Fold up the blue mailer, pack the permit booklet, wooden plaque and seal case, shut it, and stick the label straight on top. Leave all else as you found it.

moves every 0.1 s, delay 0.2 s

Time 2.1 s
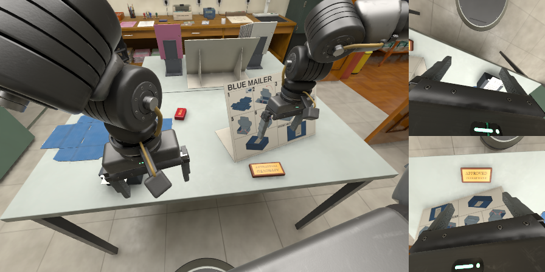C547 R558596342500600500404500470110e613513319 L475584291500600500405500470110e414500288 E483546

hold
E510505
E533517
E557529
E568535
E556528
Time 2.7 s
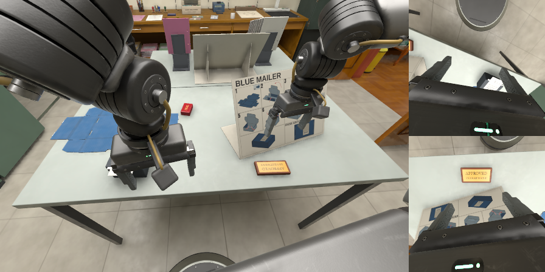C549 R566595338500600500403500477110e619512311 L480583293500600500403500477110e419499295 E487548

hold
hold
hold
hold
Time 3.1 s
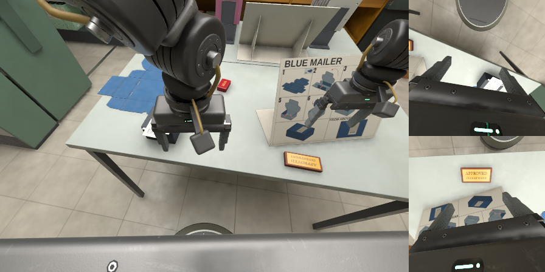C555 R588593322500600500400500500110e634510284 L494580297500600500400500499110e435497312 E499555

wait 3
R500499500 L500499500
R500495500e500495500 L500495500e500495500
R500490500e500490500 L500490500e500490500
R500486500e500485500 L500486500e500486500
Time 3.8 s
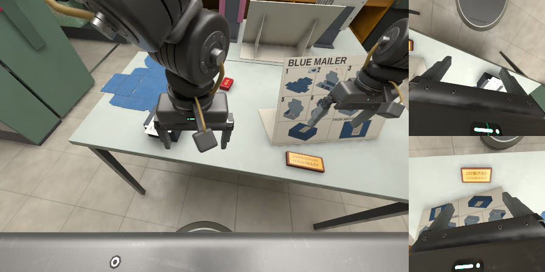C556 R589593321500600500400500500110e635510283 L495580297500600500400500500110e436497313 E500555

R500482499e500482500 L500482499e500482500
R499477500e500479500 L500477500e499478499
R499474500e500477499 L500474500e499476498
R500475499e500477499 L499475500e499477499
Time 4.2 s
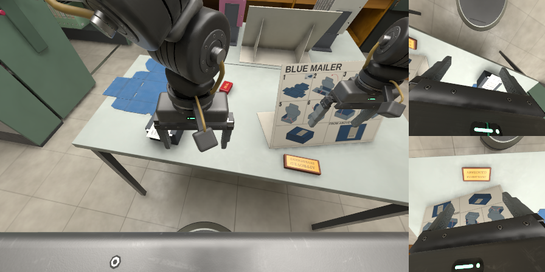C556 R589592321500600500400500500110e635511282 L495580297500600500400500500110e436498312 E500555

R500476499e500477499 L499477499e499477500
R500478500e500478500 L500478500e500478500
R500479500e500479500 L500479500e500479500
R500480500e500480501 L500480500e500480500
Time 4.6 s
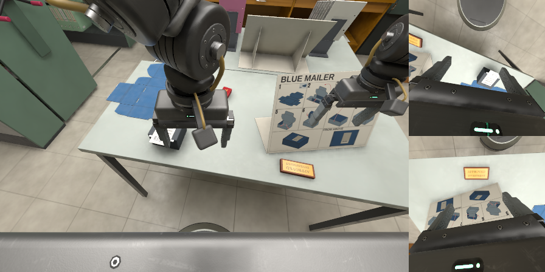C555 R589591321500600500400500500110e635510282 L495579297500600500400500500110e436497312 E500555

R500479500e500479500 L500479500e500479500
R500480500e500479500 L500480500e500480500
R500480500e500480500 L500480500e500480500
R500480500e500481501 L499481499e500481501
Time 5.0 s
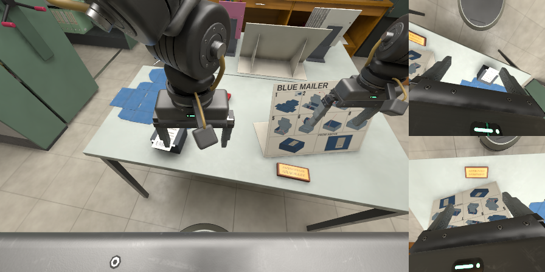C556 R589591321500600500400500500110e635510282 L495578297500600500400500500110e436497312 E500555

R500479500e500479500 L500479499e500479500
R499479500e500479500 L500479500e500479500
R499480499e500480500 L500480500e500480500
R500480499e500480500 L500480500e500480501
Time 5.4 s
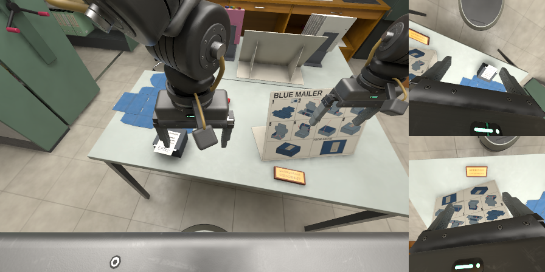C556 R589591321500600500400500500110e635510282 L495578297500600500400500500110e436497312 E500555

R500479500e500479500 L500479500e500479500
R500479500e500479500 L500479500e500479500
R500479500e500479500 L500479500e500479500
R500479500e500479500 L499479500e500479500
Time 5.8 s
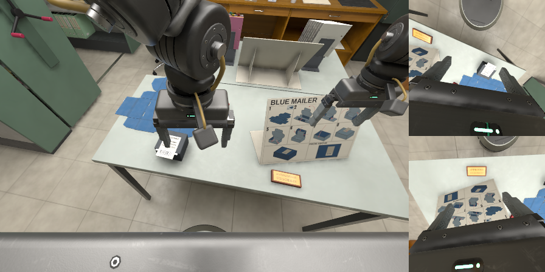C556 R589591321500600500400500500110e635510282 L495579297500600500400500500110e436497312 E500555

R500478500e500479500 L499478500e500478500
R500478500e500479500 L500479500e500478500
R500479500e500479501 L500480500e500479501
R499479500e500478500 L500479499e500479500
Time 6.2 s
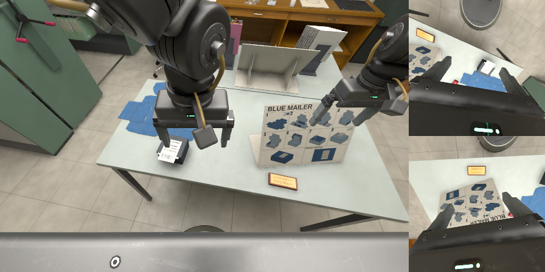C556 R589591321500600500400500500110e635510282 L495578297500600500400500500110e436497312 E500555

R499479500e500479500 L500478500e500479500
R500481500e500480501 L500481500e501481501
R500485499e501482502 L499485500e502483503
R500490500e500487502 L500490500e501488502
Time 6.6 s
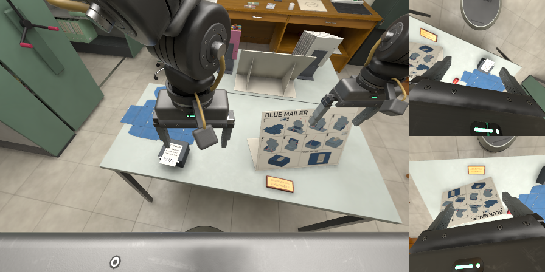C556 R589591321500600500400500500110e635510282 L495579297500600500400500500110e436497312 E500555

R500495500e500494501 L500495500e501494501
hold
hold
hold
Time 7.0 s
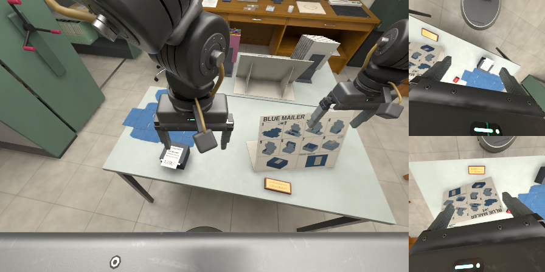C555 R589593321500600500400500500110e635510283 L495581297500600500400500500110e436497313 E500555

hold
B500500504
L500499500 B498500514
B496500528
R498499500 B495500542
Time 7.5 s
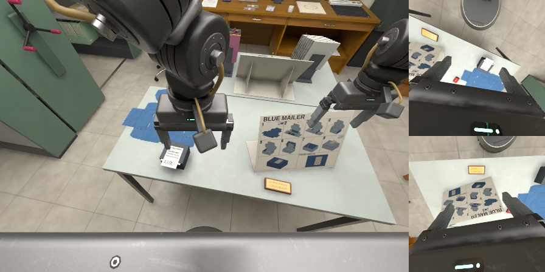C555 R589593321500600500400500500110e635510283 L495581297500600500400500500110e436497313 E500555

L497499499 B494500554
R496499501 B493500563
B492499569
L499500499 B491499573
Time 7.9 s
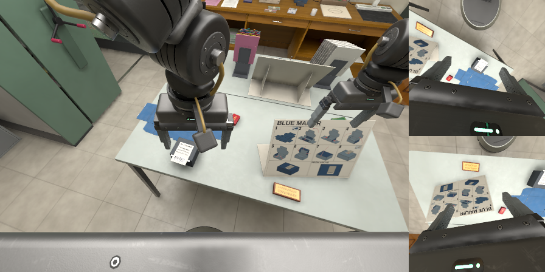C556 R589593321500600500400500500110e634510283 L495580297500600500400500500110e436497313 E500555

B491499573
B491499570
B492500566
B493500558
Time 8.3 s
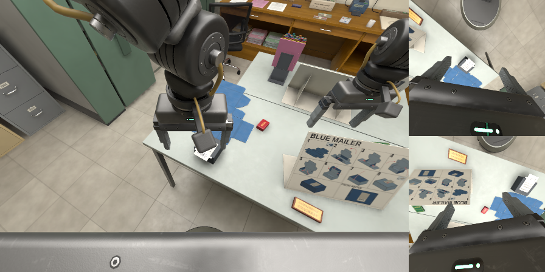C556 R589593321500600500400500500110e635510283 L495580297500600500400500500110e436497312 E500555

B494500550
B495500538
R502500499 B497500525
L502500500
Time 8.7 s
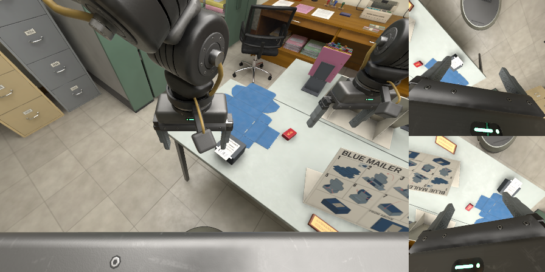C556 R589593321500600500400500500110e635510283 L495580297500600500400500500110e436497313 E500555

R503500499 B504500502
B513500500
L501500502 B524500501
B533500502
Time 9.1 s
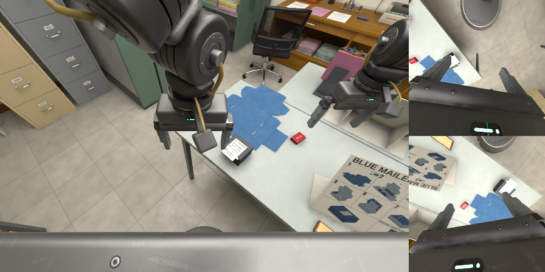C555 R589593321500600500400500500110e635510284 L495580297500600500400500500110e436497313 E500555

B541500503
B549500504
R499500501 B557500504
B561500505
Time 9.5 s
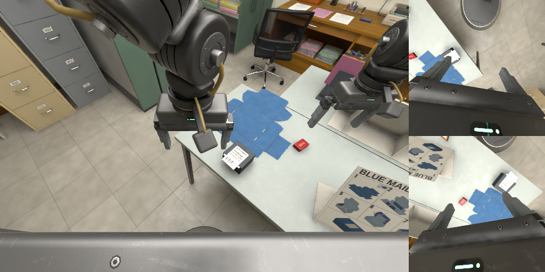C555 R589593321500600500400500500110e635510283 L495580297500600500400500500110e436497313 E500555

B565500505
B567500505
B567500505
B567500506
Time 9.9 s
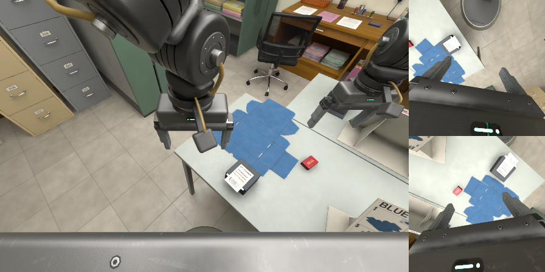C555 R589593321500600500400500500110e635510284 L495580297500600500400500500110e436497313 E500555

B565501506
B560500505
B555500503
B548500503
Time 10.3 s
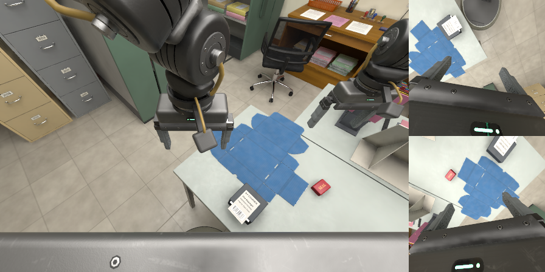C556 R589593321500600500400500500110e635510282 L495581297500600500400500500110e436497312 E500555

B541500504
B531500502
B522500502
B512500501
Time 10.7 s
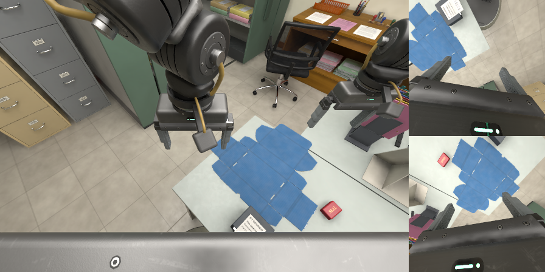C556 R589593321500600500400500500110e635510282 L495581297500600500400500500110e436497312 E500555

B504500498
B500500489
B500500477
R502500499 B501500464
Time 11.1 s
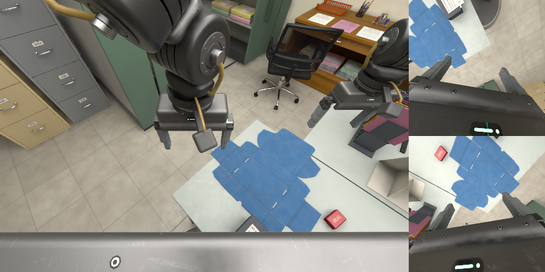C556 R589593321500600500400500500110e635510282 L495581297500600500400500500110e436497312 E500555

B501500453
R503501501 L503500502 B501500444
L502500500 B502500436
B502500430
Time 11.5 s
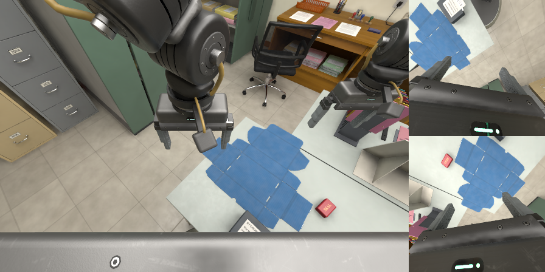C556 R589593321500600500400500500110e635510283 L495580297500600500400500500110e437497313 E500555

R500499497 B502500425
B501500424
B502500424
B502500426
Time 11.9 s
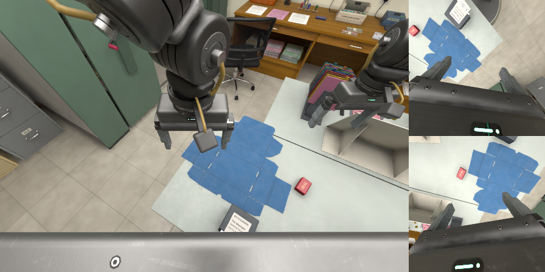C556 R589593321500600500400500500110e635510282 L495580297500600500400500500110e436497313 E500555

B502500430
B501500436
B501500443
B501500452
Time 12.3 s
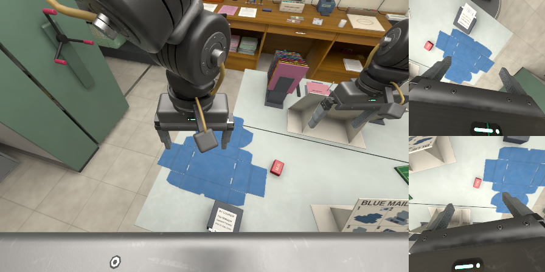C556 R589593320500600500400500500110e635511282 L495580297500600500400500500110e436497313 E500555

R498500500 B501500464
R498500501 B501500476
B500500487
R497499502 L497500501
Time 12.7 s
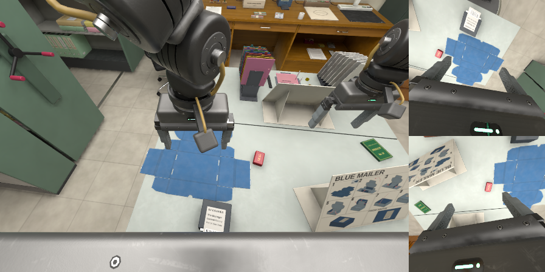C555 R589593321500600500400500500110e635511283 L495580297500600500400500500110e436497313 E500555

hold
hold
hold
hold
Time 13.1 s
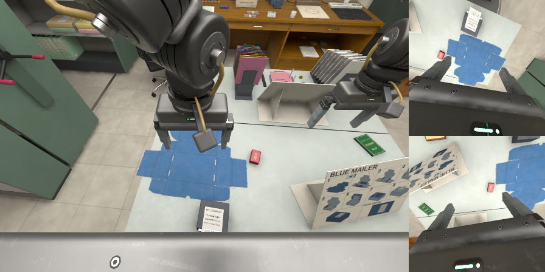C556 R589593321500600500400500500110e635510283 L495580297500600500400500500110e436497313 E500555

R500501500500499500460 L500501500500499500460
R495507499500493500460 L495509502500493500460e496500500
R488516497501485500460 L489518504499485500460e493503502
R481526496502474500460 L481530506498474500460e488513509
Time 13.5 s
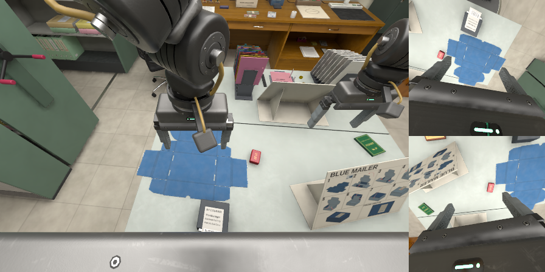C556 R589593321500600500400500500110e635510283 L495581297500600500400500500106e436497313 E500555

R476534495502466500460 L476539508498466500460
R473539494502463500467 L474544509498463500464
R473539495502463500500 L474544510498463500500
R473538494503462500500 L475544509498462500500
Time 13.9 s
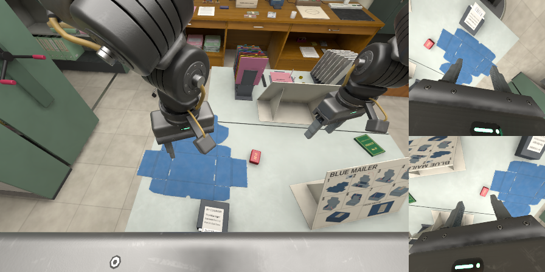C555 R582603320500600502406501466053e632514290 L488592299500600498406499466056e431503317 E500555

R473538493503462500500e480521529 L474544508498462500500
R473538492502462500500e478523529 L475544508498462500500
R474538493502462500500e479527527 L475544508498462500500
R473539494502462501500e480532525 L474544509498462500500
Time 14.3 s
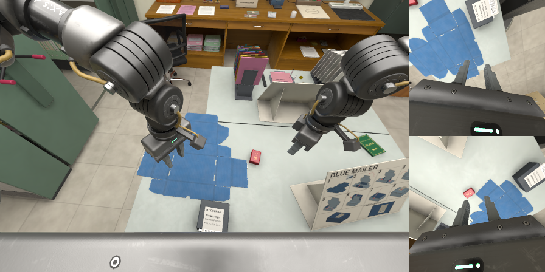C556 R571620317498600505437503422034e625523302 L478611303502600495438497422034e422519323 E500555

R474539494502462501500e479534523 L474544509498462500500
R474538494503463500500 L475543509498463500500
R474538493503462500500 L475544508498462500500
R473538493503462500500 L475544509498462500500
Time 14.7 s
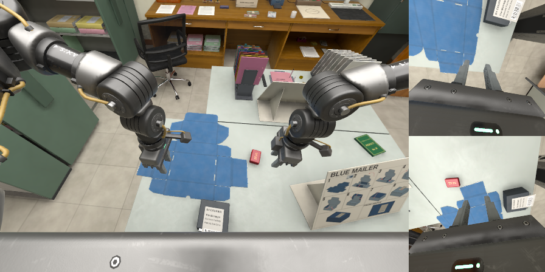C556 R560636314495600506488505401034e615535313 L467630307505600493488494401034e410536326 E500555

R473538494503462500500 L475544509498463500500
R474539494502462500500e476535512 L475544508498463501500
R474538494502462500500e475534509 L475544508498462500500
R474538494503462500500e474534507 L475544509498462500500
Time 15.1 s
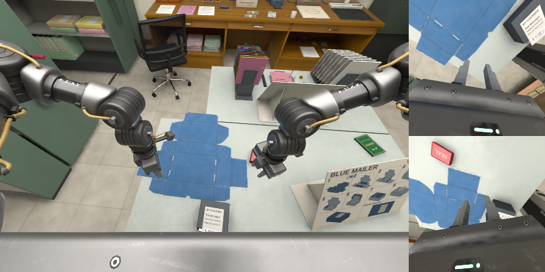C556 R548653312492599506542509410034e605552321 L457648311509599493542490410034e396554322 E500555

R474538493503462501500e474533504 L474544509498462500500
R474539493502462501500e475535501 L474543509499463500500
R475537494502464500500e482539498 L476541508499465500500
R480530495502470500500e485534496 L481534506499471501500
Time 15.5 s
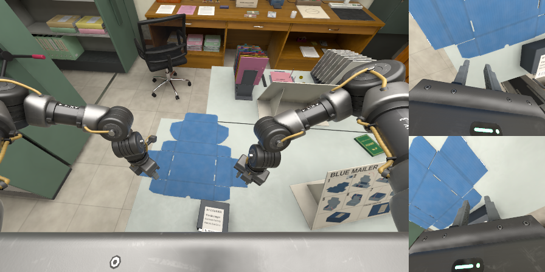C556 R537669309489599504583511445034e594566324 L446667314511599495583488446034e385568315 E500555

R486521496502478500500 L487524505499479500500
R493510498501489501500 L494511503500489500500
hold
hold
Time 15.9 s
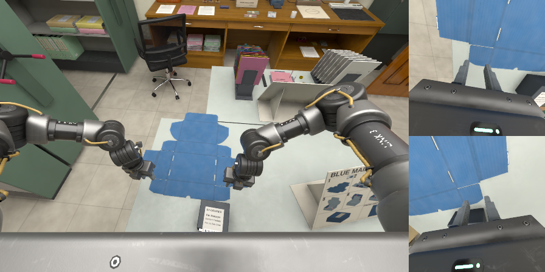C556 R529682307488599501598512486034e586579323 L438682317512599498598488485034e380578308 E500555

R501500500501500500500
L500500500
hold
R500502500 L500503500
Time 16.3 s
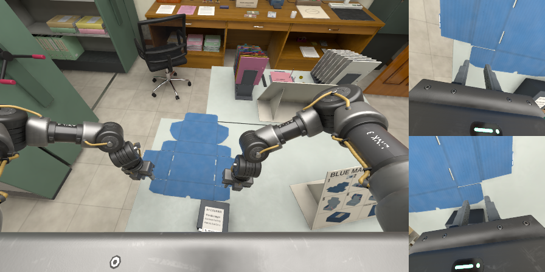C555 R528683307488599502599512489034e586580323 L437683317512599499599488489034e379578308 E500555

R500507499 L500508499
R500515498 L500515498
R499524498 L500523498
R499528497 L500528498
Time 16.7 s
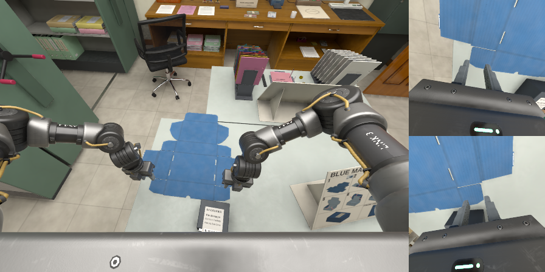C556 R528684307488599502599512489034e586581323 L437684317512599499599488489034e379579308 E500555

R499528497e502527488 L499528498
R499524497e504525488 L499524498
R500519498e502518491 L500519498
R500512499 L500512499
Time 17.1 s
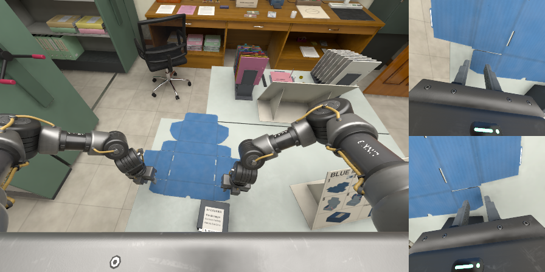C556 R528695306488599502599512489034e586590319 L437695316512599499599488488034e382586306 E500555

R500507500 L499507500
R500504500 L500504500
hold
hold
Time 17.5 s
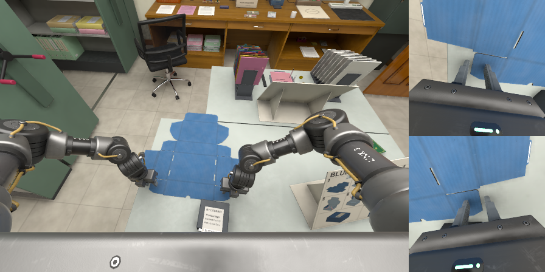C555 R528700306488599502599512489034e586595317 L437700316512599499599488488034e383590306 E500555

R497503500 L502503500
R494502500 L505502500
R491501500 L508501499
R489500501 L511499499
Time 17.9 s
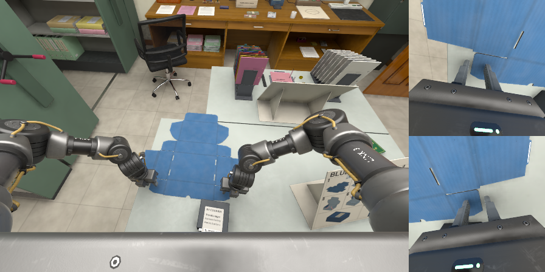C555 R528700306489599502599511489035e585595317 L437700316511599499599489488034e383590306 E500555

R493496501 L508495499
R494490500500501502500 L506490499499500498500
R491482500500500504500 L509482499499500496500
R488476501500500505500 L513476499500500495500
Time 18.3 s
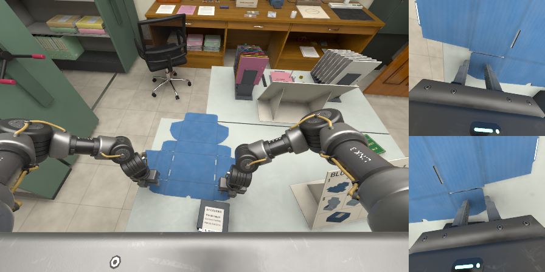C556 R526700306489599502599511489035e583595317 L439700316511599499599489488035e385590306 E500555

R480472502501500507500 L520472498500501493500
R473471503501500509500 L528472497499501491500
R465475504501500511500 L535476496498500489500
R460482505501500512500 L540483496498500488500
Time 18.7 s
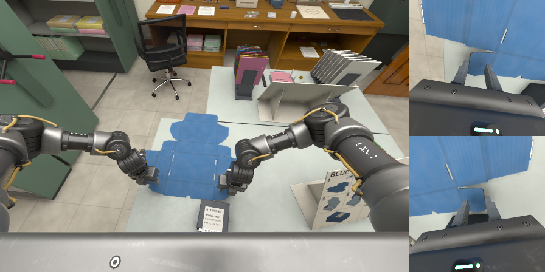C555 R523691306486599502598514489037e585590320 L441691316514599499598486488036e382586307 E500555

R457493505501500512500e492506500 L542494495498500487500e508507502
R457504505501500512500e490513497 L541504495498501488500
R462515505501500511500 L536515496498501488500
R469525504501500511500 L531524497498500489500
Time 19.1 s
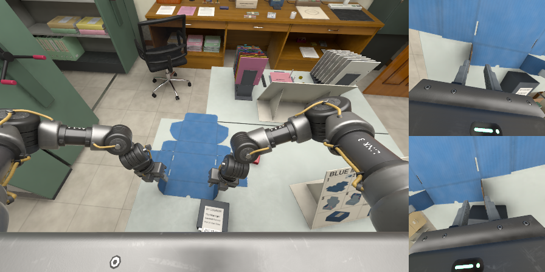C555 R509681309473596504596527489034e582587323 L455681315527596497596473489034e383584310 E500555

R475528503501500511500 L525528498499499490500
R483525502501500509500 L518525498500500491500
R490521500501500506500 L511521497500500494500
R496514500 L505513498500500497500
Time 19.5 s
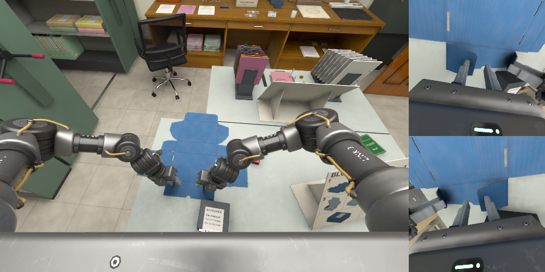C556 R496689309459591505591541489034e580596317 L469689312541591495591459489034e388592307 E500555

R503499501500500500500 L496499501500500501500
R512485503500500496500 L488486506500500504500
R524477507499501492500 L478477513501500508500
R533476513499501489500e506467516 L471475520502500511500
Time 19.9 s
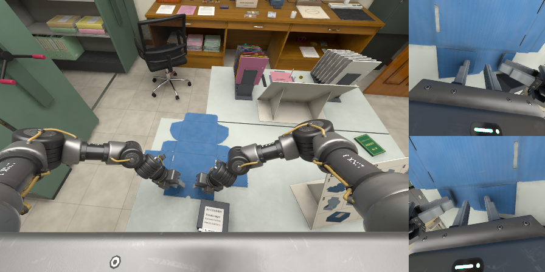C555 R493694310455589505589545490034e580601315 L471694312545589494588455489034e389597305 E500555

R536484522501501489500e506468514 L470484529503499511500
R537493531502501489500e506475510 L472494538504499510500
R534502538503501490500 L476502544505499509500
R531507542504501491500 L480506548506499507500e512491511
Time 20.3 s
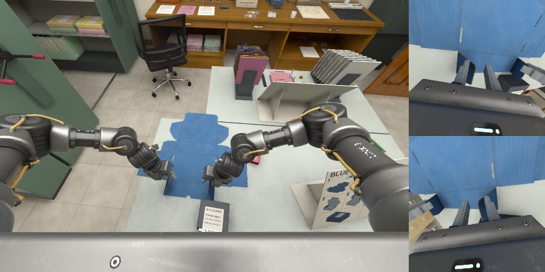C555 R505686315467594506594534489034e583590320 L460685320533594498594467489034e386587309 E500555

R528510544504501493500 L484509549506499506500
R526510545505501494500 L485510550507499505500
R525510545505501494500 L486511549507499505500
R524510544505501494500 L486511548507498505500
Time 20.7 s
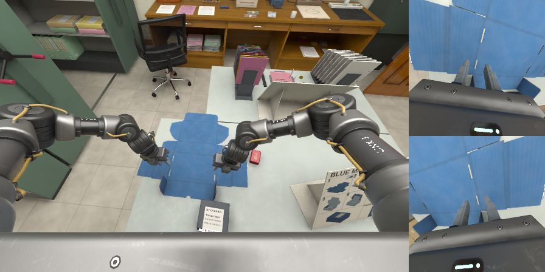C556 R519688332479597511597522489034e585585321 L452688340523597505597478488034e391583313 E500555

R522512542505501495500 L487513546506499504500
R519515537504501496500 L490514541504499503500
R516516529503501497500 L493515532503499502500
R511514522502500498500 L495515523
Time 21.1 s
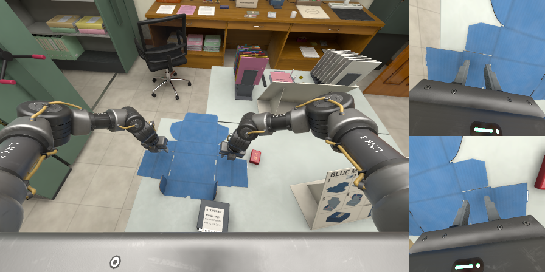C556 R529692350487598518598515489034e583585322 L446692360517598514598485488034e399585317 E500555

R505512512 L498514512502500501500
R500510504 L501510505
R496506500e492502500 L503506500
R494501500 L505501499
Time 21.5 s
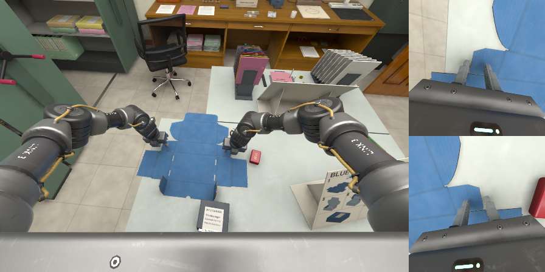C556 R534699360490597520599512489034e579588321 L444698370515597517598487488034e408590318 E500555

R493500501 L507500499
R495499501 L506499499
R495496501 L505496500
R494490501 L506490500
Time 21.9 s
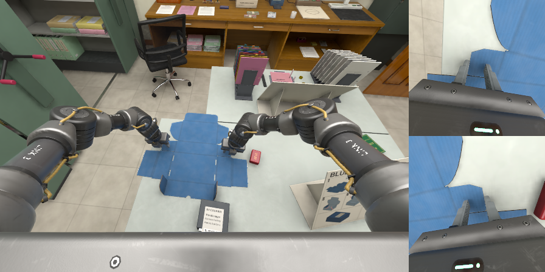C555 R532700360491598520599512489035e576589322 L445700371514597518599488488035e411591318 E500555

R491482501501500503500 L509482499499500497500
R486476501501500505500 L513477498499500495500
R479472501501500508500 L520473497499501493500
R472471502501500509500 L528472497499501491500
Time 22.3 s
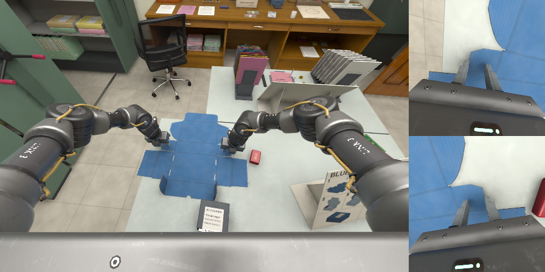C556 R532697360491597521599511488036e577587322 L446696370513598518599488489036e409589319 E500555

R464475503501500511500 L536476496499501489500
R459483504500500512500 L540484495498500488500
R457494504500499512500 L542495495498500488500e505503501
R459505504500499511500 L541505495498500488500
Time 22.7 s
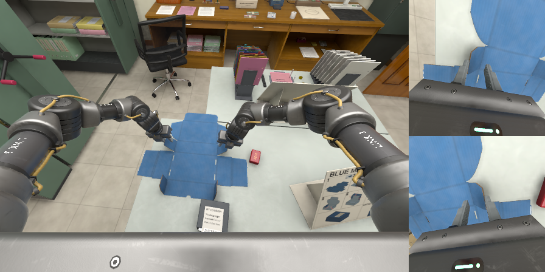C555 R524684362483596522597520488036e580580325 L454684371522596517597480488035e404583321 E500555

R463516503501500511500 L537516495498501489500
R469525503501500511500 L531525496498500490500
R476529503501500510500 L525529498498500490500
R483525503501500509500 L518525499499500491500
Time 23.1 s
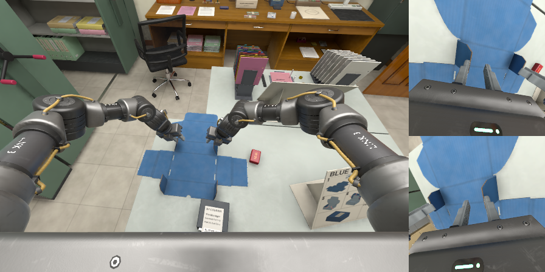C555 R507682364469592523593535489034e575584325 L470682368536592515593465489034e408585321 E500555

R489521500501500506500 L510521497500500494500
R495513499501500503500 L505513497
R504498498500500500500e503495502 L496498499500500500500
R512485495499500497500 L487485498500500503500
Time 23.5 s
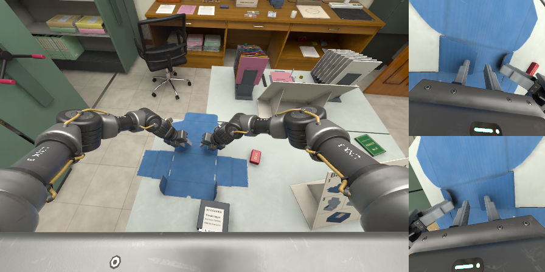C556 R499693364458587524588546490034e570594319 L478693366547588513588455489034e414595317 E500555

R522476489499500494500 L475476495501500506500
R529476480499500492500 L468475488501500508500
R530482472498500493500 L465482479499501507500
R527491468497499496500 L467491474497501505500
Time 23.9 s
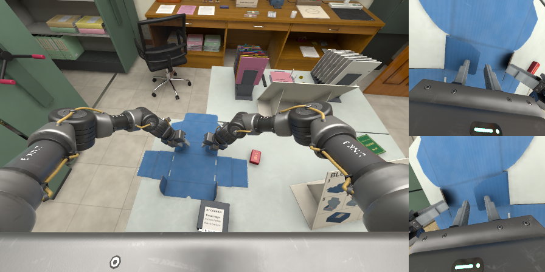C556 R504689361461589523590542490034e575589321 L473689365543589514590458489034e408591317 E500555

R521498471496499497500 L473498476497501503500
R515500479497499498500 L481500482498501502500
R507500489 L491501491
R503500496
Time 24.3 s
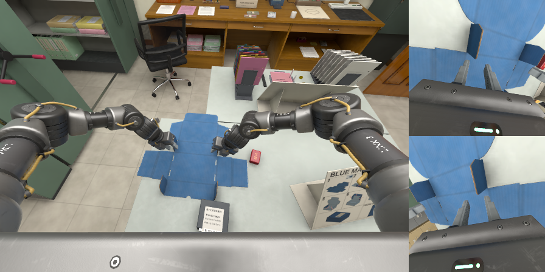C555 R515684350468592520593535489034e587584321 L459684357536593512593465489034e395585315 E500555

hold
hold
L500500499
hold
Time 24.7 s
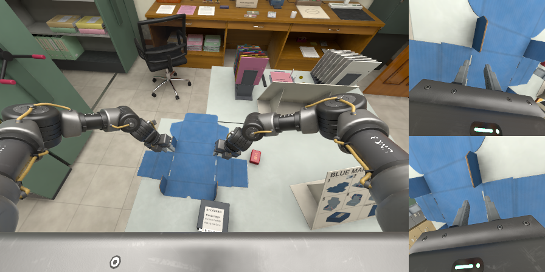C556 R517684347468593519593534489034e589584321 L457684354535593511593466489034e392585314 E500555

hold
R499505496498500496540 L500501491502499500516
R499510492497500492540 L499502481505498500500
R497515488495499488540 L497504469507497499500
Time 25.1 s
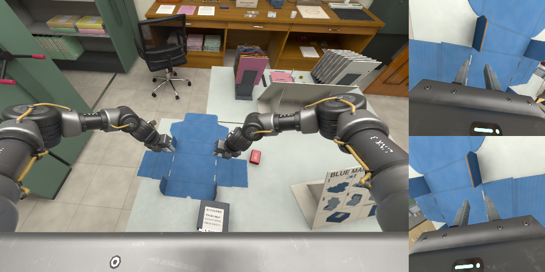C556 R517684347468593519593534489034e589584321 L457684354535593511593466489034e392585314 E500555

R496518485494499485540 L495505460510497499500e472510477
R496519484494499483540 L495506455511496499500
R497518485494499484536 L496506455511496499500
R499513489495499488500 L497507456510496499500
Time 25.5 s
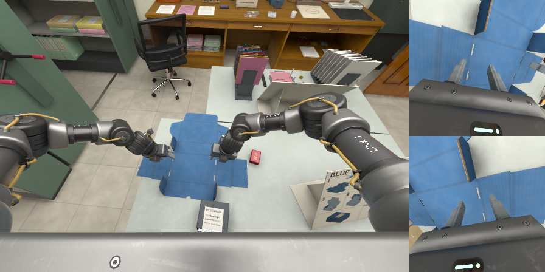C556 R516690342483598512598519488064e577585323 L456686342535591521594467489050e383587307 E500555

R500507493497499493500 L497509456510496499500
R501505497 L493509460510496499500
R500506499 L489508466510497499500
R500508500 L489505478507498500500e489511474
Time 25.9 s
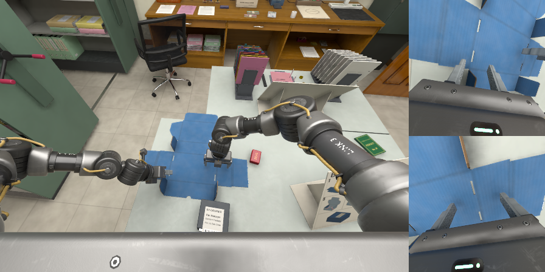C556 R515695338500600505599501489100e563588322 L455688324535586537594467489050e374596293 E500555

R500510500 L493502490504499500500e495504488
R500512501 L497501498
R500512501
R500509501
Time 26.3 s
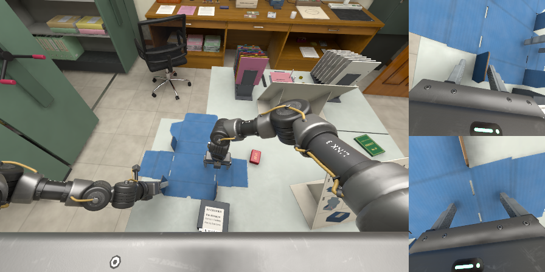C555 R516699338501600505599500489100e561591322 L450691314533582546594468489050e369601283 E500555

R500511501
R500512501
hold
hold
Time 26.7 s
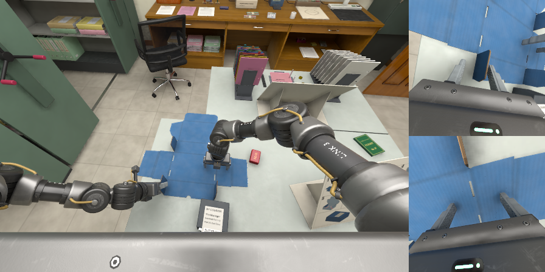C555 R515701339501600505599500489100e560592322 L450691314533582547594468489050e368602283 E500555

hold
hold
hold
L500500504
L500501504
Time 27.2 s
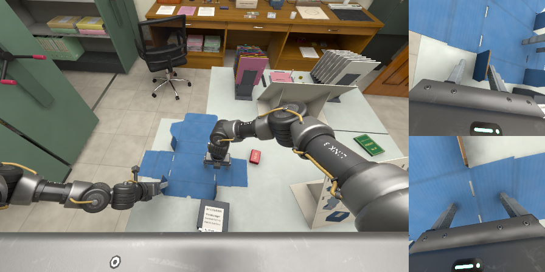C555 R515700339500600505599500489100e560592322 L450691314534582547594468489050e368602283 E500555

L500501504
hold
hold
hold
L500501502500500500460
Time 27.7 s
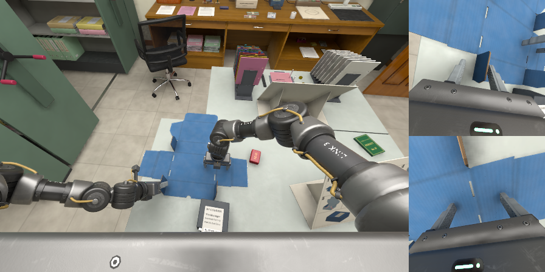C555 R515700339500600505599500489100e560592322 L450691315534582547594468489050e368602283 E500555

L500501502500500500460
L500501502499500500460
hold
L500500502500500500465
hold
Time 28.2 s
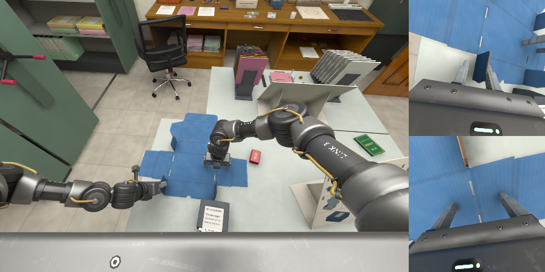C555 R515700339500600505599500489100e560592322 L450691315534582547594468489028e368602283 E500555

hold
hold
hold
hold
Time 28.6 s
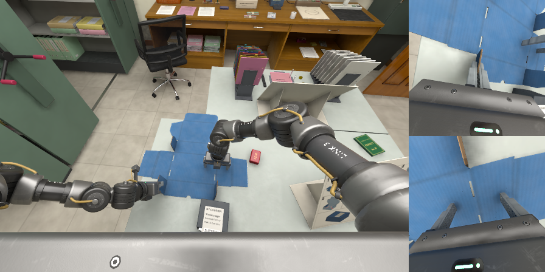C555 R515700339500600505599500489100e560592322 L450691315533582547594468489002e368602283 E500555

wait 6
L501501503498500499500
L501500504494500500500
L502499506490501501500
L502498508486501501500
L502498510483501501500
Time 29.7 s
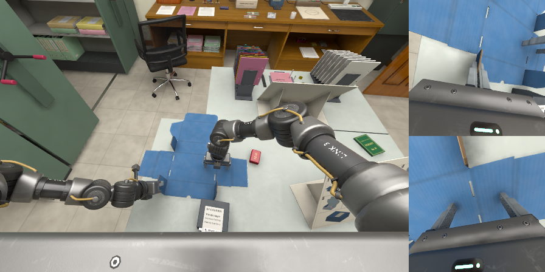C555 R515700339501600505599500489100e560592322 L450691315533583544594467491002e369600285 E500555

L502498511481500501500
L502499511481500501500
L502499511481500501500
L502500511481500502500
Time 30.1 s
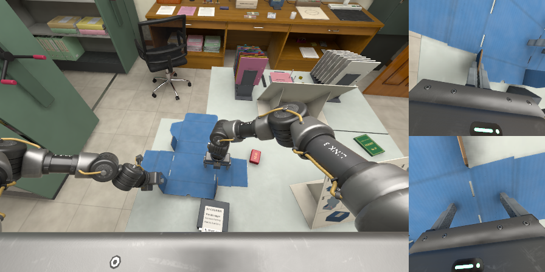C555 R515700339501600505599500489100e560592322 L450689318531592523595469498002e373592297 E500555

L502501512481500502500
L502502512482501503500
L502503511483501504500
L503505511484503506500
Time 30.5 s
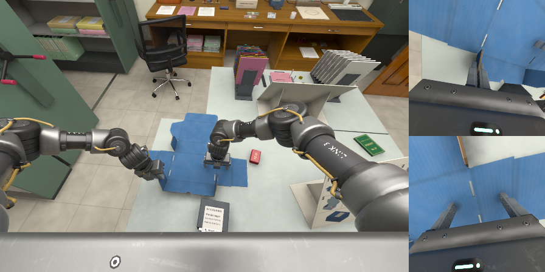C555 R515700339501600505599500489100e560592322 L451688321528596496596473506002e382587308 E500555

L504506512485504507500
L504509514487504508500
L505512517493505509500
L506516520498506510500
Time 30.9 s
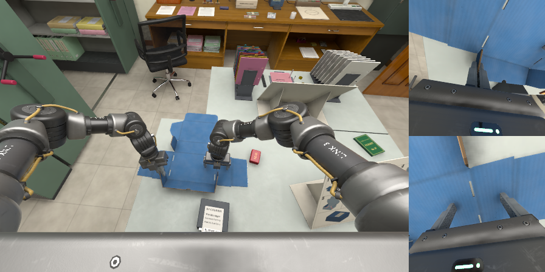C555 R515701339501600505599500489100e560592322 L452688324519594471598482507002e398586317 E500555

R500511501501500500500 L506521522502507509500
R500510501503500500500 L506524521504507507500
R500507501508500499500 L505525518504508505500
R500503501513500498500e502500500 L505523513504508502500
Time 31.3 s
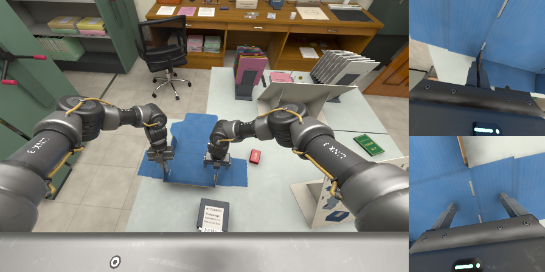C555 R515701339501600506599500489100e559592323 L454690330504592461600495499003e419586324 E500555

R501499501517500498500 L504519509503506501500
R501496502518500498500 L502515505503504500500
R500493503518500498500
R499494503515500498500 L500509501
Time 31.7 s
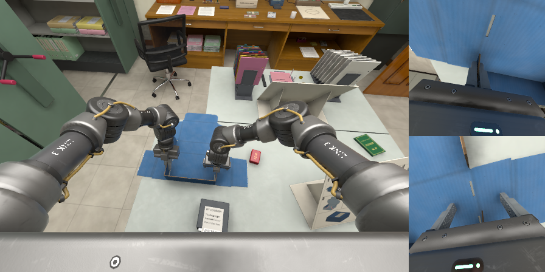C555 R515700338503597523599500489100e560592322 L455694334495592462599500488003e433589323 E500555

R500500502510500499500
R500506502506500499500
R500508501
R500509500e502509496
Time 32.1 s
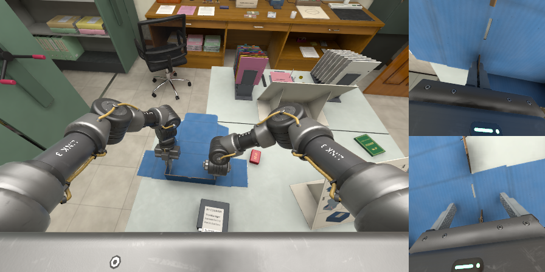C555 R515698339505590543599500489100e559593321 L456695335495593462599500487002e434590323 E500555

R500509500
hold
hold
hold
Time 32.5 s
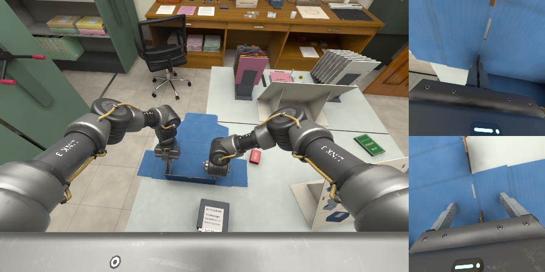C555 R515698339505590542599500489100e560595320 L456695335495593463599500487002e434590323 E500555

L500501501500500500500
hold
hold
hold
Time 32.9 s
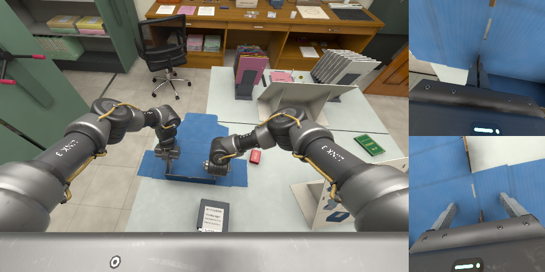C555 R515698339504591542599500489100e560594320 L456695335495593463599500487002e434590323 E500555

L499501501500500500540
L499501501500500500540
L500501501500500500540
L500501500500500500540
L500500500500500500528
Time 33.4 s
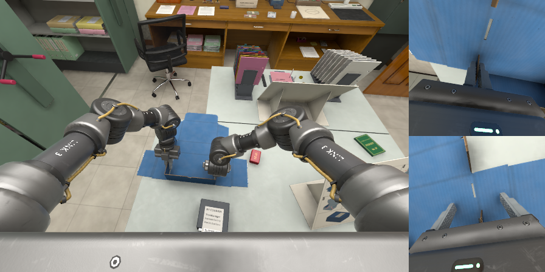C555 R515698339504591542599500489100e560594320 L456695335495593463599500487015e434590323 E500555

hold
hold
L500501501
hold
hold
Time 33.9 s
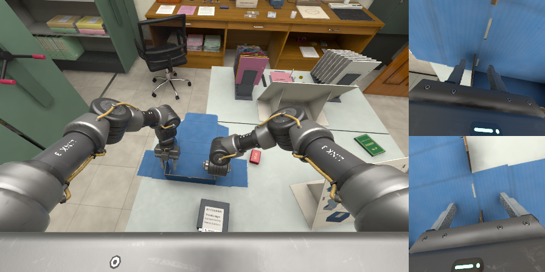C555 R515698339504591542599500489100e560594320 L456695335495593463599500487050e434589323 E500555

L500501502
L501503504502500498500
L501502510505499496500
L501494521508498494500
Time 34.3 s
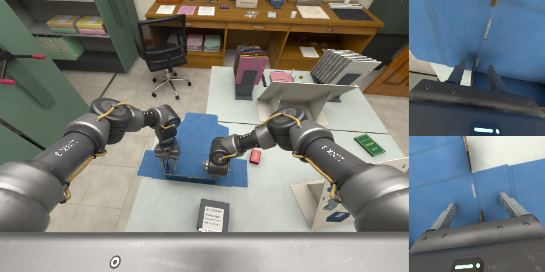C555 R515698339504591542599500489100e560594320 L456695335495593463599500487050e434590323 E500555

L501487532510498491500
L501487539511498489500
L501491541511497489500
L503496544511497489500
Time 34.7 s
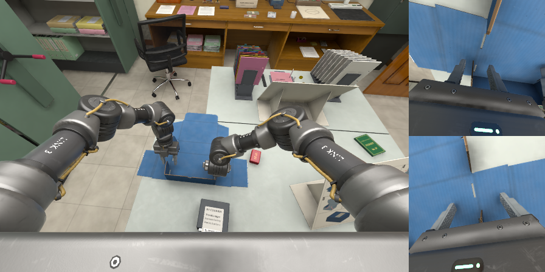C555 R515699339504591542599500489100e560594320 L456693343504596473599493488050e426586324 E500555

L505500544511497489500
L504502543511498489500
L501502540510498489500
L497503531509498491500
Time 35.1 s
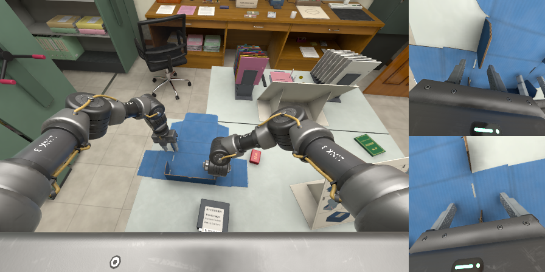C555 R515698339504591542599500489100e560594320 L458691360520597488597479490050e422585324 E500555

L495504521506498494500
hold
L499502503
L500501501501500500500
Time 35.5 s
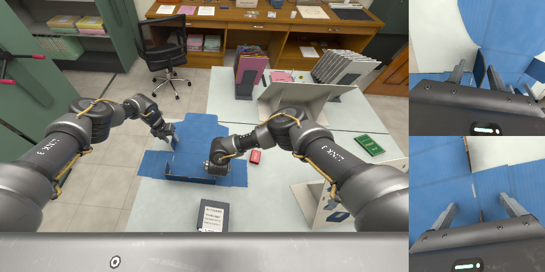C555 R515699339504591542599500489100e560594320 L457691374532595501594468489050e423589322 E500555

hold
hold
hold
hold
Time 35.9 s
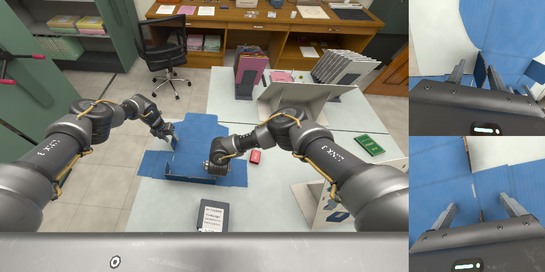C555 R515698339504591542599500489100e560594320 L457691374533594502594468489050e422589322 E500555

hold
L501501499
hold
L500501500
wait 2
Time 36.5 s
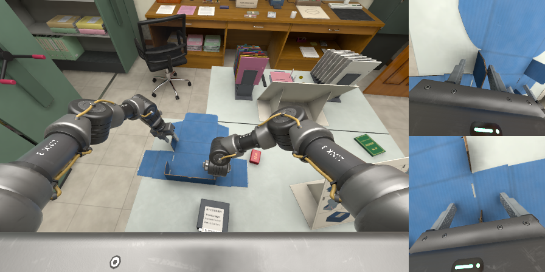C555 R515698339504591542599500489100e560594320 L457691374533594502594467489050e422589322 E500555

L500501501500500500460
L500501501500500500460
L500501501499500500460
hold
L500500500500500500500
hold
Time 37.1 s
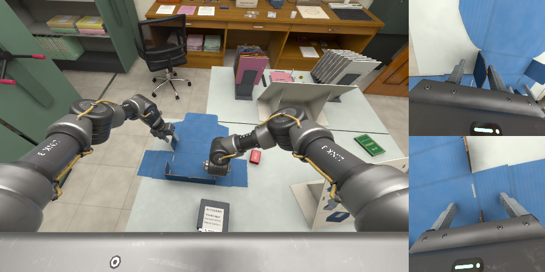C555 R515699339504591542599500489100e560594320 L457692374533594501594467489050e422589322 E500555

hold
L500501501500500500460
hold
hold
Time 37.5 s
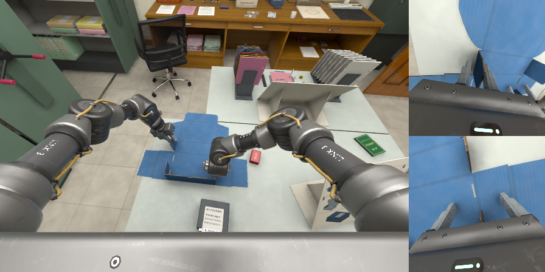C555 R515699339504591542599500489100e560594320 L457691374533594502594467489019e422589322 E500555

hold
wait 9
L500501500501500500500
L499500499504500499500
L499498497508500499500
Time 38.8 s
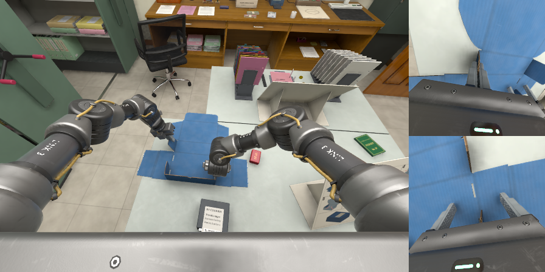C555 R515699339504591542599500489100e560594320 L457692374533594502594468489002e422589322 E500555

L499496496513500498500
L499494494517500498500
L499494493518500497500
L499494493519501497500
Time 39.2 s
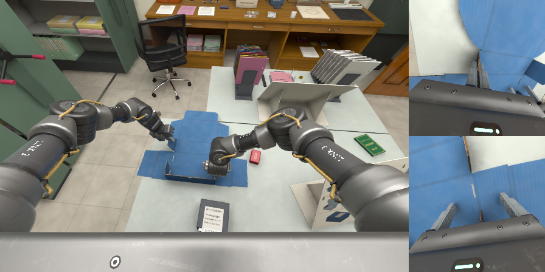C555 R515699339504591542599500489100e560595320 L457690373534593513594468486002e409588320 E500555

L500495493519501497500
L500495492519501497500
L500496492519501497500
L500497491519501497500
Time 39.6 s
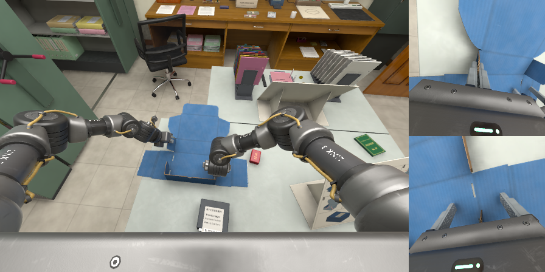C555 R515698339504591542599500489100e560594320 L456687370536586537593471477002e393590312 E500555

L500498490518501497500
L499499490518501497500
L500501489517502498500
L499503487514503500500
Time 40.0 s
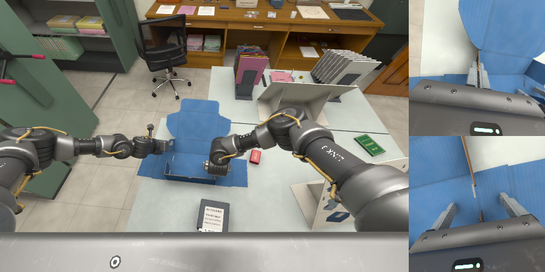C555 R515699339504591542599500489100e560594320 L456686366538572558592475470002e384596303 E500555

L499507484506505505500e499505495
L500512481498507509500
L501518478491509514500
L499524476487509516500
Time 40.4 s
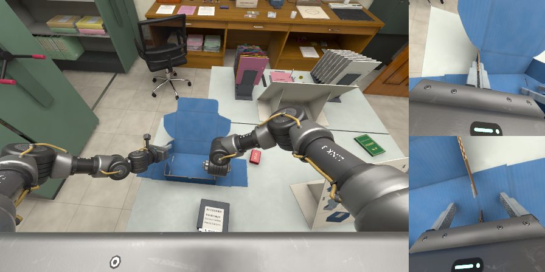C555 R515698339504591542599500489100e560594320 L455685362539558571592481465003e382602297 E500555

R501506501 L498529475485508518500
L497530478485507517500
L497525486490505514500
L498520492494503510500
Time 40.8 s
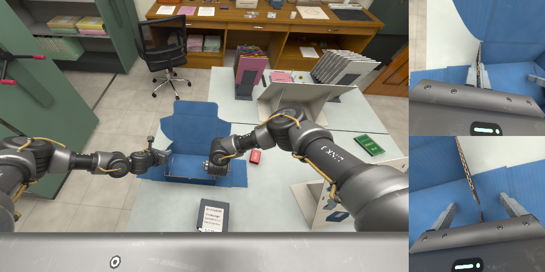C555 R515699339505591542599500489100e560595321 L454689355533571562591492460004e382599301 E500555

R501506502503500500500
L500511499497502505500
hold
hold
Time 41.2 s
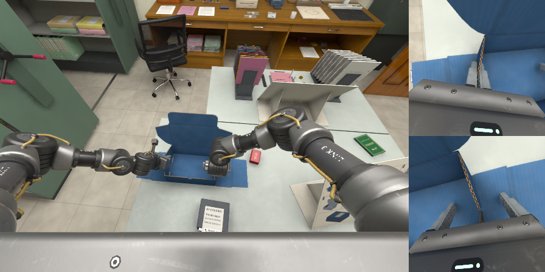C555 R515699339504591542599500489100e560595320 L454693351527578557591499459003e385598302 E500555

R501506501503500499460 L500511500499502504500
R501506501503500499460 L500511500500501504500
R501506501503500500460 L500511500501501503500
R501506501503500500460 L500511500501501503500
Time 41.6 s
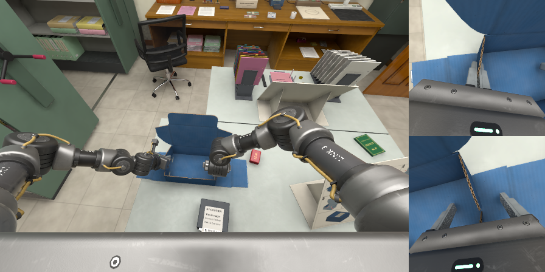C555 R515699339505591542599500489096e560595320 L454694351527578557591499458002e385598302 E500555

R502506501503500499460
R501506501503500499460 L500510501
R501507502503500499461
hold
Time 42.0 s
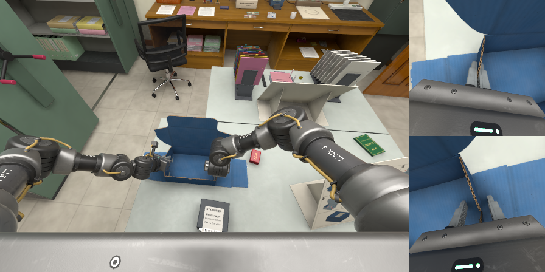C555 R515698338504591542599500489039e560595320 L454694350527575561591501458002e385600301 E500555

R502507502
hold
hold
L500501502500500500500
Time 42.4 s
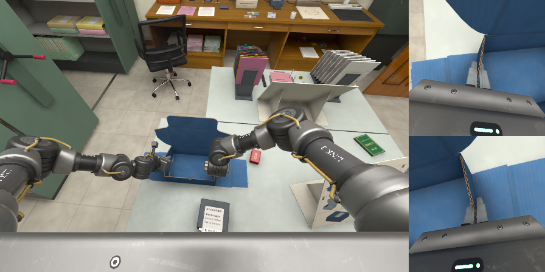C555 R515698338505591542599500489002e560595320 L454694351527575560591501458002e385600301 E500555

hold
hold
hold
hold
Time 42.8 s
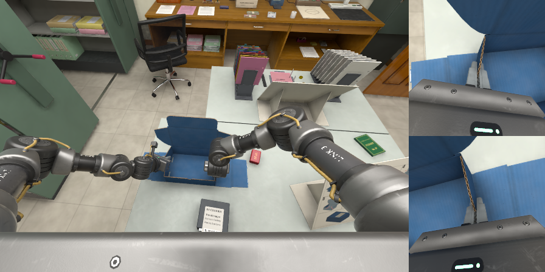C555 R515698338505591542599500489002e560595320 L454694350527575560591500458002e384600300 E500555

L500501501500500500500
hold
hold
hold
L501500501500500500536
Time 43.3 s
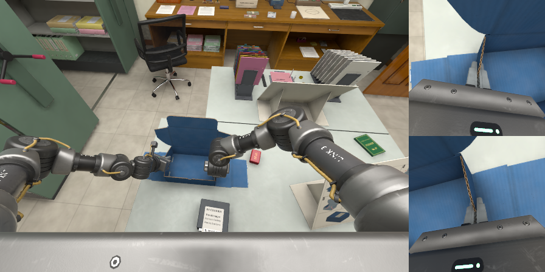C555 R515698338505591542599500489002e560595320 L454694350528575560591500458002e384600300 E500555

hold
hold
L500501501
hold
hold
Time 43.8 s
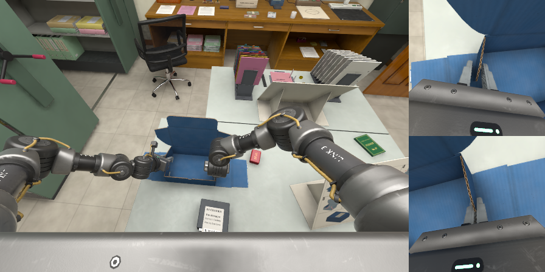C555 R515698338505591542599500489002e560595320 L454694350528575560591500458029e384600300 E500555

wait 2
L501501500500500501500
L503502500499501502500
L506503498498501504500
L511495496
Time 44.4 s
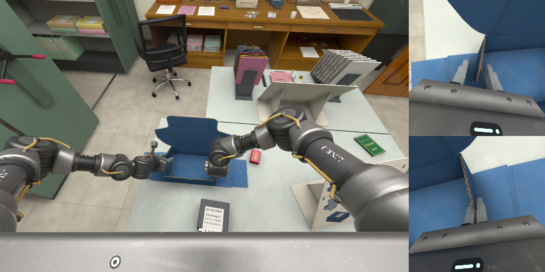C555 R515698338505591542599500489002e560595320 L454694350527575560591500458038e384600300 E500555

L517485493
L518477491
L515474490
L505473491499500499500
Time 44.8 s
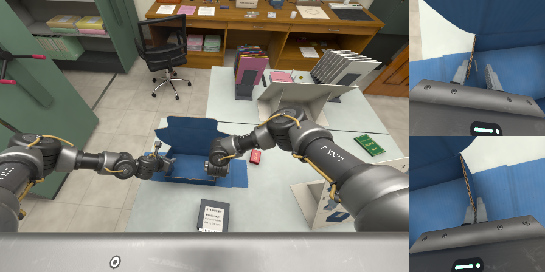C555 R515698338505591542599500489002e560595320 L458692348525577559591503458038e386599302 E500555

L495473492497501497500
L483478495494501493500
L475485497490500489500
L471489498488500487500
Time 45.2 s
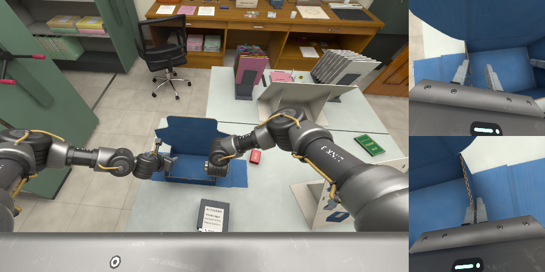C555 R515698338505591542599500489002e560595320 L460680344527577557590500457038e382594303 E500555

L470491498487500486500e470475483
L469491499487500485500e472476482
L469491498487501486500
L468491499487501486500
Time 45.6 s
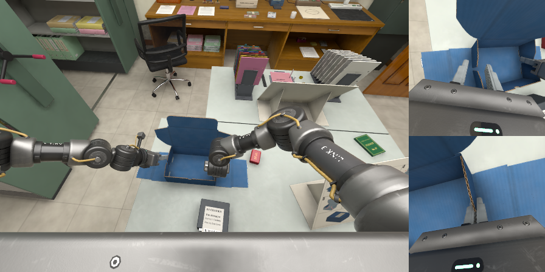C555 R515698338505591542599500489002e560595320 L449674342541579545588478459038e369584296 E500555

L469491500487500486500
L469495501487500485500
L469497502488501485500
R503507502503500501500 L468498503488501486500
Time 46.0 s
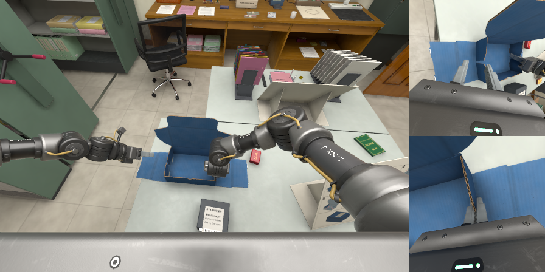C555 R515698338505591542599500489002e560595320 L436670341557576530581453465038e360577289 E500555

R503507502503500502500 L468498503487500486500
R503507502504500507500 L468498503487500486500
R503507502504500512500e530504498 L469499504487500485500
R503508502504501517500e541508494 L478503505487501485500
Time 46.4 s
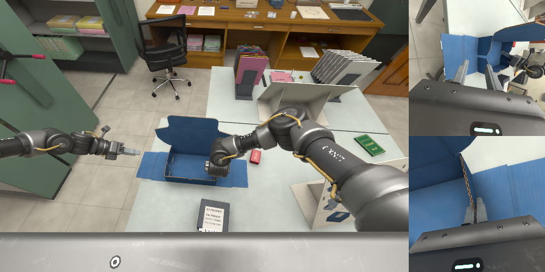C555 R515698338503591542599502489002e562595320 L422669342572567517569432475038e358576286 E500555

R503508502504501518500e544510491 L489509506488501486500
R502507502504501517500e539512488 L505513506490500487500
R502507502504501513500e531515486 L518517504492500488500
R501507502504501508500e520514487 L530517502495500490500
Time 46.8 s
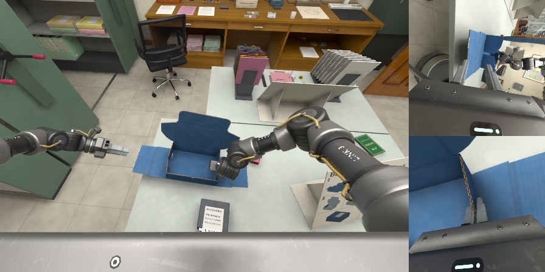C555 R515698338484588544597523489002e577595319 L412670344585552506553416489038e363584290 E500555

Re509513490 L537515499498500491500
L539510497499500494500
L537506497500500496500
L532498498
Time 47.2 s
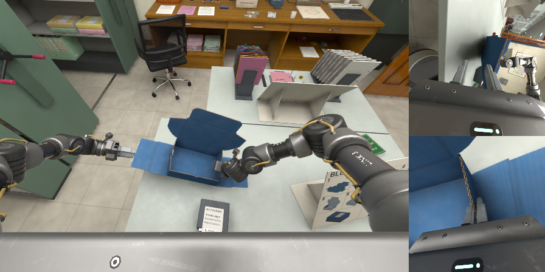C555 R516698338473585545593536489002e587598315 L422676344592539502539408496038e373596293 E500555

L529490499500500500500
R500507502 L527484499500500502500
R500507502502501499500 L527482499500499503500
R500507502502501494500 L523487500502496504500
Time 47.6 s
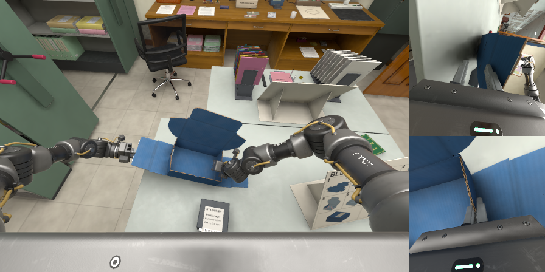C555 R516698338472585545593536489002e587598315 L437676343593536502536407496038e374598292 E500555

R499508502501501489500 L517496501504493506500
R499508502501501484500 L512509503505490507500
R499508502501501481500 L510518504506489507500
R500508502501501481500 L512521505507489508500
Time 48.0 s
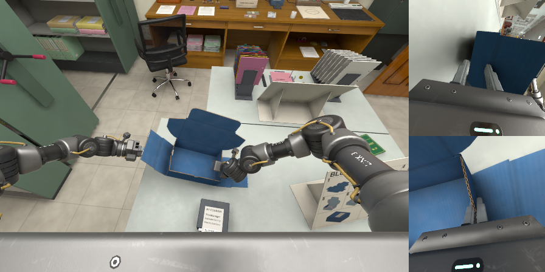C555 R515698338477586545595531490002e585599315 L446671342591542508542409496038e368594290 E500555

R500508502501501483500 L515519505508489510500
R501508502501501487500 L518513505508490512500
R501508502502500492500 L520508504507491514500
L519504504506493516500e506500508
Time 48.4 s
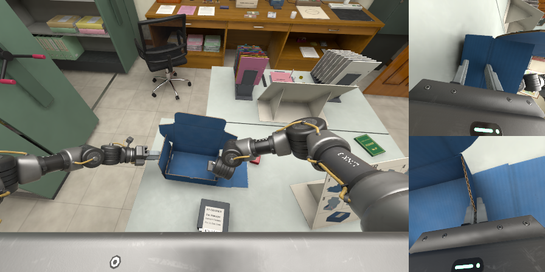C555 R515698338498590543599508489002e573601316 L451678343582551526554416494038e369599286 E500555

R501508501502500496500 L520504502505496517500e509499513
L519505501504499517500
L514505500502500518500
L506506500501500519500
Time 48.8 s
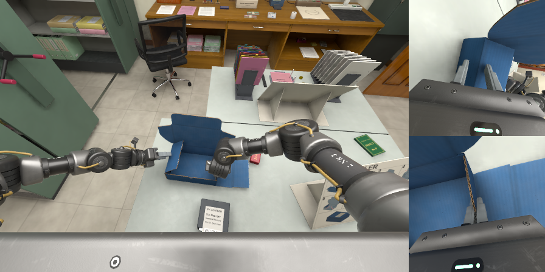C555 R516698338504590542599501488003e569603316 L457680345565564540572431494038e370599288 E500555

L504506500501501520500
L504508500501501520500
L503509501501501519500
L503511501501501519500
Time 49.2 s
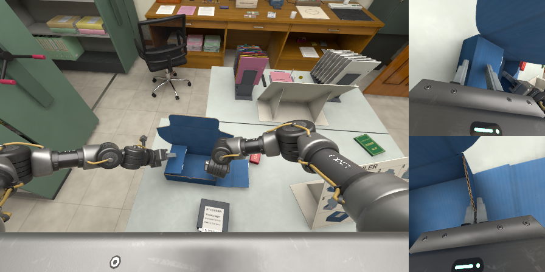C555 R516698338505590542599500488002e567603316 L460681345546577543588452492038e375598294 E500555

L502512501501500519500
L501512501501500519500
L501514501500501517500
L499517501500501513500
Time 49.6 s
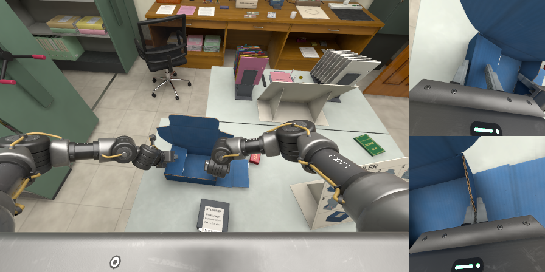C555 R516698338505590542599500488002e567603316 L461684345523586546597478491038e385598302 E500555

L498520501500500509500e519506507
L496520502
L496516502499500503500
L496510501
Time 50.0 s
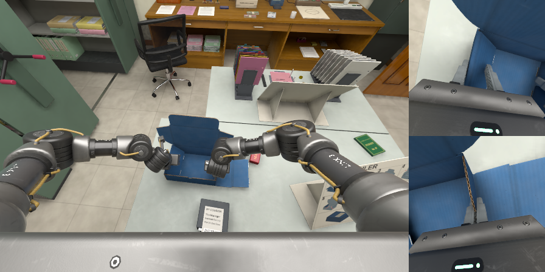C555 R515698338505590542599500488002e567603316 L461689345507588547600498491038e395601307 E500555

hold
hold
hold
L497502501500500500462
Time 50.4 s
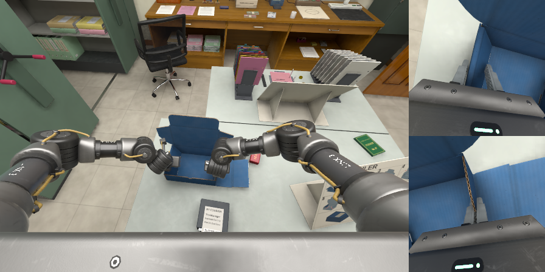C555 R515698338505590542599500488002e567603315 L460692345505588547600500491038e397602307 E500555

L494502502
L492501502
L491500503
L491500503
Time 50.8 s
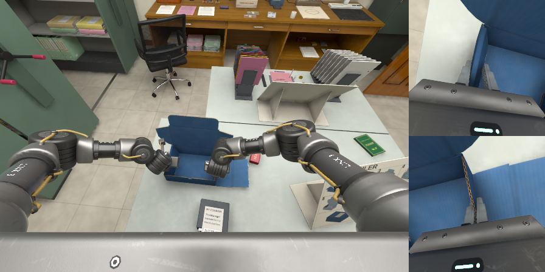C555 R515698338505590542599500488002e567603315 L459693345505588547600499490024e396602307 E500555

L493500503
hold
L499500503
hold
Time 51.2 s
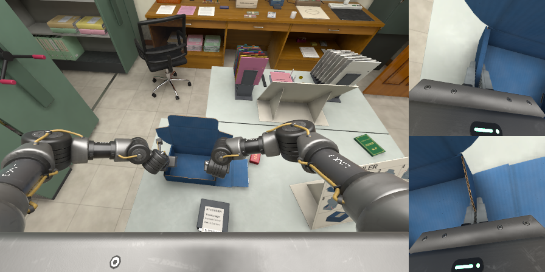C555 R515698338505590542599500488002e567603315 L457692345506588547599499490009e393601306 E500555

hold
hold
L499503503499499501508
L499506503
L499510502
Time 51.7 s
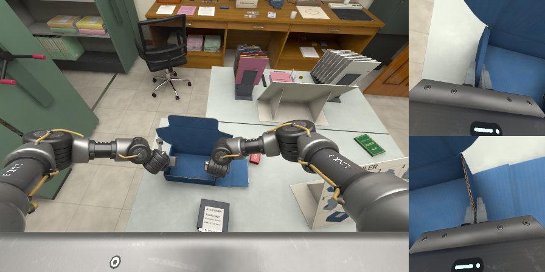C555 R515698338505590542599500488002e567603315 L457692345505588547599500490009e394601307 E500555

L499514502500499500500
L499517502500499500508
L498517502
L499513502
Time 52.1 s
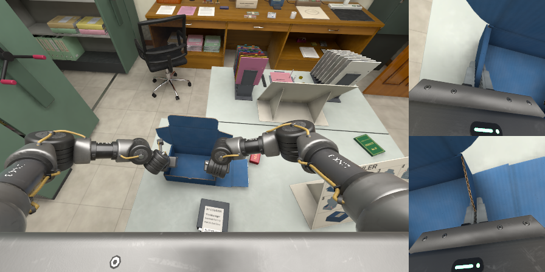C555 R515698339505590542599500488002e567603316 L457694345505588547599500490010e394601307 E500555

L499512502
hold
L499509503
L499507503
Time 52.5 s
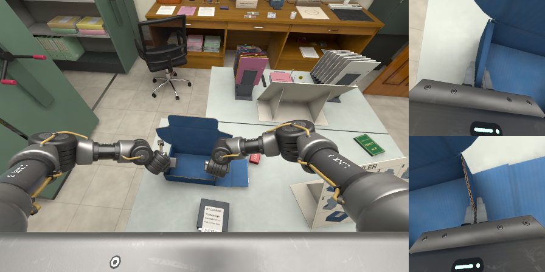C555 R515698339505590542599500488002e567603316 L457697345505589545599500490010e395603307 E500555

L499506503
L499505503
hold
hold
R500501502500500500500
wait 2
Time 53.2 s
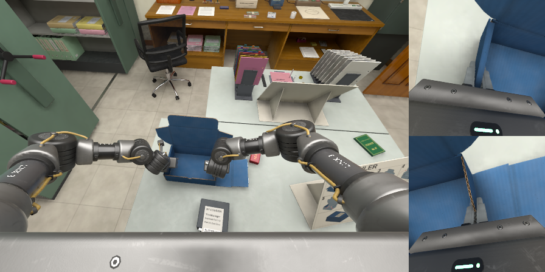C555 R515698339505590542599500488002e567603316 L457697345505589545599500490010e395603306 E500555

hold
R500501501500500500536 L499505503502499500490
hold
hold
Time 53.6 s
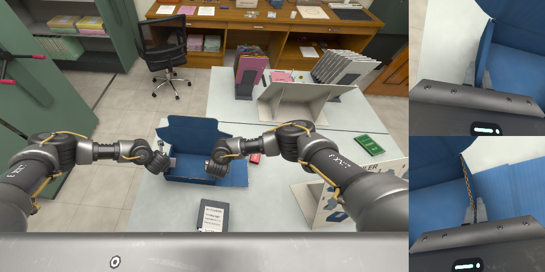C555 R515698338505590542599500488002e567603315 L457696345505589545599500490010e395602306 E500555

hold
hold
hold
hold
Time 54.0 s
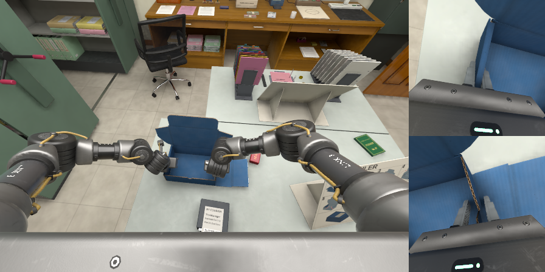C555 R515698338505591542599500488038e567603315 L457697345505589545600499490009e395602306 E500555

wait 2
R500501500501500500500
R501499499503499500500
R501489497
R500475496
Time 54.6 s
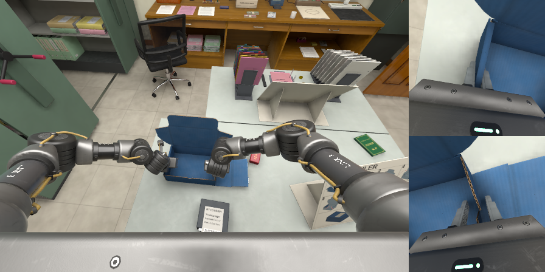C555 R515698338505591542599500488038e567603315 L456697345505589545600499490009e395602306 E500555

R499464496
R500461495e498484510 L500505503503500500500
R502466501499499503500e509478512
R505474508497497507500 L500504503
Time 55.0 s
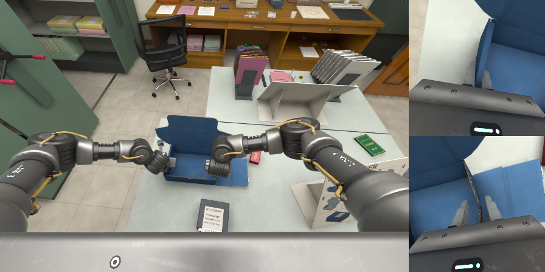C555 R515689336504590544599501489038e569601317 L456697345504589545600500491009e395603306 E500555

R508482515495496512500 L499503503
R510486520495494515500 L497502503503499500500
R511488522495494517500 L491502502503496500500
R511488522495494518500 L485502502503493500500
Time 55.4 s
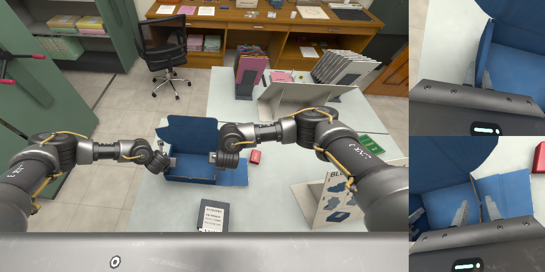C555 R517677338494591541599510492038e580592320 L456697345504589544600500491009e395603306 E500555

R512489520495493518500 L480502501502492500500
R514489518495493518500 L478502501502492501500
R520492512495493518500 L480502501502492501500
R525496506495494518500 L483502501502492501500
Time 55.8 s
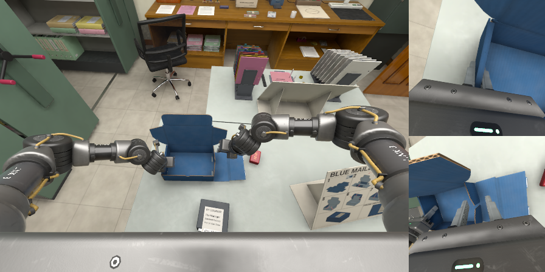C555 R522672347469589533594533499038e602588314 L451696345500589545600500500009e392603304 E500555

R528498503495494517500 L487502501502494501500
R528498502495494517500 L493502501
R528498502495494517500 L496503501503499498500
R528499502495494517500 L497503501503500495500
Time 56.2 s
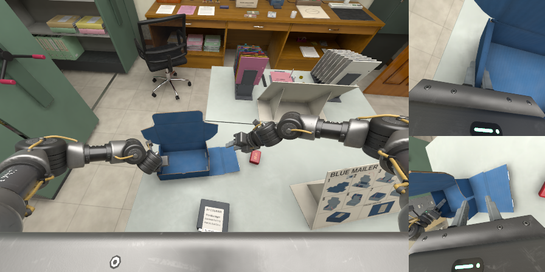C555 R532670350445581523583555504038e618587305 L444696345495589545599500511009e389603302 E500555

R525499503495494517500 L497503501504500490500
R522501502495493517500 L497504501504501485500
R511506503495494517500 L497504501505501483500
R498512504495494517500 L497505501505501483500
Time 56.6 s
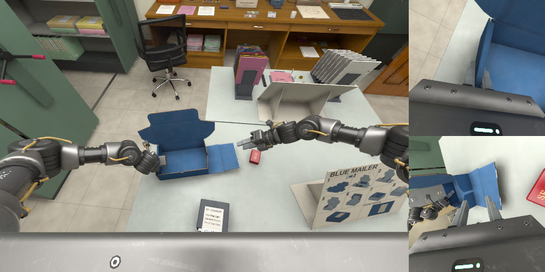C555 R543669351426566512567574506038e625588298 L443696345501589545599492513009e385602300 E500555

R484516502496495515500 L497505501505500486500
R474515500497497512500 L498504501504500491500
R466513498498499509500 L499504502503500496500
R462512496499500508500
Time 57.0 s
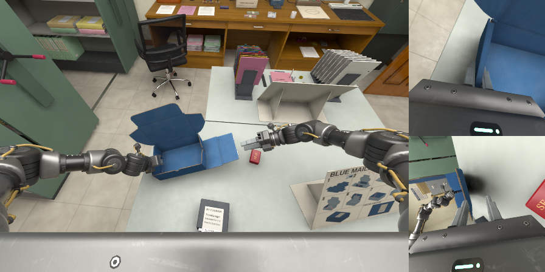C555 R544673352412547502547588506038e618596300 L442696345523585548594468512009e376600293 E500555

R463508496499500505500 L500504502503500500500
R466503497
R469494498
R472487497
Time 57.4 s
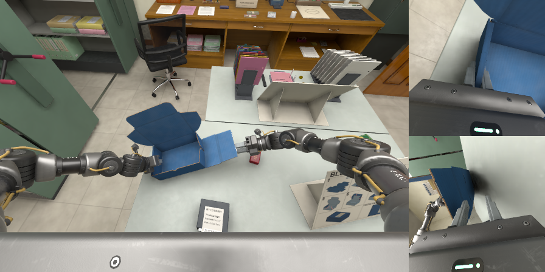C555 R530678350407536499536593504038e607605301 L442696345526584548593464512009e375600292 E500555

R475482498501501499500
R475482498501502497500 L501504501502500503500
R478490499503505495500 L501505501502500507500
R484501500505508493500 L502505501501501512500
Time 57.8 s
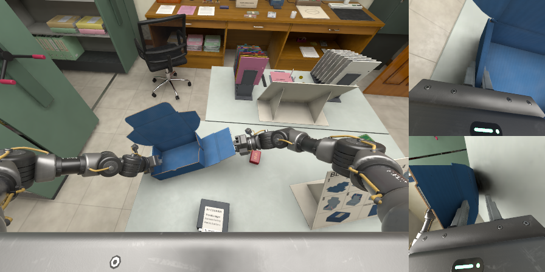C555 R518673349407537500537593504038e606605302 L442697345527583549592464512009e375600291 E500555

R489512502506510493500e503506493 L503505501500501516500
R489518504507512493500 L503505502500501519500
R487520505507512492500 L503505502500501519500
R485518504507511491500 L503506502501501516500
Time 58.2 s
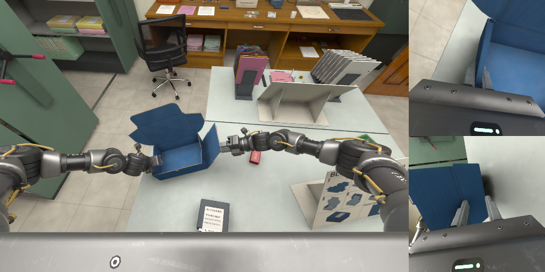C555 R511673349411545512545589506038e608606300 L442696345516587547596475512009e378600295 E500555

R482512504508509488500 L502506501501501512500
R479507503508508486500 L501506501502501507500
R480503503507506484500 L501506501502501504500
R480503500505504483500 L503506501502502504500
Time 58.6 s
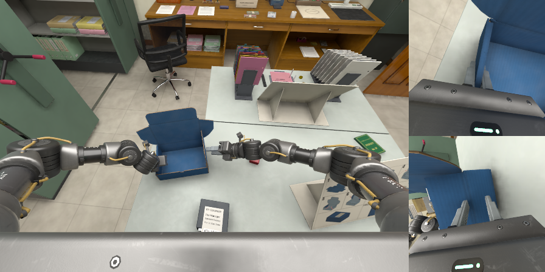C555 R505680350421554530558581507038e604611298 L443696345498589545599496512009e386602301 E500555

R481504499504501483500
R488505500503500482500
R495506501502500481500
R496506500501500481500
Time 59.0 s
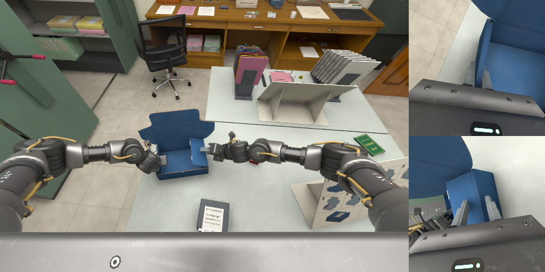C555 R499680351438567540576564509038e598610302 L442696345493589544599501513009e389603302 E500555

R496507501501500481500
R496508501501499481500
R496510501502499481500
R497511501502499482500
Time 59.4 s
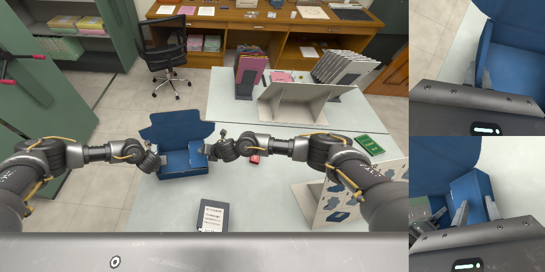C555 R498682351459580543591541510039e588607309 L442696345493589545599501513009e389603302 E500555

R498513501501499482500
R498514501501500483500
R499515501501500487500
R501519501500500492500
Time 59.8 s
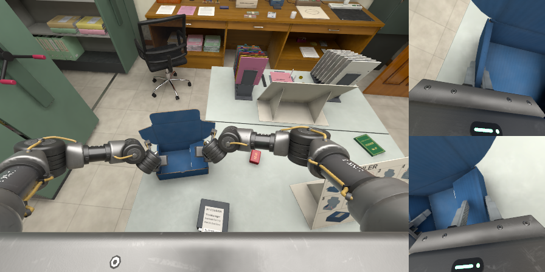C555 R498685351481587546598515511038e573606313 L442696345494589545599501512009e389603302 E500555

R502520501499499496497
R503517501499499497500
R503512501
hold
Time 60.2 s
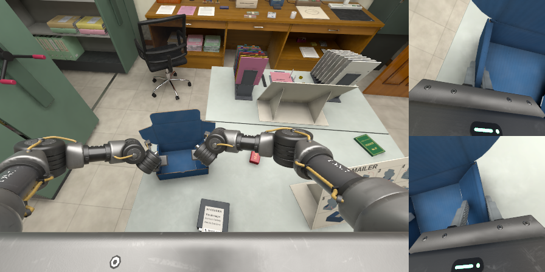C555 R498690351493588547599501511039e564608312 L443696345494589545599501512009e389603302 E500555

hold
hold
hold
hold
R503502502500500500490
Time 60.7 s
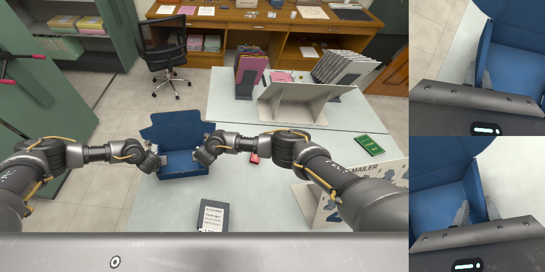C555 R498692351494588547599500512036e563608312 L443696345494589545599501512009e389603302 E500555

R505502502500500500464
R509501502
R510500502
R507500502
R506500503
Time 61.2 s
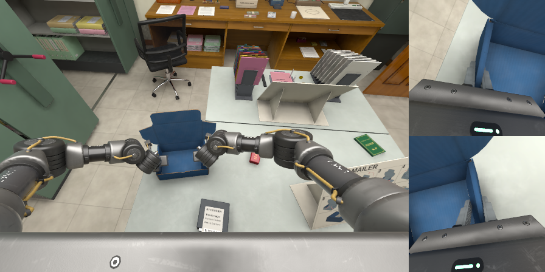C555 R500692351494588547599501512024e565608312 L443696345494589545599500511009e389603302 E500555

R505500503
R504500502
hold
R499500501
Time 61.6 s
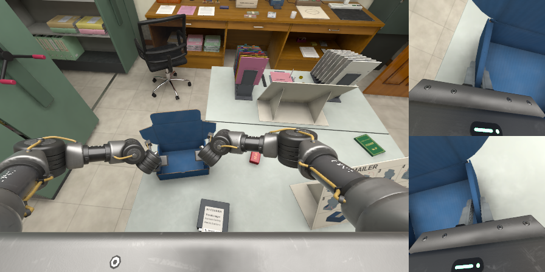C555 R501692351492588546599502512015e568607312 L443696345495589545599500511009e389603302 E500555

hold
hold
R499503501500500500508 L500505501502500500508
R499507501
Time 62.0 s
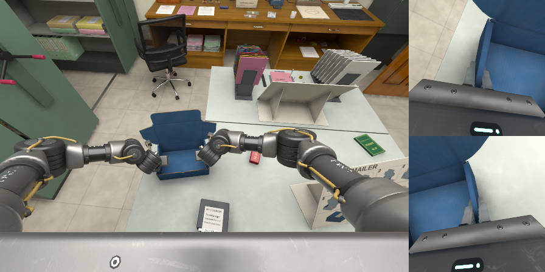C555 R502692352494588547599500512009e567608312 L443696345495589545599500512009e389603302 E500555

R499511501
R499516501
R499519501500500500508
R499518500
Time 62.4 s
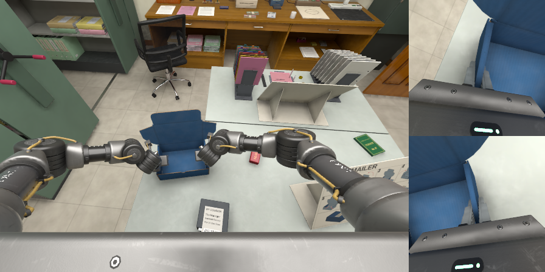C555 R502693352495588547599500512010e566608313 L443697345495589545599500512009e389603302 E500555

R499514500
R499512500
R499509500 L500504501e501499502
R499505501 L500503501
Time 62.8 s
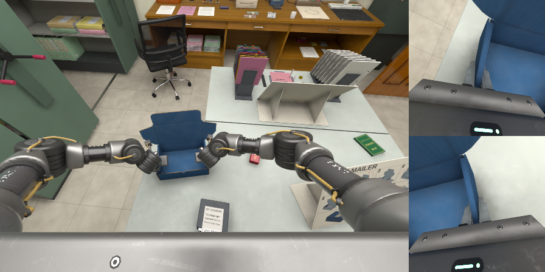C555 R502696352495589546599500512010e565609312 L443697345495589545599500512010e389603302 E500555

R499503501 L500502501
R499501501 L500501501
R499500501
hold
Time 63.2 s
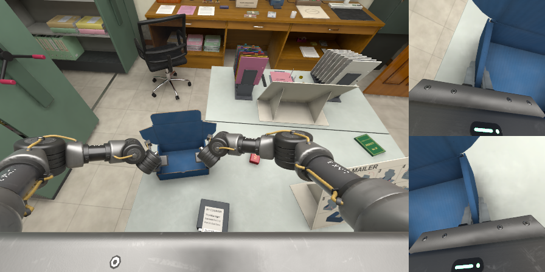C555 R502696351495589545599500512010e565609311 L443696345495589545599500512010e389602302 E500555

L499501501
hold
hold
R500500500500500500500 L500500500500500500500
hold
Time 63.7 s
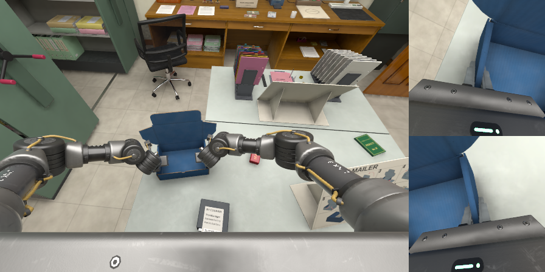C555 R502696351495589546599500512009e566609311 L443696345495589545599500512010e389602302 E500555

hold
hold
R500500500501500500540 L500501501500500500540
R500501501500500500540 L500501501500500500540
R500501500500500500540 L500501501500500500540
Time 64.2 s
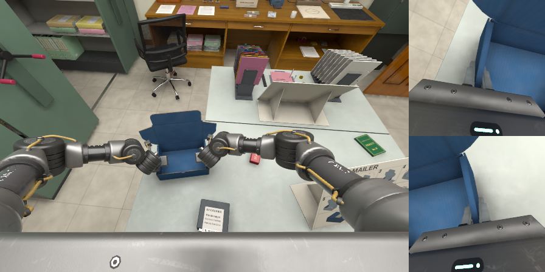C556 R502696351494589546599500512009e566609311 L443696344495589545599500512010e389602302 E500555

R500501500501500500540 L501501500501500500540
R500501500501500500540 L500500500501500500540
R500501500500500500528 L500501500501500500540
L500501500500500500539
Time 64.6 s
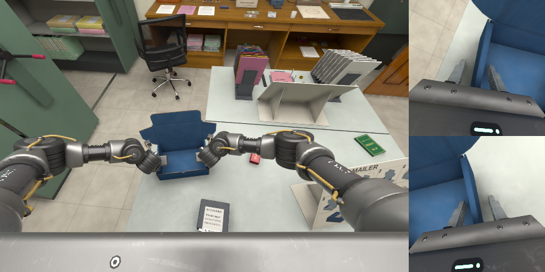C555 R502696351494589546599500512058e566608311 L443696345495589545599500512057e389602302 E500555

hold
hold
hold
hold
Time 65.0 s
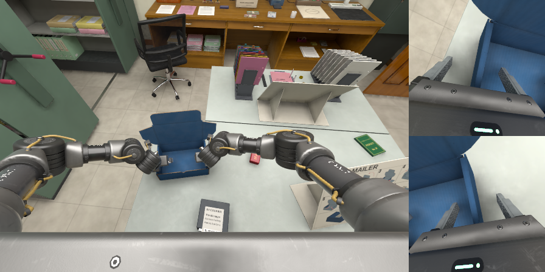C555 R502696351494589545599500512086e566608311 L443696345495589545599500512110e389602302 E500555

hold
R500499500 L501499501501500500500
R500496500501501500500 L501496501502501501500
R500487500502501500500 L501487500
R500473499 L500473499
R501462498500500500500 L500463498501498500500
R504455497497501500500 L501461497500494499500
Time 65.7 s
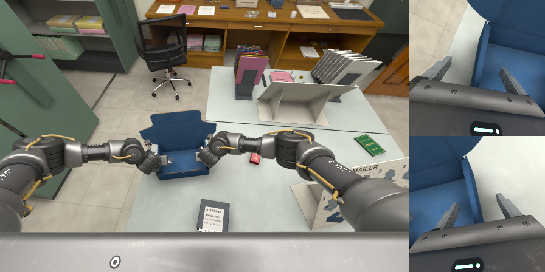C556 R502694351495588546599500511086e567608311 L444694344495589546599500511110e389602302 E500555

R512457495493503499500 L502464498499487498500e513493513
R528466491489505499500e510480512 L504470499498478496500e528492523
R541479487486506499500e521470517 L507476498497471496500e540473538
R550490485484507498500e531466516 L509478496496467496500e548450548
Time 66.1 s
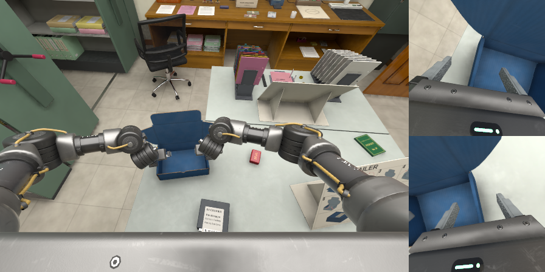C555 R504676350495590543600501510086e570604314 L444678344492589546598498520110e389598305 E500555

R547498485486506499500e530469511 L509478495497465496500e549442544
R532501488491504499500e521479506 L509481493497464496500e546449533
R515500493495502499500e509488504 L510483490496464496500e541458523
L511484489496465496500e536462517
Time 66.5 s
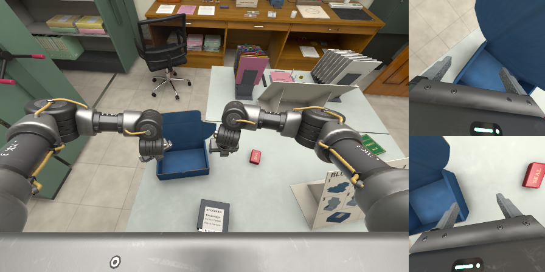C556 R521671344499597525600501501086e580592319 L447669342481591536580493560110e405582320 E500555

L512485489497465495500e531465512
L515485490497465495500e528465509
L516486490496466495500e522468506
L516486489496466495500e518471504
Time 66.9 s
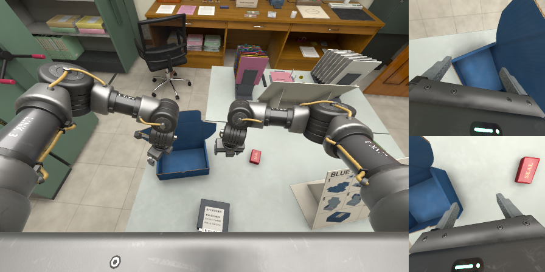C556 R525671342500598521600500500086e583589320 L452662338473594520540492591110e421565328 E500555

L515485489497466495500e511474502
L514485489497466495500e503482501
L513486490497468495500e495490500
L510489493498474496500
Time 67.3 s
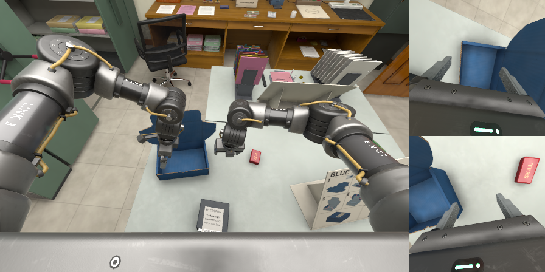C556 R525671342500598521600500500086e583589320 L458656333474597502491495599110e428553330 E500555

L507492495499482497500
hold
L501499499499498500500
hold
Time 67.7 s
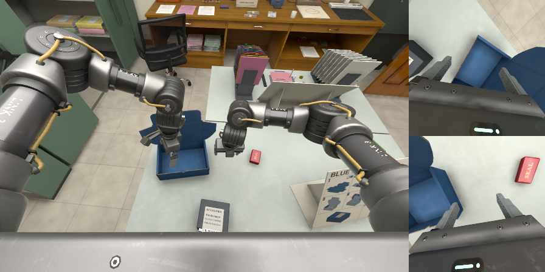C556 R525671342500598521600500500086e583589320 L463651330481598491454499589110e426550330 E500555

L500500500500500500500
hold
hold
B499500497
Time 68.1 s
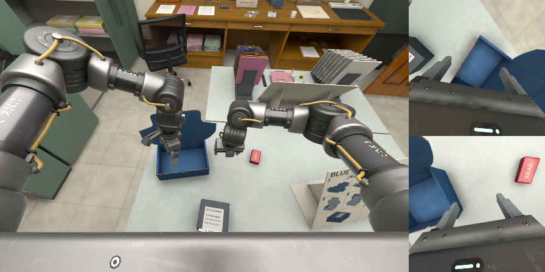C556 R525671342500598521600500500086e583589320 L463651330482598490452500588110e425550330 E500555

B497500490
B493500480
L502499499 B490500470
R502499498 B487500462
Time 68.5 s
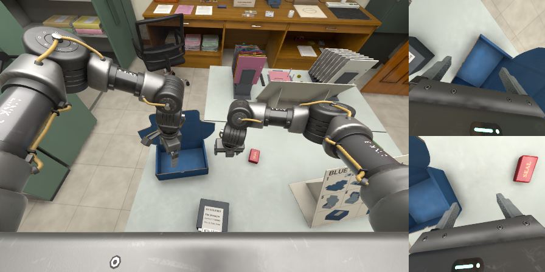C556 R525671342500598521600500500086e583589321 L463651330482598490452500588110e425550329 E500555

B485501454
B482501445
R501500499 B480501439
B478501434
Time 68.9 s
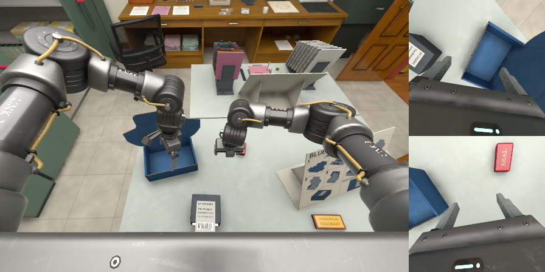C556 R525671342500598521600500500086e581589323 L463651330482598490452500588110e423550329 E500555

R501499499 L501499499 B477502429
B475502424
B474502424
B473502421
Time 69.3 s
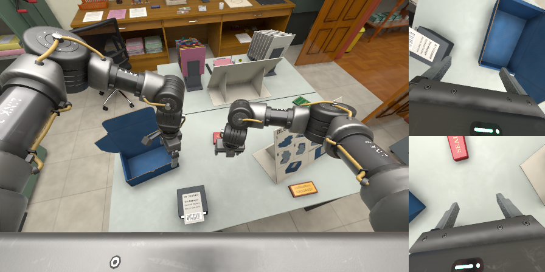C556 R526671342500598521600500500086e580589324 L463651330482598490452500588110e422550329 E500555

B473502419
B473502421
B473502421
B475502424
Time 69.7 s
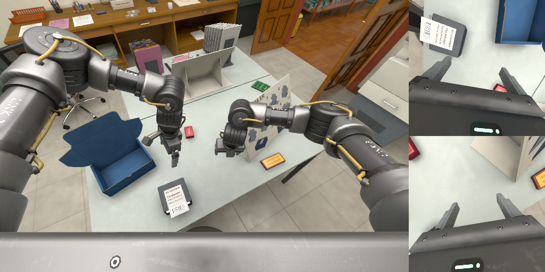C556 R526671342500598521600500500086e580589324 L463651330481598490452500588110e422550329 E500555

B476502428
B477502433
B479502438
B482501445
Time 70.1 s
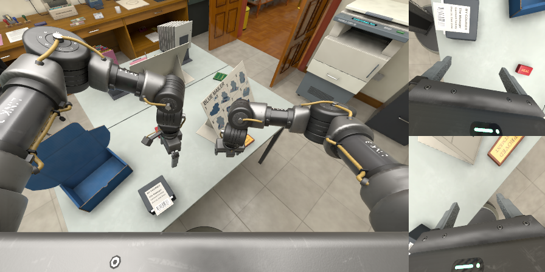C556 R526671342500598521600500500086e580589324 L463651330481598490452500588110e422550329 E500555

R499500500 B484501452
B487501460
B489501467
B492501476
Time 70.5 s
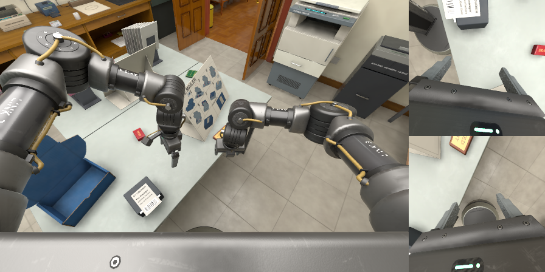C555 R526671342500598521600500500086e581589322 L463651330481598490452500588110e424550330 E500555

R498500500 L498500500 B495501485
hold
R498500501 B504501497
B511501493
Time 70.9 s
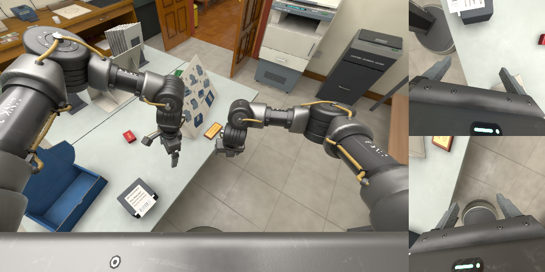C555 R525671342500598521600500500086e583589321 L463651330481598490452500588110e425550330 E500555

B518500487
B524500480
B530500476
R502501501 B536500473
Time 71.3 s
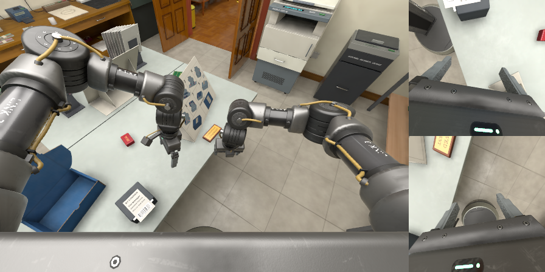C555 R526670342500598521600500500086e583589320 L463651330482598490452500588110e425550329 E500555

B541499469
B547499464
B552498462
B557498460
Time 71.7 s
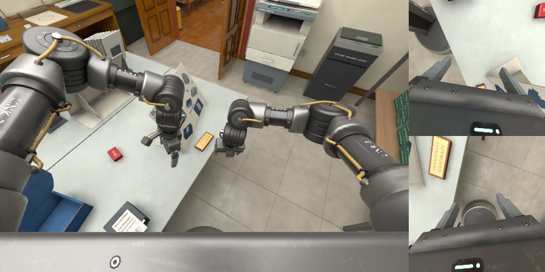C555 R526671342500598521600500500086e582589319 L463651330482598490452500588110e424550327 E500555

B560497458
B563497456
L501500500 B566496455
R501500500 B568496455
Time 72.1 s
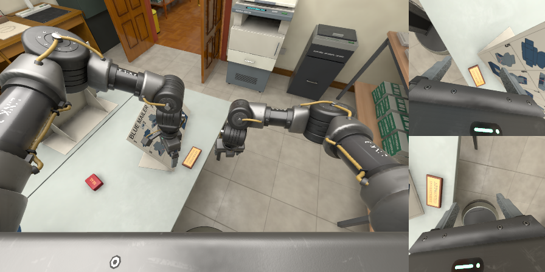C556 R526671342500598521600500500086e582589318 L463651330482598490452500588110e424550325 E500555

B568496456
B568496457
B568496458
B568497458
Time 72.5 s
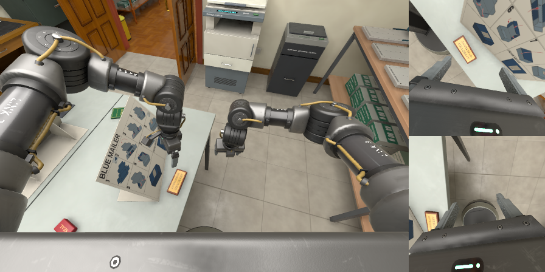C556 R526671342500598521600500500086e582589318 L463651330482598490452500588110e424550325 E500555

B567497459
B564497460
B562497461
B558497464
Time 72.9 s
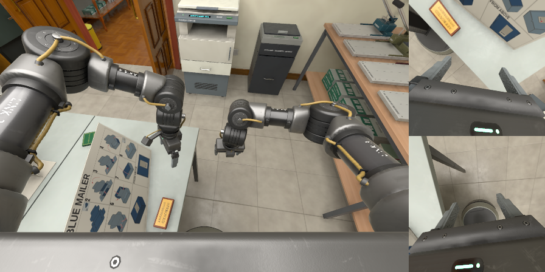C556 R526671342500598521600500500086e582589318 L463651330482598490452500588110e424550325 E500555

B553498467
B550498470
B544498473
B539498476
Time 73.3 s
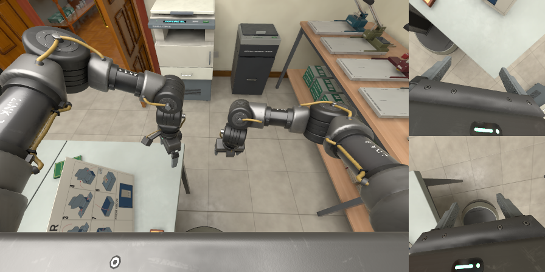C556 R525671342500598521600500500086e582589318 L463651330481598490452500588110e424550326 E500555

B533499481
L500499498 B527499485
R498499498 L499499497 B520499488
B513499492
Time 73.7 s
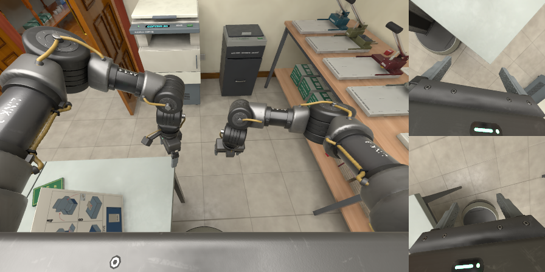C556 R525671342500598521600500500086e582589318 L463651330481598490452500588110e425550327 E500555

L499499498 B507499496
hold
hold
hold
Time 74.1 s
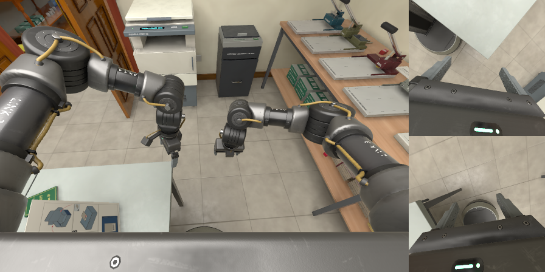C556 R525671342500598521600500500086e583589320 L463651330482598490452500588110e425550329 E500555

hold
R501500501
hold
hold
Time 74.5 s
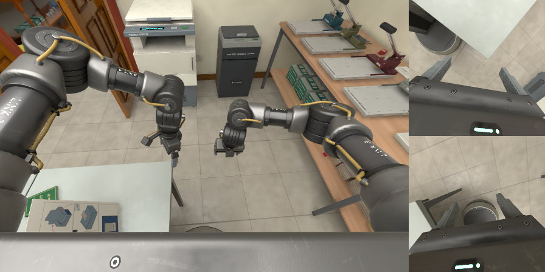C555 R525671342500598521600500500086e583589320 L463651330482598490452500588110e425550330 E500555

hold
L489502497 B500500500
L475505495
L458509492
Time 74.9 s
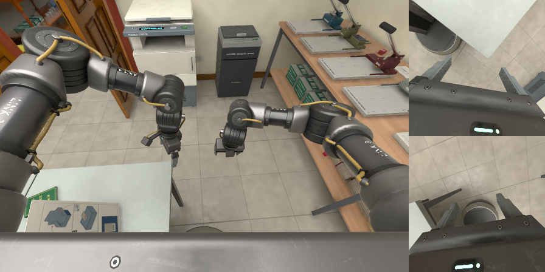C556 R525671342500598521600500500086e583589320 L463651330482598490452500588110e425550330 E500555

L447511490
L441512488e448504486
L441512487e450502484
L441512487
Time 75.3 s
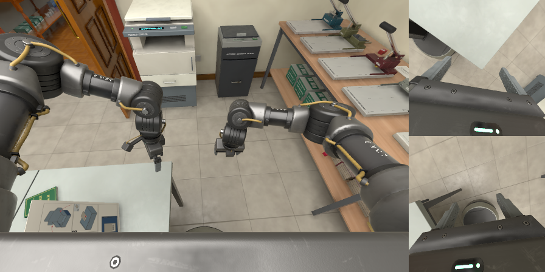C556 R525671342500598521600500500086e583589320 L444655327482598490452500588110e411552327 E500555

L442512488
L440512488
L440512488e449510466
L441512488e452511463
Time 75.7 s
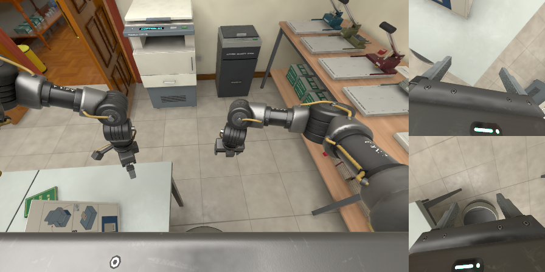C556 R525671342500598521600500500086e583589320 L419660322482598490452500588110e389554319 E500555

L440512488e454512459
L441512488e458511457
L442512487e463506458
L442511487e468506458
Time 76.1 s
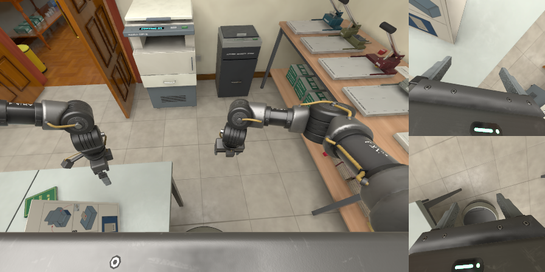C556 R525670342500598521600500500086e583589320 L394665317482598490452500588110e369558303 E500555

L441512487e472509458
L441512487e477505462
L442512486e482502467
L442512486e485500470
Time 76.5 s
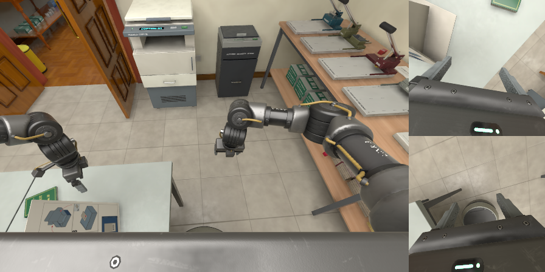C556 R525671342500598521600500500086e583589320 L369670312482598490452500588110e354561286 E500555

L442512486e488505472
L442512485
L441512485
L442512485
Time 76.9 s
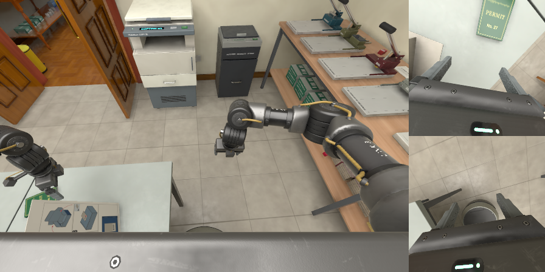C556 R525671342500598521600500500086e583589320 L345676306482598490452500588110e348563273 E500555

L444512486
L456509489
L469506492
L484503496500501500500
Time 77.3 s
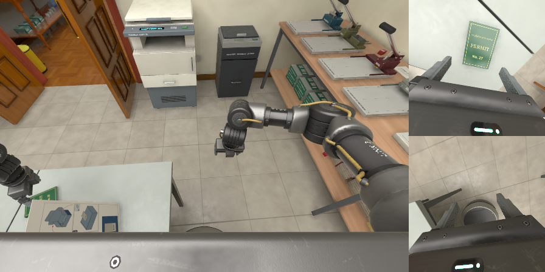C555 R525671342500598521600500500086e583589320 L321681300482598490452500588110e346566268 E500555

hold
hold
hold
hold
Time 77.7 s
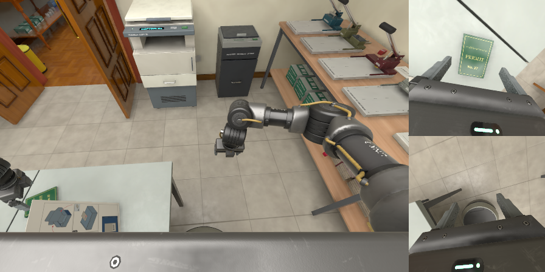C556 R525671342500598521600500500086e583589320 L315682298482598490453500588110e347568268 E500555

hold
L500499499
hold
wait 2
L501508499
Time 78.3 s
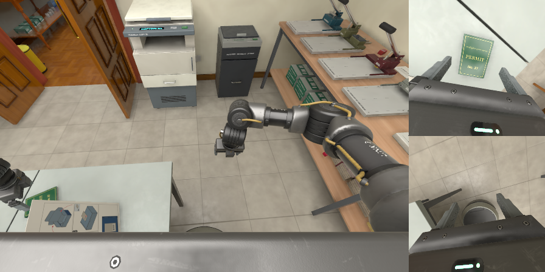C556 R525671342500598521600500500086e583589320 L315682298482598490453500588110e347568267 E500555

L501517498
L500526497
L500531497
L500529498
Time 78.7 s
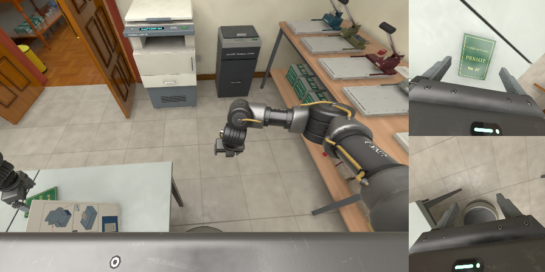C555 R525671342500598521600500500086e583589320 L315687297482598490453500588110e347570269 E500555

L500522499
L501515499
L501510499
L500505500
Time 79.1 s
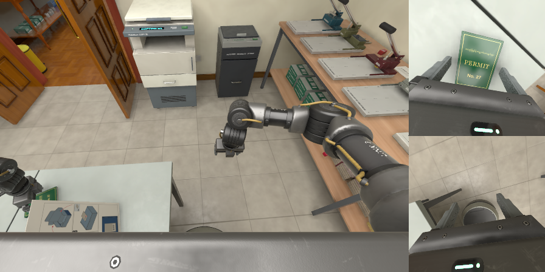C556 R525671342500598521600500500086e583589320 L315698297482598490453501588110e352580273 E500555

L500502500
hold
hold
hold
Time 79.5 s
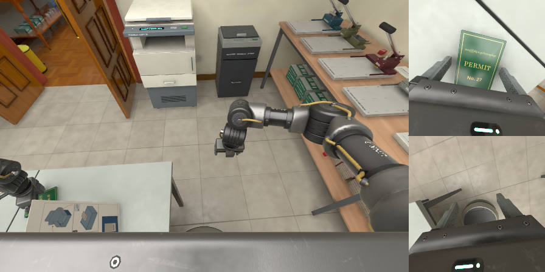C556 R525671342500598521600500500086e583589320 L315700296482598490453500588110e353583274 E500555

hold
R513502496500506500500e508494501 L500500500500500500472
R528504492500513500500e518486502
R545506487500521500500e528478501 Le500497502
R556507484500526500500e534476499
R562508482500529500500e540486491
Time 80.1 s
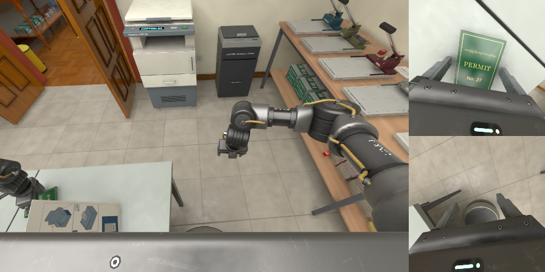C556 R531672340502598521600500491086e587586320 L315700296482598490453500588103e354582274 E500555

R564509481500530500500e544496483
R564509481499530500500e546501478
R563509482499530500500e545501475
R563509482500530500500e546501471 L500498500
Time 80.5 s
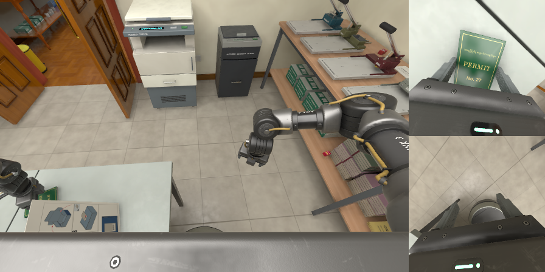C556 R555675333510598519588500452086e603580317 L315700296482598490453500588087e353582274 E500555

R562509482500529500500e543499469 L500497500
R562509481500529500500e541498467 L501492500500501500500
R560508482500528500500e537496467 L505486501500504500500
R549506486500523500500 L517483505500513500500
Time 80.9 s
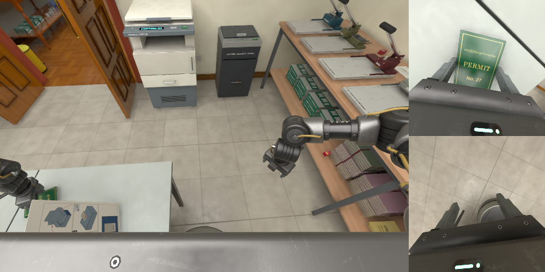C556 R582679325517598512559500419086e622581305 L315699297482598490453500588087e353581274 E500555

R534504490500516500500 L530482510500522500500e488478486
R516502495500508500500 L542483515500529500500
R505501498 L551484518500533500500
L558485520500533499500
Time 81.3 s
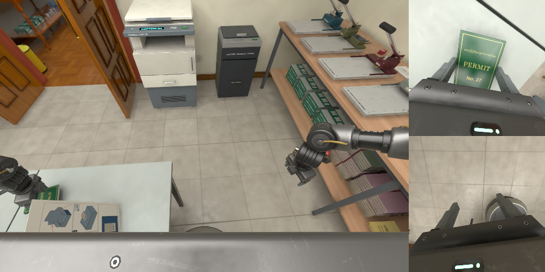C555 R602682320519598506529500404086e634579293 L321693299480598494469500595087e349574271 E500555

L561486520500530499500
L562485519500528500500e504493513
L563485518500526500500
L563486517500524499500
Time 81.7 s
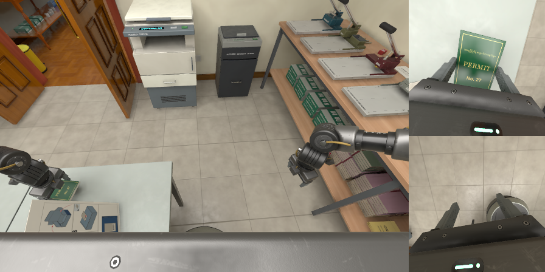C556 R603682319520598506527500404086e635579292 L345686306479598503515500599087e347568269 E500555

L563487517500523499500
L562488515500522500500e517501532
L563488515500521500500e521500537
L563487513499520500500
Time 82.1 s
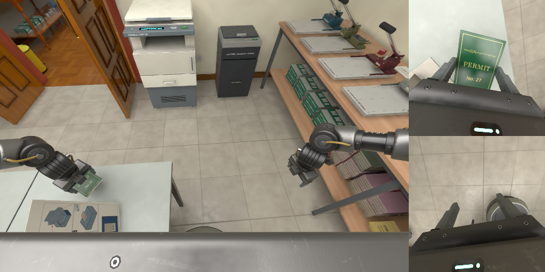C556 R603682319520598506527500404086e635579293 L371681314482598510549500587087e351567278 E500555

L565487513499520500500
L564488512500520500500
L564488511500519499500e540500542
R500500500 L564487510500519499500
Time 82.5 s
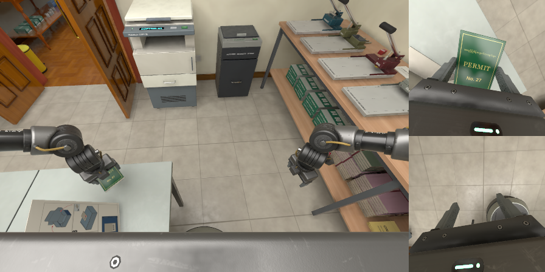C556 R603682319520598506527500404086e635579293 L397675319485598515573500568087e361568294 E500555

L565487510500519500500
L565487510500519500500
L564487509500519500500
L564488508500519500500e555495530
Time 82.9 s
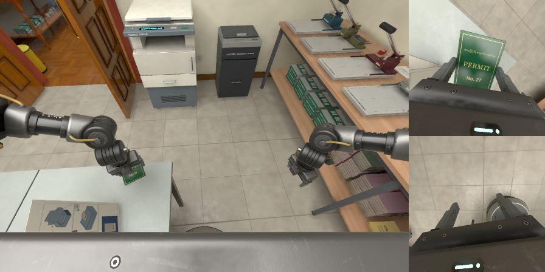C556 R603682319520598506527500404086e635579293 L425670324491598519589500545087e379568311 E500555

L564488507500519500500e556494526
L563487507500519500500e556492521
L561487507500518500500e556488517
L551490506500515499500e545489511
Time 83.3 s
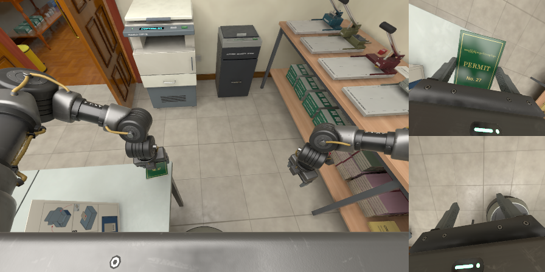C556 R603682319520598506527500404086e635579292 L452665327496598520598500518087e402567323 E500555

L537492505500511499500e531492506
L518496502500506499500
L505498500
hold
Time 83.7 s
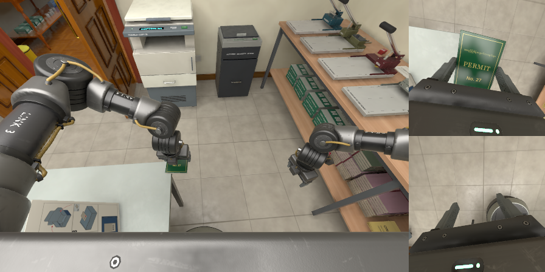C556 R603682319520598506527500404086e634579293 L473661330500598521600500496087e421563329 E500555

L499500500
hold
B498500501
B493500504
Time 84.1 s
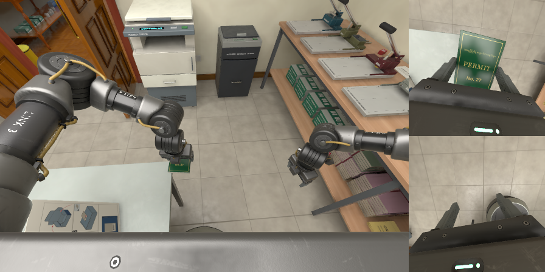C556 R603682319520598506527500404086e635579293 L475660330502598521600499495087e423562329 E500555

B486500509
B477500514
B470500518
B462499523
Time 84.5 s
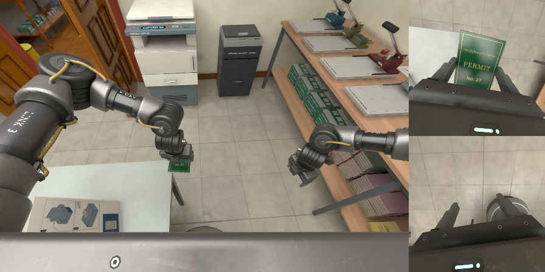C556 R603682318520598505527500404086e634579291 L474661329501598520600500495087e422562328 E500555

B456499527
B451499529
R500499500 L499499499 B445498533
B440498537
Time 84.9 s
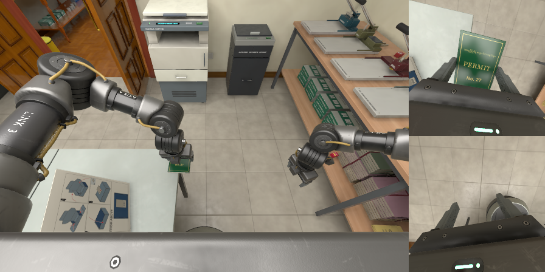C556 R603682319520598506527500404086e635579292 L475661330502598521600500495087e422562329 E500555

R499499499 B436498538
B433498540
B431497543
B429497543
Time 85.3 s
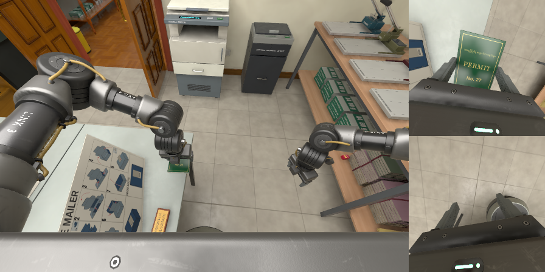C556 R603682319520598506527500404086e635579292 L474661330502598520600499495087e422562328 E500555

B429497542
B430497542
B432497541
B432497540
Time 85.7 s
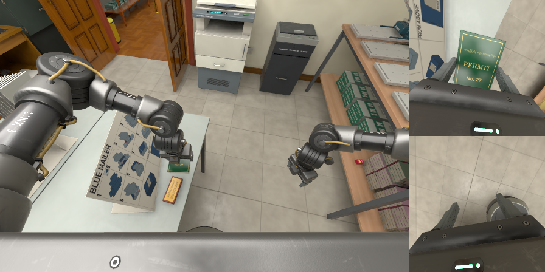C556 R603682319520598506527500404086e635579292 L474661330502598521600499495087e422562328 E500555

B435497539
B440498536
B444498532
B449498530
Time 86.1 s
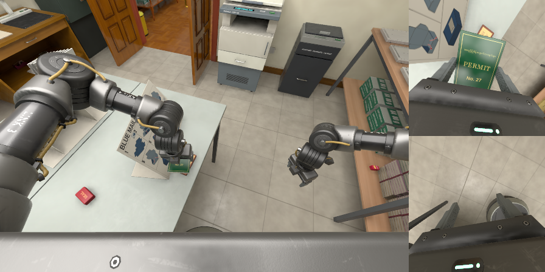C555 R603682319520598506527500404086e635579293 L474660330502598521600499495087e422562329 E500555

B455498527
B462499522
B469499517
R501501500 L502500501 B476499514
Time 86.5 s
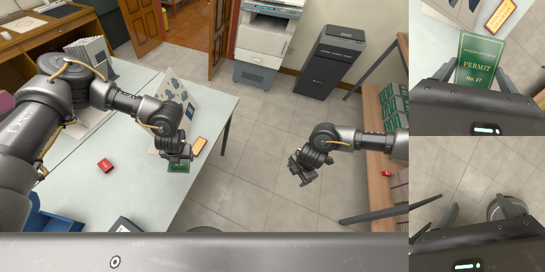C555 R603682320520598506527500404086e635579293 L474660330502598521600500495087e422562329 E500555

R501501501 B483499510
L501501502 B492499505
B499499505
B503499513
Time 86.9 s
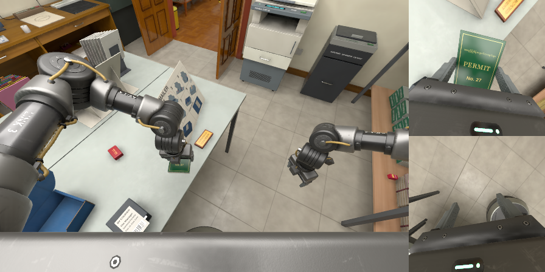C555 R603682319520598506527500404086e635579293 L475660330502598521600500495087e423562330 E500555

B505500526
L498500500 B507500538
R497499501 L497499499500500500500 B509500548
B512500557
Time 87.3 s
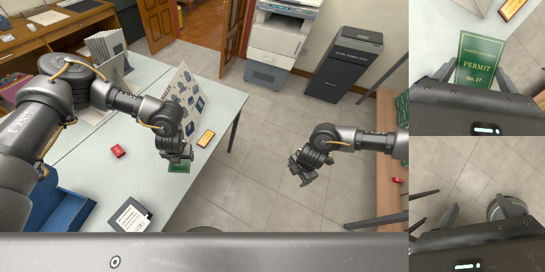C556 R603682319520598506527500404086e634579292 L474661330501598521600500495087e422562329 E500555

L499500500 B514500566
L499501501 B515501572
B516501577
R499499500 B516501579
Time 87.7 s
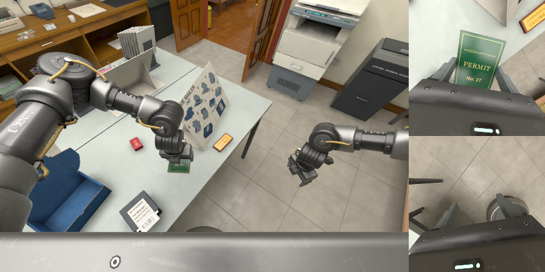C555 R603682320520598506527500404086e634579293 L474660330501598521600500495087e422562329 E500555

B517501581
L499499499 B517501580
B516501577
B514501572
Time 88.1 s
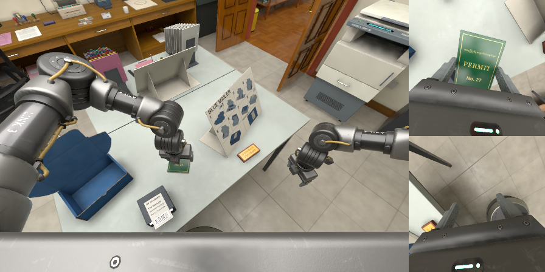C556 R603682319520598506527500404086e634579293 L474661330501598521600500495087e422562329 E500555

B513501564
R500499498 B512501555
L501499499 B510500545
B507500533
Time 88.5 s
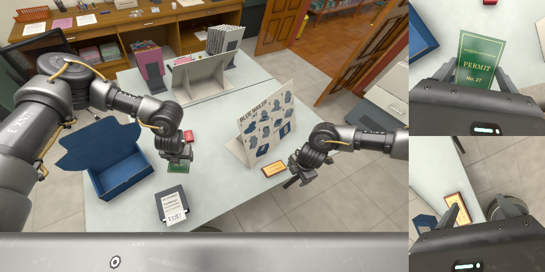C556 R603682319520598506527500404086e634579292 L474661330501598520600500495087e422562328 E500555

B505500521
R502500498 B503500509
L502499499
hold
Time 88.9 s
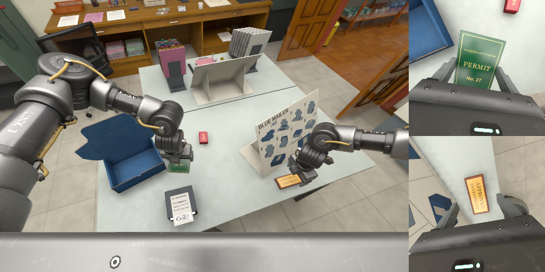C556 R603682319520598506527500404086e635579292 L474661330501598520600500495087e423562328 E500555

hold
hold
hold
R500505500
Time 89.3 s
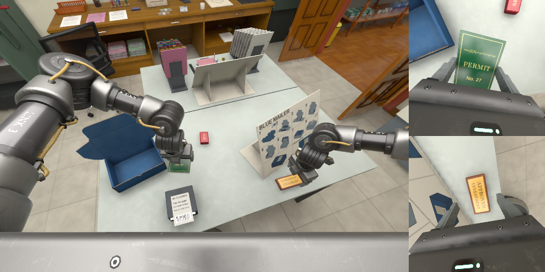C555 R603682319520598506527500404086e634579293 L475660330501598521600500495087e422562329 E500555

R500512499
R500520498500501500500
R499525498
R499525498
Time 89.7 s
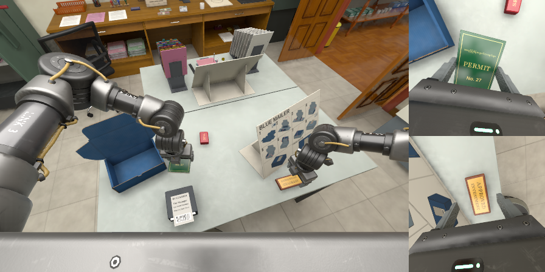C556 R603684319520598506527500404086e634580292 L475661330501598521600500495087e423562329 E500555

R499522499
R499518500
R500515500
R500510500
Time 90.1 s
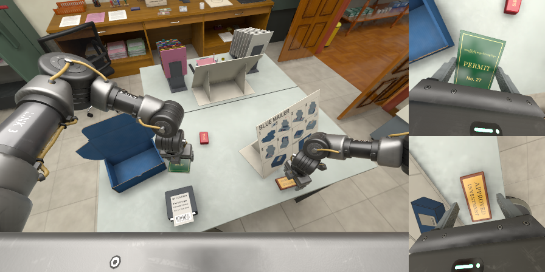C556 R603694318520598505526500404086e631587292 L475661330501598521600500495087e423562329 E500555

R499507500
R499503500
R500501500
hold
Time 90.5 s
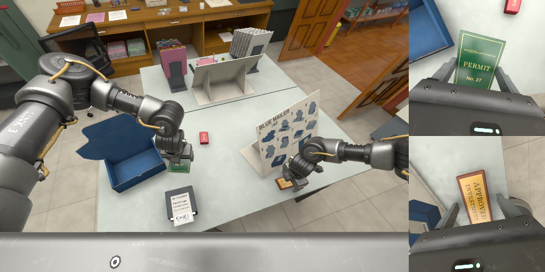C556 R603699318520598505526500404086e630590292 L475661330501598521600500495087e423562329 E500555

hold
hold
R500500500500500500464
hold
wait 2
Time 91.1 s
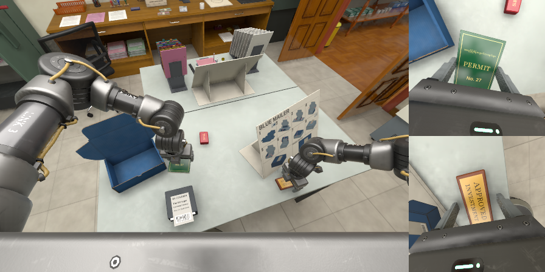C556 R603700319520598506526500404086e630590292 L475661330501598521600500495087e423562329 E500555

hold
hold
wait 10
R500497500
R499492500
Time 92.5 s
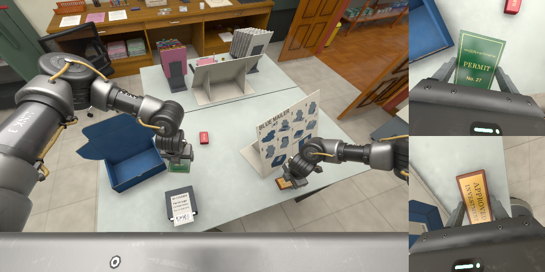C556 R603700319520598506526500404055e630590292 L475661330501598521600500495087e423562329 E500555

R494485498500496500500
R484478495500490500500
R470473491500482500500e496489511
R456470488500475500500e488491518
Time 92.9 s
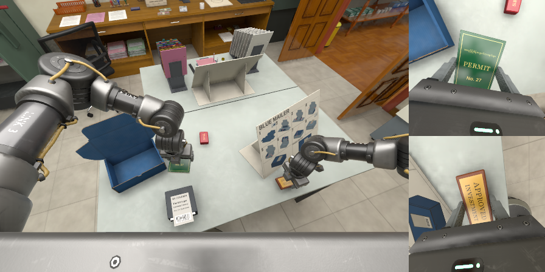C556 R601696318519598506530500405055e630588292 L475661330501598521600500495087e422562329 E500555

R448470486500471499500e479496523
R446471486500471499500e472497528
R444474490499471500500e461492536
R444477496499471500500e450483543
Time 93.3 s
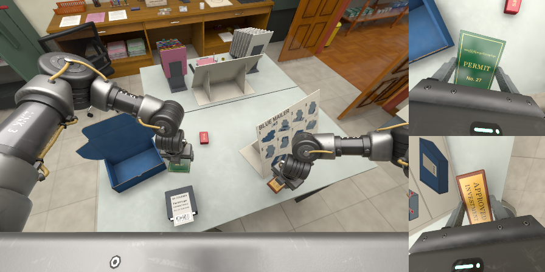C556 R583683313516598514562501422055e627585299 L475660330501598521600500495087e423562329 E500555

R444480506500470500500e445478542
R445484517500471500500e451482532
R446488527499472500500
R450492535500475500500
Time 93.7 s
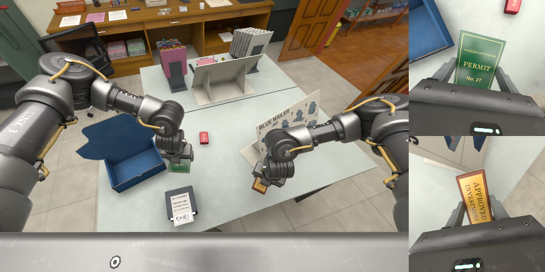C556 R560674313509598519589500455055e608579315 L475660330501598521600500495087e423562329 E500555

R458495534500479500500
R469496528500485501500
R481497518500490501500
R492498508
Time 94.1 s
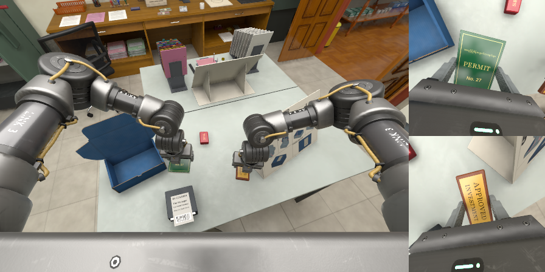C556 R540671327503598520599499487055e592575322 L475660330501598521600500495087e423562329 E500555

hold
hold
hold
B500500502
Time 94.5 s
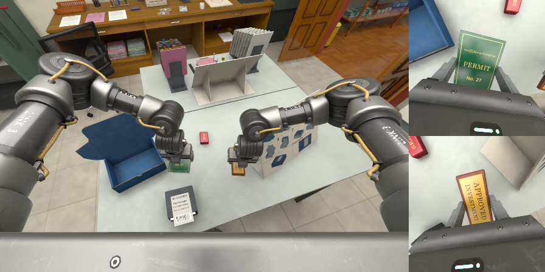C556 R537670330501598520600500493055e590574324 L475660330501598521600500495087e423562329 E500555

B501500508
B504500519
B507500533
L498500501 B510500546
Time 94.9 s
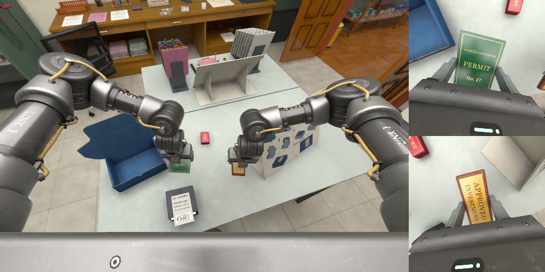C555 R537670330501598521600500493055e590574323 L474660330501598521600500495087e423562329 E500555

B512501556
R498500501 B514501565
L498500499 B515501570
B515501573
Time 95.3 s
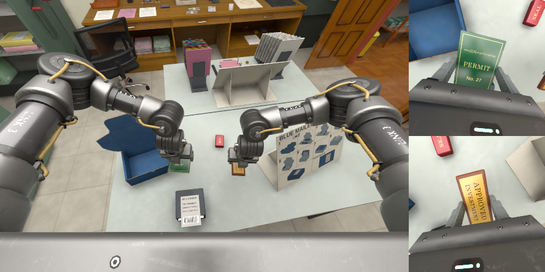C556 R537671330501598520600500493055e592574320 L474660330501598521600500495087e425562330 E500555

R499499499 B515501574
B516501574
B515501570
R500500500 B513501563
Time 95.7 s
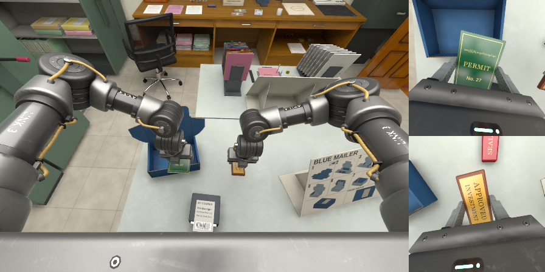C556 R537671330501598520600500493055e592574320 L474660330501598521600500495087e425562330 E500555

B511501554
B510501542
R502499498 B507500529
L502499500 B504500516
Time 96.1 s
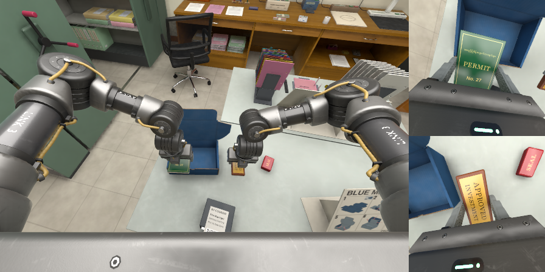C556 R537671330501598520600500493055e592574321 L474661330501598520600500495087e424562329 E500555

R503500499 L503499500
hold
R501499499
hold
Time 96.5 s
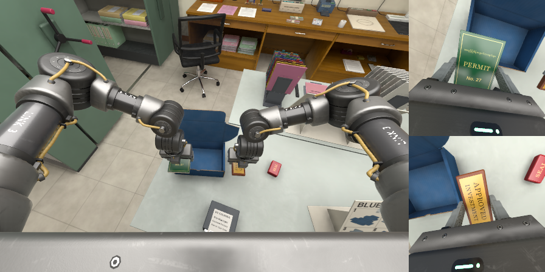C556 R537671330501598520600500493055e590574323 L475661330501598520600500495087e423562329 E500555

hold
hold
hold
hold
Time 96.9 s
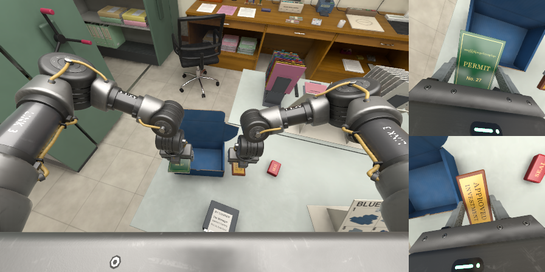C556 R537671330501598520600500493055e590574323 L475660330501598521600500495087e423562329 E500555

R504499501 L506507508
R507499502 L511516519500501500500
R512500504 L518526531
R516500506 L522533537501501500500
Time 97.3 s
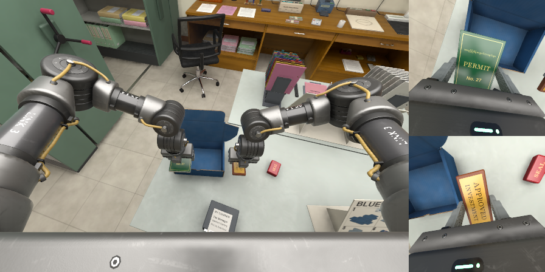C555 R538670331501598521600500493055e591574324 L476663333501598521600500495087e423563329 E500555

R518500506 L519535532501501500500
R519500506 L513534521
R517499505 L506534509
R516499505 L501534502
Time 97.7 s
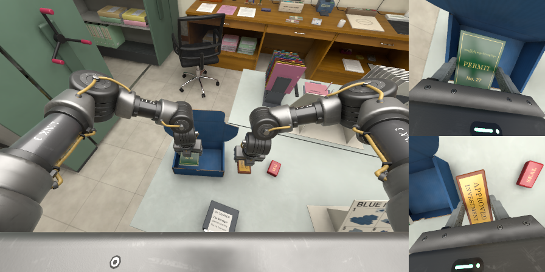C556 R544671332501598520600500493055e596573321 L484676345501598520600500493087e431572328 E500555

R517499506 L499534500
R517500506500501500500 L499532499e508520493
R515500505 L500526499
R512500504 L500519499
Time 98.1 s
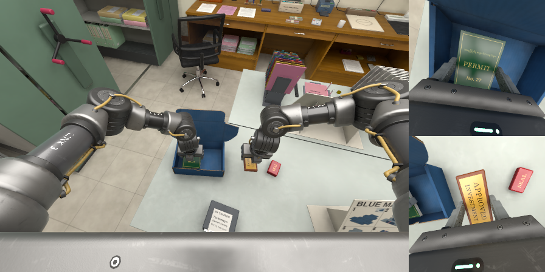C556 R552671335501598520600500493055e604572319 L485691347501598521600500493087e436583325 E500555

R507499502 L500512500
L500507499
L499503500
hold
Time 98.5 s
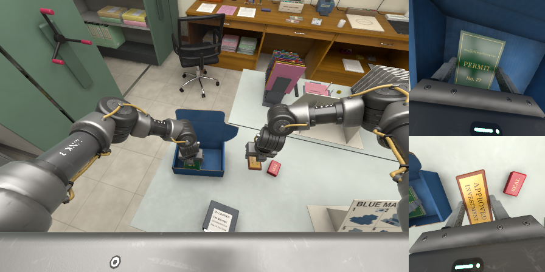C556 R556671337501598520600500492055e608572317 L485698347501598521600500493087e438589323 E500555

hold
hold
L501499499500500500510
hold
L500500500
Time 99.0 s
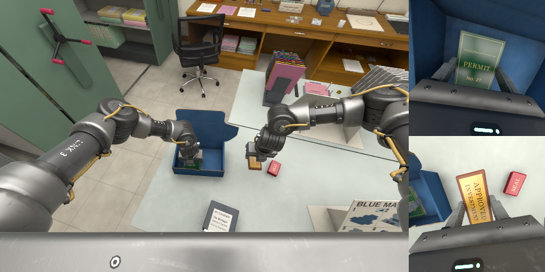C556 R556671336501598520600500492055e608572317 L484699347501598521600500493087e438589322 E500555

hold
hold
hold
L500498499
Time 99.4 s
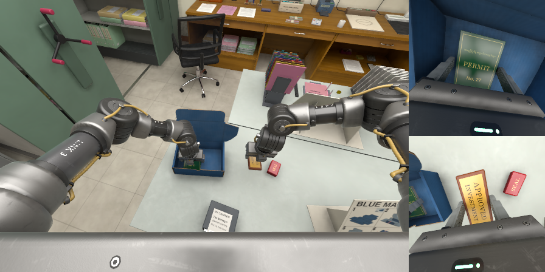C556 R556671337501598520600500492055e608572317 L485699347501598521600500493097e438589322 E500555

L500494499
L500487500
L499474499
L499462498
L493457496
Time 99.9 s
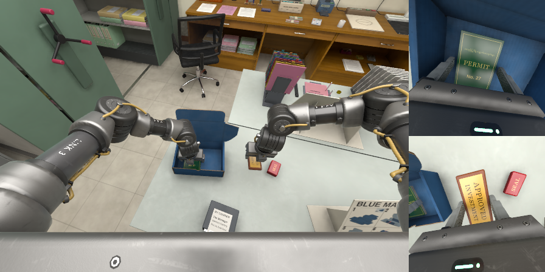C556 R556671337501598520600500492055e608572317 L485696347501598521600500493097e438588323 E500555

L485459494
R497499500 L467465492e464471505
R492500501 L451471492e451472501
R478500504 L441475496e443472496
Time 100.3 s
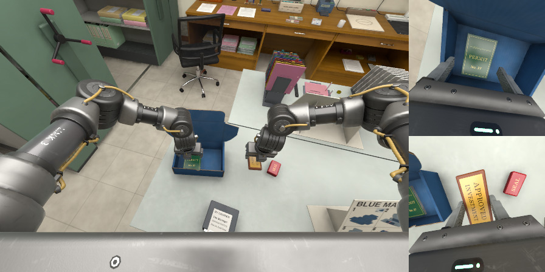C556 R556671337501598520600500492055e608572317 L482680345501598521600500493097e430576327 E500555

R463501507 L437477501
R453501509 L436477505
R450501509e450505515 L438478505
R449501510e449503513 L443479504
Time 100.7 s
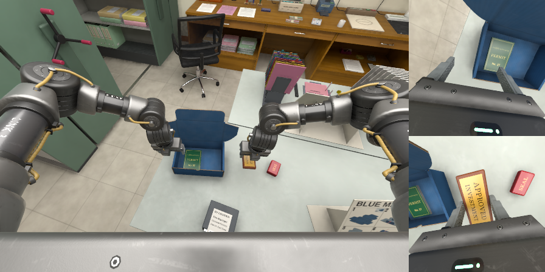C555 R548671338501598520600500492055e600573320 L459668344501598521600500493097e407565326 E500555

R449501509501500500500e448503510 L450481503
R450504508 L468488502
R452507508 L485494502
R460514506 L496498501
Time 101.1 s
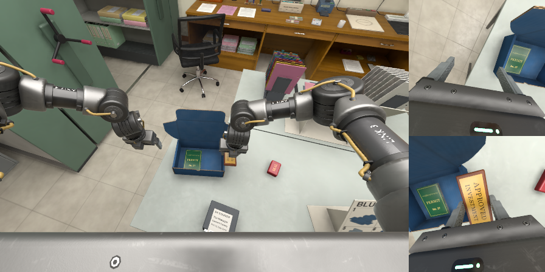C556 R527672343502598520600500492055e579575326 L436660346502598521600500493097e386556317 E500555

R470521505
R483529502 L501500500
R494533500
R500535499
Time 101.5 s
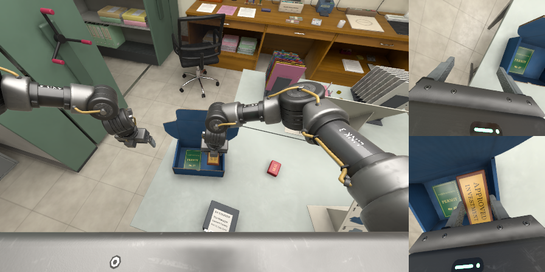C556 R510678345502598520600500492055e561580325 L431658346502598521600500493097e383555315 E500555

R501534500 L501500500500501500500
R501527500
R501519500 L500500500
R501512500
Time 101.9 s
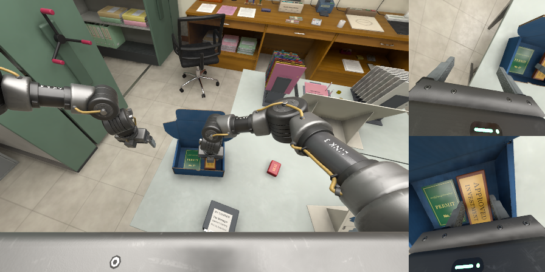C555 R508692345502598521600500492055e557590322 L431658346502598521600500492097e383555315 E500555

R500509499
hold
hold
hold
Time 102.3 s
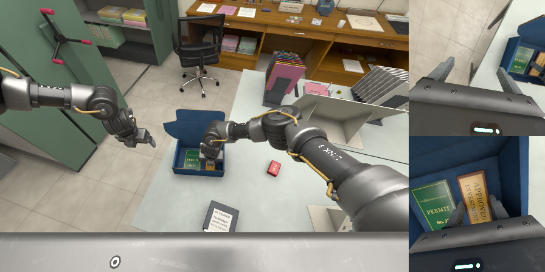C556 R508699345502598521600500492055e555594319 L432658346502598521600500492097e383555315 E500555

R501500500500500500510
hold
hold
hold
hold
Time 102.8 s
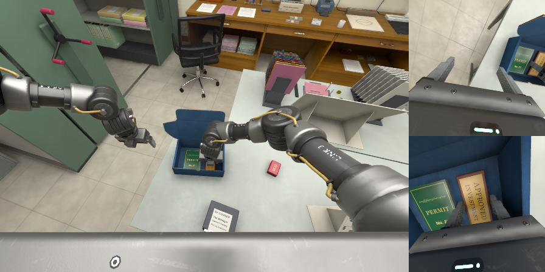C556 R508699345502598521600500492064e555594319 L432658346502598521600500492097e383555315 E500555

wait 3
R500498500
R500495500
R500486499
R500473498
R501463498e509475512
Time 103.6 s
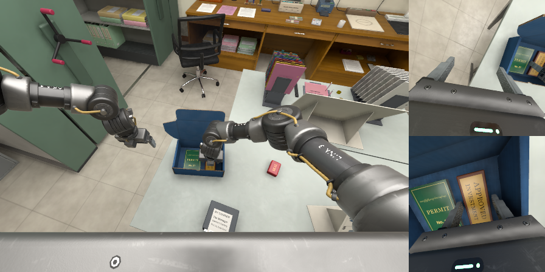C556 R508698345502598521600500492065e556593320 L432658346502598521600500492097e383555315 E500555

R503459496e510472512
R514463492499503500500e518475510
R530470488499506500500
R545480486500509500500
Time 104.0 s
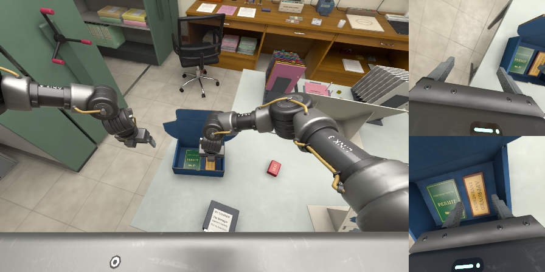C556 R508684344501598521600500492065e559584324 L432658346502598521600500492097e383555315 E500555

R556490488500511500500
R560498491499512500500
R562503494499512500500
R562506496500511499500
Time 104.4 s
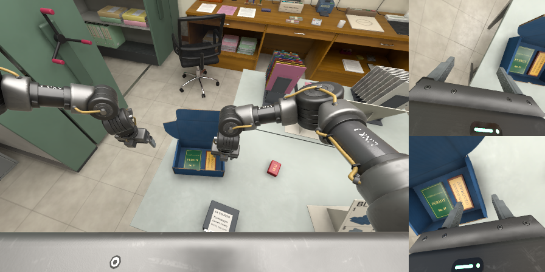C556 R525675339504598521598501481065e576579325 L432658346502598521600500492097e383555315 E500555

R561508497500510499500
R561509497500510500500e550498480
R562509496500510500500e549495478
R563508496500510500500
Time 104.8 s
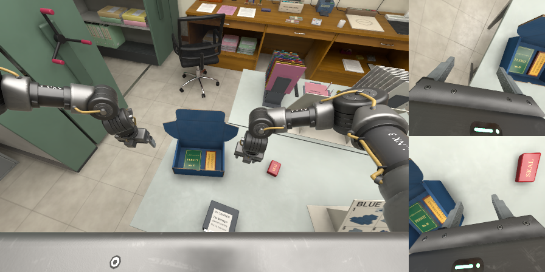C556 R551677337507598520594500465065e599579319 L432658346502598521600500492097e383555315 E500555

R562508496500510500500
R555507496500508500500
R541505497500506500500
R525502499500504500500
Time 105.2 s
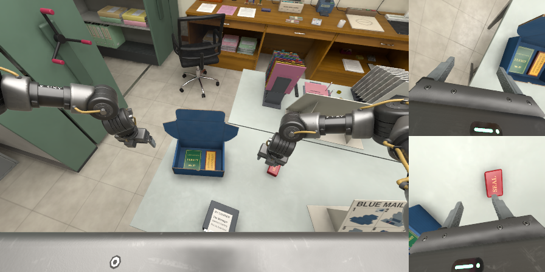C556 R577680336510598519587500452065e619577309 L431658346502598521600500492097e382555315 E500555

R510501500
R502500500
hold
hold
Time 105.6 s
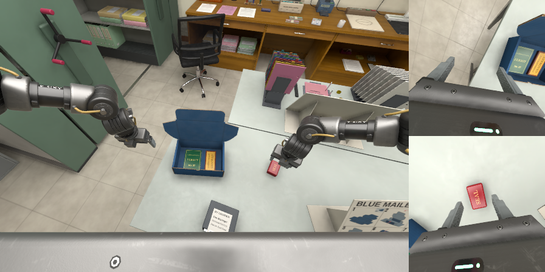C555 R589682335511598518584501446065e626576302 L431658346502598521600500492097e382555315 E500555

R499505500500500500513
R499512499
R499520499500499500500
R499523499
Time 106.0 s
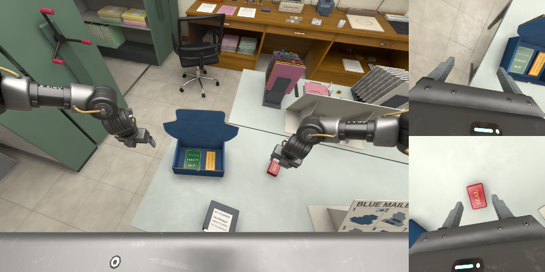C555 R589683335511598518584500446065e626577302 L431658346502598521600500492097e383555315 E500555

R499522499500499500500e492512502
R499518500
R499516500
R500515499
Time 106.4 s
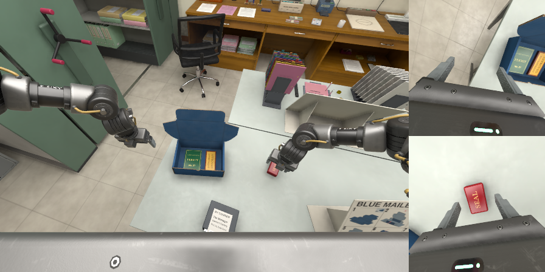C556 R588691335511598518585500447078e624582302 L431658346502598521600500492097e383555315 E500555

R500511500
R500508500
hold
hold
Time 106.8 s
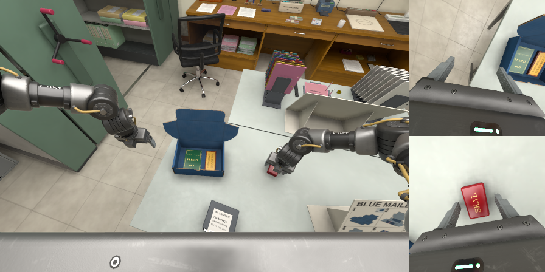C556 R588697334511598518585500447078e622586303 L431658346502598521600500492097e383555315 E500555

hold
R500500500500500500464
hold
hold
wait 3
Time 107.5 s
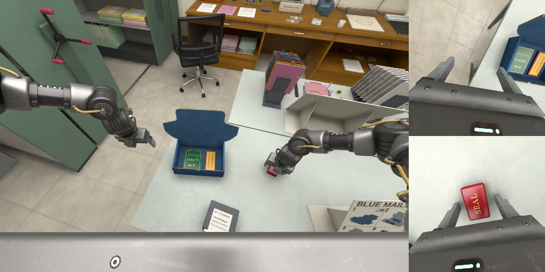C556 R588698335511598518585500448078e621586303 L431658346502598521600500492097e383555315 E500555

hold
hold
hold
hold
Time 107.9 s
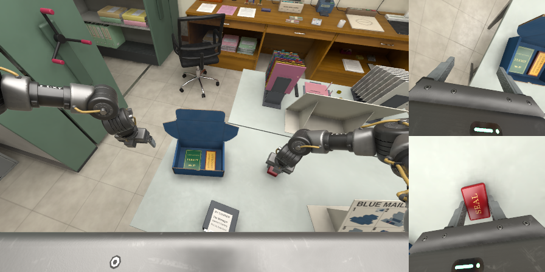C556 R588698335511598518585500448047e621586303 L431658346502598521600500492097e383555315 E500555

R500500499500500500495
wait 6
R500499500
R500496500
R499490501
R489482501500497500500
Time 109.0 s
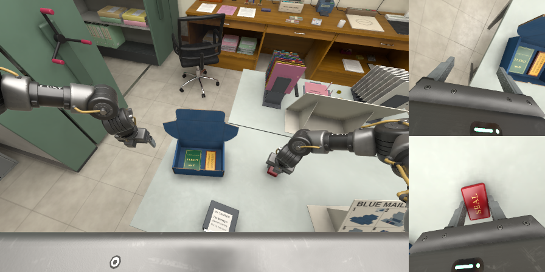C556 R588698334511598518585500448047e621586302 L431658346502598521600500492097e383555315 E500555

R474476503500493500500
R458474503500490500500
R446475505500488500500e469490526
R441477505500488499500
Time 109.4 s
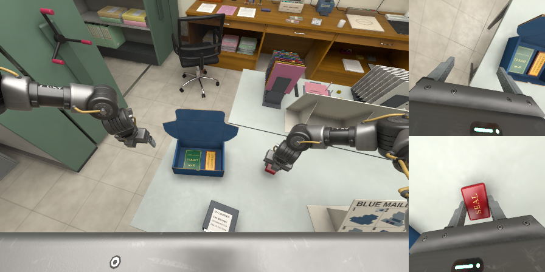C555 R581691335509598519588501453047e621583304 L431658346502598521600500492097e382555315 E500555

R439478505500488499500
R439479505500489500500
R439481505499490500500
R437483506500491500500
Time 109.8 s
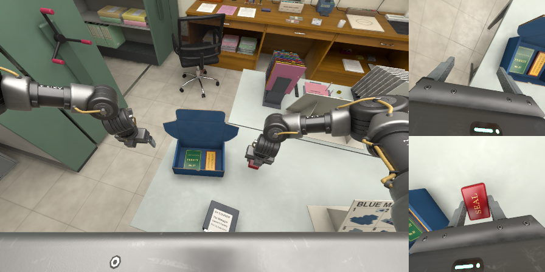C556 R557681337507598520595500469047e606580315 L432658346502598521600500492097e383555315 E500555

R437486506500491500500e444494517
R437489509500491500500e443495513
R437493512500492500500e443497509
R444497511500493501500e449500504
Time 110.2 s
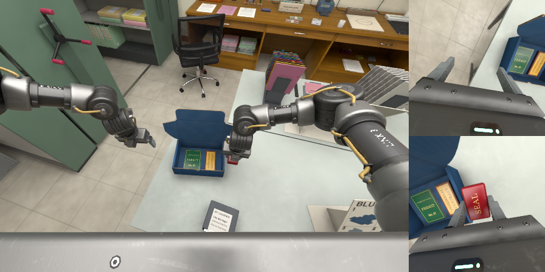C556 R530675340504598520598500483047e584578324 L431658346502598521600500492097e383555315 E500555

R457499510501495501500
R475500507501497500500
R490501503
hold
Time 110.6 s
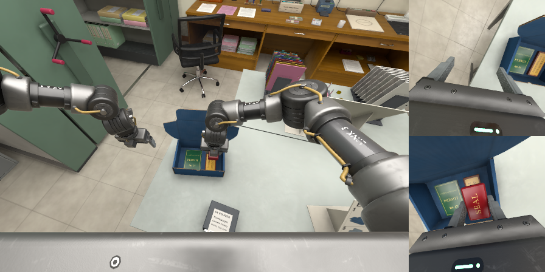C556 R510674345502598521600500491047e564578326 L432658346502598521600500492097e383555315 E500555

hold
hold
R500505499
R500511499
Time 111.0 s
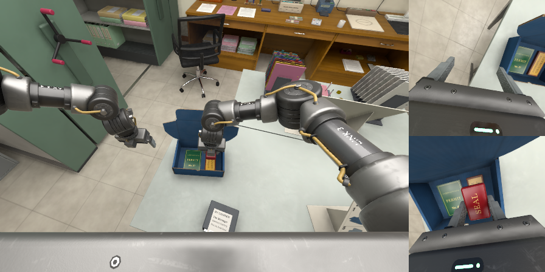C556 R508674345502598521600500492047e560578326 L431658346502598521600500492097e383555315 E500555

R500520500
R500527500
R500531500
R501529500
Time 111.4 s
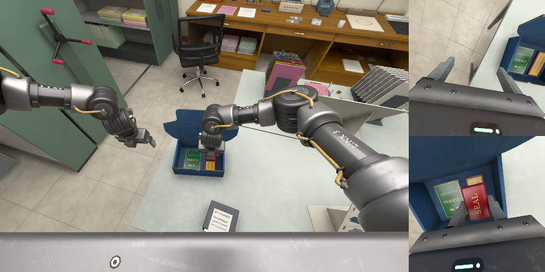C556 R508680345502598521600500492047e560581325 L432658346502598521600500492097e383555315 E500555

R500524500
R500518499
R500512499
R500507500
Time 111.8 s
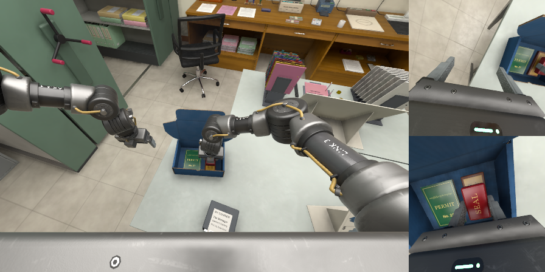C556 R508692345502598521600500492047e557589322 L431658346502598521600500492097e383555315 E500555

R500503500
hold
hold
hold
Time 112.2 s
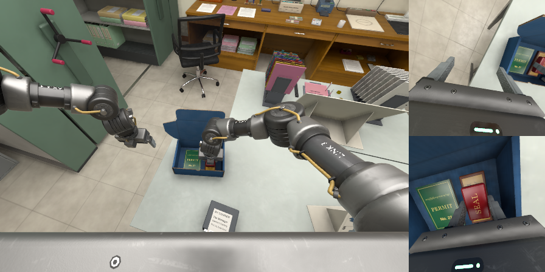C556 R508695345502598521600500492047e556591321 L431658346502598521600500492097e383555315 E500555

R500499500500500500510 L500500499500500500463
hold
hold
hold
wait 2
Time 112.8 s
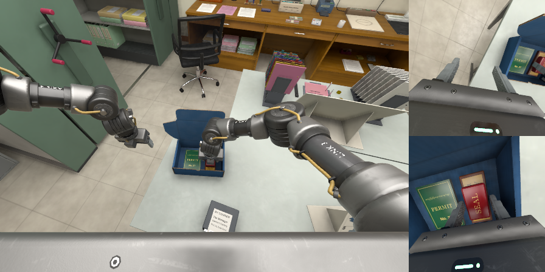C556 R508694345502598521600500492057e556591321 L431658346502598521600500492069e383555315 E500555

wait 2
R500498500 L499498500500501500500
R500495500 L498496500500504500500
R501485499 L496492500499511501500
R500472498 L493487500498521502500
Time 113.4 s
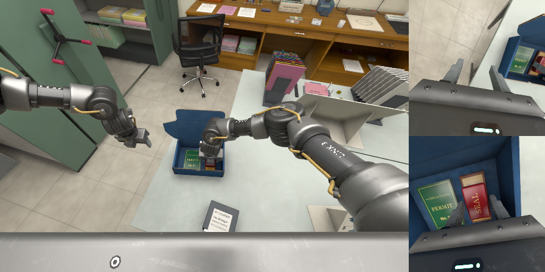C556 R508694345502598521600500492057e556591321 L431658346502598521600500491060e382555315 E500555

R503462496499496500500 L494484503498528503500
R510460493498490500500 L498486507497532503500
R520462493498482499500e527467511 L505489513497533503500e512486506
R529464493497474498500 L511493518497534503500
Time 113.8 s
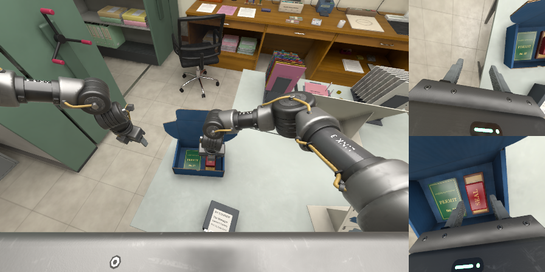C555 R509682344501598521600500496057e560585324 L429653347505598517592502460060e380551313 E500555

R535466496497468497500 L516496523497534504500e524496515
R537468500496466497500 L519498525498534504500e527503516
R537470505496466497500 L522500525498534503500
R536474510496466497500 L523501525497534503500
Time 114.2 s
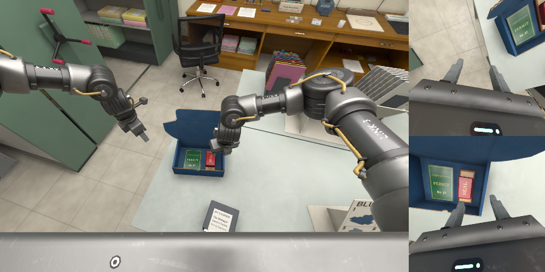C556 R521666342497598517594497534057e574570327 L434650355507599510562504421060e386547317 E500555

R533478515497466497500 L523502524497533503500
R530482521497467497500 L523502523498533503500e542504515
R526486525497467497500 L523503517498528502500e536506512
R520489528496466497500 L523503510499519502500e530507509
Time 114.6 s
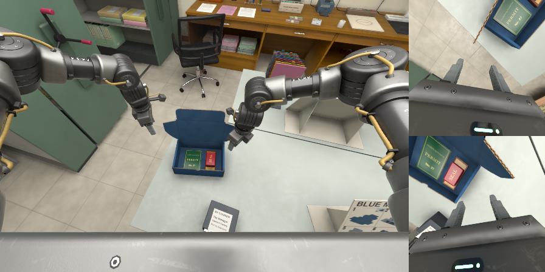C556 R535656347494599510567496575057e589558326 L443650366506600502517501401060e402547325 E500555

R512492529497467497500 L522503504500510501500e523505506
R505495527497469497500 L521504500
R496498520498477498500 L515503499
R485500512499487499500 L508501499
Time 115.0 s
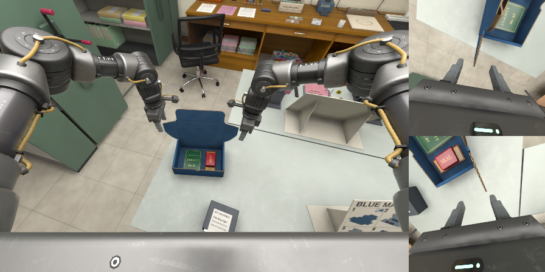C556 R543652358495600502525499597057e590551326 L453652369504600500492500400060e415550328 E500555

R481503505500495500500 L502500500
R483503502
R489502501
R495500500
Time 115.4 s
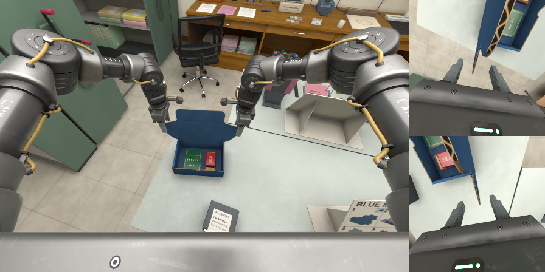C556 R537653363496600500508500600057e580550328 L456653369504600500493500400060e419551329 E500555

hold
hold
hold
hold
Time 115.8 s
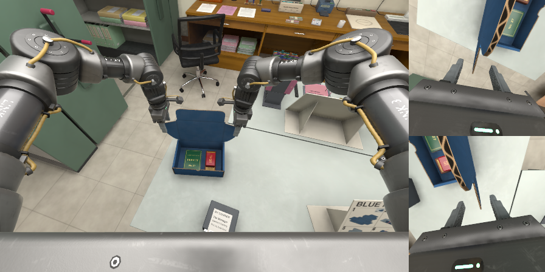C556 R535653363496600500508500600057e578551329 L456653369504600500493500400060e419551329 E500555

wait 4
R500500500500500500460 L500499500500500500460
R500500500500500500460 L499499500500500500460
R500500499500500500460 L499500499500500500460
R500500499500500500460 L500500499500500500460
R500500500500500500464 L501500500500500500469
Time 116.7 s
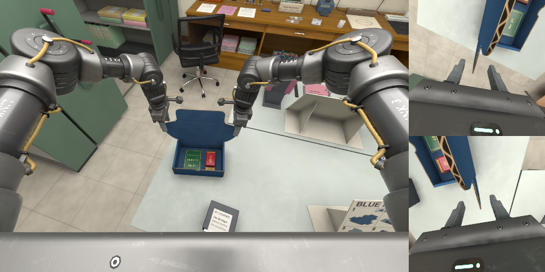C556 R535653363496600500508500600051e578551329 L456653369504600500493500400045e419551329 E500555

hold
hold
hold
hold
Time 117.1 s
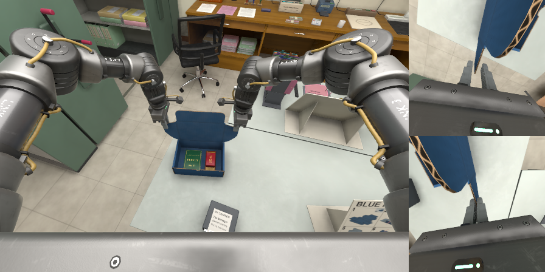C556 R535653363496600500508500600002e578551329 L456653369504600500493500400017e419551329 E500555

hold
R500500499499501500500 L500500499499498500500
R500500498499505500500 L500500498499495500500
R499500497498510500500 L500500497498491501500
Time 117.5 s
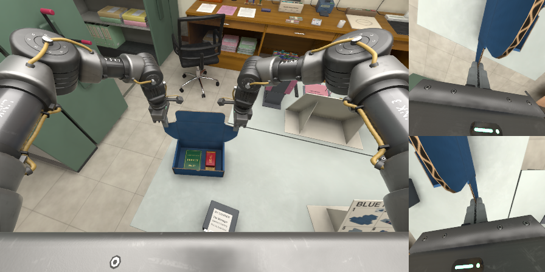C556 R535653363496600500508500600002e578551329 L456653369504600500493500400002e419551329 E500555

R499500496497514499500 L500500496497486501500
R498499496496517499500 L501499496496483501500
R498499496496518499500 L501499496496482501500
R498499496496518499500 L502499496496482502500
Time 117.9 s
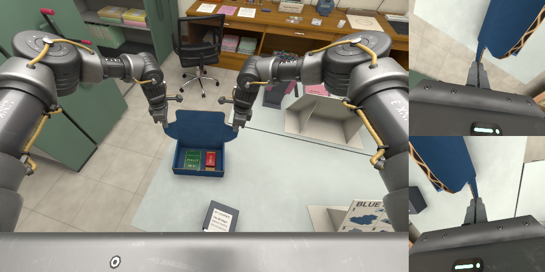C556 R535653362496600498523503597002e578552329 L456653368503600497509497400002e419552329 E500555

R497499496496518499500 L503499495496482502500
R497499497496518498500 L503499496497482502500
R496499497496518498500 L503499496497482502500
R496499496496518498500 L504499496496482503500
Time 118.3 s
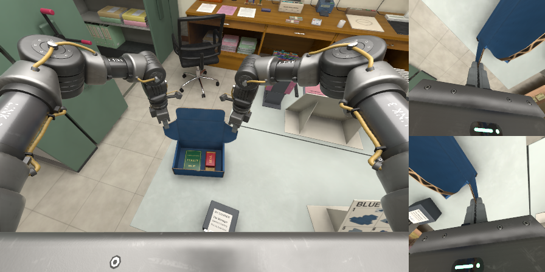C556 R534652361496600493548508588002e577554329 L457652366503600493534492406002e420554329 E500555

R495499496496518498500 L505499496497482503500
R495499496497518498500 L505499495498482503500
R494499496498518497500 L505499495499482503500
R494499496499518497500 L505499494499482502500
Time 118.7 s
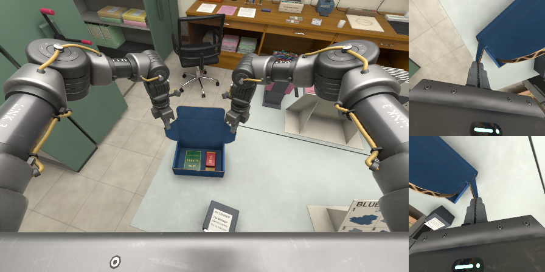C556 R532652359496599489569510572002e575556329 L458652365502599489558490419002e422556329 E500555

R493499495499518497500 L506499495499482502500
R493499495499518498500 L506499495500482503500
R493499495499518498500e496498500 L506499495500482503500
R493499496500518497500e493496501 L507499495500482503500e504497500
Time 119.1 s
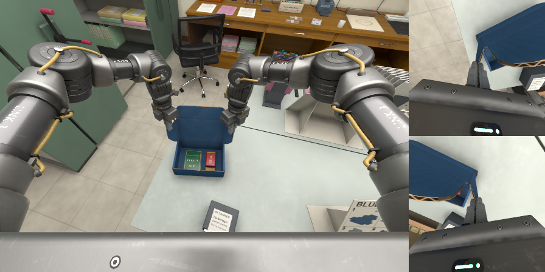C556 R530652358497599489586508551002e574558329 L461652363501599489577492437002e423557329 E500555

R493499497500518497500e493497501 L507499495500482502500e504494501
R493500497499518498500e494499500 L507499496500482502500
R492500498499518498500e493499499 L508499497500482503500
R492500498499518498500e491498501 L508500498500482503500e508499500
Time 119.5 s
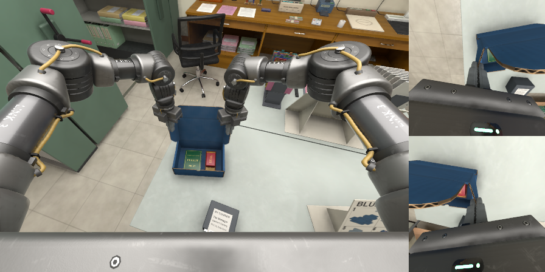C556 R527651356498599490596504527002e572557329 L463651361500599490591495459002e423556329 E500555

R492500498499518497500e491499501 L508500498500482502500e509498501
R493500498500518498500e494501501 L508500498500483502500
R493500498501516498500 L507500497501484502500
R495502496504512498500 L504502494504488501500e491507499
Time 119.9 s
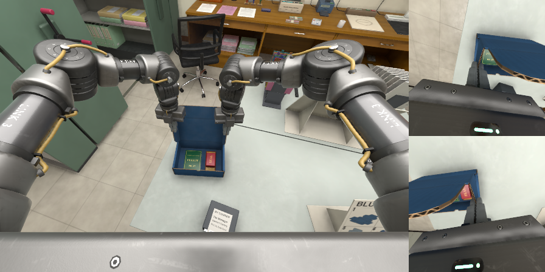C555 R523651356499600490600501501002e569556330 L467651360499600490599499484002e426556330 E500555

R497504490509506499500 L501504489509494500500e478509497
R499506485514501499500 L499506484514499499500e470506495
R499508482516499499500 L498508482516501499500e473507495
R499509481517499499500 L498509481517501499500e478508495
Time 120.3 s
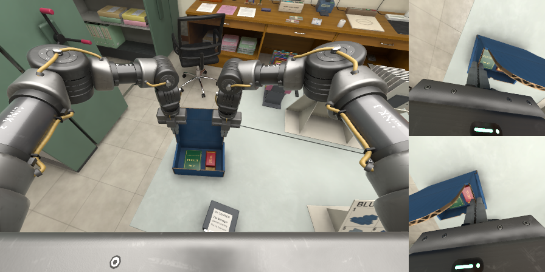C556 R521652353500600500599500487002e570557329 L468652357499600500600501498002e422558329 E500555

R499511482517500499500 L498511482517500499500
R499513482517500499500 L499514482517500498500
R499518480516500499500 L498518480516500498500
R498520480513500500500 L498520479512500498500
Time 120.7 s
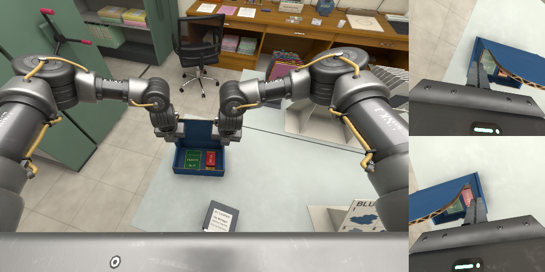C555 R521656346502597526599501487002e573560329 L467656350501597526600499497002e413561327 E500555

R498521481507500500500 L498521481506500499500
R499517486502500500500 L499518486502500499500
R500511493
R500505498
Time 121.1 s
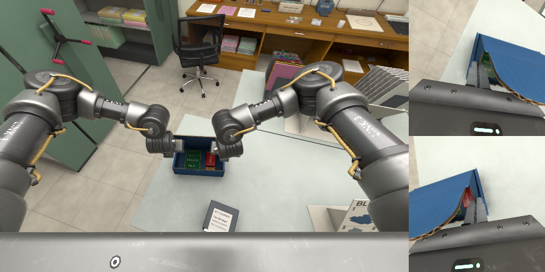C555 R520663339503590544599503488002e567568329 L467663343504590543600497497002e411570326 E500555

hold
hold
L500500501500500500500
hold
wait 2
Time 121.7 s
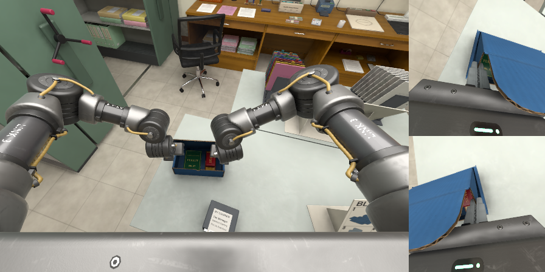C555 R520664338503590544599503488002e566570328 L467664342504590544600497497002e411572325 E500555

L500500501500500500540
L500500501500500500540
L500500501500500500540
L500500500500500500540
L500501500500500500527
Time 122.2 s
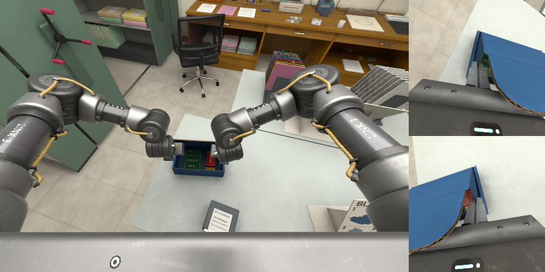C555 R520664338502590544599503488002e566570328 L467664342504590544600497497007e411572325 E500555

hold
hold
hold
hold
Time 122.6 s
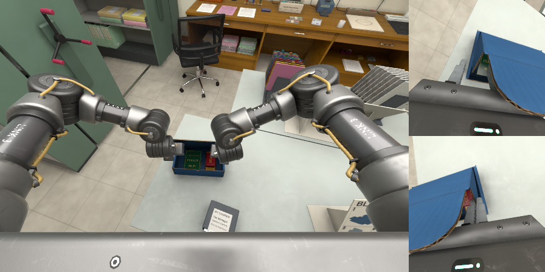C555 R520664338502590544599503488002e566570328 L467664342504590544600497497049e411572325 E500555

hold
L500499500
L500499498498500500500
L499496495497500499500
L497490491496500497500
R500503499498500500500 L493487490494498493500
L487489493488496485500
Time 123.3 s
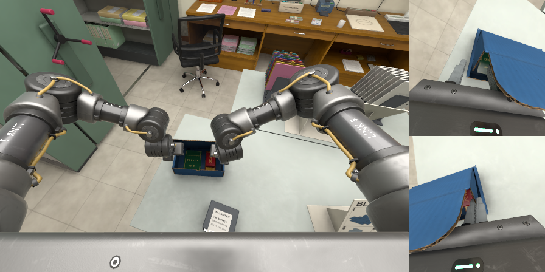C555 R520664338502590544599503488002e566570328 L466663340505591542600496497049e410571325 E500555

L482494497483494479500
L479495500481493475500
L481494501480493473500
L485492503480493473500
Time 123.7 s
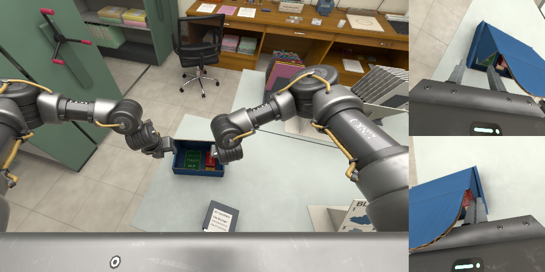C555 R520664338502590544599503488002e566570328 L461659338523594525596474507049e391569318 E500555

L490488504480493473500
L495484506480493473500
L498481507480493473500
L499480507480493473500
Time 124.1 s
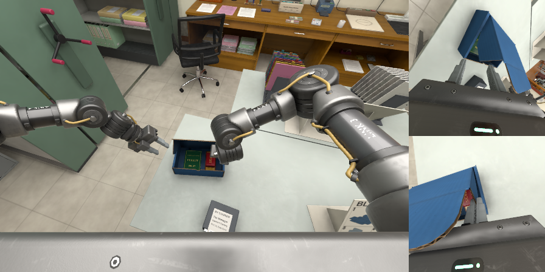C555 R520664338502590544599503488002e566570328 L455654339556583503579445528049e371571304 E500555

L500480506480493473500
L502482505480493473500
L506485504479493473500
L513488502479493473500
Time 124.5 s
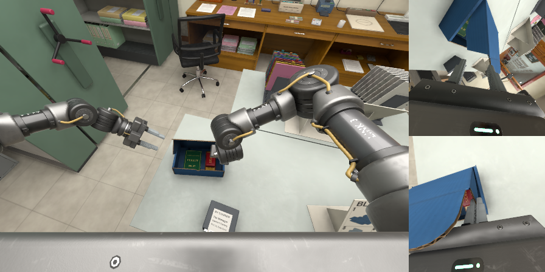C555 R520664338502590544599503488002e566570328 L455646342583554491550432553049e368577298 E500555

L518491500480493474500
L521494498481494476500
L523496498485495481500
L525497498491496488500
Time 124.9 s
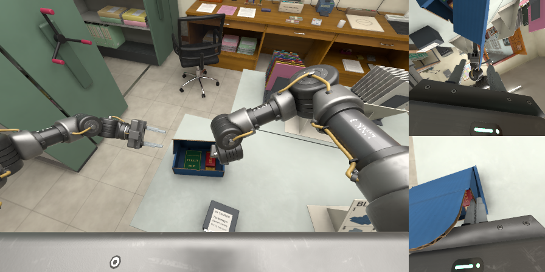C555 R520664337502590544599503488002e566570328 L460641342598516489519438576049e371590294 E500555

L524498498496498494500
L519499498
L513500499
L506500500
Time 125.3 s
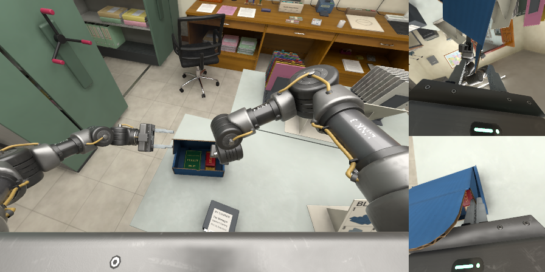C555 R520664338502590544599503488002e566570328 L470640342600500492507446584049e376602291 E500555

hold
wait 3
L501501501
hold
hold
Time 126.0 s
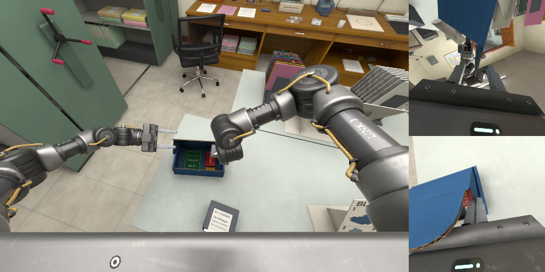C555 R520664338502590544599503488002e566570328 L472640341600500492507446584049e377603292 E500555

hold
R500500500500500500500
hold
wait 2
R500500501500500500540 L500500500500500500460
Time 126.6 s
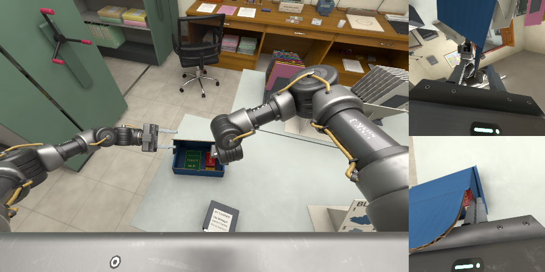C556 R520664337502590544599503488002e566570328 L472641341600500492507446584049e378603292 E500555

R500500501500500500540 L500500500500500500460
R500500500500500500540 L500500500500500500460
R500501500500500500540 L500500500500500500470
R500500500500500500540
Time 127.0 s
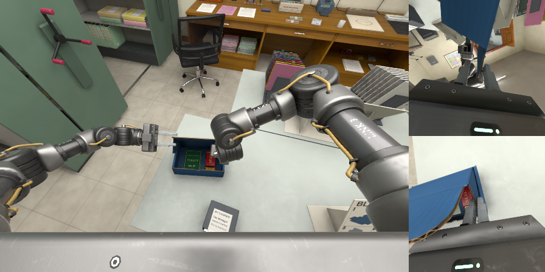C555 R520664338503590544599503488013e566570328 L472640341600500492507445584023e378603292 E500555

R500500500500500500540
R500500500501500500540
R500500500500500500531
R500500500500500500500
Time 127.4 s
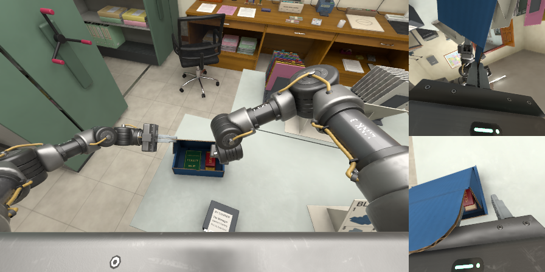C556 R520664338503590544599503488070e566570328 L472640342600500492506445584002e378603292 E500555

hold
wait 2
R500500499
R500499498499500500500
R501497496498500500500
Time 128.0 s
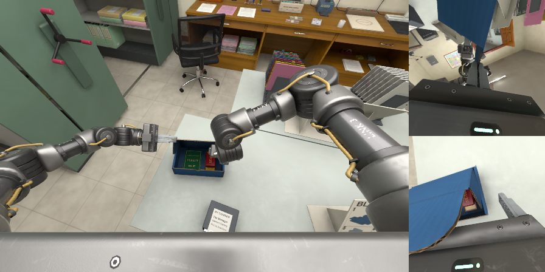C556 R520664338503590544599503488094e566570328 L472640341600500492506445583002e378603292 E500555

R503490493e498485503
R509486489e497477504
R523489490e513482503 L500501499500500500500
R537495492500499500500e532491499 L500502498503500500500
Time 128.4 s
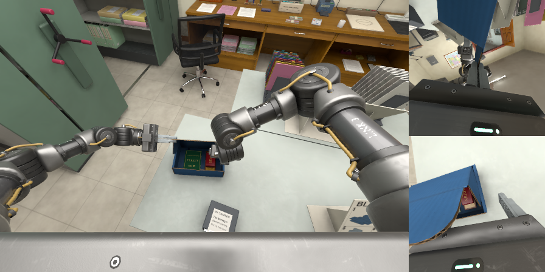C556 R521663336502591542599503488094e566567328 L472641341600500492506445584002e378603292 E500555

R541500496500495498500 L500504495510500499500
R537502498501489496500e542503494 L500508491518500499500
R523502500503480493500e533507493 L500511488525500498500
R510501502504472489500 L499514486529500498500
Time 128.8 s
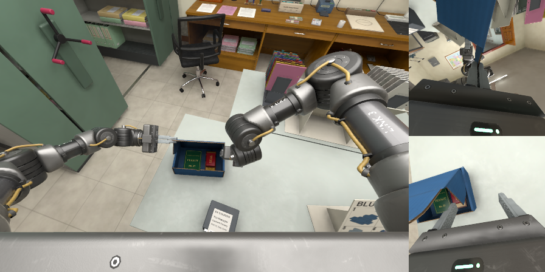C555 R533660333502590543600502491094e576562329 L472641341600500493506440580002e377603291 E500555

R502501502504469488500 L499515487531500498500
R499501501504467487500 L498516488532500498500
R498501501505467488500 L499516490532500498500
R497501500505466488500 L499517491533500498500
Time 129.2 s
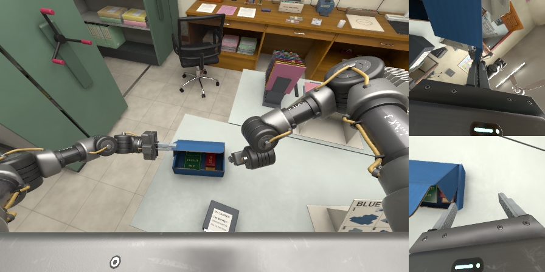C555 R540660333498588547596488527094e587564326 L472646335600500492504414551002e376604289 E500555

R496501498505467488500 L500517492532500498500
R494501497505467487500 L500517493532499498500
R492501496505467487500e518508494 L500517495531499498500
R492501494504468488500e523515489 L500517496531500498500
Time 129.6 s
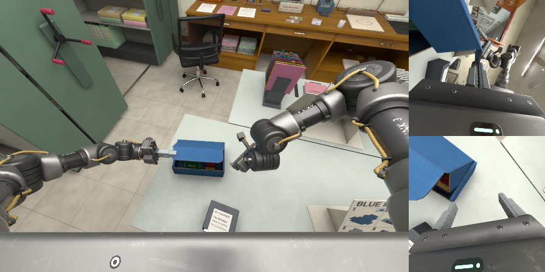C556 R538661333490586550569470566094e593565324 L471653331600500492501400508002e377605289 E500555

R494502494503473490500 L500517497532500498500
R495502496503480493500 L500517498532500498500
R496500498502489497500 L501516500532500498500
R494500499 L501516501532500498500
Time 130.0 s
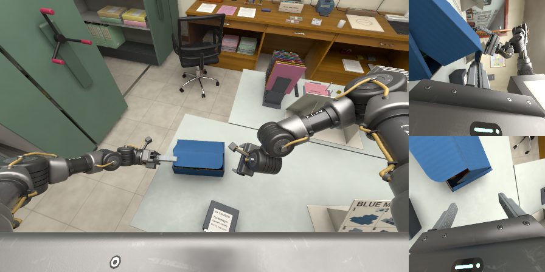C555 R535661331483585549528457585094e600570321 L471661329600500492497407464002e380607290 E500555

R482500501 L501514503531500498500
R468500503 L501512504530500498500
R454501505 L500508505526500498500
R446501506 L500504504519500499500
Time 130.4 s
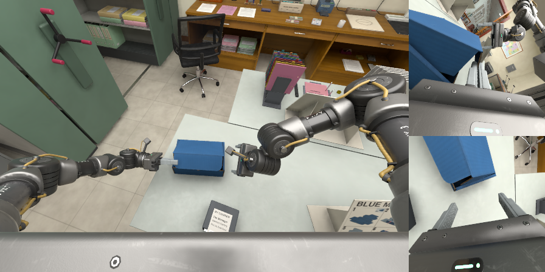C555 R531661330480585549519454587094e597570322 L471667330600500493494432427002e384611291 E500555

R442501506e433500510 L500502503511500499500
R444500506e439500505 L500501501504500500500
R444500506
R446501505
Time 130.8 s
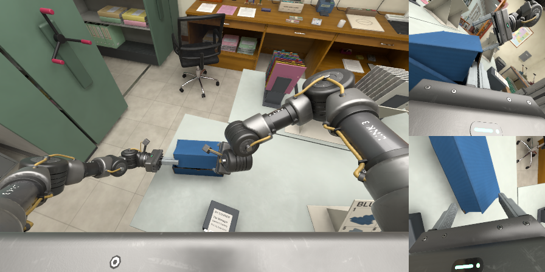C556 R511662333480585549519455587094e573571327 L472669331600500493493456411002e388612292 E500555

R456500504500500500500
R470500503
R485500501
R496500500
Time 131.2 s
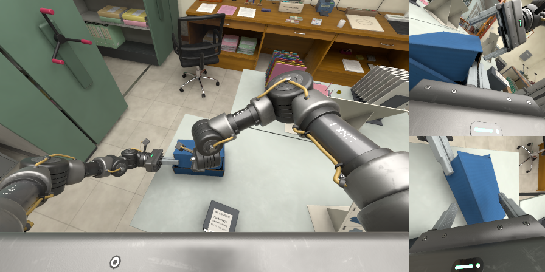C556 R489662335481585549519455587094e552573326 L472669331600500493494456411002e388612292 E500555

hold
hold
hold
hold
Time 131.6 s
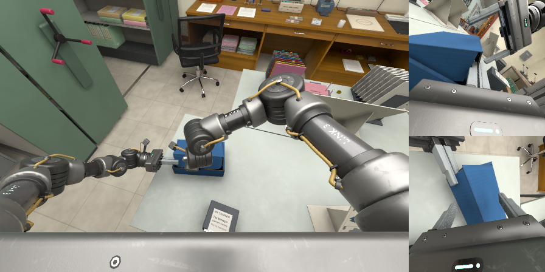C556 R485662336481585549519455587094e548573326 L471669331600500493494456411002e388612292 E500555

L500499499
hold
L500499499
hold
hold
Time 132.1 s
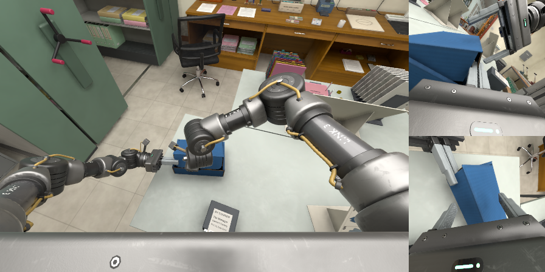C556 R485662336481585549519455587094e548573326 L471669331600500493494456411002e388612292 E500555

R499501499500500500466 L500500500501500500518
R498502498
R497503496
R497504495
R497504495 L496500500
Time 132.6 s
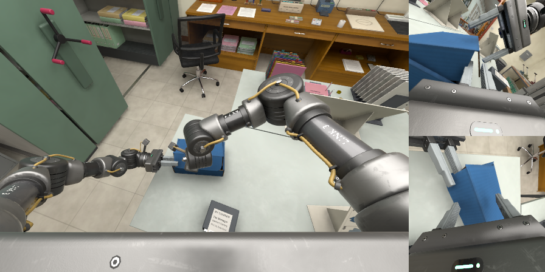C555 R484663335481585549519455587074e548574326 L471669331600500493493456410020e388612292 E500555

R497504496 L491500501
R498503497 L479499501
L470499504499499501500
L471498514496495506500
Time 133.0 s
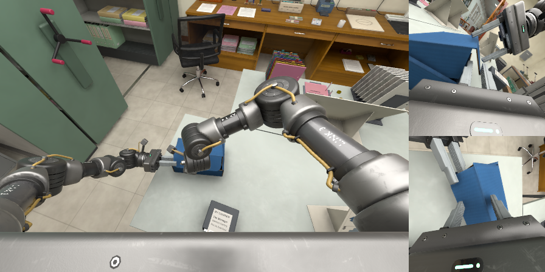C556 R483665333481585549519455587060e546575325 L469669331600500493494456410020e387612291 E500555

L480497525492490512500
L490496537488485518500
L497497545485482522500
L501498548485481524500
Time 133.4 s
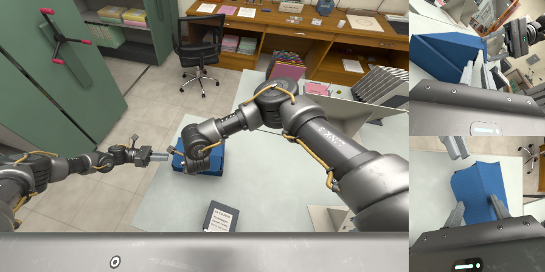C555 R483665333481585549519455587060e546575325 L459668339599512503508449414020e380606291 E500555

L503500547485480524500
L510504545485480524500
L517509542484480524500
L523513540484480525500e540480539
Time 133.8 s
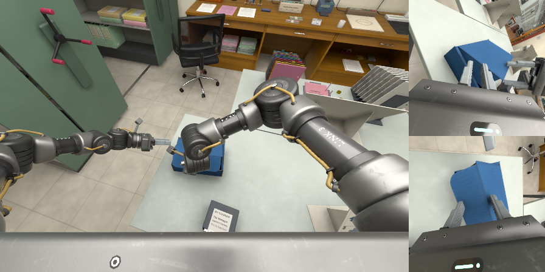C555 R483665333481585549519455587060e546575325 L459668358586546523548442435020e376592298 E500555

L526516537485480525500e554481543
L525522529485480525500e564489539
L521527518485480524500
L516528503487483520500
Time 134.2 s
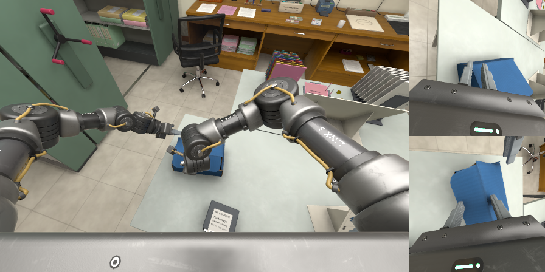C555 R483665333481585549519455587060e546575325 L469674374557577529581453466020e392584314 E500555

R500501502 L511525492491487516500
R500503505 L504517488495493509500
R500505508 L501507489498497504500
R500506511 L500506489
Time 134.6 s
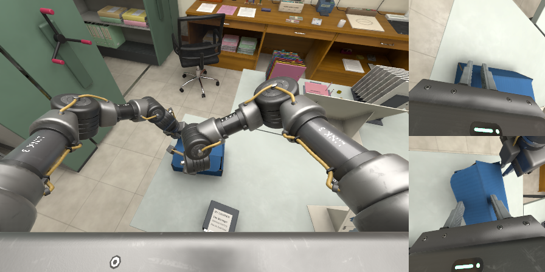C556 R483665333480585548519455587060e545575325 L475683375528592525596473491020e415585322 E500555

R500507512
R500508510
R500510506
R500512503
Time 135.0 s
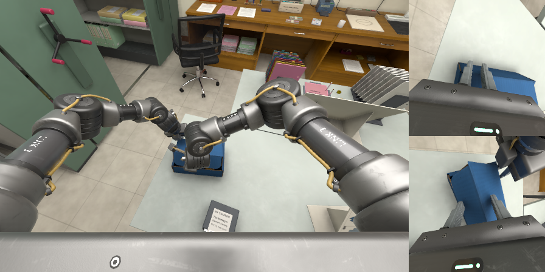C555 R483667337481585548519455587060e547576325 L475684373526593525597475493020e417585323 E500555

R500514500
R501514498
R501514497
R500511495
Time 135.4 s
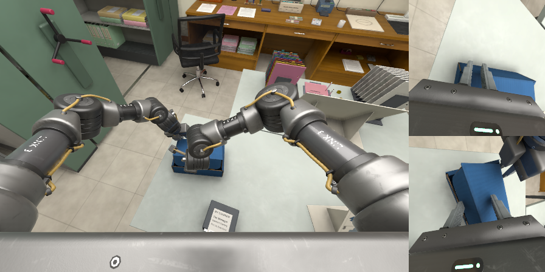C555 R483672337481585548519455587061e548579324 L475684374526593525597475493020e417585323 E500555

R499508491
R499505487
R499503485 L500501499
R499506487
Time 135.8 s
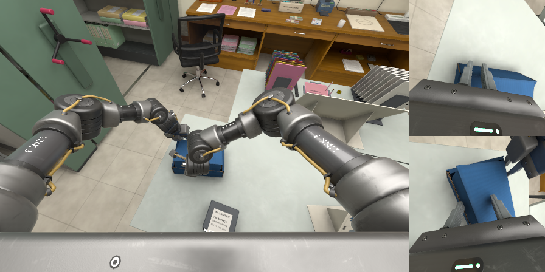C556 R483676335481585549519454587061e547582323 L475685372526593524597475493020e417585322 E500555

R499511492
R499515495
R499519496
R500523497
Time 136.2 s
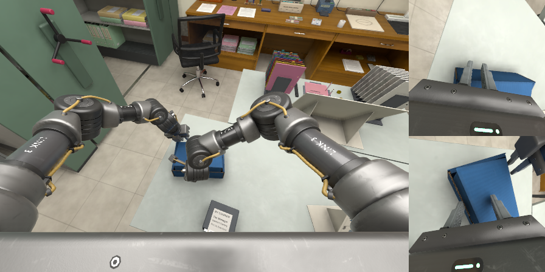C555 R483677332481585550519454587059e545585322 L475685372526593524596475493020e417585323 E500555

R500527499e501518493
R500529501e503521492
R499502505499500500500e499499500
R499502506
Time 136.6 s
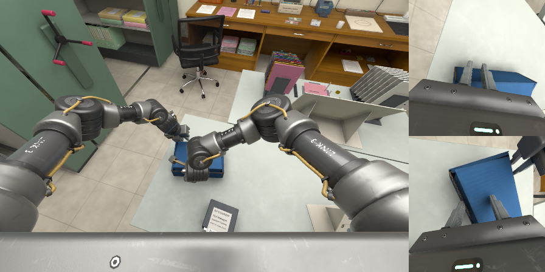C555 R482678332480585549519454587057e546586324 L474685373526593525596475493020e416586325 E500555

hold
hold
hold
R501498497501500500500
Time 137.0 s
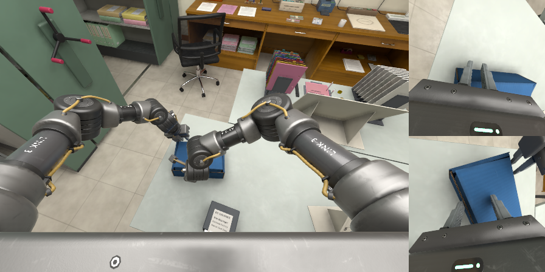C556 R483679330480585548519455587060e547585320 L475685372527593524596474493020e417585321 E500555

R500499498 L501501500
R500498498
R500498496 L499502501
R500498494501499500500
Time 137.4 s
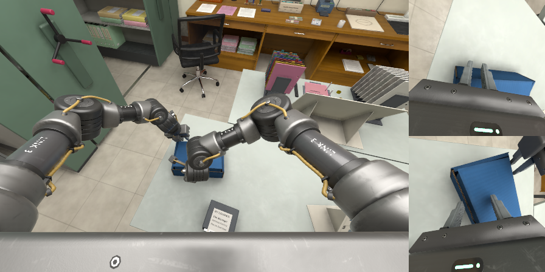C555 R482678331480585549519454587060e546586322 L475685372527593524596474493020e417585322 E500555

R500499493
R500501494
R500504496500500499500 L500500500
R500505498
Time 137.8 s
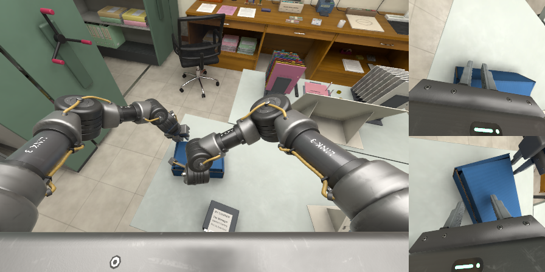C555 R482677329479584549518454587060e546586322 L475685372527593524596474493020e417586323 E500555

R500506498
R500506499
R500507499500499500500
R500506500
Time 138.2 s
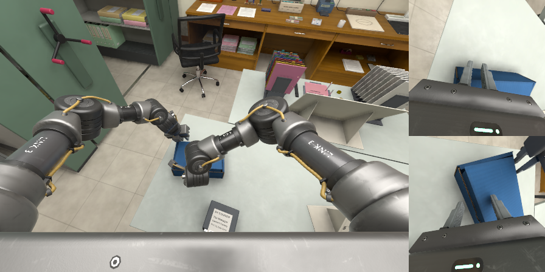C556 R482679327480585550518453587060e545587320 L475685372527593524596474493020e417586322 E500555

R500506500
R500507500
R500507500
R500506500
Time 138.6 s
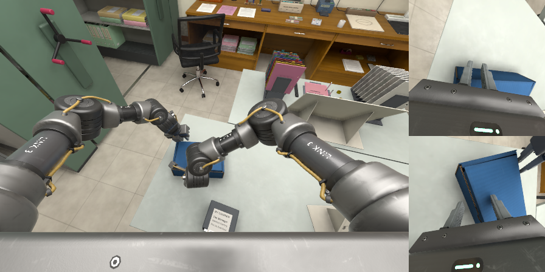C555 R482682327480584550517453587060e545588320 L475685372527593524596474493020e417586322 E500555

R500506500
R500506500e505507498
hold
hold
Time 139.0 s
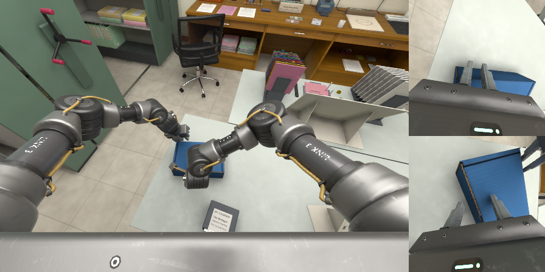C555 R482684327480584550517453587060e544590320 L475685372527593524596474493020e417586322 E500555

hold
R500492498500500500460 L500492502500500500510
R501483496500501500460 L500483503
R504475496499504502460 L502474500500499498500
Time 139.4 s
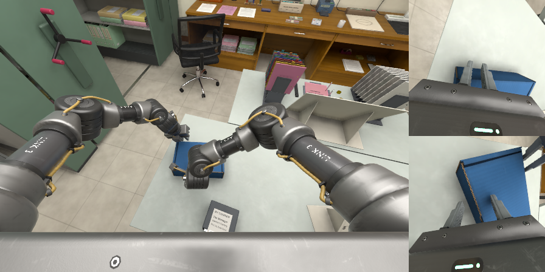C556 R482685327480585549517453587060e546591319 L475685372527593524596474493020e417586322 E500555

R509472497497507504467 L504471492499498496500
R520478504494515507500 L508477473498497492500
R530487511491523510500 L511487454497495488500
R536493515489527512500 L513493443496494485500
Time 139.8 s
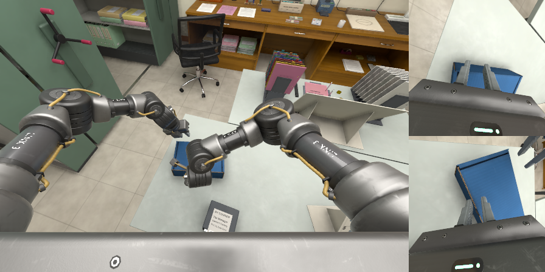C556 R485674326480585548525457586016e548589321 L476675370530592524595471495030e412580323 E500555

R538494516489528513500 L513494440496494484500e461516477
R539495517489528514500 L514495439496494484500
R539495517489528514500 L514496439496494484500
R538494516489528514500 L514496439496494484500
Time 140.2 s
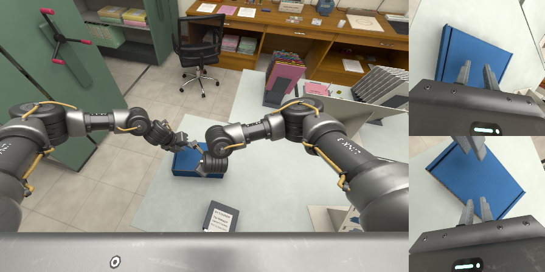C556 R500671332482589542563477574016e566589322 L481671347546586523587451505030e396585316 E500555

R538494516489528513500 L514496439496494483500
R538494517489528513500 L514496439496494483500e477530463
R538494517489528513500 L513496439496494484500e481531460
R538494516489528514500 L514496439496494484500e484534455
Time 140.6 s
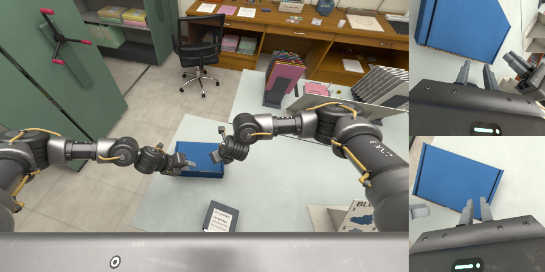C556 R516669339480591535590503543016e588588319 L487669322563574523573433515030e384595303 E500555

R536495515490526513500 L514496439496494484500e488536450
R529496512492521510500 L514497439496494484500e492536446
R519497508494514507500 L513496440497494484500e496535444
R508499504497507503500 L512496440497493484500e500533442
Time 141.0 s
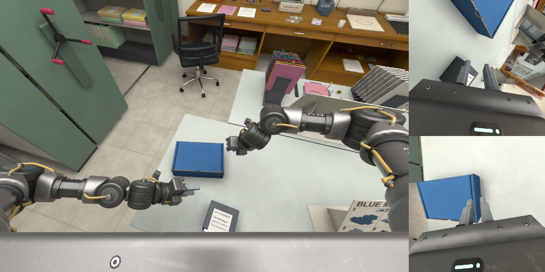C556 R531666346476592530597525504016e606587313 L492667296576560525555420526030e377609285 E500555

R502500502 L513496439497493484500
L514496440497494484500
L513496443497494485500
L511496454497495487500
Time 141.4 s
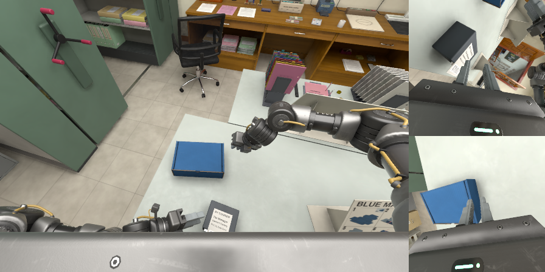C556 R535666347474592529596529494016e611586310 L498666271585543530533412534030e377623261 E500555

L508497467498496491500
L504499483499498495500
L501500495
hold
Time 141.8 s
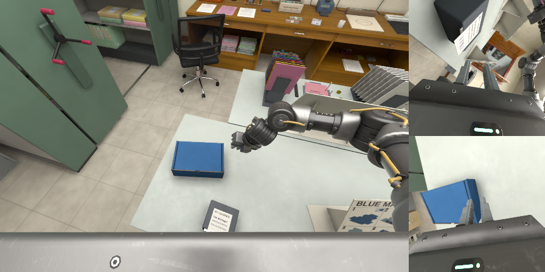C555 R535666347474592529596529494016e610586311 L501664254589531535516409539030e379629242 E500555

hold
hold
L500507500
L500515500
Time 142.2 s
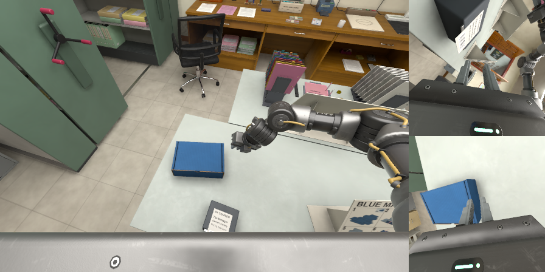C556 R535666347474592529596528494016e611586310 L502664253589530535515409539030e380629240 E500555

L501523501e507504504
L501529501e510506504
L503530502e512507503
L506526502
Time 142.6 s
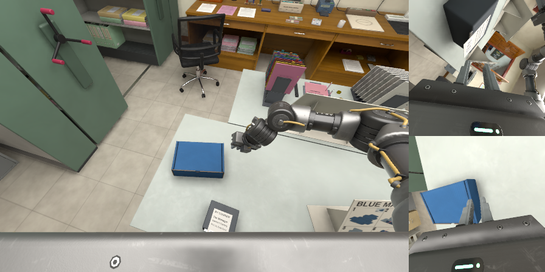C555 R535666347474592529596528494016e611586310 L502672253589530535515409539030e381630241 E500555

L510517504
L514509505
L515503506
L515500506
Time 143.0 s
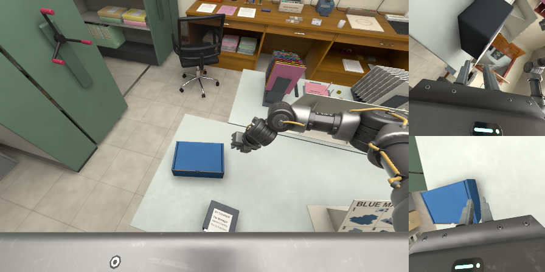C555 R535666347474592529596528494016e611586310 L505681255589529535515409539030e387634242 E500555

L511500504
L508500503
L504500501
hold
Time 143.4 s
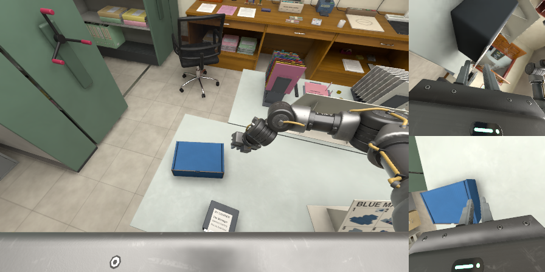C556 R535666347474592529596528494016e610586310 L510681257589530535515409539030e391636243 E500555

hold
hold
L500500500500500500470
hold
hold
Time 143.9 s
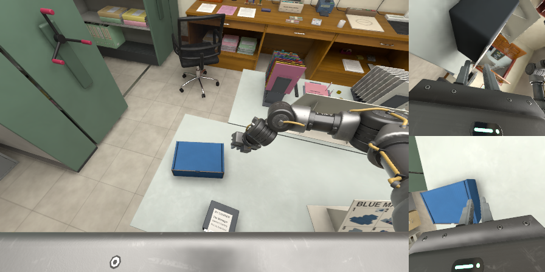C556 R535666347474592529596528494016e611586310 L511681257589530535515409539030e392637243 E500555

hold
hold
hold
hold
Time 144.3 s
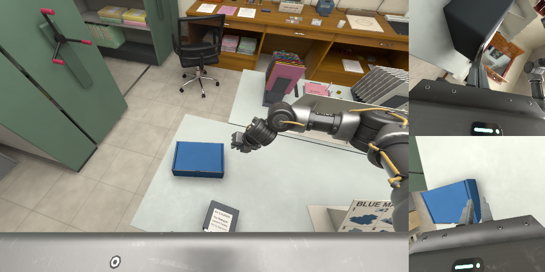C555 R535666347474592529596528494016e611586311 L512680258589528535514408538001e393637243 E500555

R500500500
L499507499
R500500499 L499506499
L499505499
R500500500 L499503499
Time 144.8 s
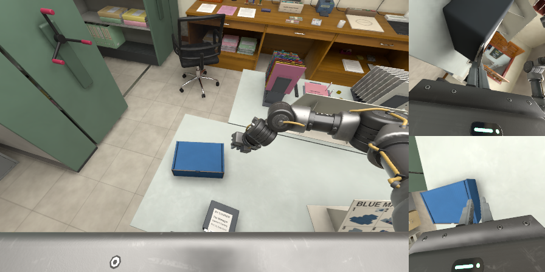C555 R535666347474592529596528494016e611586310 L511680258590527535513408537001e392637243 E500555

L499501499
R499499500
L499498497
L498494495
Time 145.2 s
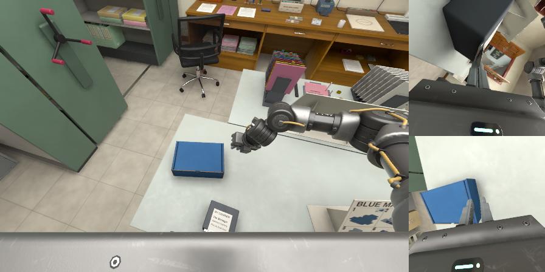C556 R535666347474592529596528494016e610586310 L511679257589529535514409538000e392636243 E500555

L497490493
L497488494
L497485494
L498482494
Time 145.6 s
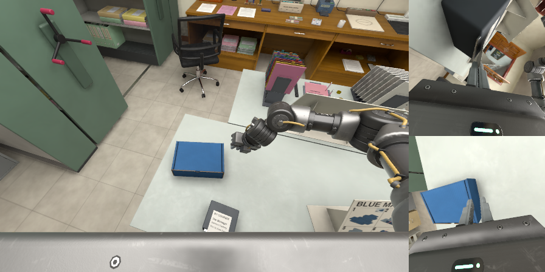C555 R535666347474592529596528494016e610586310 L511676256589530535515409539000e391636242 E500555

L498477495
L499472496e494497499
L498470502500499500500e494497503
L498472512
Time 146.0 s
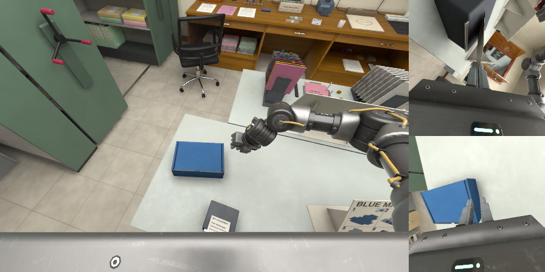C556 R534666347474592529596528494016e610586310 L510668253589530535515409539000e388634240 E500555

L496478528500497500500
L494487546500495499500
L492494558500494499500
L492498563500494500500e496490538
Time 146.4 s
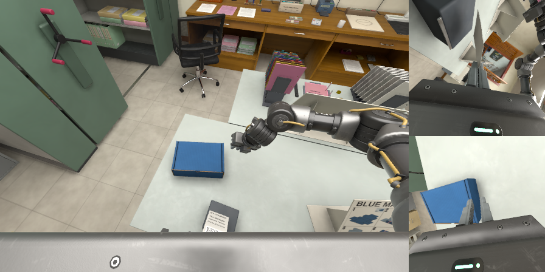C555 R535666347474592529596528494016e610586311 L508657261588530537514409540000e386633244 E500555

L492499564500494500500e497489539
L491500564500494500500e498488537
L491500563500494500500e498487534
L492499563500494500500e500487532
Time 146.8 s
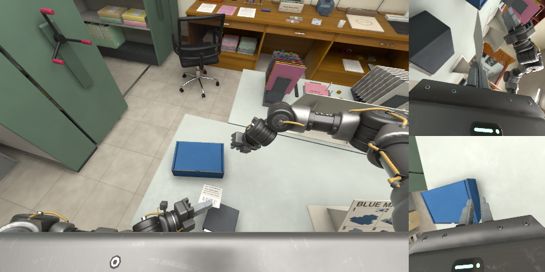C556 R535666347474592529596528494016e610586310 L505656287584530545510409541000e384629258 E500555

L492499563500493500500e502487530
L492500563500493501500
L491503563500494501500
L491506562500494500500
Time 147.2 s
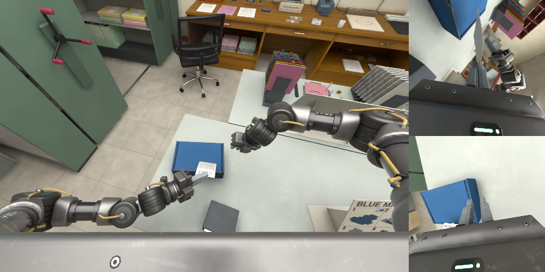C556 R535666347474592529596528494016e610586310 L502656314580530552506409542000e384624272 E500555

L493507554500495500500
L494507542500496500500e509494518
L496506525
L499503510
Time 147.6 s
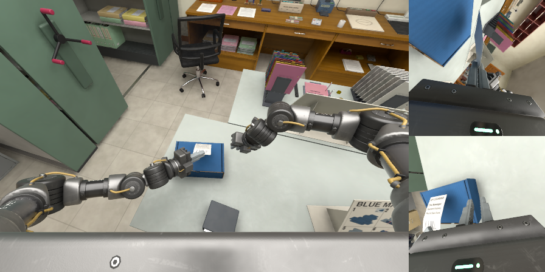C556 R535666347474592529596528494016e610586310 L499659338576530558503409542000e387620281 E500555

hold
hold
hold
R488503505 L499505498
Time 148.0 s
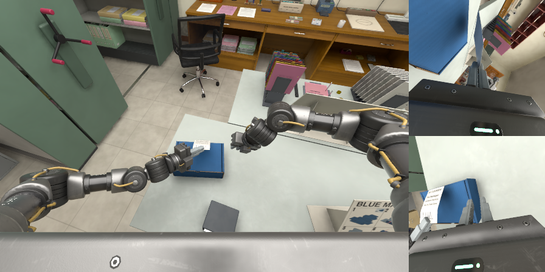C556 R535666347474592529596528494016e610586310 L498660343575530559502409542000e389619285 E500555

R475505512 L499509496
R459508519 L499510494
R451509524 L499509493500499500500
R458508520 L499509491
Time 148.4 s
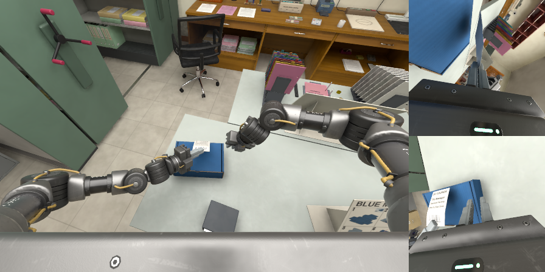C555 R528667350474592529596529494016e605587313 L498662342575530559503409542000e388619284 E500555

R470506513 L500509491
R477505505 L501508491
R476506501 L501509491
R471508500 L500512491
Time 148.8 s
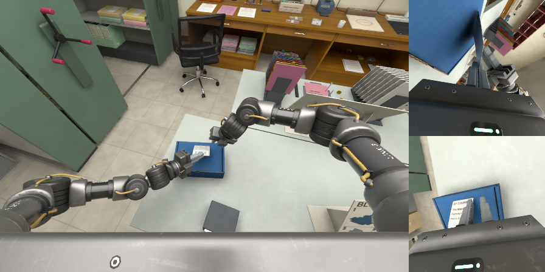C556 R512671357474592529596528494016e588590318 L498666338574530560502409542000e390622281 E500555

R466509500 L499514493
R468508500 L499515493
R474506500 L499515495
R486505499 L500513496
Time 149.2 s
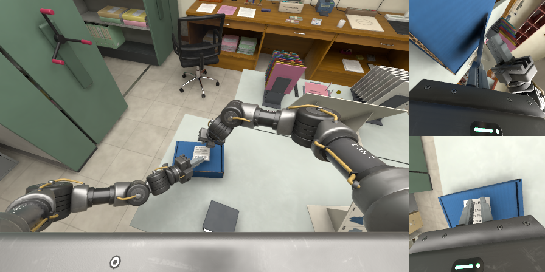C556 R499674358474592529596528494016e576593320 L498671335574530560502409542000e390624278 E500555

R495505499 L501512497
R500507499 L501508498
R500510498
R500510498 L500500500
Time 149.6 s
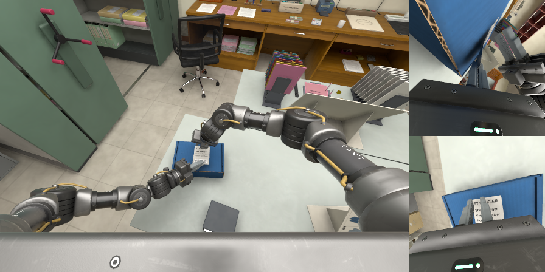C555 R494676358474592529596528494016e569594320 L497677333574530560502409542000e392627276 E500555

R500508498
hold
hold
L500500500500500500514
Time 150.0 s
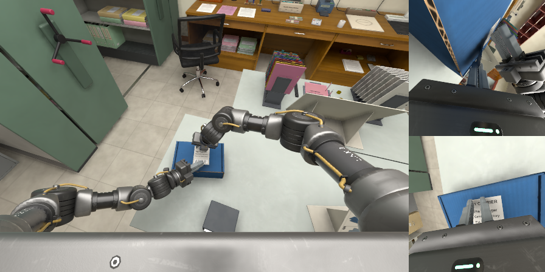C555 R494680357474592529596528494016e568596319 L498677333574530560502409542000e393627276 E500555

hold
hold
hold
hold
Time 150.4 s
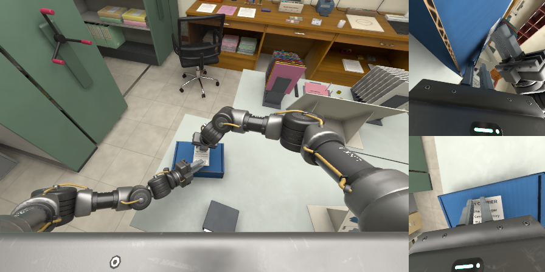C555 R494680357474592529596528494016e568596319 L497677333574530560502409542014e393627276 E500555

hold
L500499500
L500498499
L500496496
L500495489
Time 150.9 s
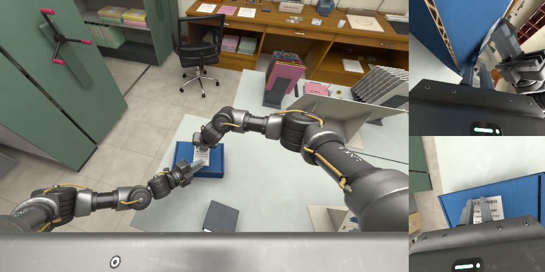C555 R494680357474592529596528494016e568596319 L497677333574530560502409542014e392627276 E500555

L499496481
L498501474
L498506472e496505486
Re500498501 L499513479
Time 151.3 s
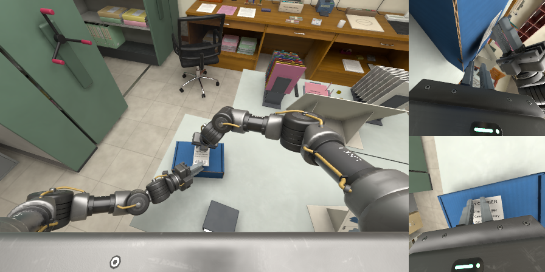C555 R494680357474592529596528494016e568596319 L497675327574530560502409542014e391627273 E500555

R500502499 L500518490
R500502495 L501518500
R500503489 L501513506
R499503482 L500506506
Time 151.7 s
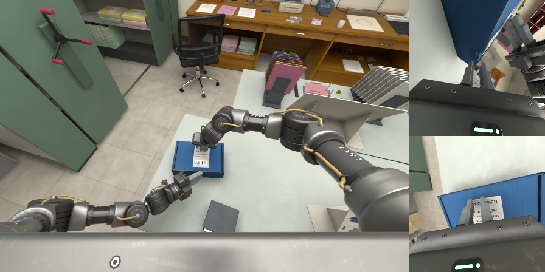C555 R494680357474592529596528494016e568596319 L497681320574530560502409542014e391629269 E500555

R499503477 L499503502
R499504474
R499504473
R499504474
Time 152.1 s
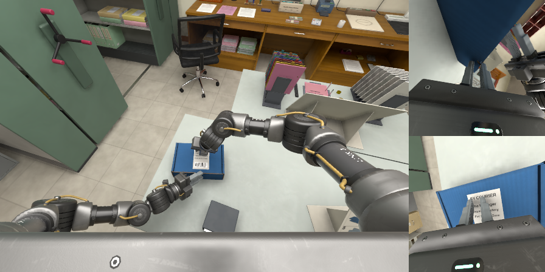C555 R493680350474592530596528494016e570597318 L497683322575529560502409542015e393630269 E500555

R498504474
R498504474
R498502474
R499495481 L500501502500500501500
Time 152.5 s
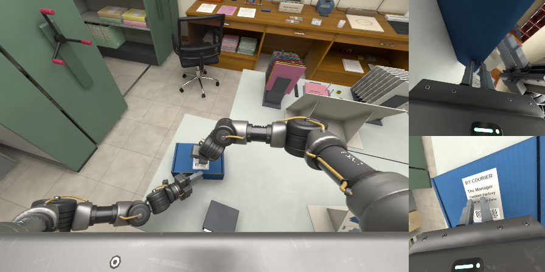C555 R493680341475592530596528494016e572600316 L497683322575529560502409542015e392630269 E500555

R499487489
R499484497 L499500499
R500487499 L498499497
R500492500 L497497493
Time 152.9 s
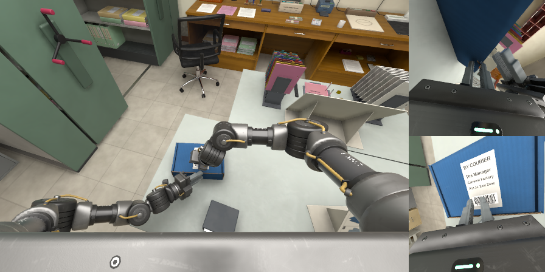C555 R492677334474592529596529494016e572601316 L497683322575530560503409542015e393630269 E500555

L497495490
L497496492
L499497497
hold
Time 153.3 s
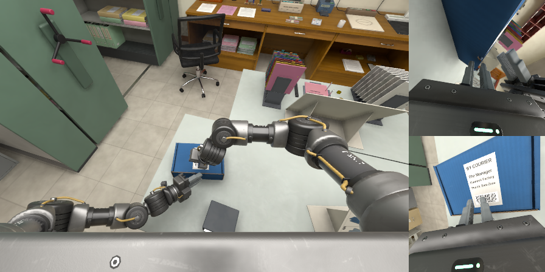C556 R492674333474592529596528494016e572599317 L496682319574530560503409542014e391630267 E500555

hold
hold
hold
R506494499500500500540 L494494500500500500540
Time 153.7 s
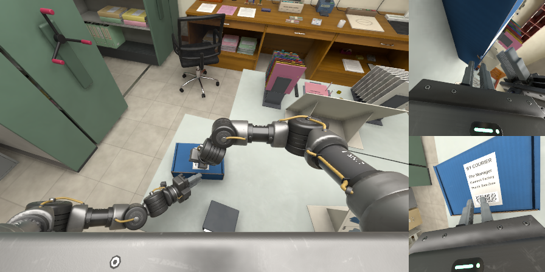C556 R492674333474592529596528494016e572599317 L496681318574530560503409542014e390630267 E500555

R513489499500500500540 L487488500500500500540
R525484499500500500540 L476483501500500500540
R535483497500500500540 L467480501500500500540
R542485496500500500537e541487498 L461480501500500500540
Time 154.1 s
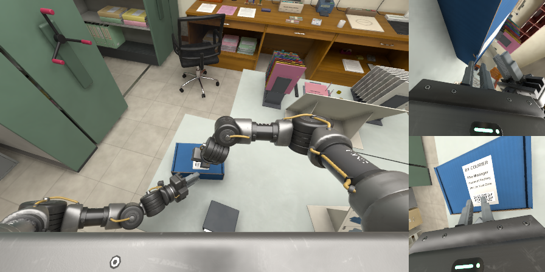C556 R496671333474592529596529494026e575598317 L492678318574530560503409542021e387628267 E500555

R544489496e544488495 L459483501500500500527
R545492497e545490491 L457485501
R545494497e545491487 L456486502
R545493497 L456487502
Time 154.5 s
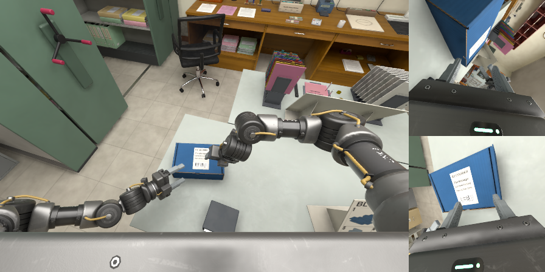C555 R514665332474592529596529494070e590593316 L475670319574530560503410542070e373618265 E500555

R544493496 L456488501e474470493
R540494496 L457488501
R533494497 L459487501
R520496498 L468489501
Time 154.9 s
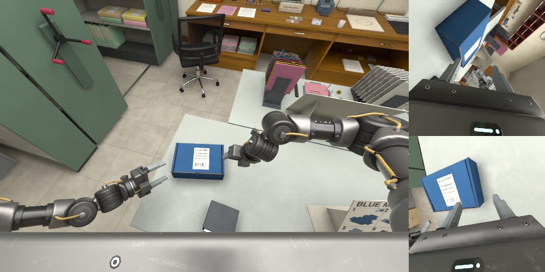C556 R532662330474592529596529494070e609589310 L457665320574530560503410542070e361606262 E500555

R509498500 L477492501
L488496501
L495499501
hold
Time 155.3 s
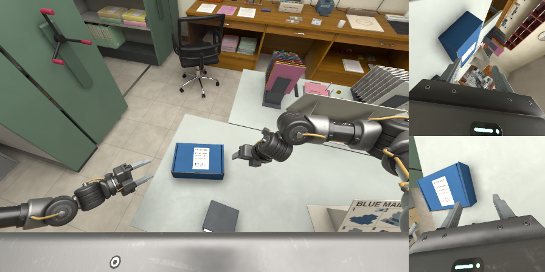C555 R540661330474592529596528494070e618587305 L444661320574530560503409542070e353596258 E500555

hold
hold
hold
R500500500
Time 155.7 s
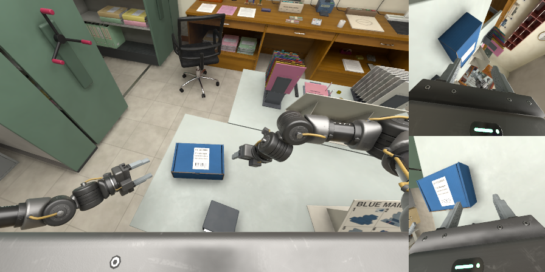C556 R540661330474592529596528494070e618587305 L444661320574530560503409542070e353595258 E500555

hold
hold
hold
hold
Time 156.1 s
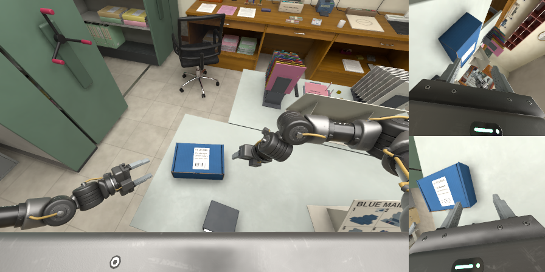C556 R540661330474592529596528494070e619587305 L444661320574530560503409542070e353595258 E500555

hold
hold
hold
hold
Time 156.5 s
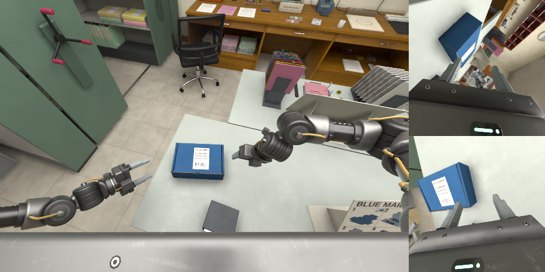C556 R540661330474592529596528494070e619587305 L444661320574530560503409542070e353595258 E500555

done
